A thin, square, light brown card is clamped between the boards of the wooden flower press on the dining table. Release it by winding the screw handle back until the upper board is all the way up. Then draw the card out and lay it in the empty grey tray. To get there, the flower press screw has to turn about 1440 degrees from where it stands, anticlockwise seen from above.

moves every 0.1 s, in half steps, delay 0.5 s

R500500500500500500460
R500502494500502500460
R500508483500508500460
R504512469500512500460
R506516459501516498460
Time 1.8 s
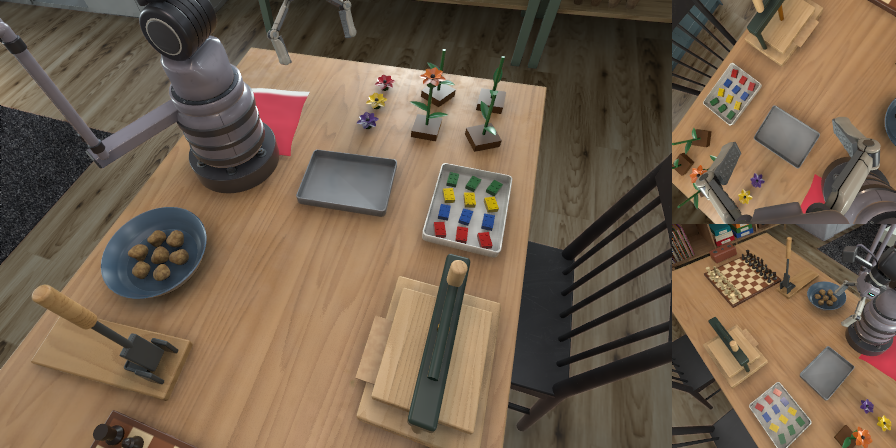C555 R485583381523589462414500448092

R506522442502522496460
R507530425502528496460
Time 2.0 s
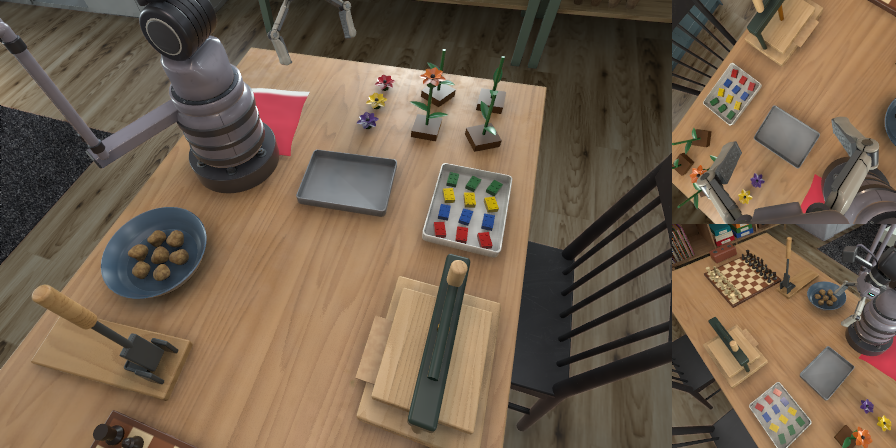C555 R485583380523589462414500449086

R511536409500532494460
R512542401502532490460
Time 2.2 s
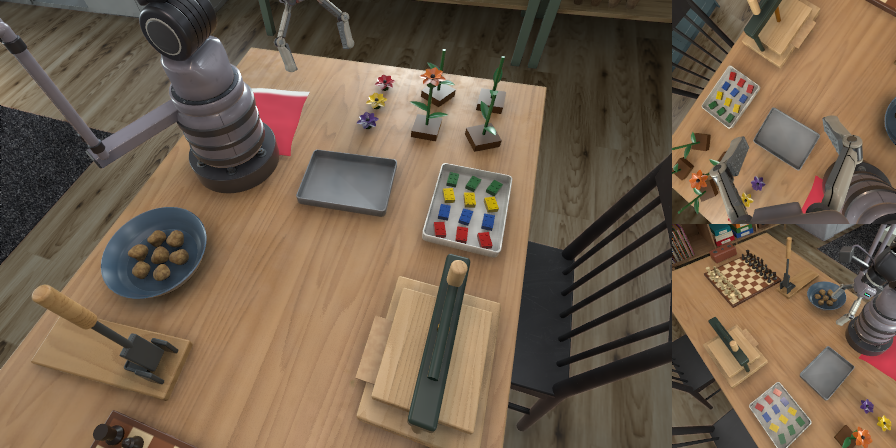C555 R485585377521589461412500452069

R514542398502532486468
R514542398500530483500
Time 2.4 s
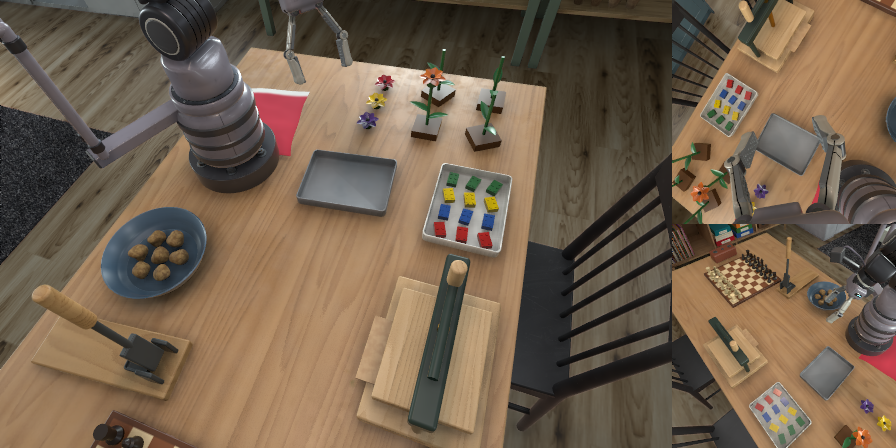C555 R486587372519589460409502459051

R514544398501528481500
R516544398502528479500
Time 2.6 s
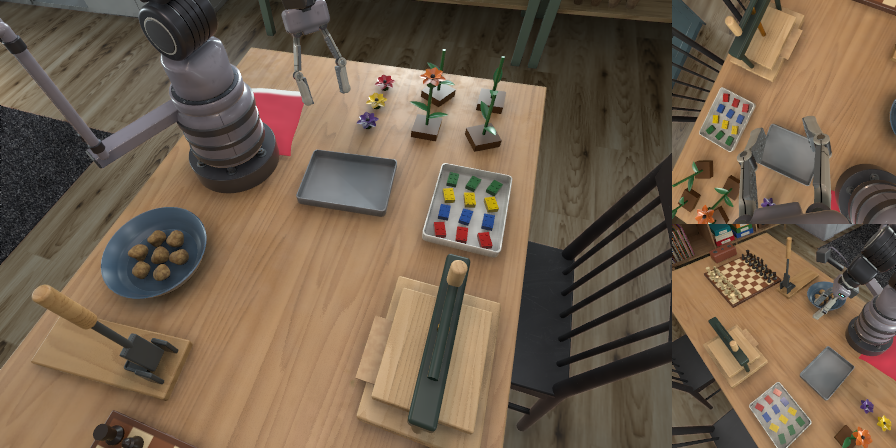C555 R487591363516589458405503470033

R517544399501526477500
R518544397502524473500
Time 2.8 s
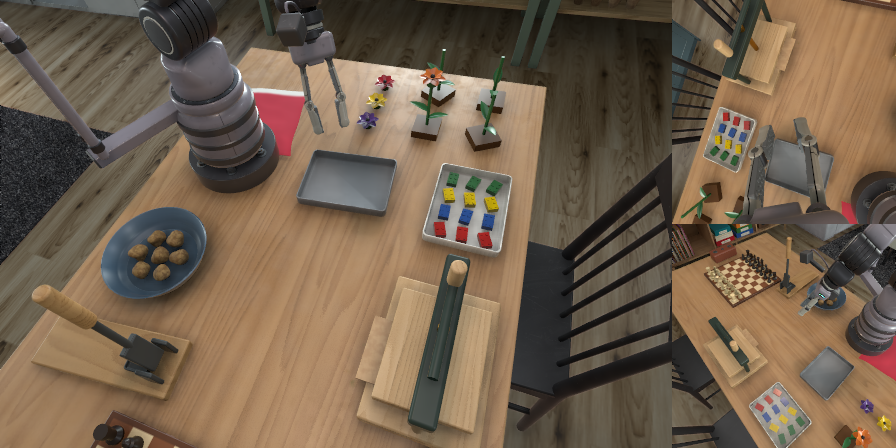C555 R488595352516589457402508481014

R517544401504522469500
R520544404505520467500
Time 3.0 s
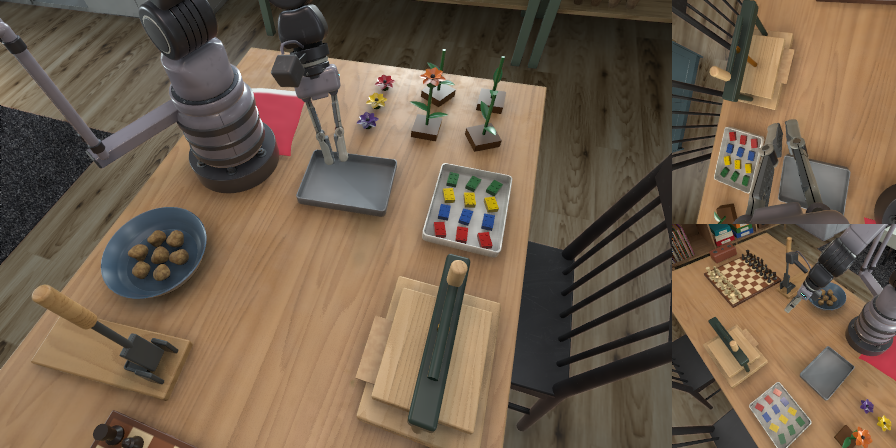C555 R489600341517588456401515492000

R520540415507518468500
R518536423509516467500
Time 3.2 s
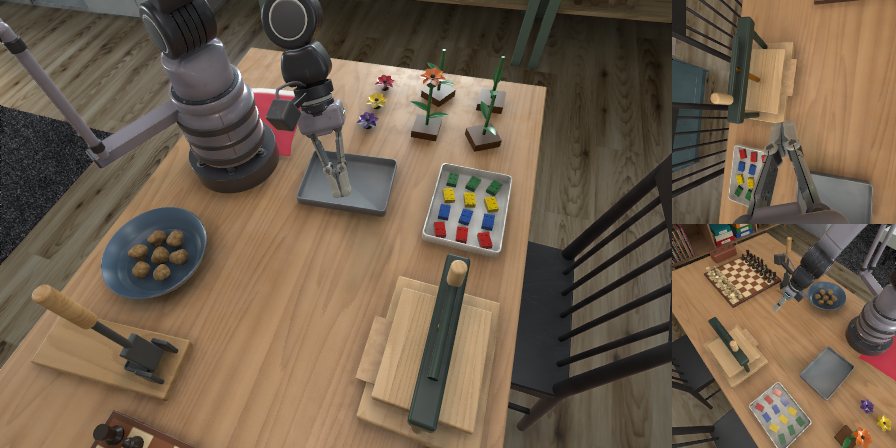C555 R491605331520587455403523501000

R519534432512512466500
R519534443515510467500
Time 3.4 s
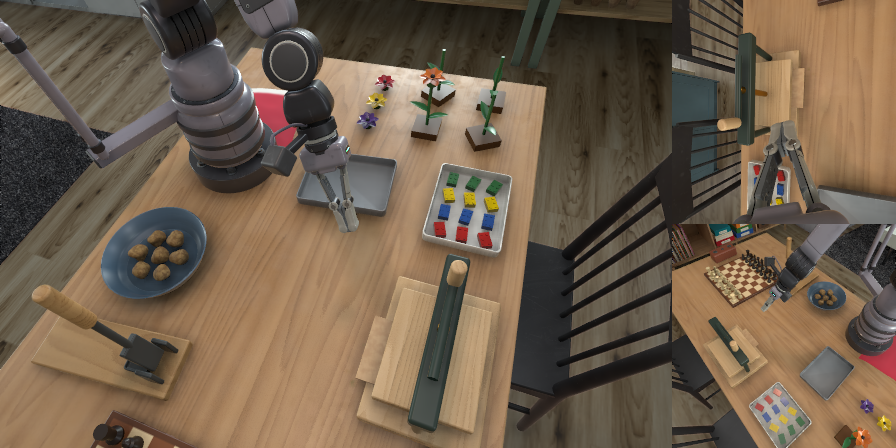C555 R493610320525585454406533510000

R519532454519508469500
R518526466520506472500
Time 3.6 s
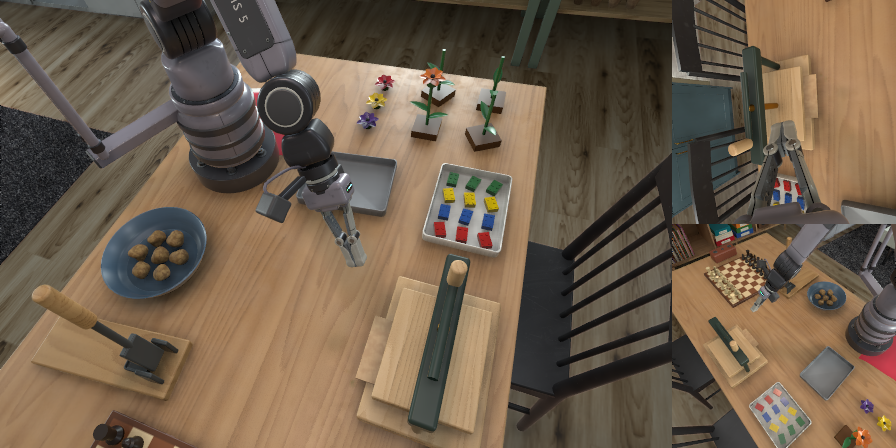C555 R495614311532583454411543517000

R515520478519504475500
R512514487514502482500
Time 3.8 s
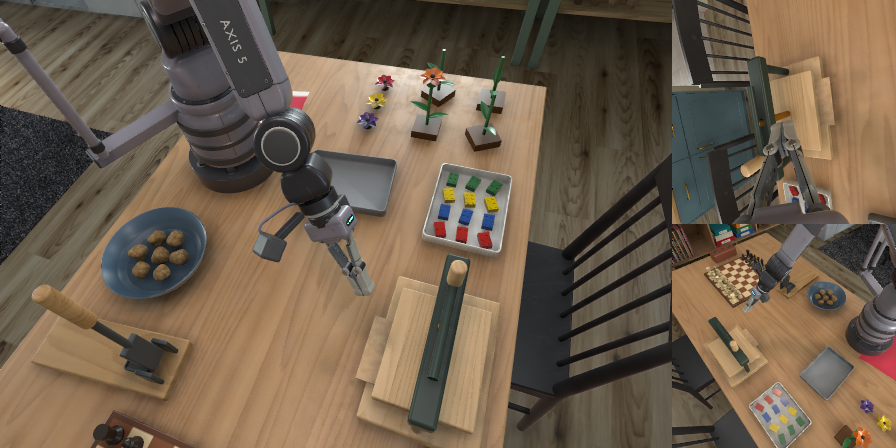C555 R497618304540580456418553523000

R505508493508502490500
R501502498503500497500
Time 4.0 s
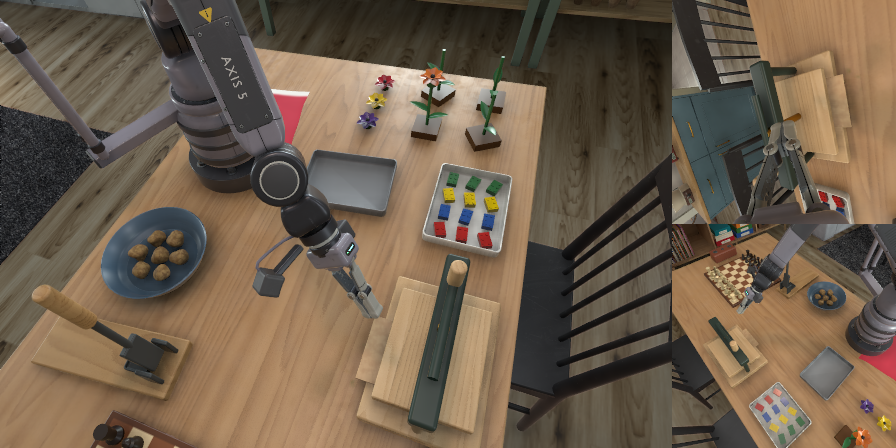C555 R499622299548578460426560529000

hold
hold
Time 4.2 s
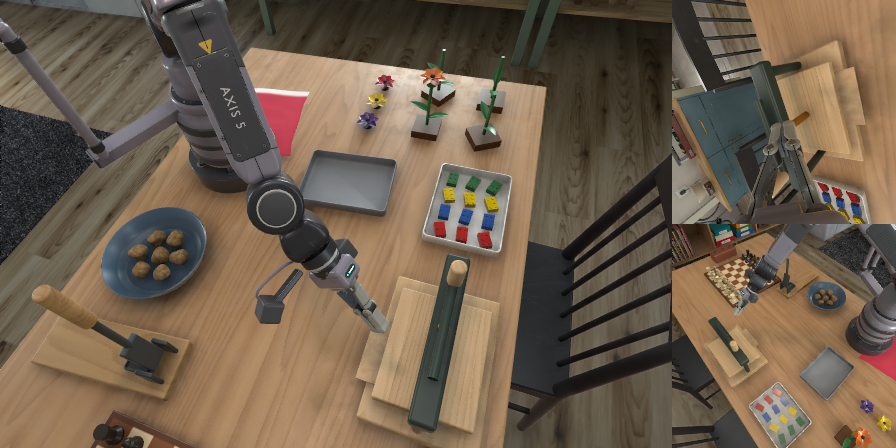C555 R501624296554576465432564534000

hold
R508506497
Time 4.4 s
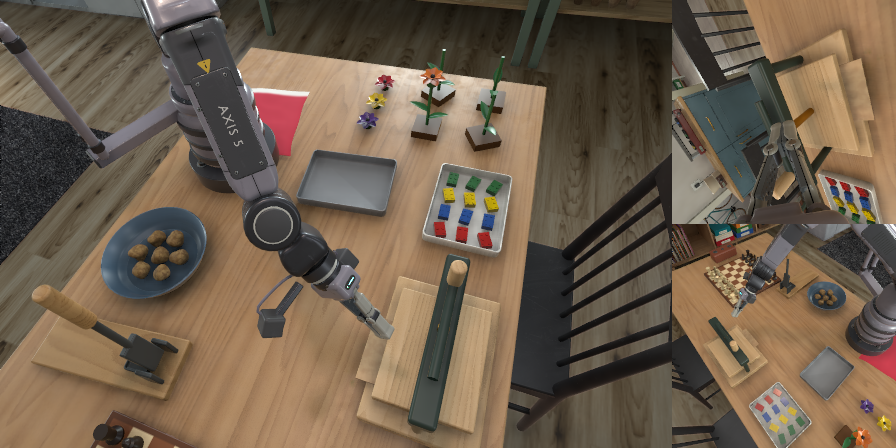C555 R501625296557575467435566537000

R516514493
R526522489
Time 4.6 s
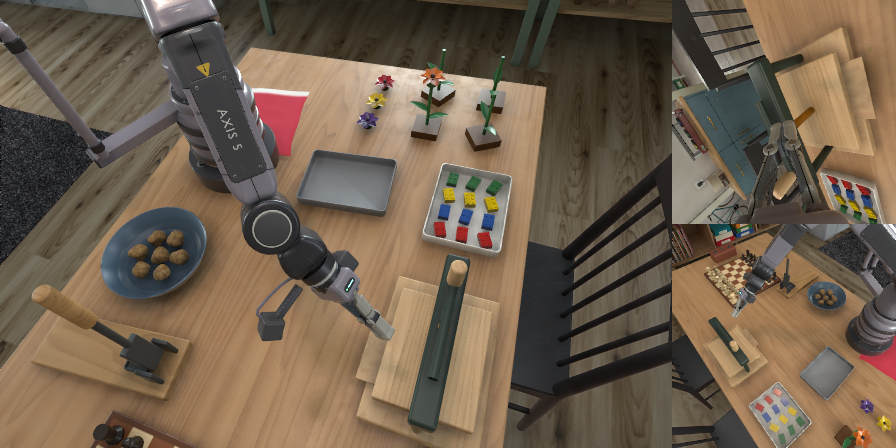C555 R501625296557575467435566537000

R532526485
R536526480
R535520478
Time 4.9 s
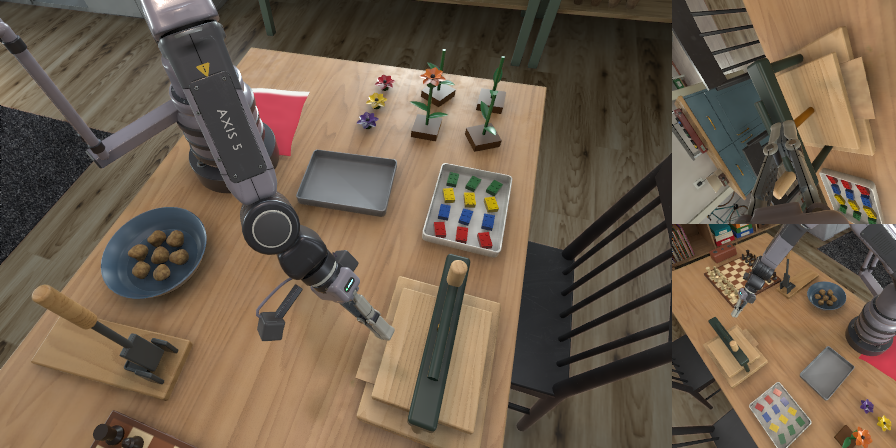C555 R502625295557575467435566537000

R531512476499498497500
R530504475
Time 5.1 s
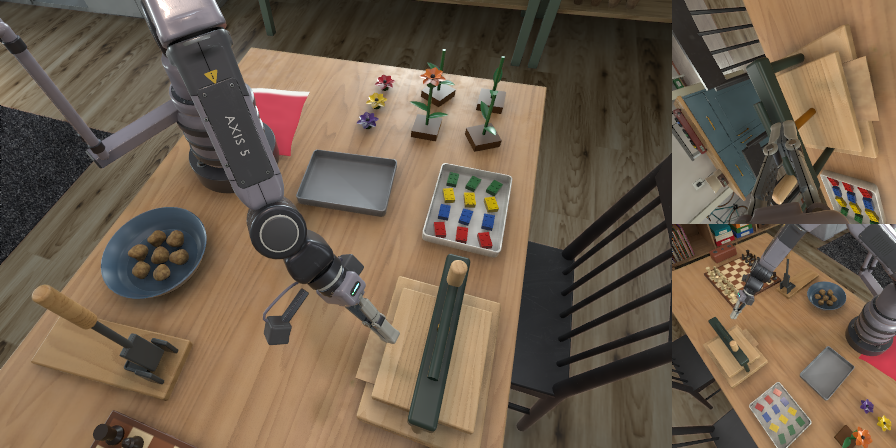C555 R504627294557575467435566537000

R531500476499498497500
R537498478497498497500
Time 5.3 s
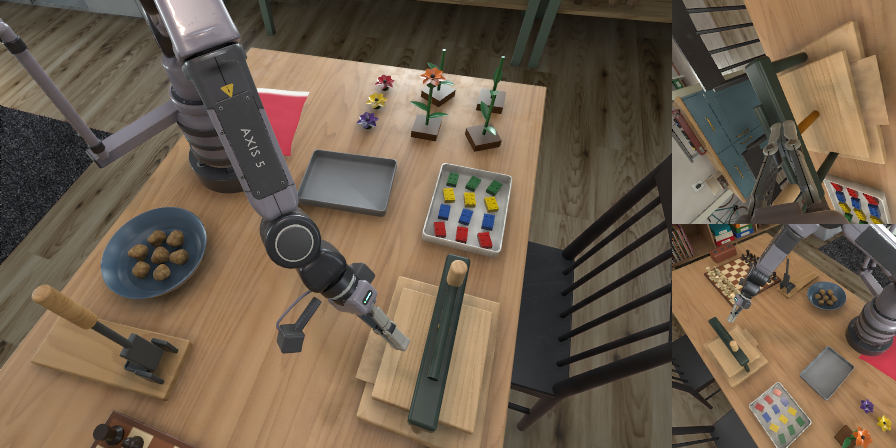C555 R508630292557575468434566537000

R554500485496494494500
R569500494496492494500
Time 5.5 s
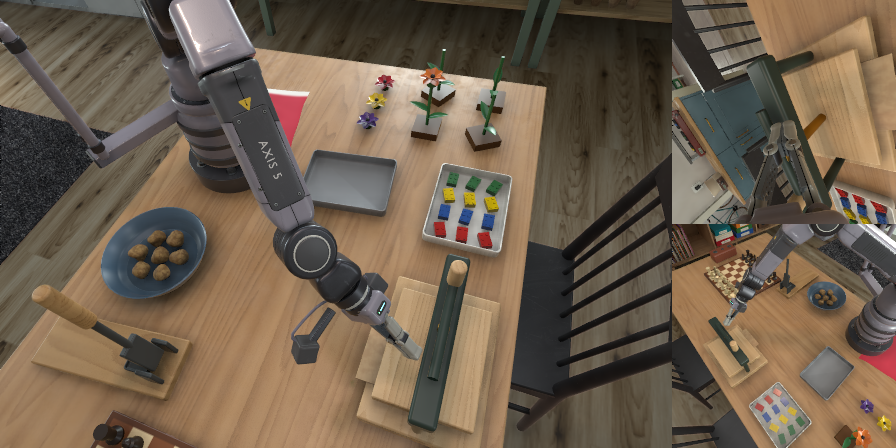C555 R511632290558575468435566537000

R576500514497488497500
R576500535499486497500
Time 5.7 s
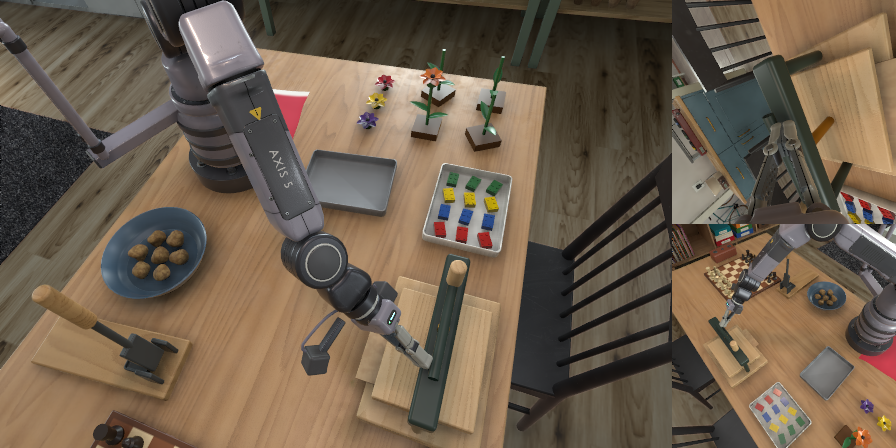C555 R514632288559575468435567536000

R565500559502486501500
R547500575503486503500
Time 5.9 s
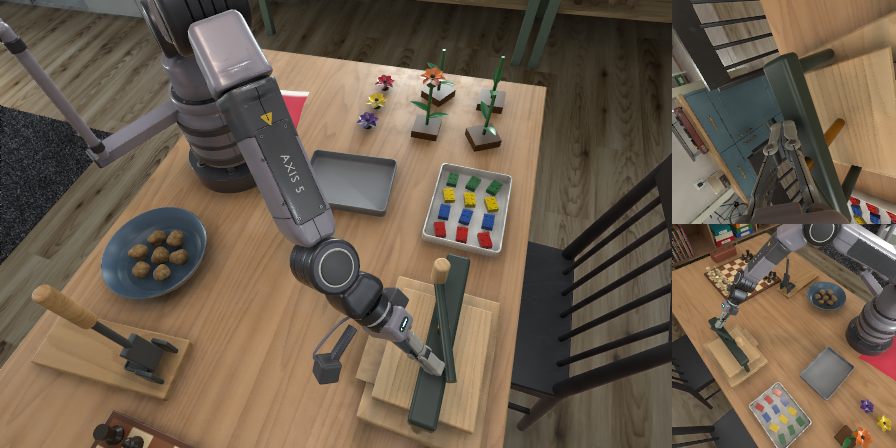C555 R519632286560573468435568534000

R519500586502486505500
R492502588503490508500
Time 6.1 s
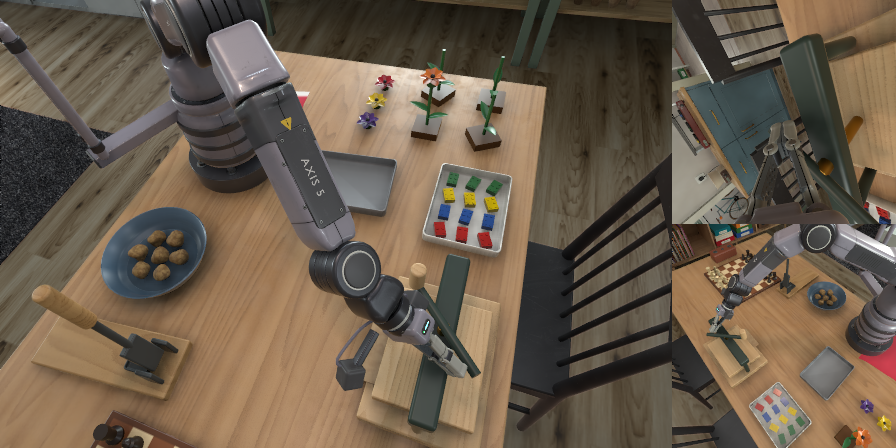C555 R526632286563572470435570531000

R463502580505496509500
R442502567504500510500
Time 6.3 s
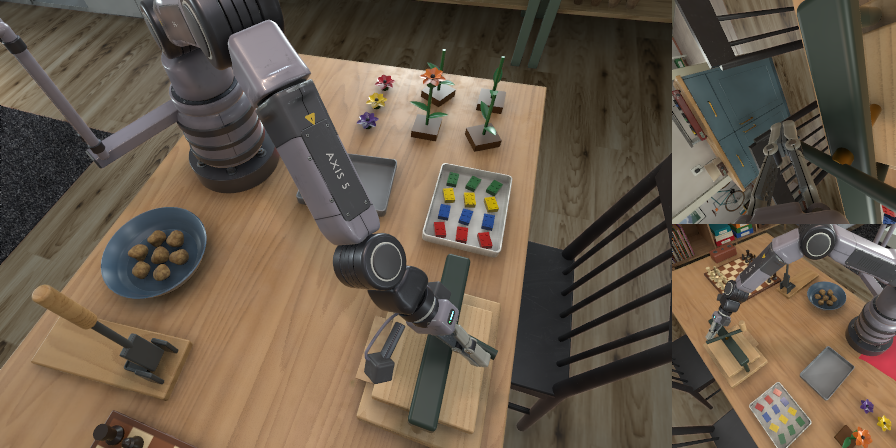C555 R533631292564572473434570528000

R422502542504504510500
R412504516505510509500
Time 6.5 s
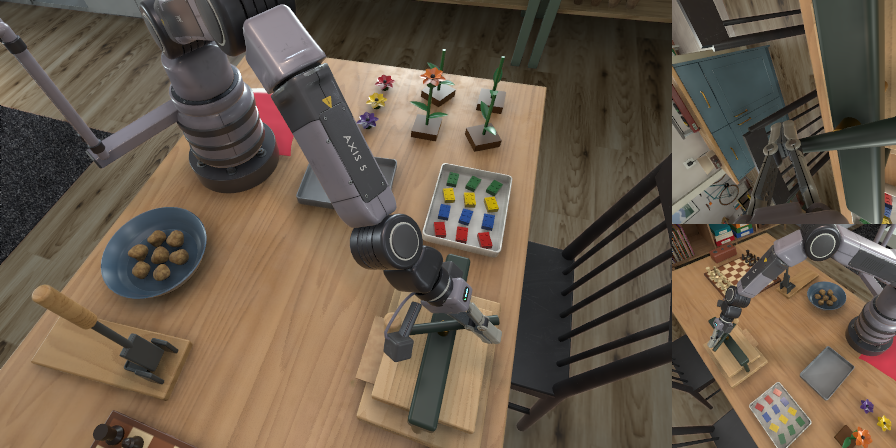C555 R536631300564573476431568525000

R411504485504514506500
R419502460501518503500
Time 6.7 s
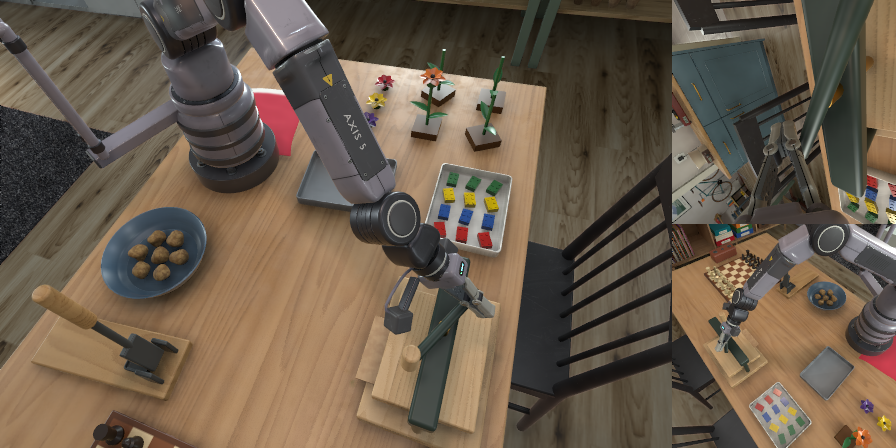C555 R533631308562575478429566525000

R439500438500518500500
R458498422497516497500
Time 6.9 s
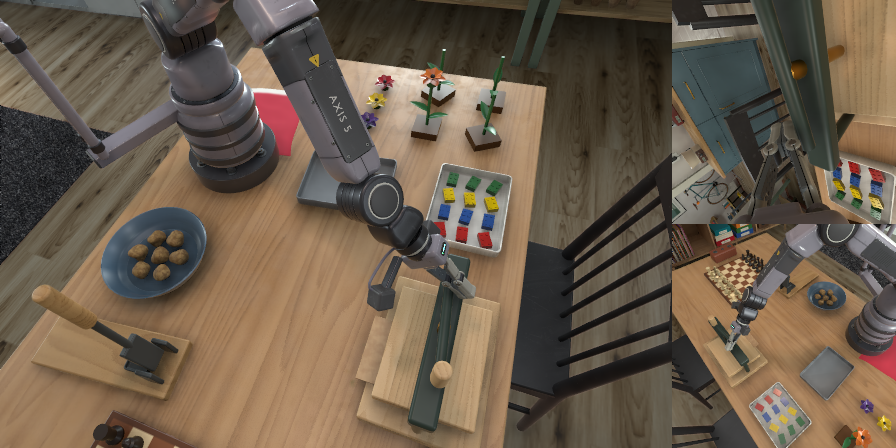C555 R526630312560577478427563526000

R486498412496512494500
R511498414494508493500
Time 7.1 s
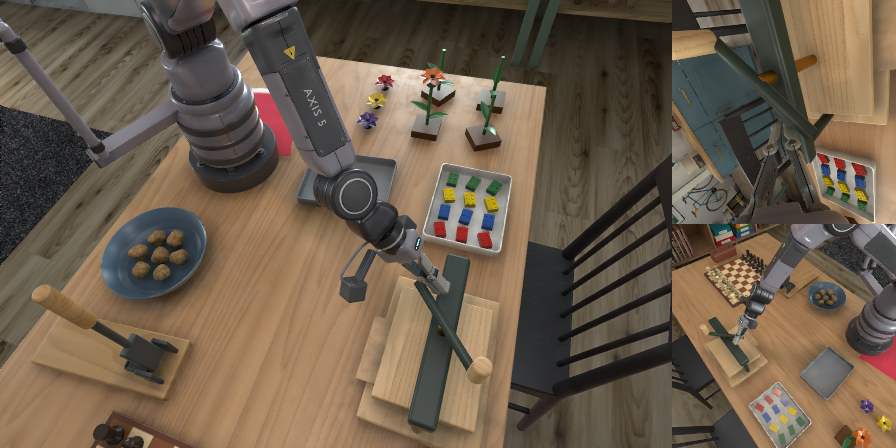C555 R517630312557579477427562530000

R542496424495502491500
R564496444495496491500
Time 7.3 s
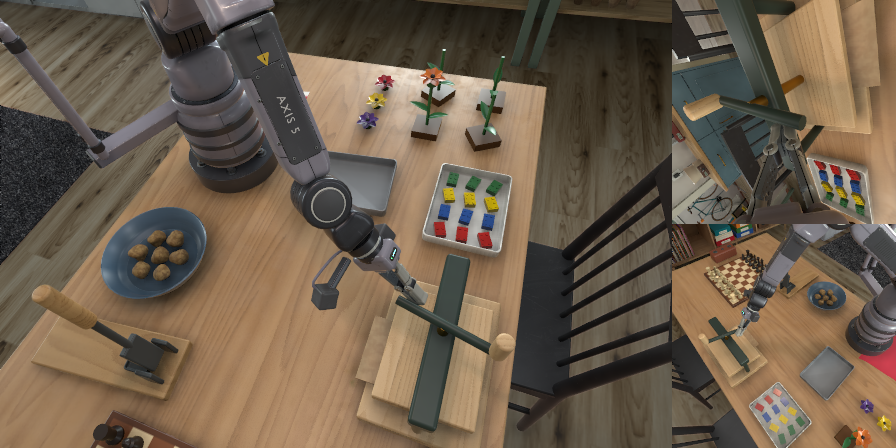C555 R511630306556579473429562535000

R581496470495492491500
R588498497496490494500
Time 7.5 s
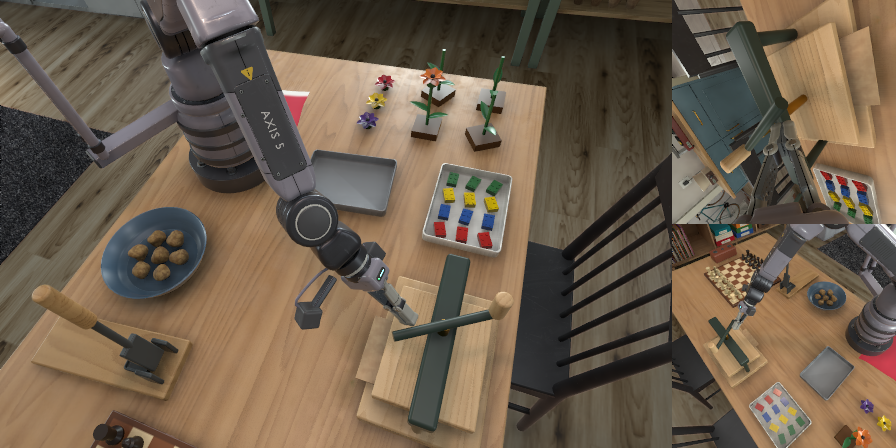C555 R509630298556577470432564537000

R583498525499488497500
R573498549501486498500
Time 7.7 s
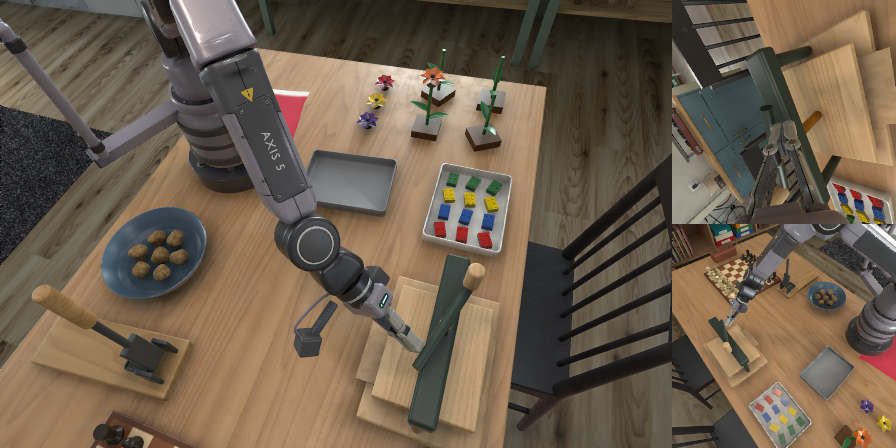C555 R513630290558575468434566536000

R552498569502484501500
R529498583502486505500
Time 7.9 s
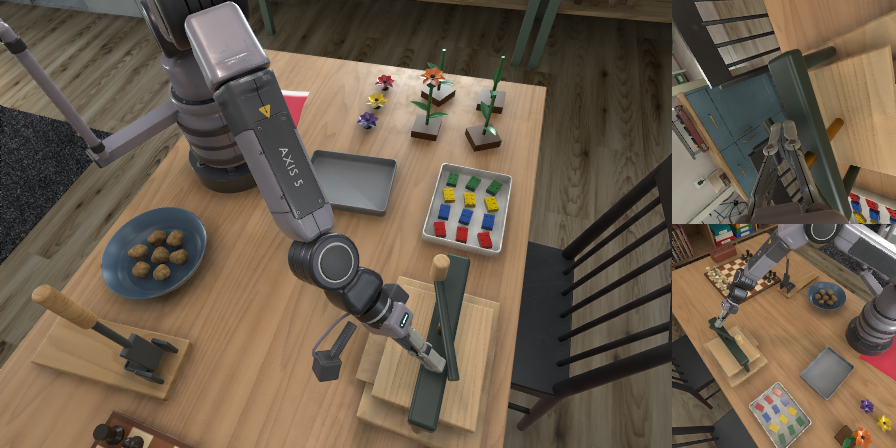C555 R520630286561573469435569533000

R502498590503490508500
R476500585503492508500
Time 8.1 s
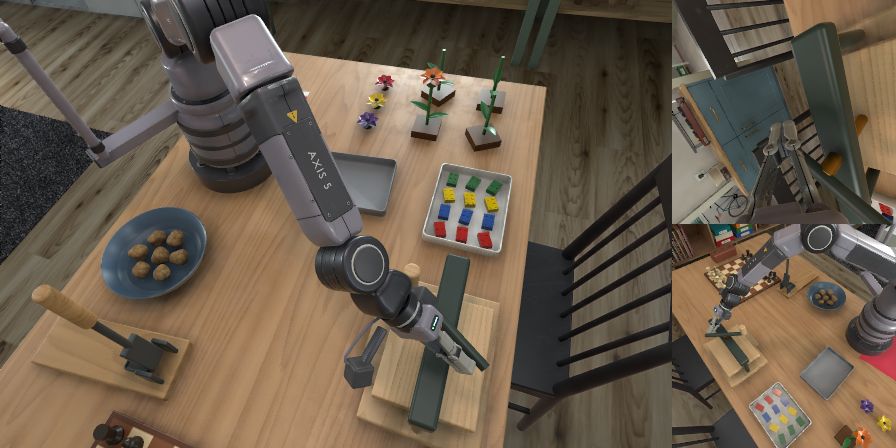C555 R529629288563572471435569530000

R448502569504498510500
R429502551504504510500
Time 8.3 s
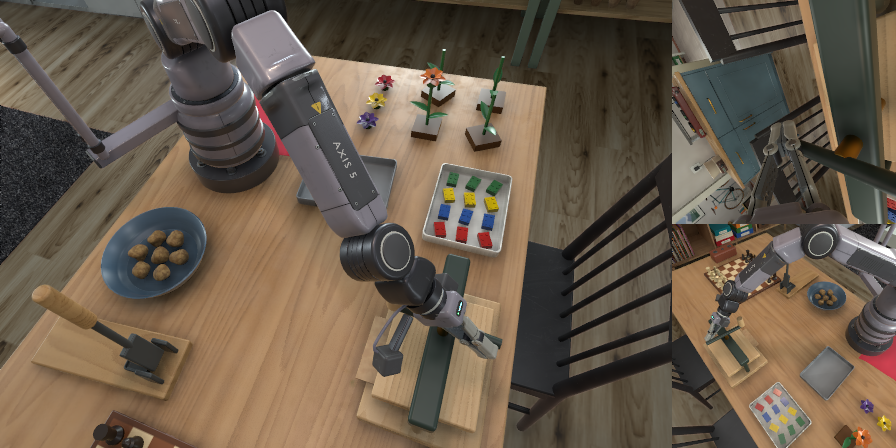C555 R534629294564572474433569527000

R417502524503508508500
R410502498503512508500
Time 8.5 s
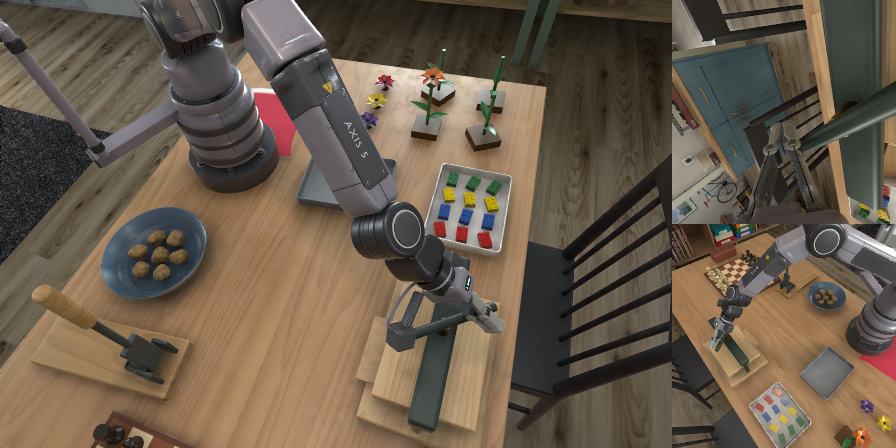C555 R535629303563574477430567525000

R416502468502516505500
R429500445500518500500
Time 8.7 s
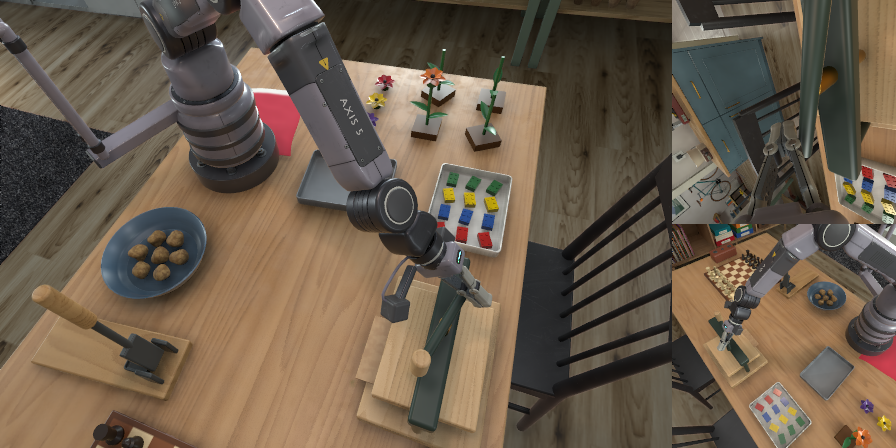C555 R531628310561576479428565525000

R452500427499516497500
R474498416498514495500
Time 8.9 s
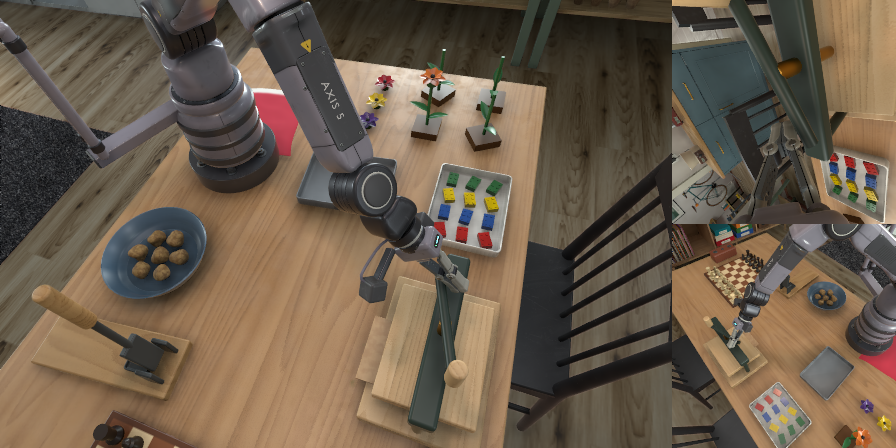C555 R523628313559578478427563527000

R497498417496510494500
R516496429494506493500
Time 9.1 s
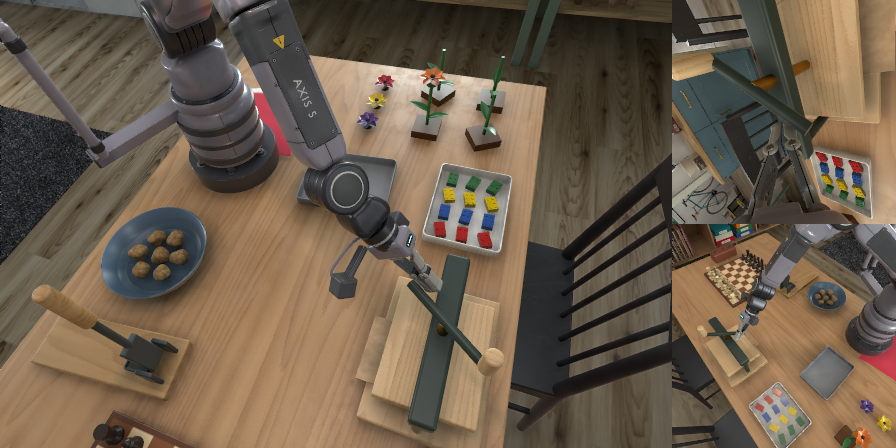C555 R515628310556579476427561531000

R522496451
R518498473497502497500
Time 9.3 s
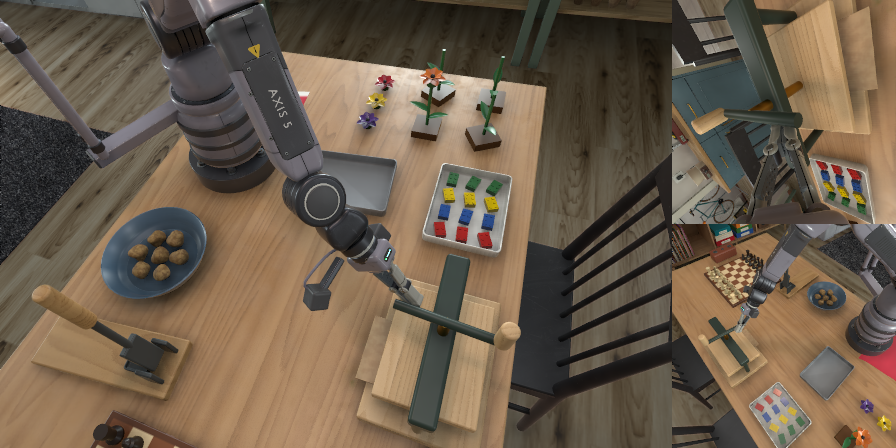C555 R510628304556578473430562535000

R512500487
hold
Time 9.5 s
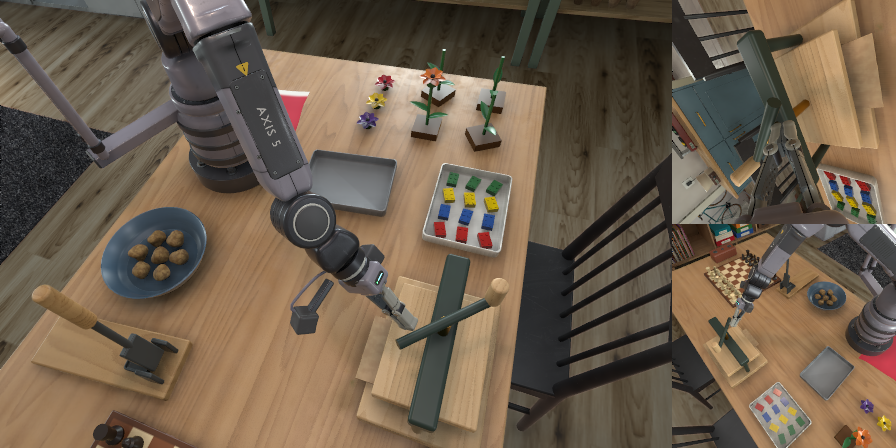C555 R509628295556577470433564537000

hold
hold
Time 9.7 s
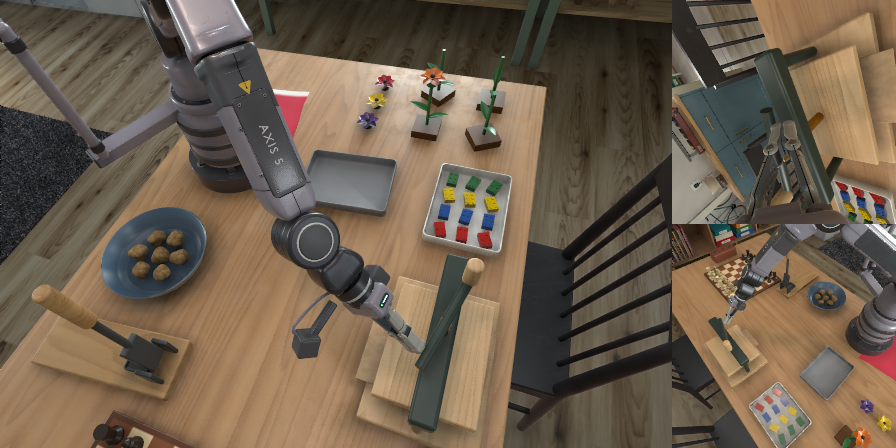C555 R511628290557576468434566537000

R509498493
R520498489499498497500
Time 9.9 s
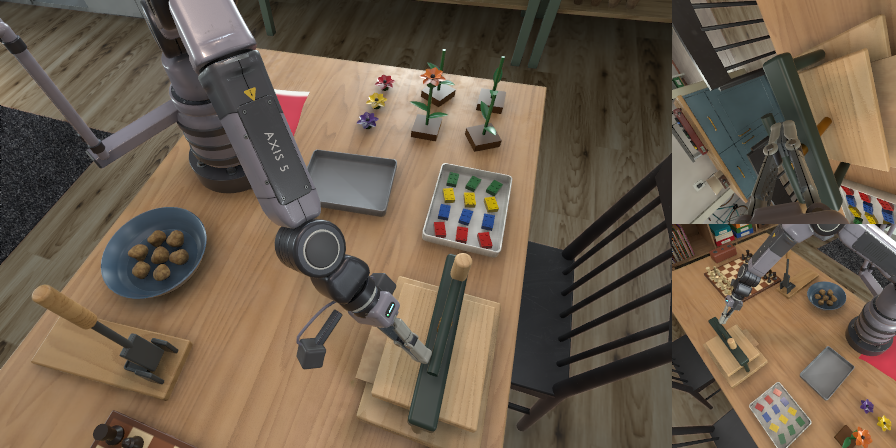C555 R512628289558575468435566537000

R541498484498496495500
R560500486496494494500
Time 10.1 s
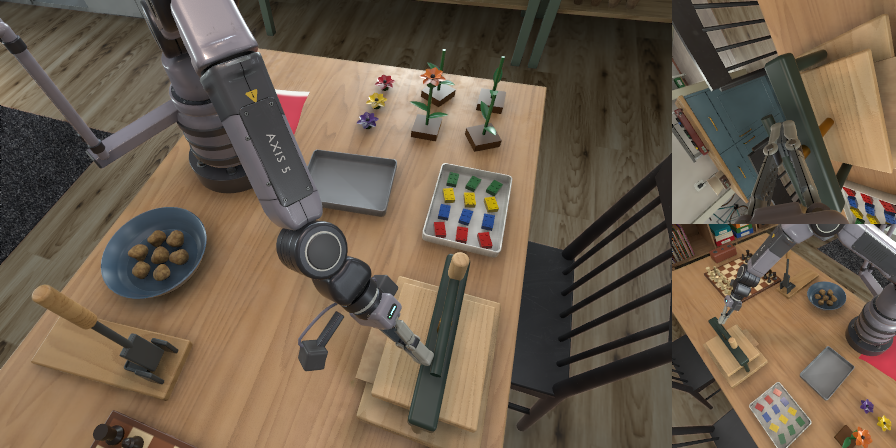C555 R513628288558575468435566537000

R577500497496490494500
R582500516498486495500
R577498544501484498500
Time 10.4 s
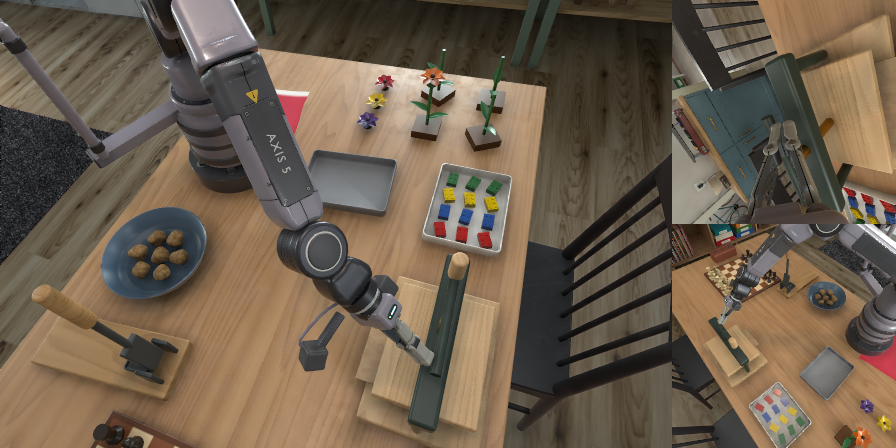C555 R514627288558575468435566536000

R562498564502486501500
R537498580500488504500
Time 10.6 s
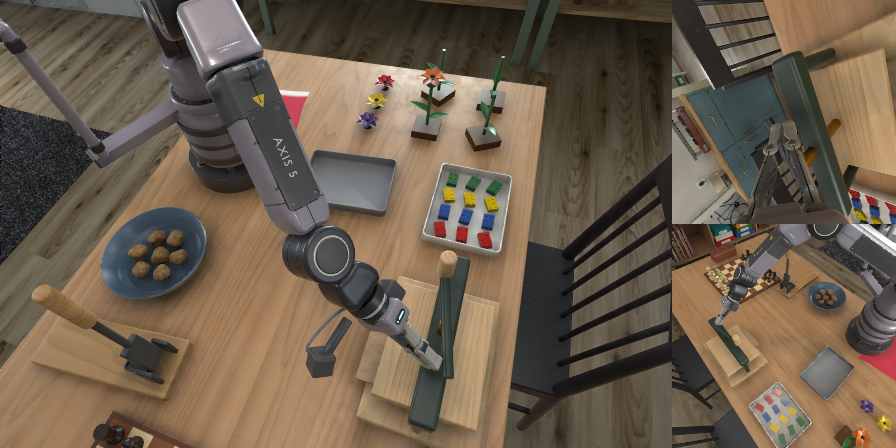C555 R518627286560573468435568535000

R513498590501488507500
R482500588505490509500
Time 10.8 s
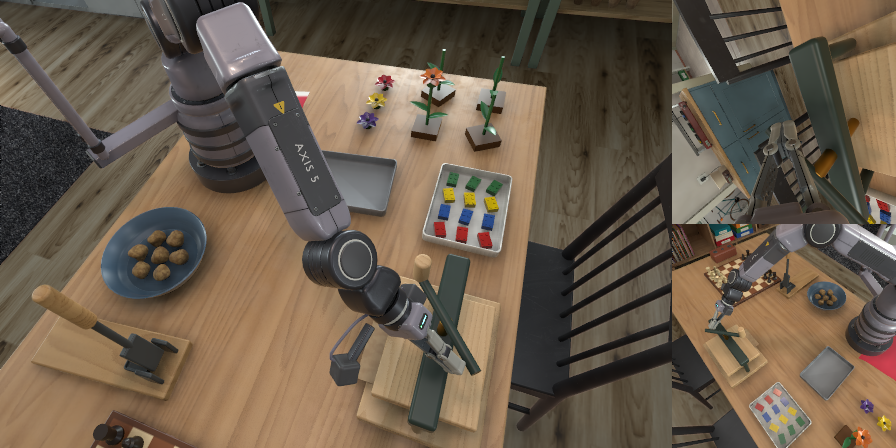C555 R526627286563572469435570531000

R456502577505496509500
R434502557504502510500
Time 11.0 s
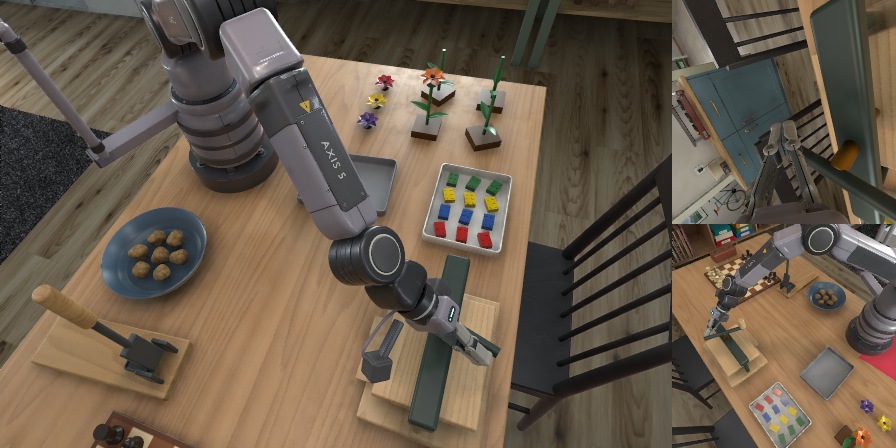C555 R533627291564572473434570528000

R419502534504506510500
R410502502503512508500
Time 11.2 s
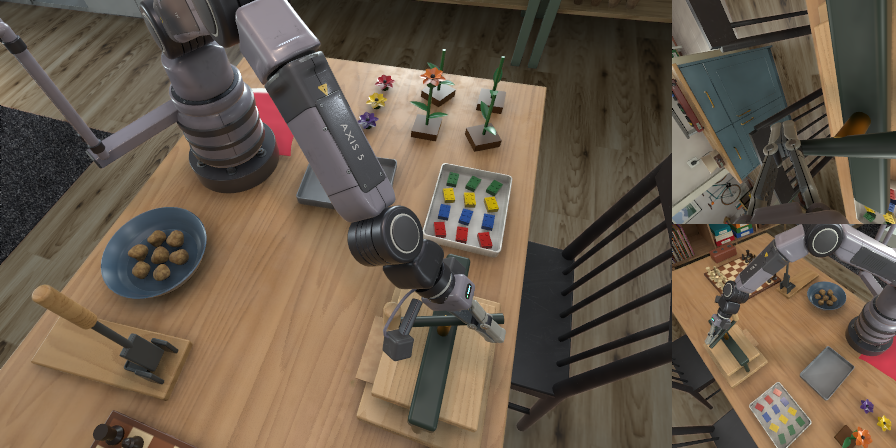C555 R536626299564573475432569525000

R413502475502516505500
R426502448502518501500
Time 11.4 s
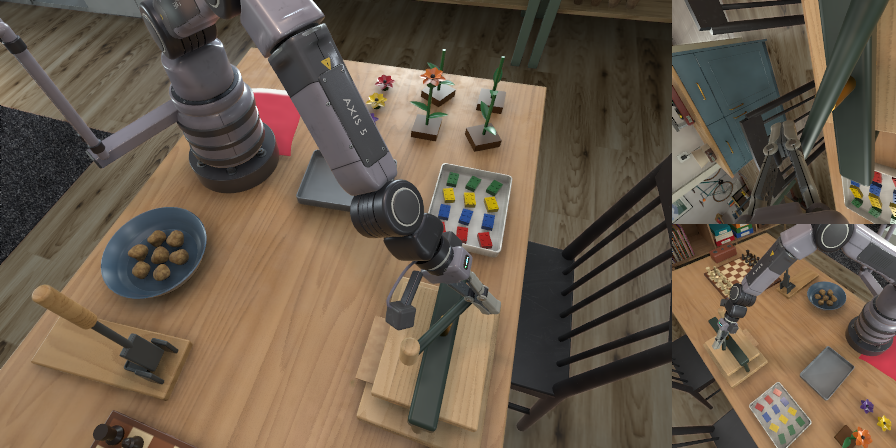C555 R533626307563575478429566524000

R446500431499518497500
R473498418498514495500
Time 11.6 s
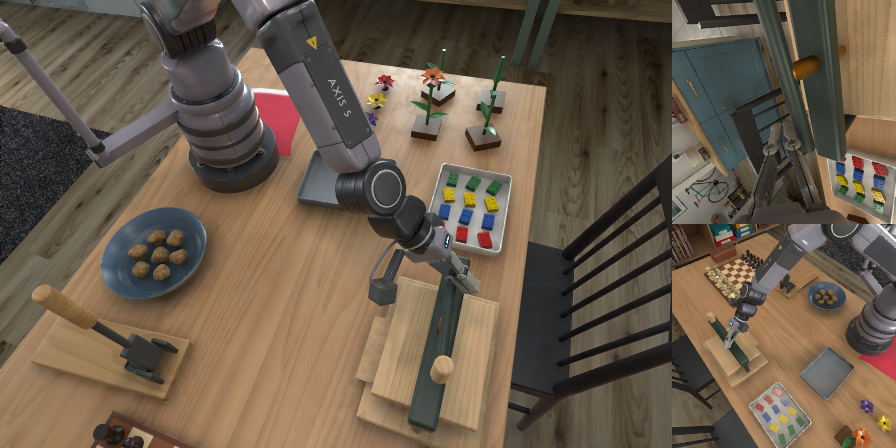C555 R526626312560577478427564526000

R497498408496512494500
R527496414494506493500
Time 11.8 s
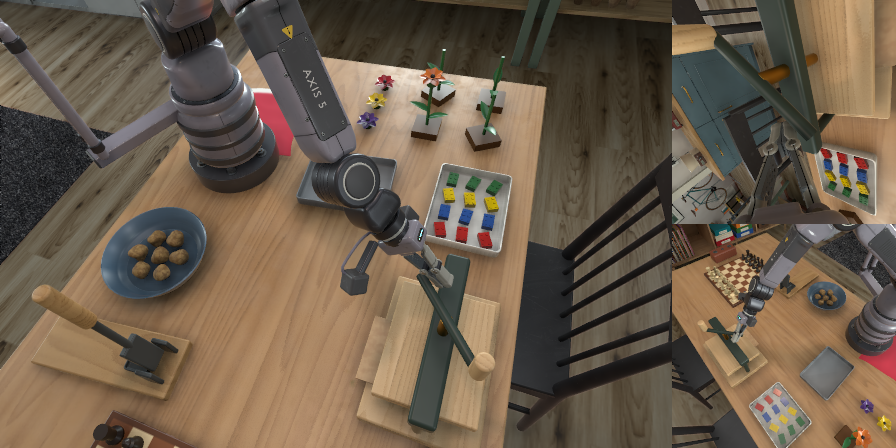C555 R518626312557579476427562530000

R553496429493500491500
R574496457495494491500
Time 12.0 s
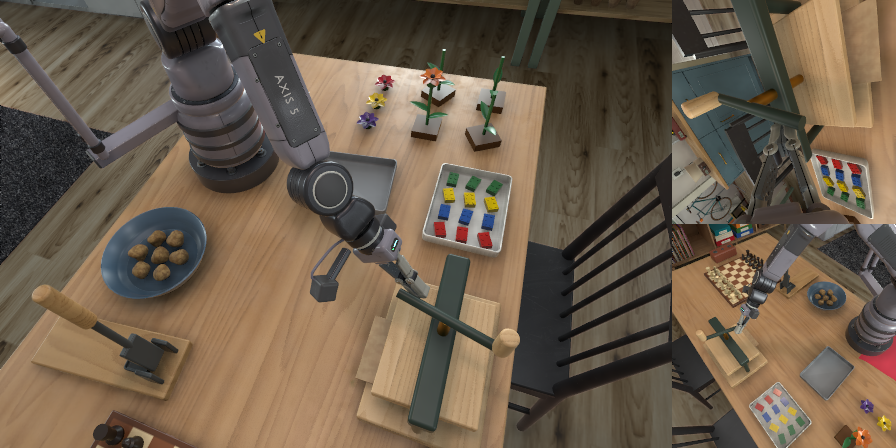C555 R511626306556578474429562534000

R584496480497492492500
R584496511498488495500
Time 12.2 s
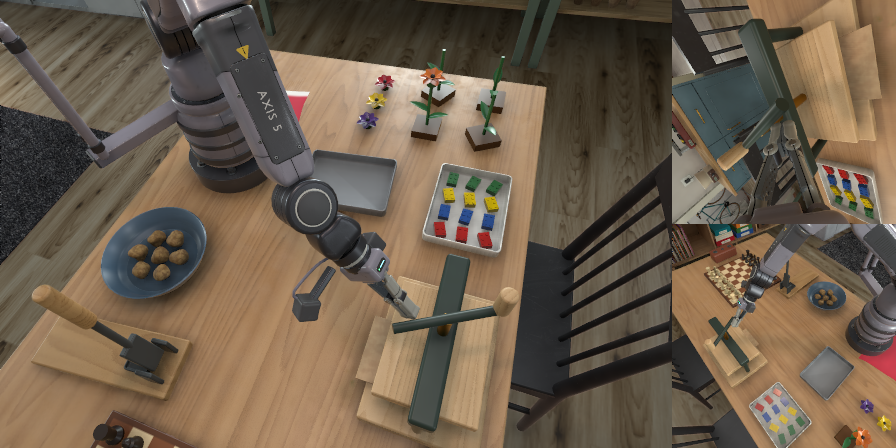C555 R510626298556577471432563537000

R580498537499486497500
R563498562500486500500
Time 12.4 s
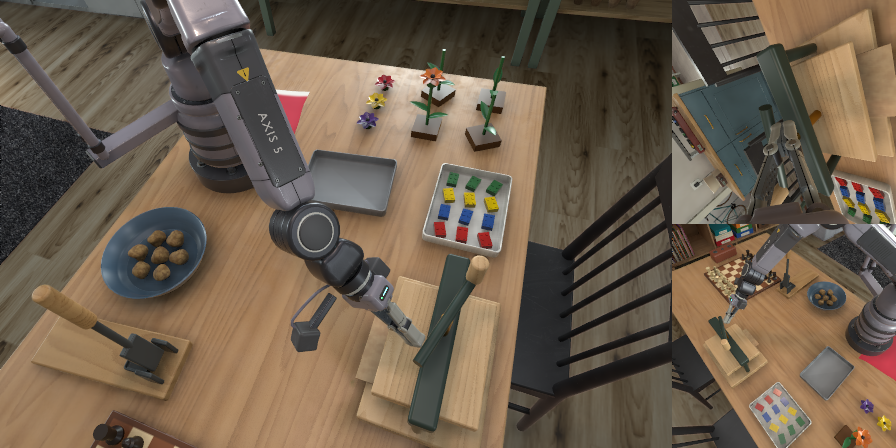C555 R513625290558575469434566536000

R542498578501486503500
R514498588502488505500
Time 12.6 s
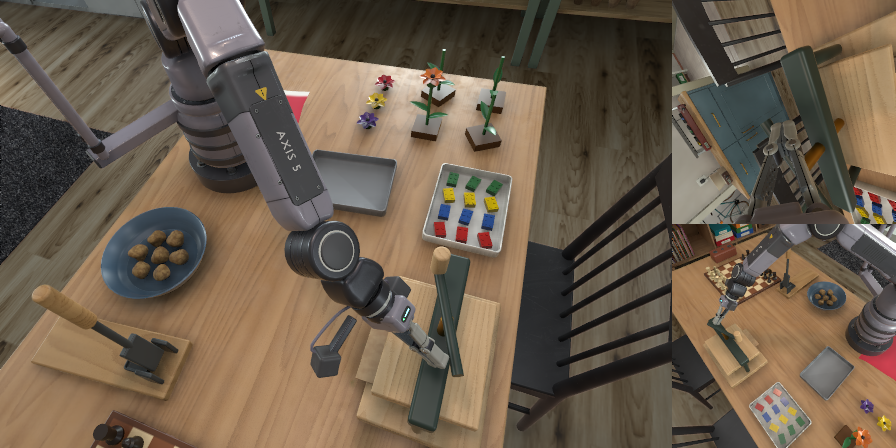C555 R521625286561573469435568533000

R486500587503490508500
R458502578504496510500
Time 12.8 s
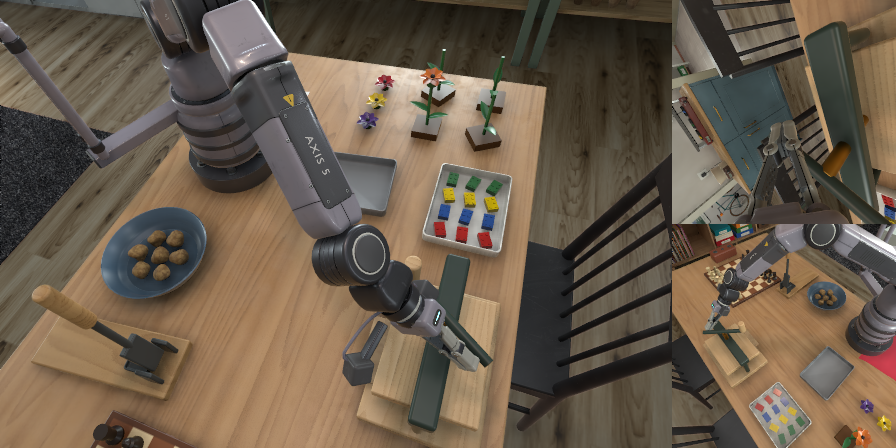C555 R529624287563572471435570530000

R436502562504500510500
R418502536504506510500
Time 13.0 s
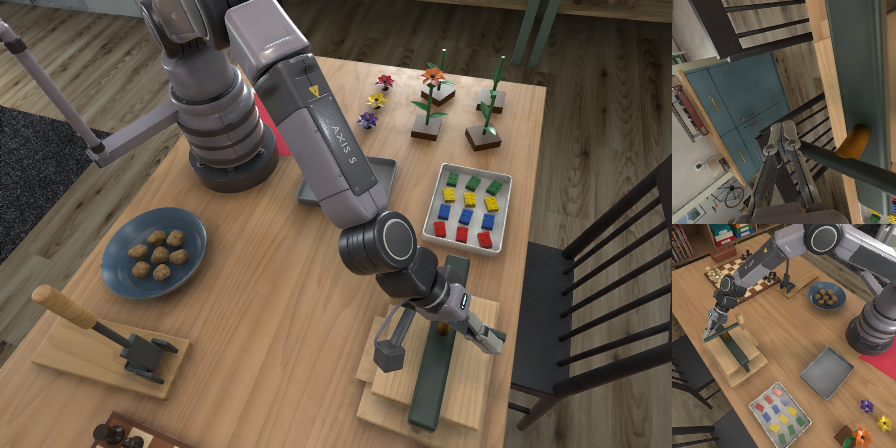C555 R535624294564572474433569527000

R411502507503512508500
R414502478502516505500
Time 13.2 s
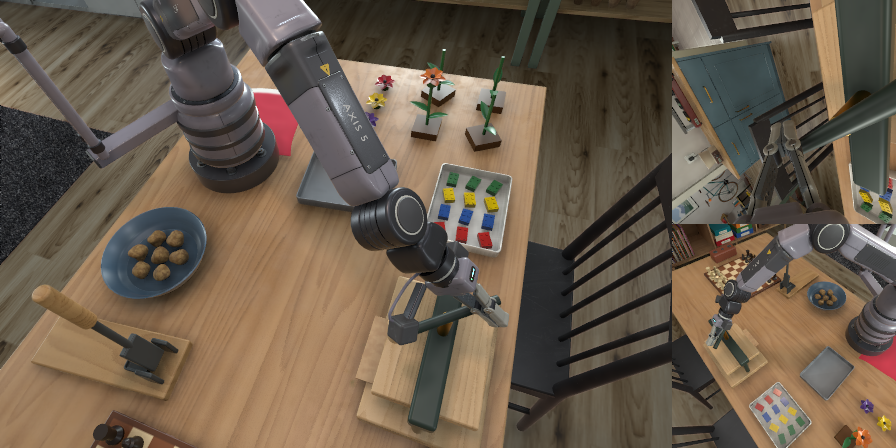C555 R535624303564573477431568525000

R424502454501518503500
R444500430498516499500
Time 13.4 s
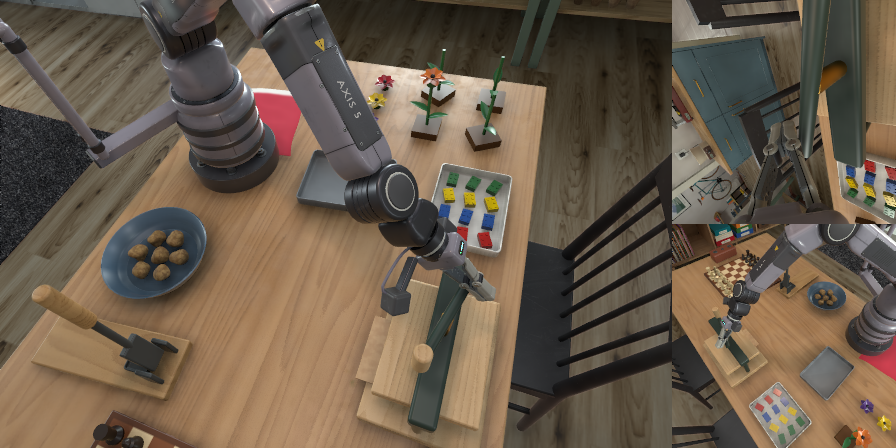C555 R531623310562576479428565525000

R467498417498514495500
R490496418496512494500
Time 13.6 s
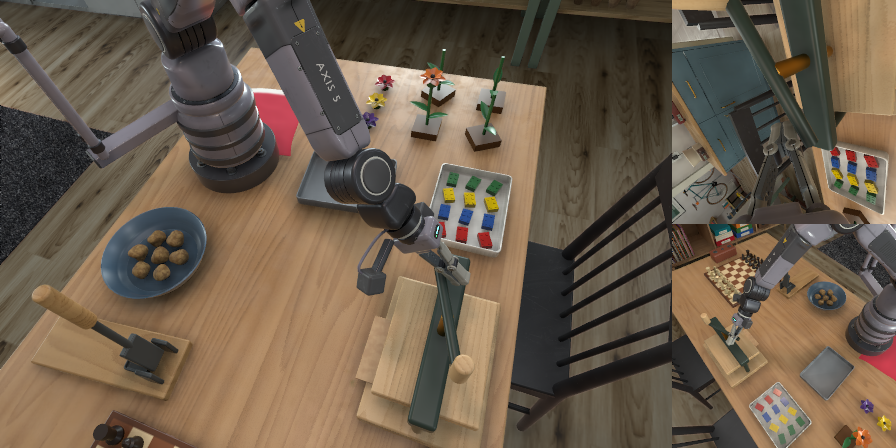C555 R523623313559578478427563527000

R507496429496508494500
R517496448496504494500
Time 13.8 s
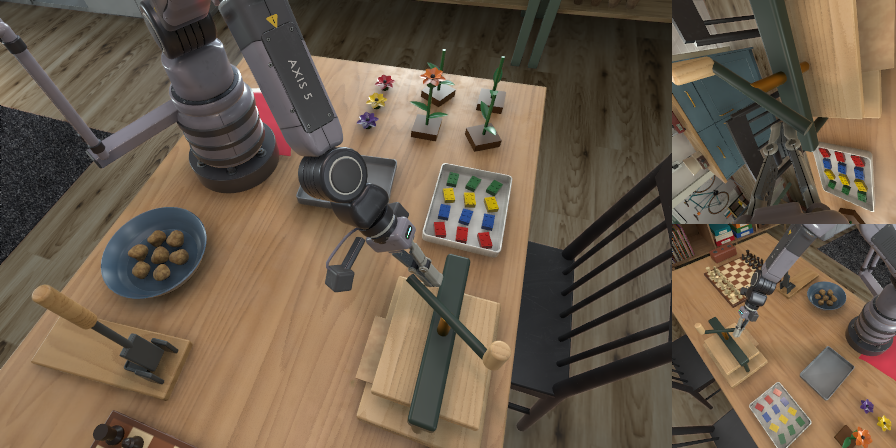C555 R514623310556579475428561532000

R518498466
R517498479497500497500
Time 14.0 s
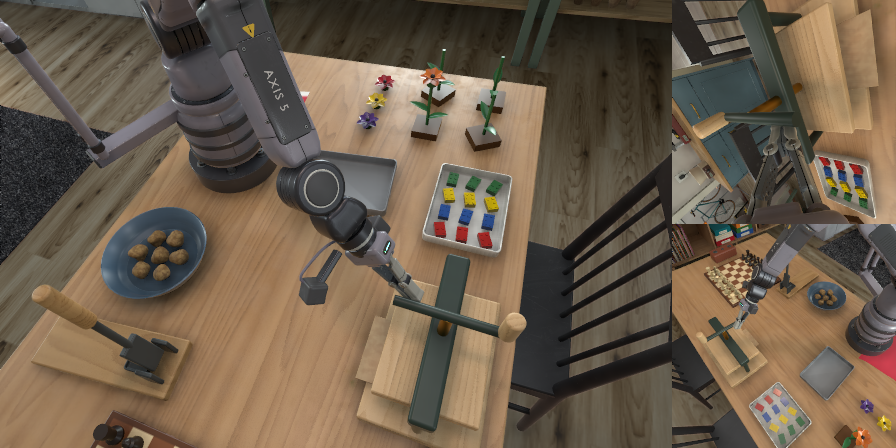C555 R510623303556578472430562535000

R515498485
R510500491
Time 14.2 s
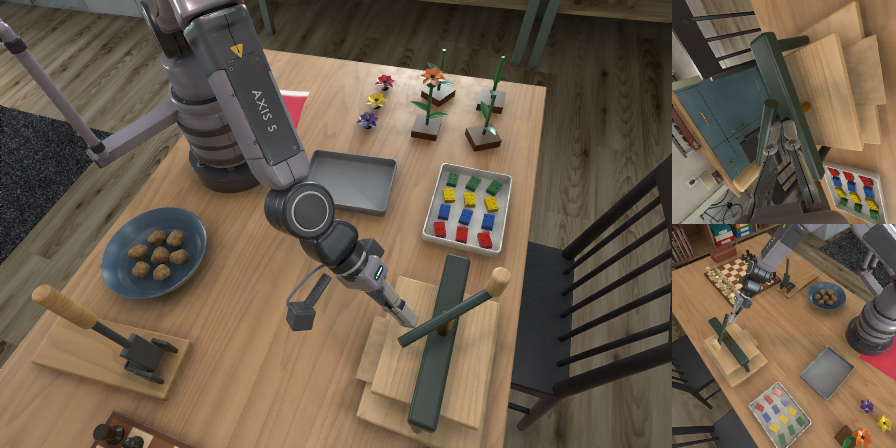C555 R509623295556577470433564537000

hold
hold
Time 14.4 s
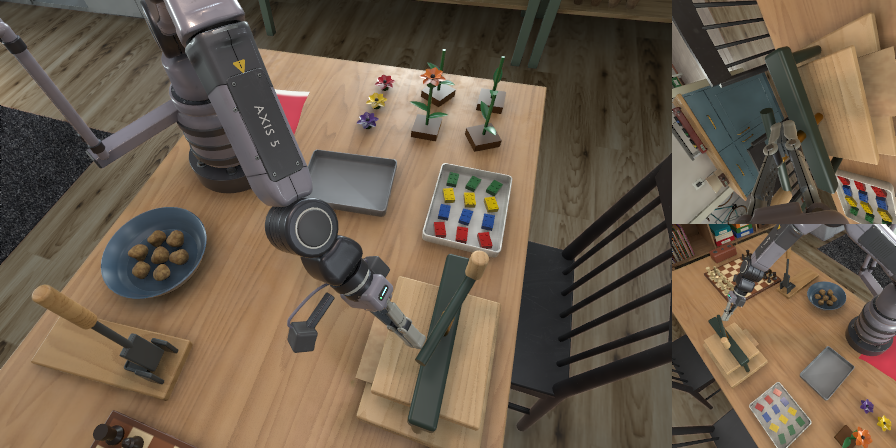C555 R511623291557575468434566537000

R500500496501498498500
R494502500501492498500
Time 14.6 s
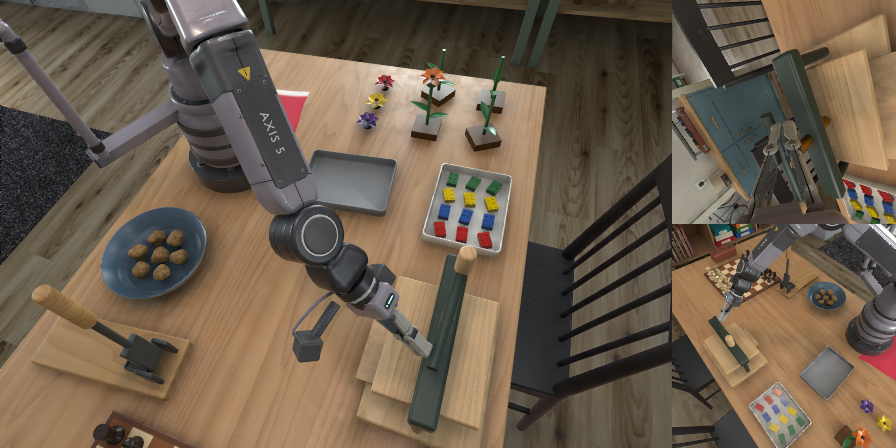C555 R512623289558575468435566536000

R481508505503486497500
R467518512506480496518
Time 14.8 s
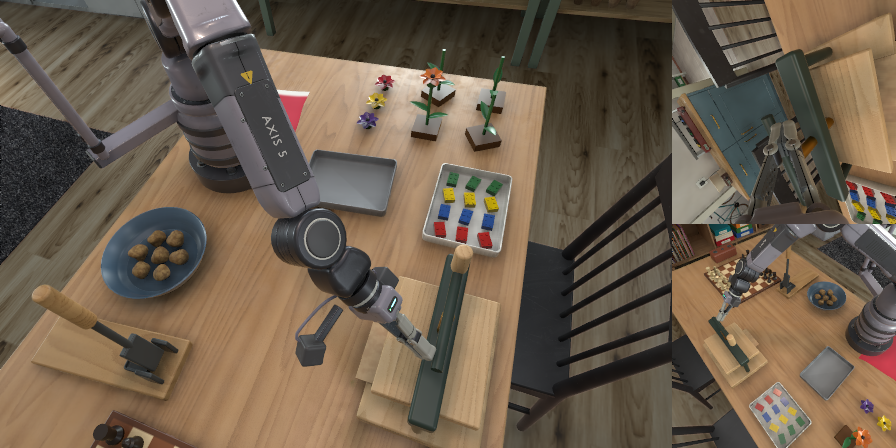C555 R513623289558575468435566536000

R456528519509472495500
R450538521510468491500
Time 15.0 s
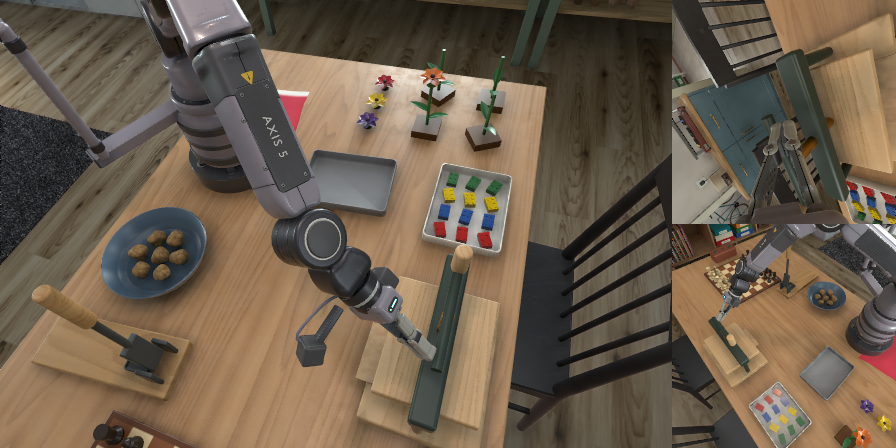C555 R513623288559575469435567536000

R448550522512468487500
R450556521512470486500
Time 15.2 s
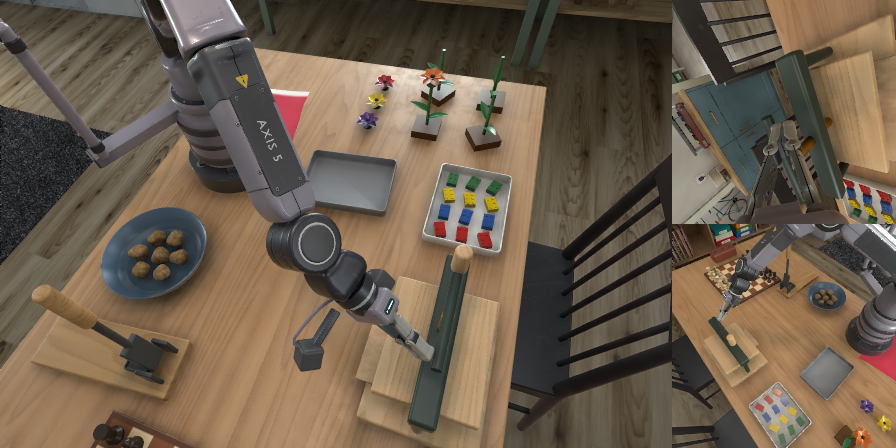C555 R511623289561574472434567533000

R453562520509470482500
R458564519508470480500
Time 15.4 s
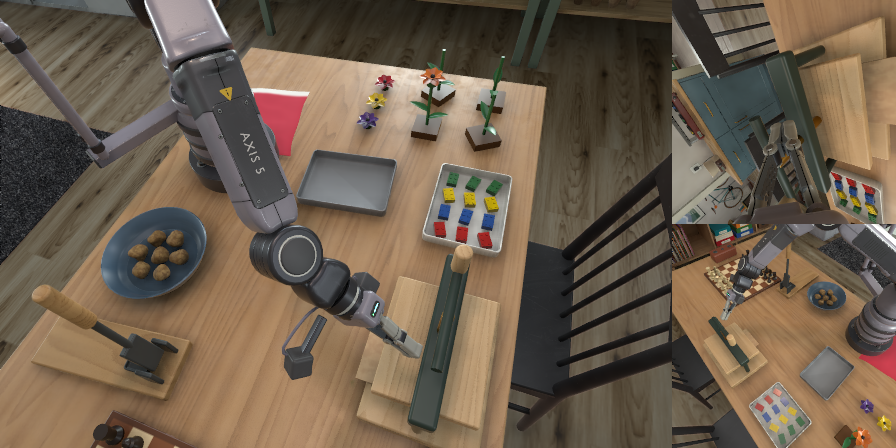C555 R507626291565574480432567529004

R464566520507472477500
R469566518504474476500
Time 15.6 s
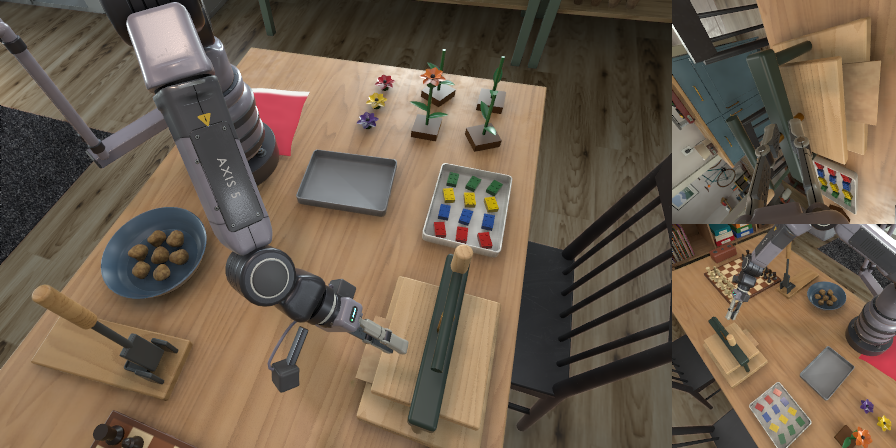C555 R501631293569571491432569524018

R474564515499474476500
R479560513497476475500
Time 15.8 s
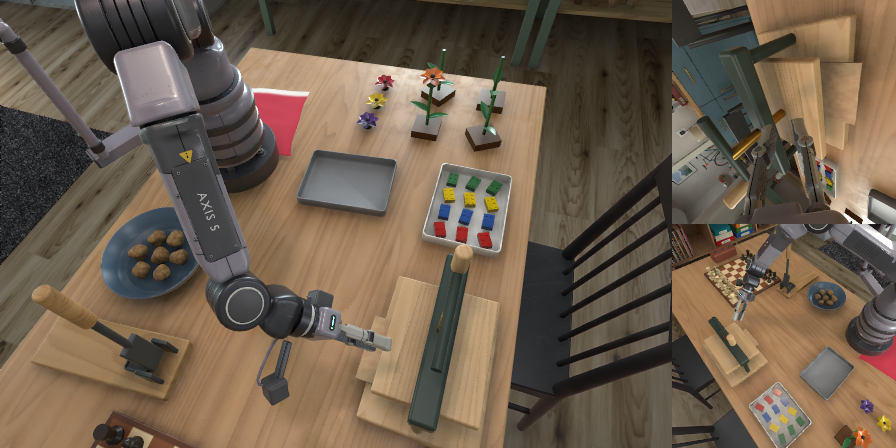C555 R496637295574567501434573519018

R487554510493476474500
R494550509492478473500
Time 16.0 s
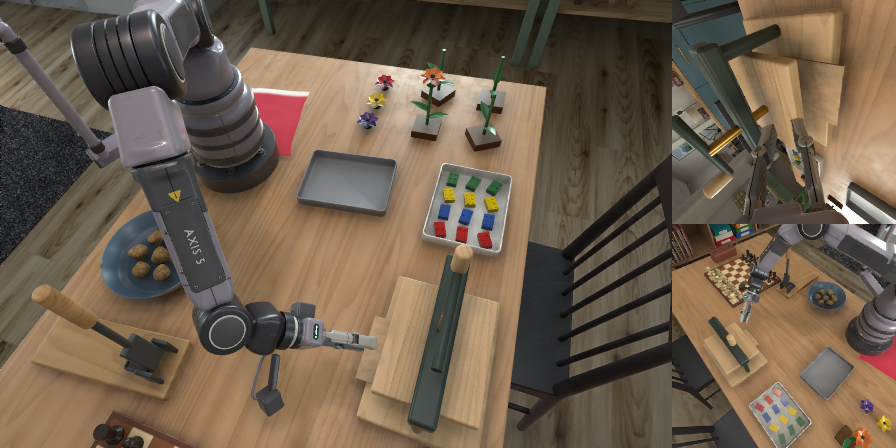C555 R492644297579560511439578514018

R497542507489480474500
R500534506489482478500
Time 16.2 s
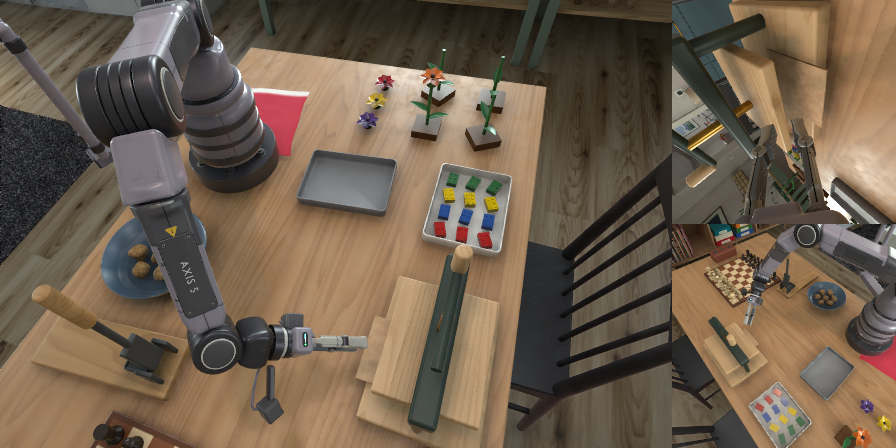C555 R490651299583553518445583509018

R503524503491486485500
R504516502493492491500
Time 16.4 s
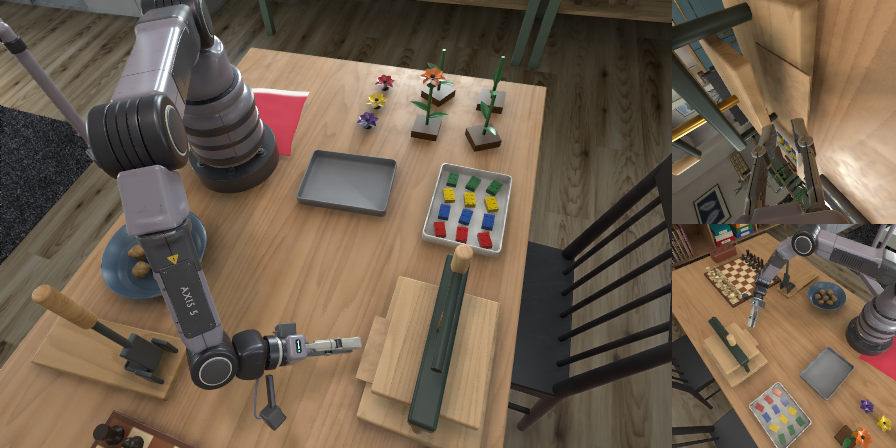C555 R488656300586545525452588503018

hold
hold
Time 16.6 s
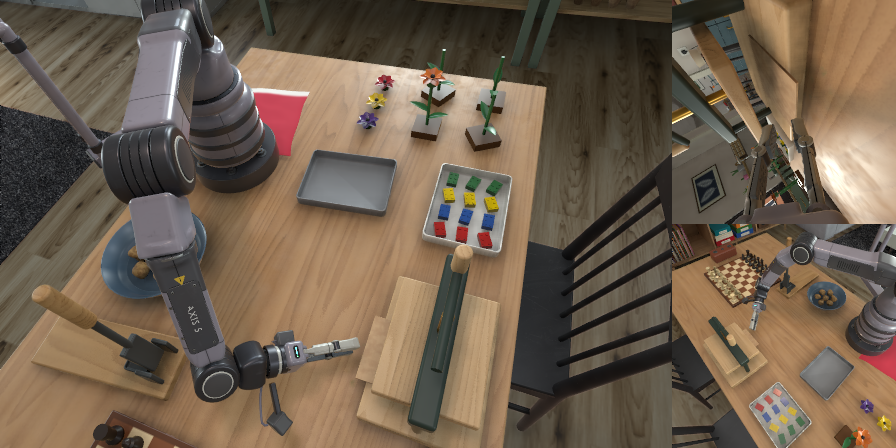C555 R488661301588538529461592496018

hold
R507500505
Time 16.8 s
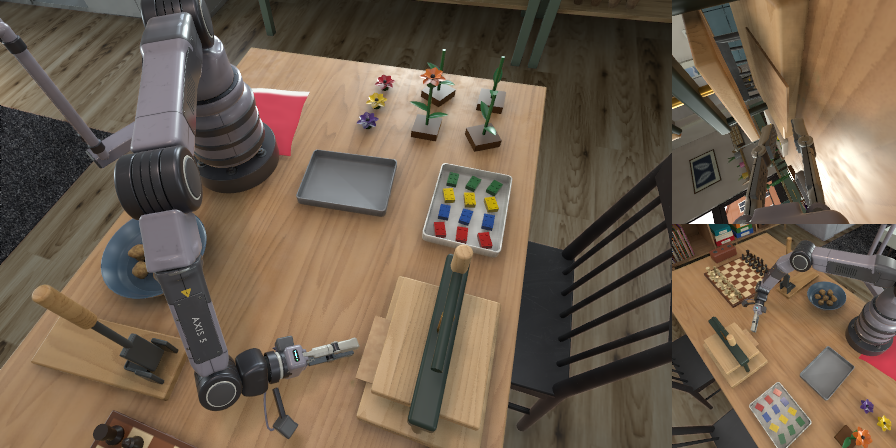C555 R488664301588534533467594491018

R514500508
R521502511
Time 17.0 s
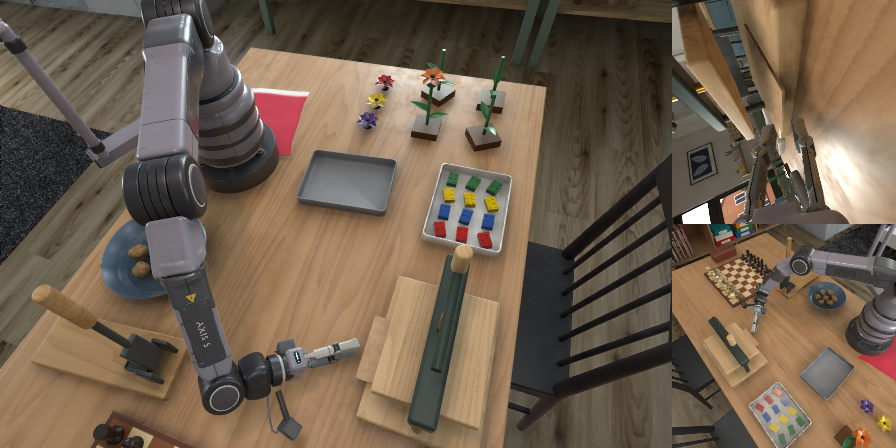C555 R488665301588533534469595489018

R524504510
R524506510
R520508508
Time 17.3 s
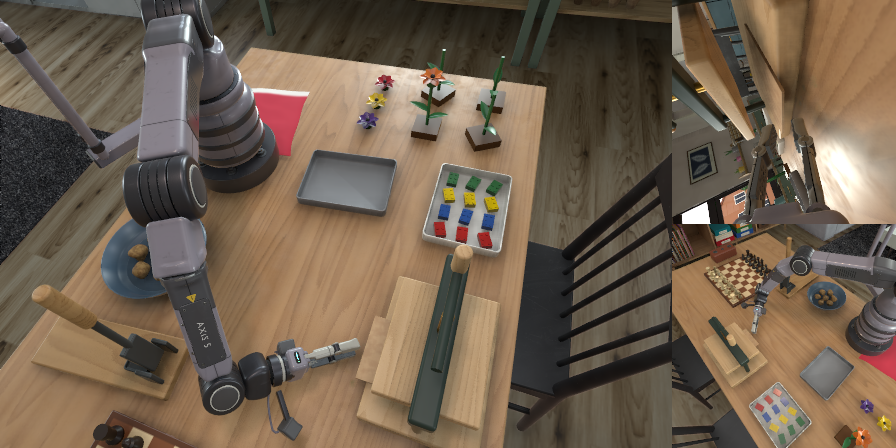C555 R488665301588533533469595489018

R517506507
R511504505
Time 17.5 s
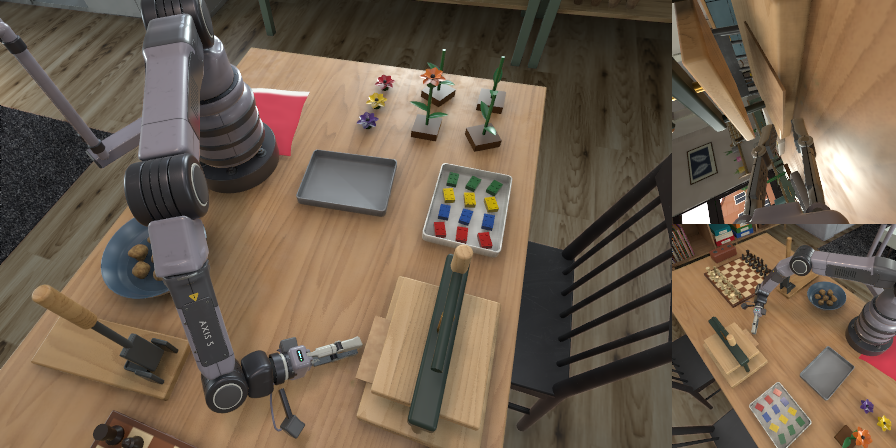C555 R490665302588533534469594489018

R507502503
hold
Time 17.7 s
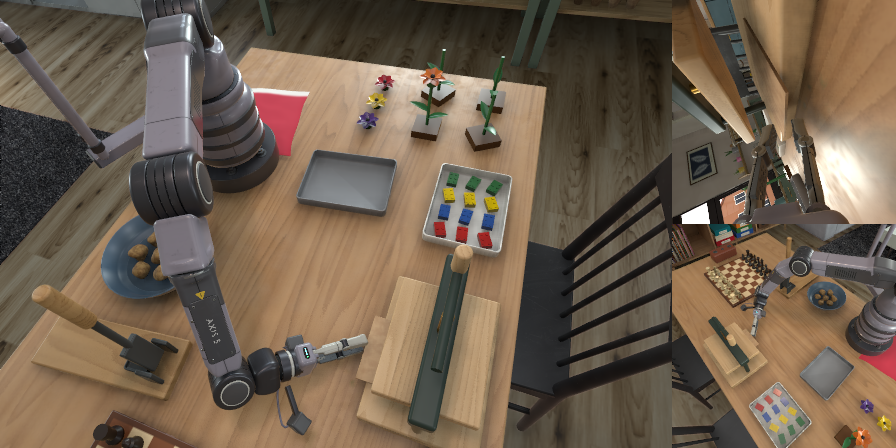C555 R493665303588533533469594489018

hold
R500500500498500499482
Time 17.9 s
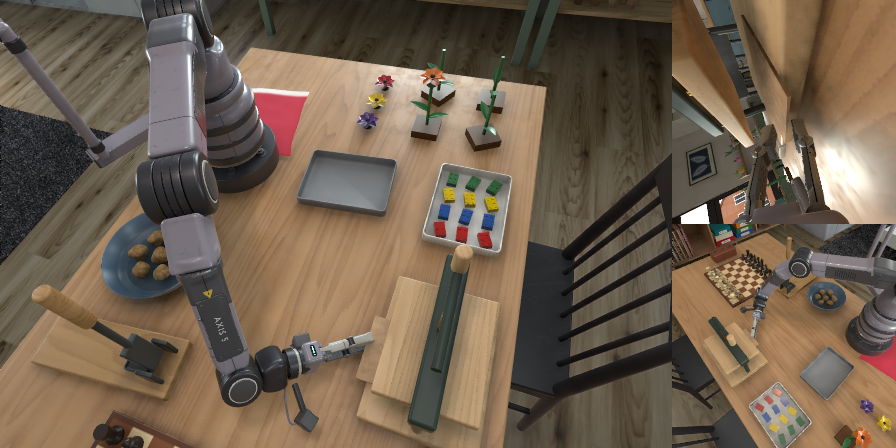C555 R495666304588533534469594489018

hold
R498500499500500500500
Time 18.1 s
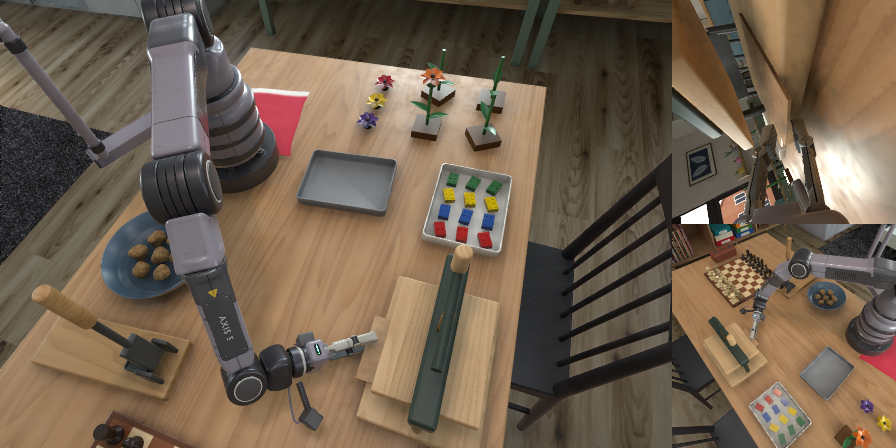C555 R496666304588533533469594489018

hold
hold
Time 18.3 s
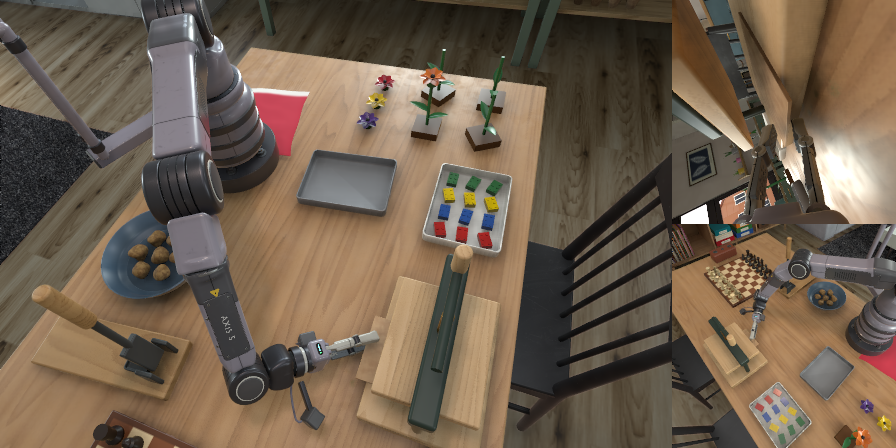C555 R496666305588533533469594489018

R500502500
hold
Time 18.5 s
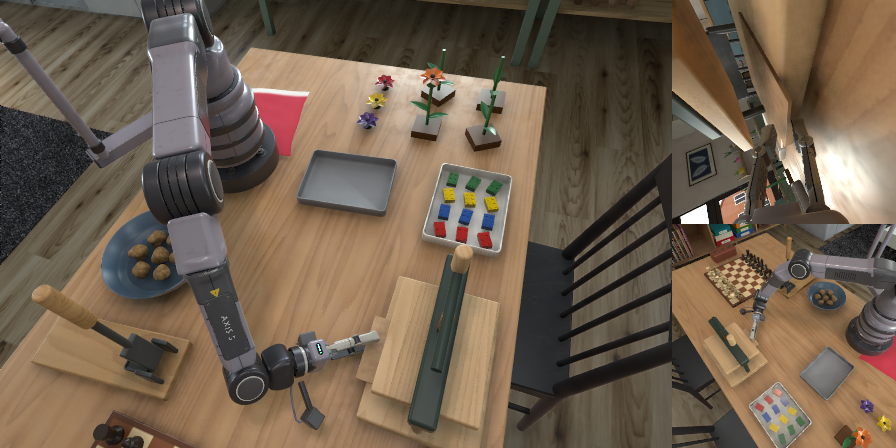C555 R496666305588533533469594488015

hold
R497496503
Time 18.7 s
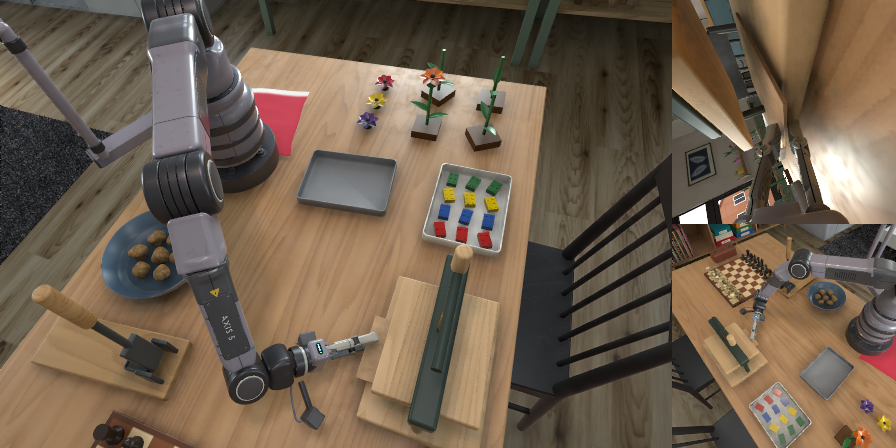C555 R496666304588533533470595488008

R490488509
R481478520
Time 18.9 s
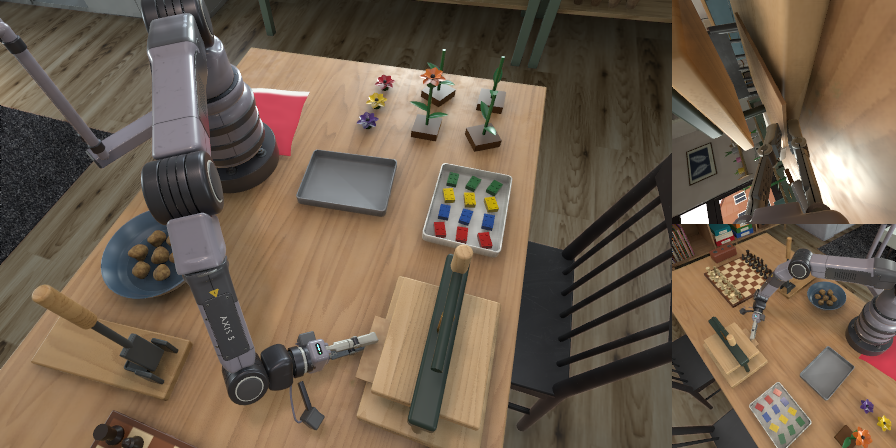C555 R496666304589532534470595489007

R476472533
R476470548
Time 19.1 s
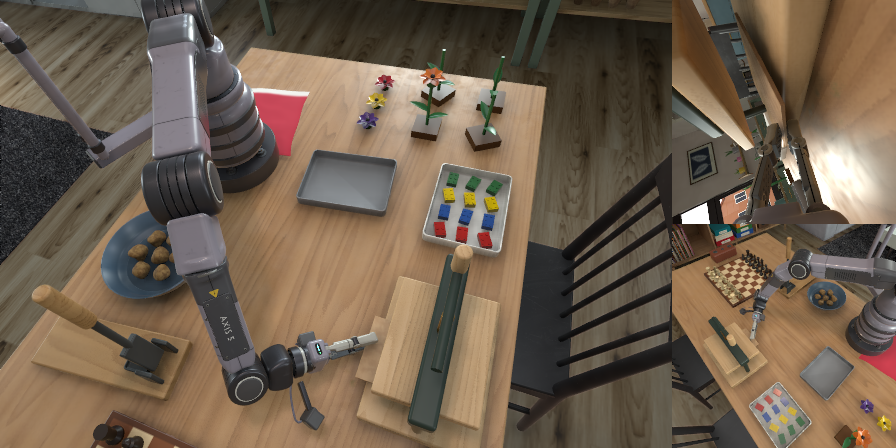C555 R496666304589532534471595489007

R477472562
R478476569
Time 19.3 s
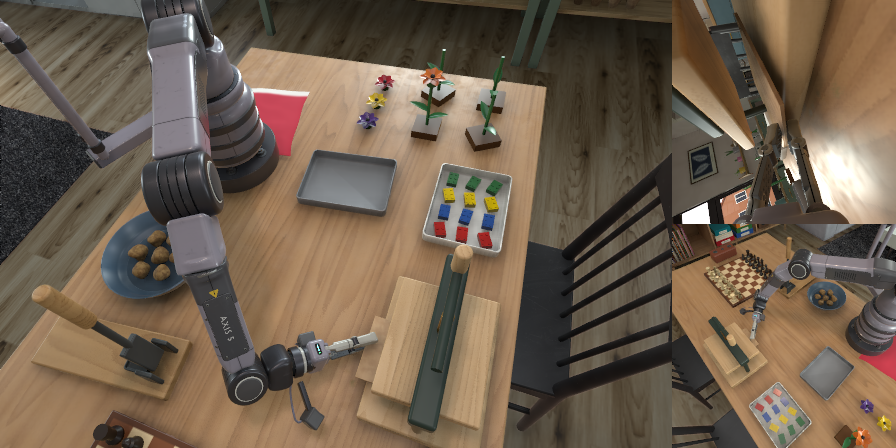C555 R496665305589531533471595489006

R481480572500498500500
R483482579
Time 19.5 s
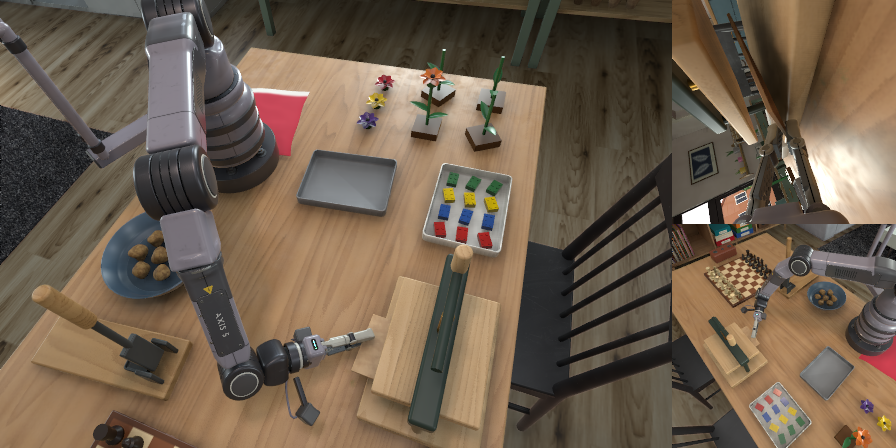C555 R493662307589531533471595489004

R483486584
R489488591504498502500
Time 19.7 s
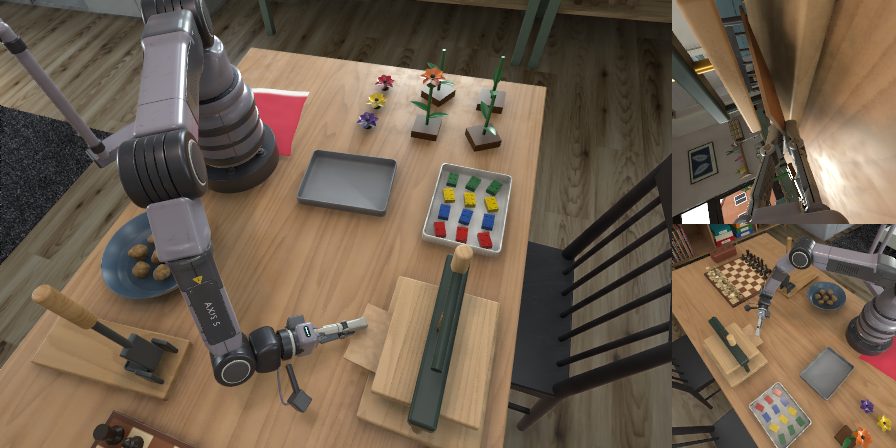C555 R491659312589532532470595489003

R497492598507498505500
R503492603510496508500
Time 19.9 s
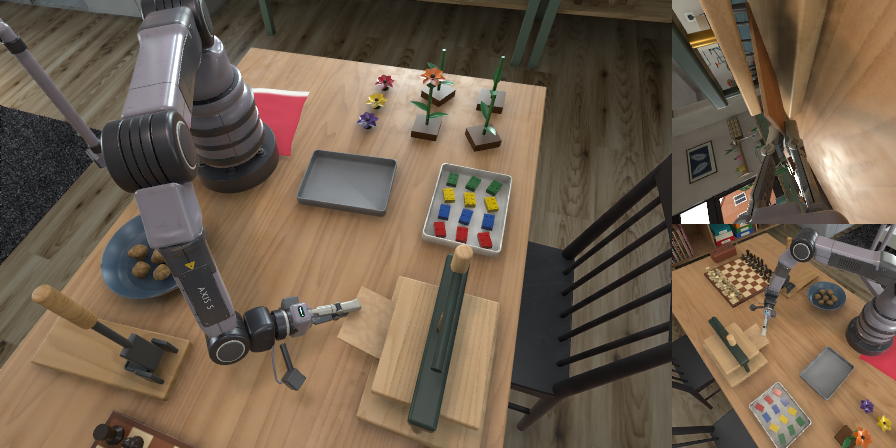C555 R489657320589533533469594489002

R508490603513496512500
R507490604515494515500
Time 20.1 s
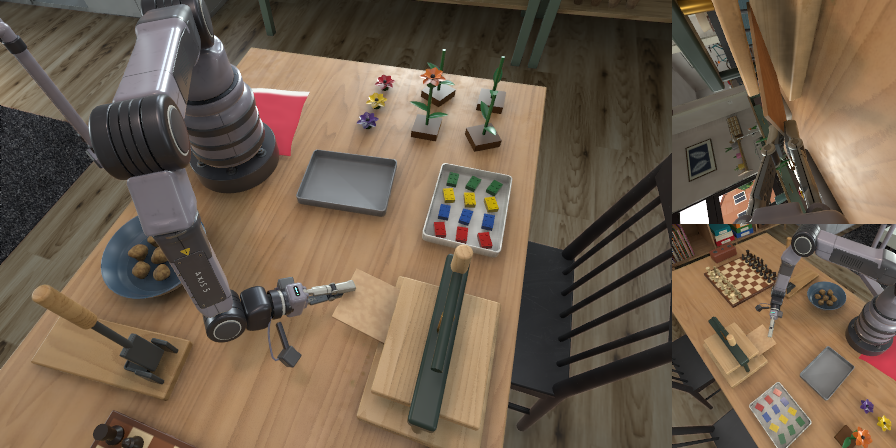C555 R487655328589533533469595488002

R504488606517494518500
R498486605518492520500
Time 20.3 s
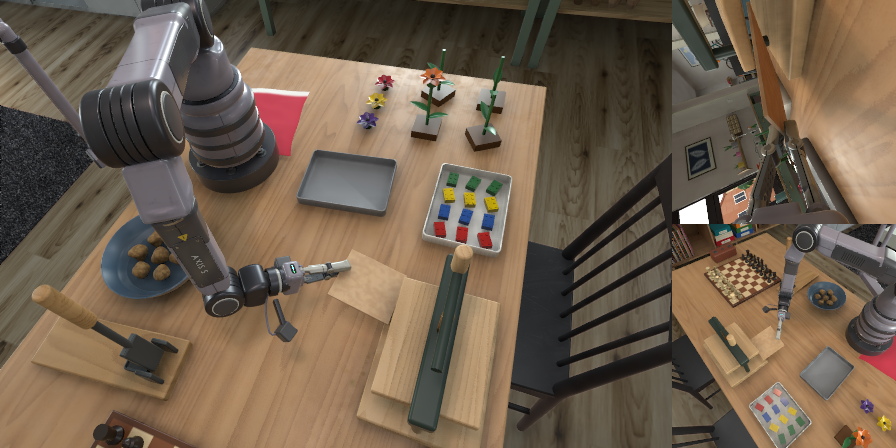C555 R486654338588533534469594490002

R494486604517492522500
R489486601517492522500
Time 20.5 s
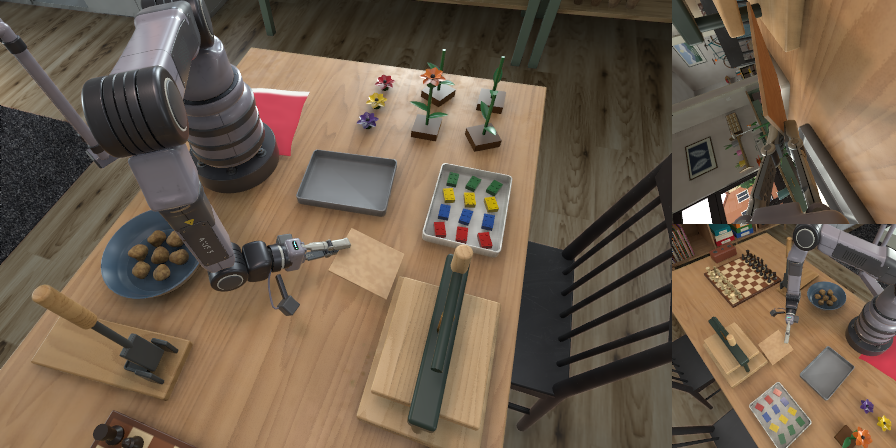C555 R486653349587535536465594493002

R487486596515492521500
R484486582513492521500
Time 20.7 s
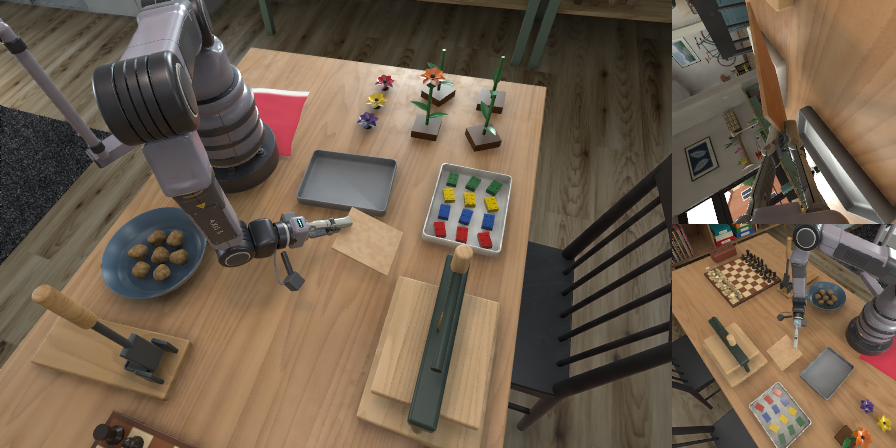C555 R487652360584538540460592497002

R484490565510492517500
R489494543506494511500
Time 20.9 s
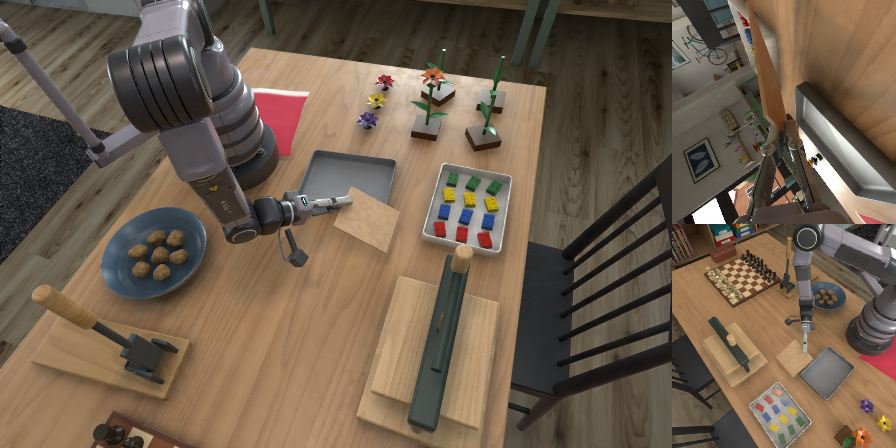C555 R487651371580541544453588502002

R491498527504496506500
R495500511
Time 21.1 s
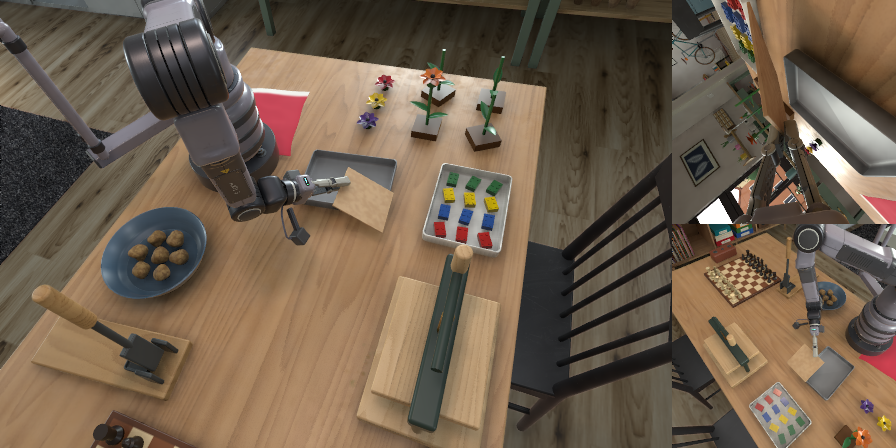C555 R486649381575545549446584506002

R498500504502500501500
hold
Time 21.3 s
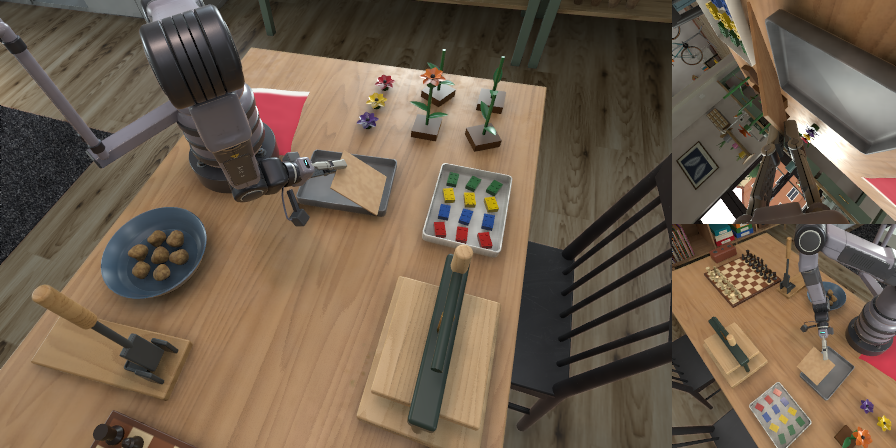C555 R484648389570548553440580508002

hold
R504502500502498501500
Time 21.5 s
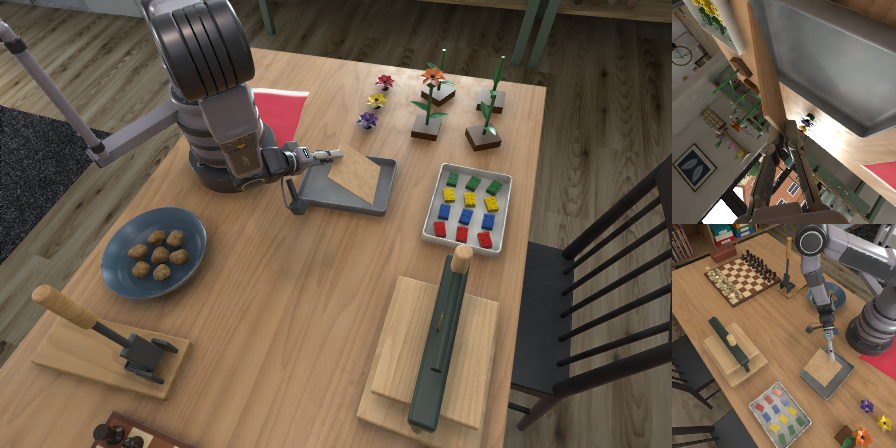C555 R483647393567549555437577508002

R508504501504496500500
R510512502507494499500
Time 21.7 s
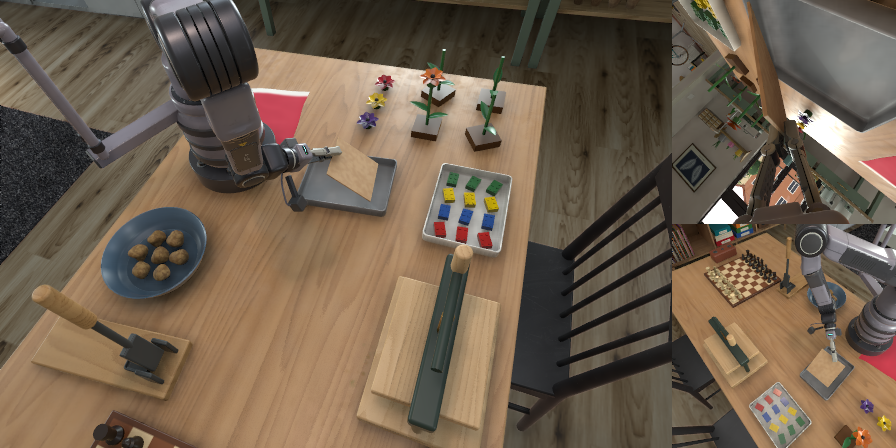C555 R482648394567549556437577508002

R512520503507492499500
R509524504
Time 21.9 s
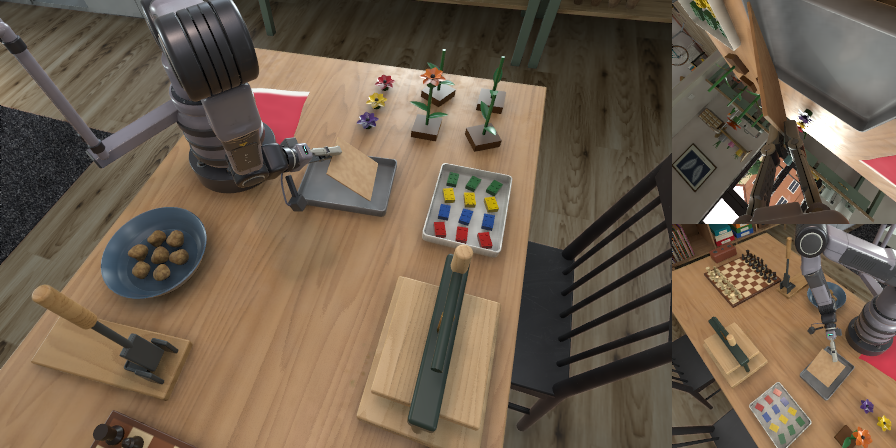C555 R482647394567549556436577509002

R506526502
R502526501
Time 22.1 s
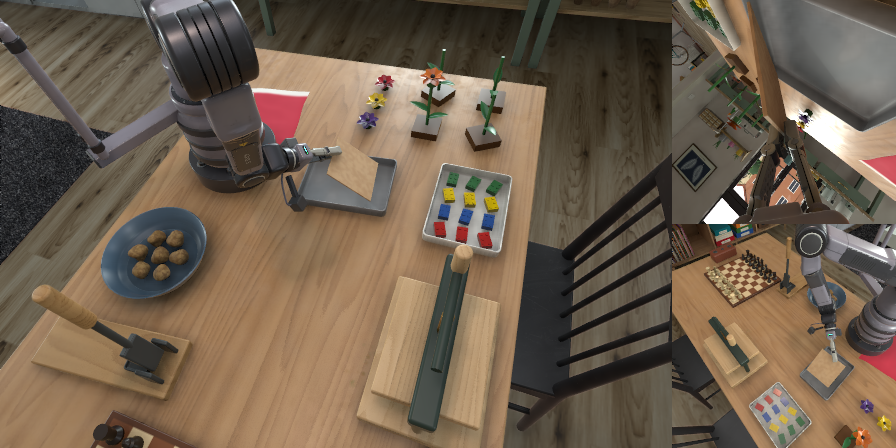C555 R483648395566549557436576509002

R497522501
R493520501
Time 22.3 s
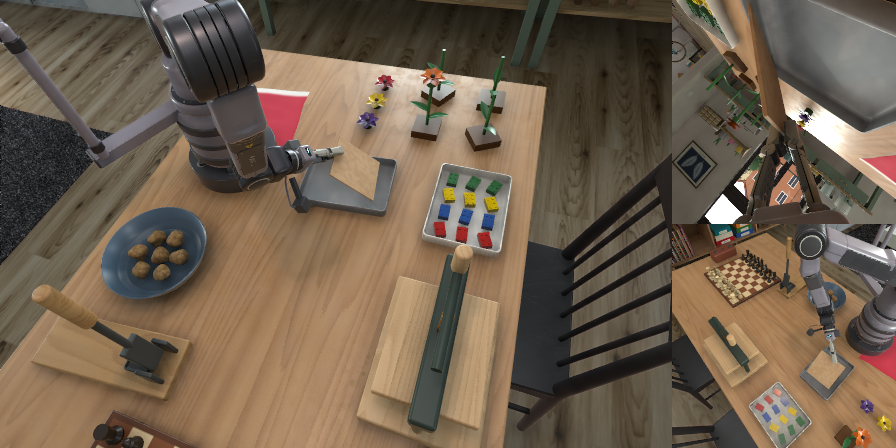C555 R484649395565547560436577509002

R487522501501500503500
R484528502
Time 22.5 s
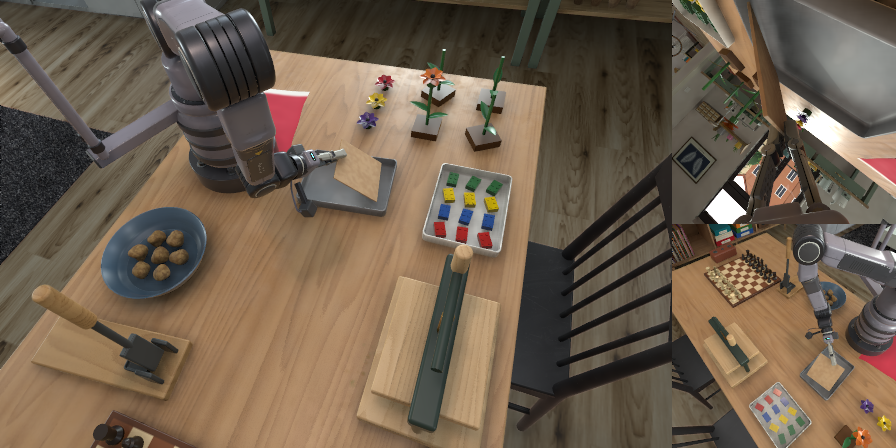C555 R485652395564546562436577509002

R484532502501500507500
R484536502
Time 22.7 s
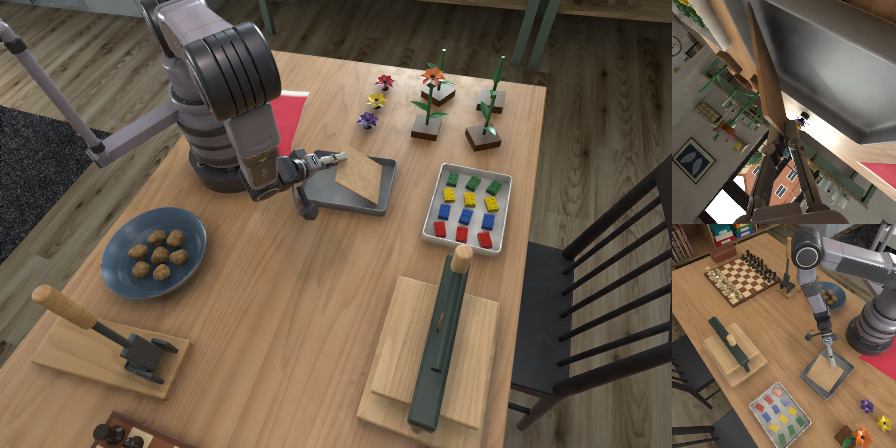C555 R485654395564546562436577509002

R487536501501500507500
R491530501
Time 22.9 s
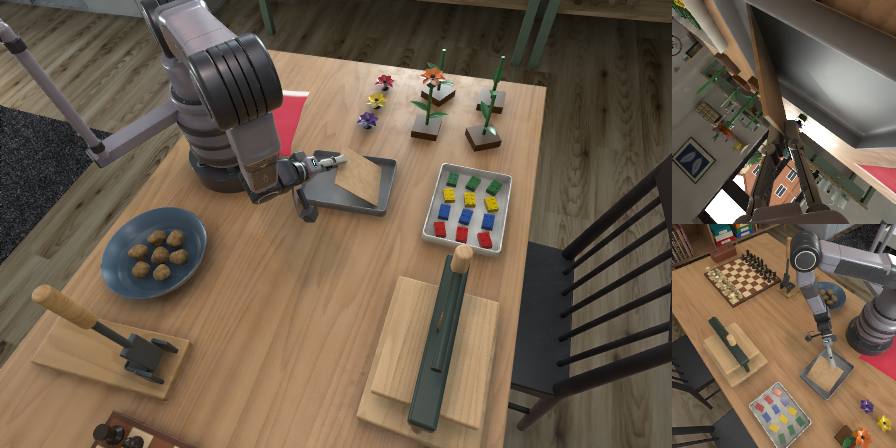C555 R484656395565545562437577509003

R495520502
R499512502
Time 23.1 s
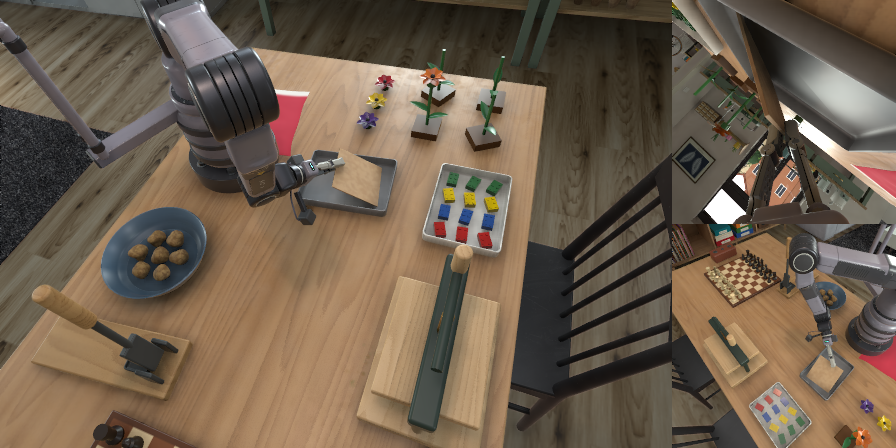C555 R483659396564546562437577509004

hold
R500504500
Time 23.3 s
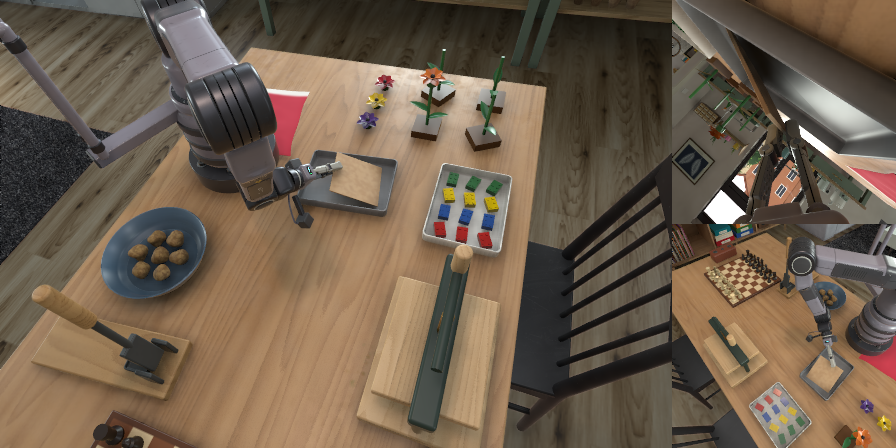C555 R481662396564546562436576509006

hold
R500504500501500507510
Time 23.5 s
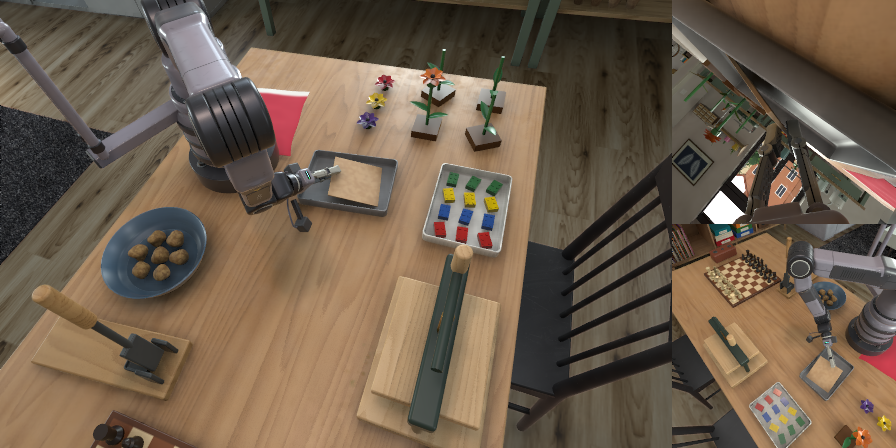C555 R480665396564546562436576509007

R500504500501500507508
hold
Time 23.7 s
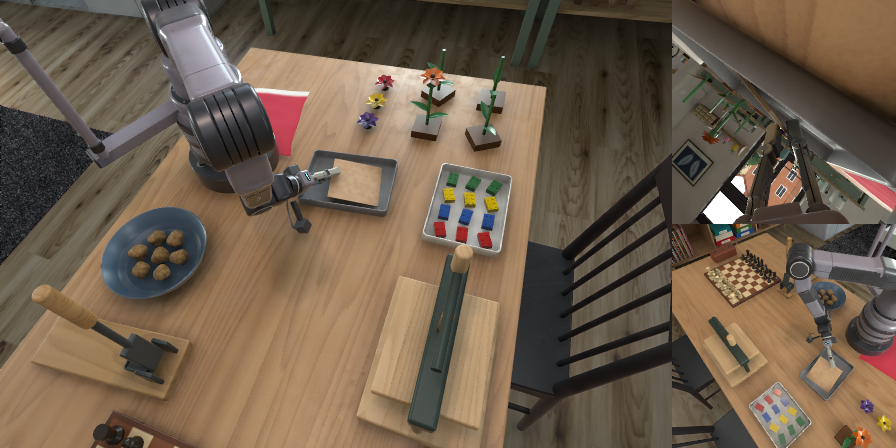C555 R480665396564546562436576509008

hold
hold
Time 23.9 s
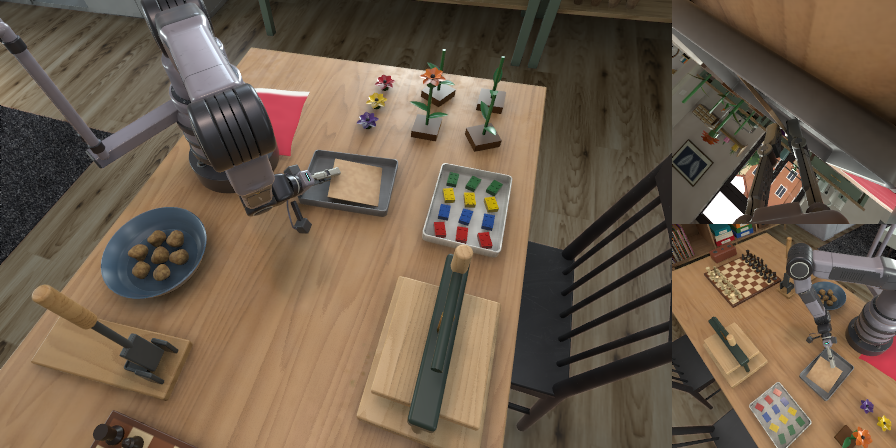C555 R480665396564546562436576509008

R493498501500500500500
R484498502
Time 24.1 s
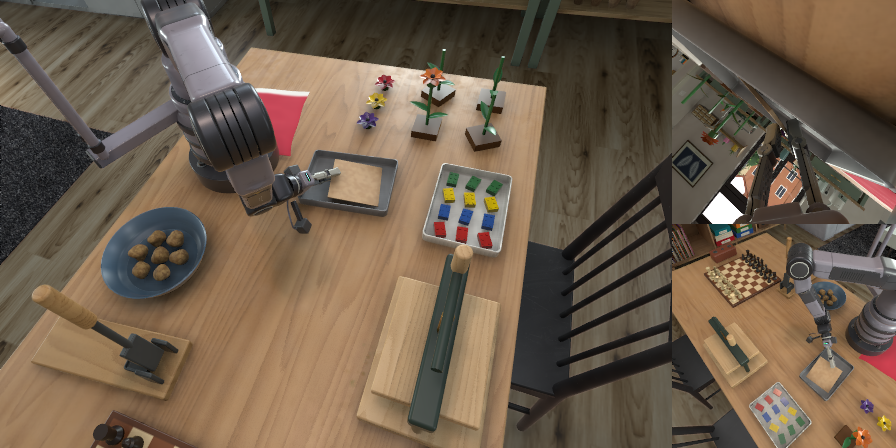C555 R480666396563547562434575509012

R475498503
R470494505
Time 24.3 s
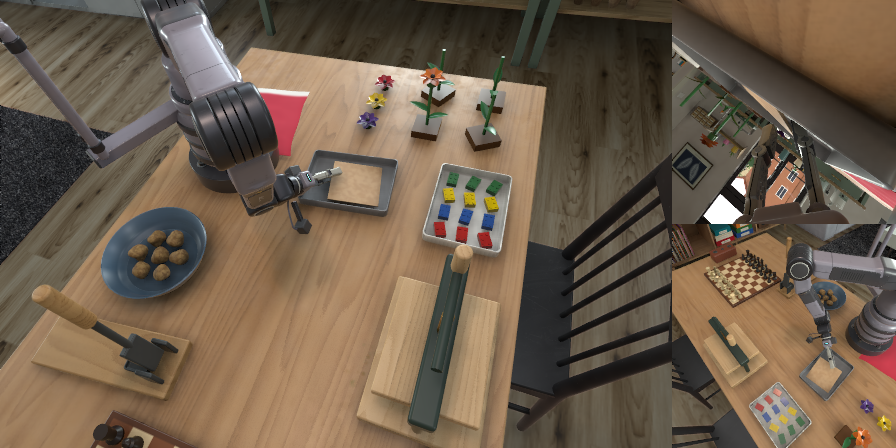C555 R480666396562548562434574510018

R469476502
R474456496
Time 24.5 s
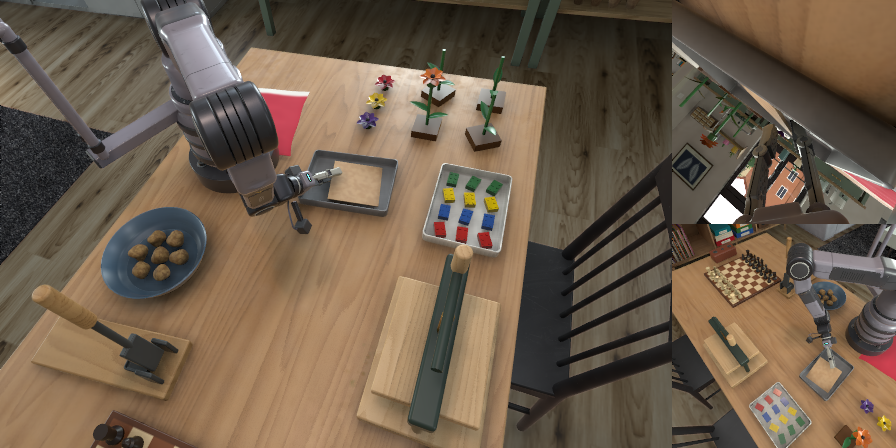C555 R480666396562548562434574510016

R482434491
R491424485
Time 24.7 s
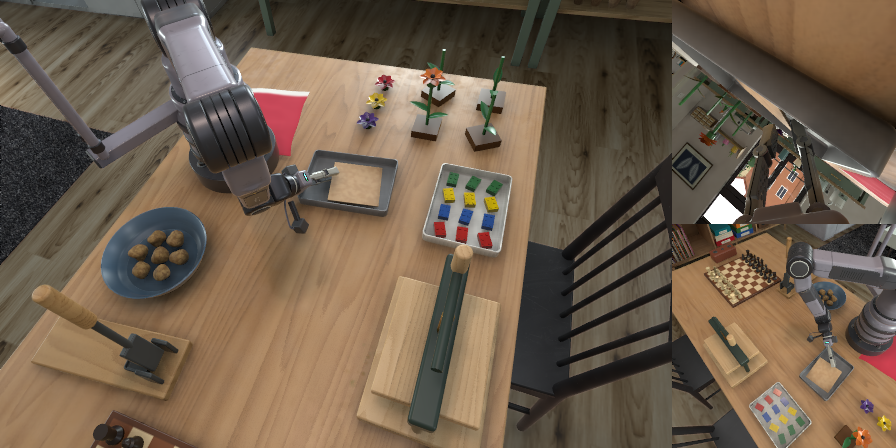C555 R477666396562548562434574510016

R496426483
R496436483500500500540
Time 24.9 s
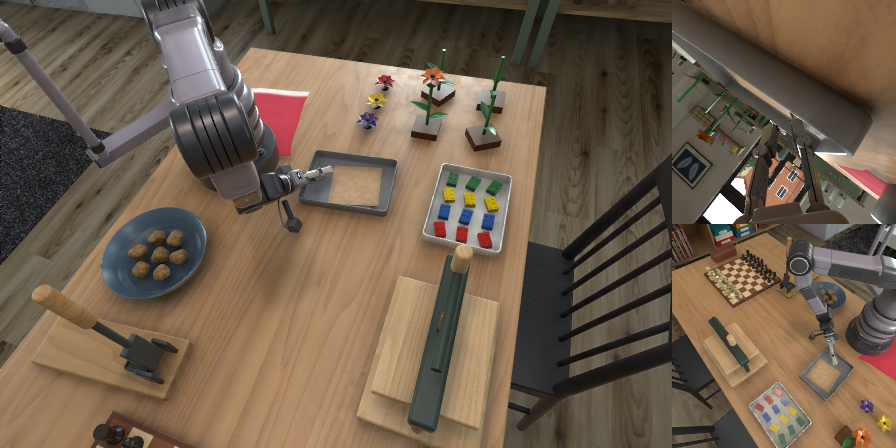C555 R474664397563548562434574510016

R498454488500500500540
R499472493500500500540
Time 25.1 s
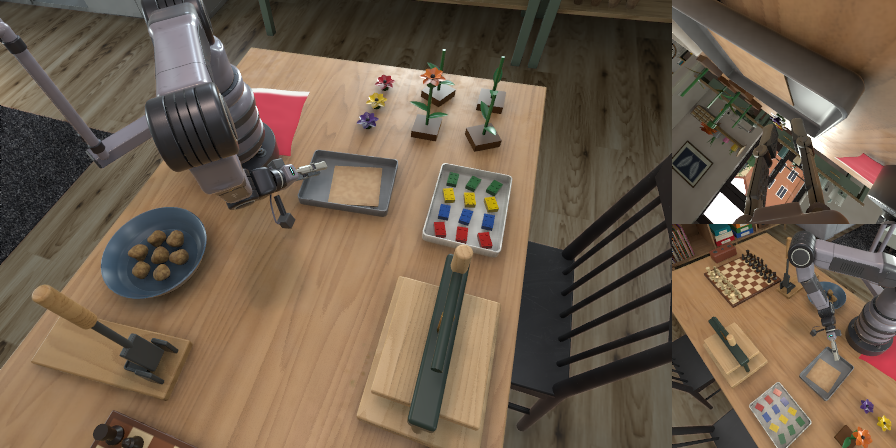C555 R472657396563548562434574510016

R499486497500500500540
hold
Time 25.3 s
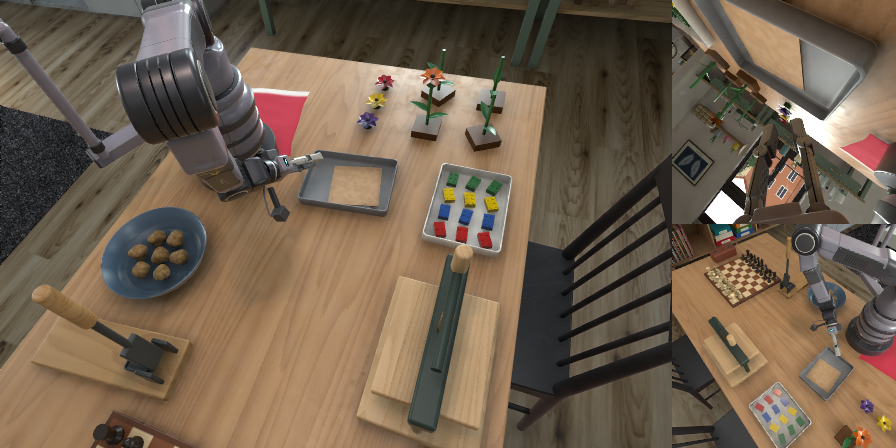C555 R471649394562548562434574510016

hold
hold
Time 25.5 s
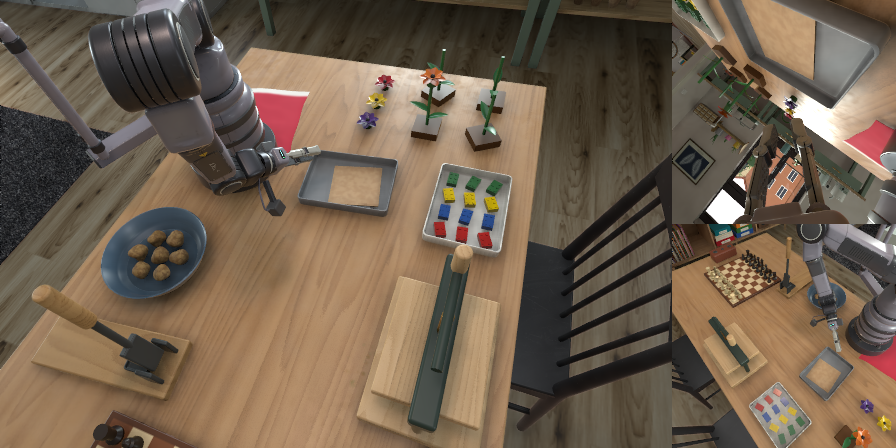C555 R471644393562548562434574510020

hold
hold
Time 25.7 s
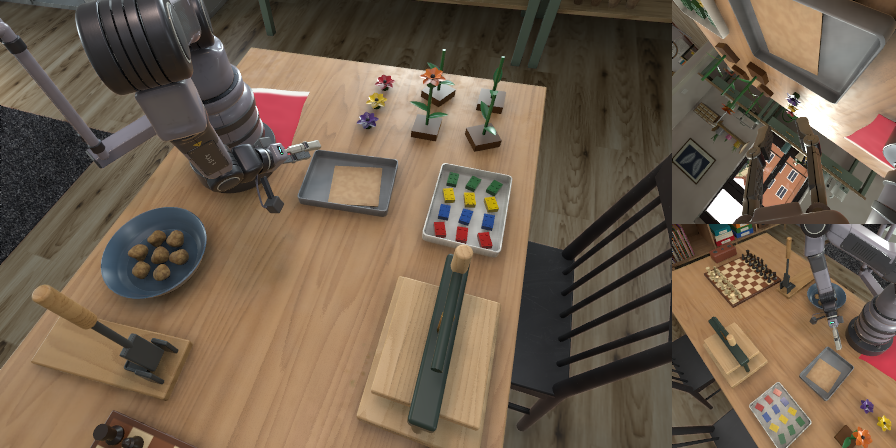C555 R471642392562548562434574509035

hold
hold
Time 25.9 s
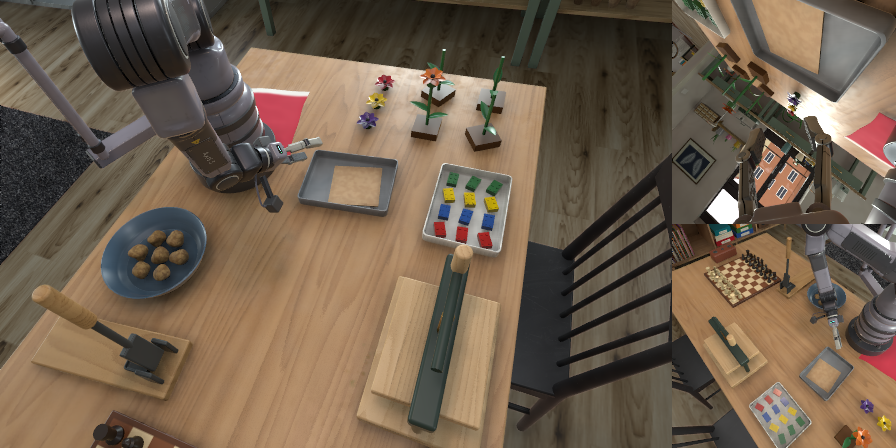C555 R471642392562548562434574510053

hold
hold
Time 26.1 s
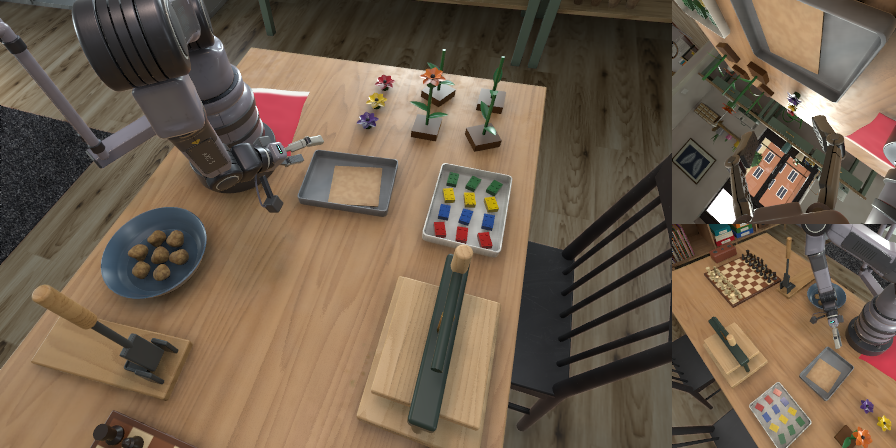C555 R471642392562548562434574510060

hold
hold
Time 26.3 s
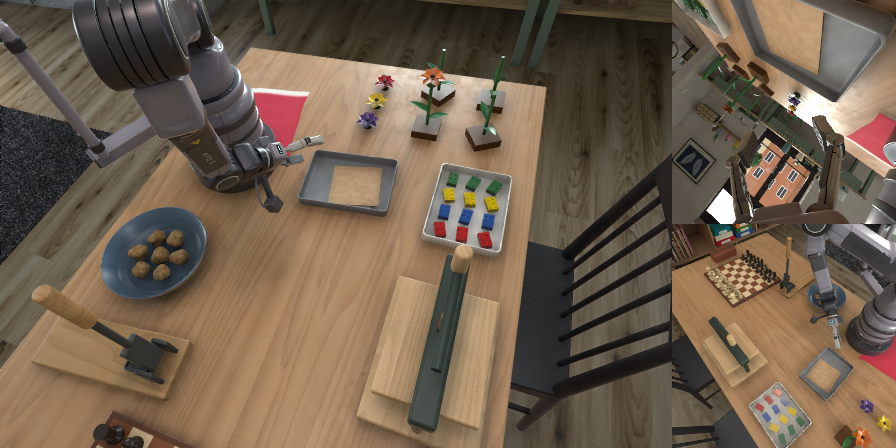C555 R471642392562548562434574510060

hold
hold
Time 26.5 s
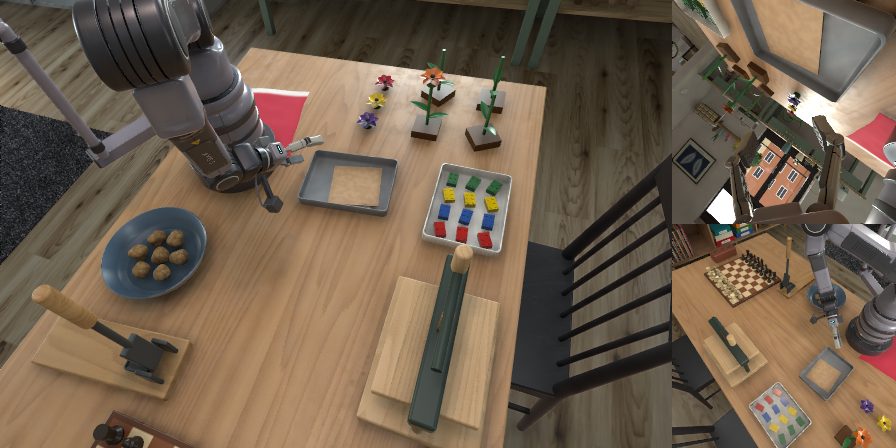C555 R471642392562548562434574510060

hold
hold
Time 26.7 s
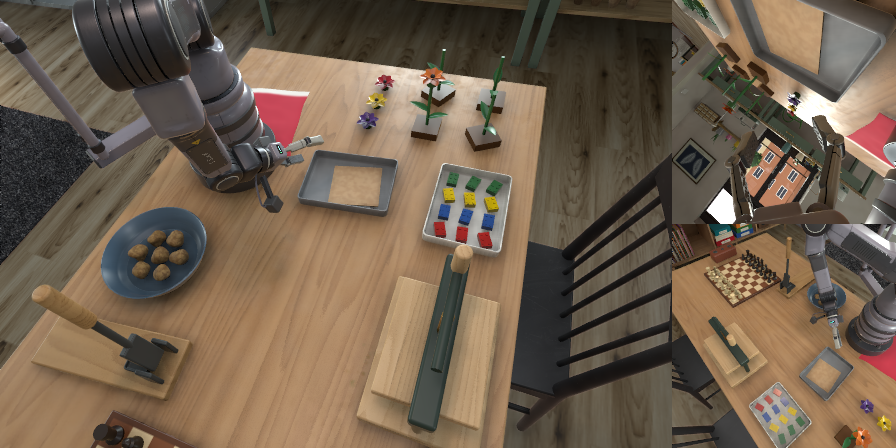C555 R471642392562548562434574510060

hold
hold
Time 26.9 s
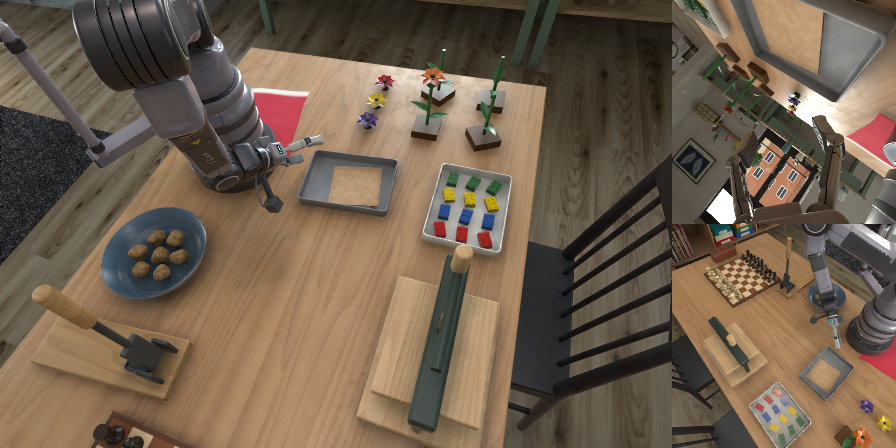C555 R471642392562548562434574510060

done
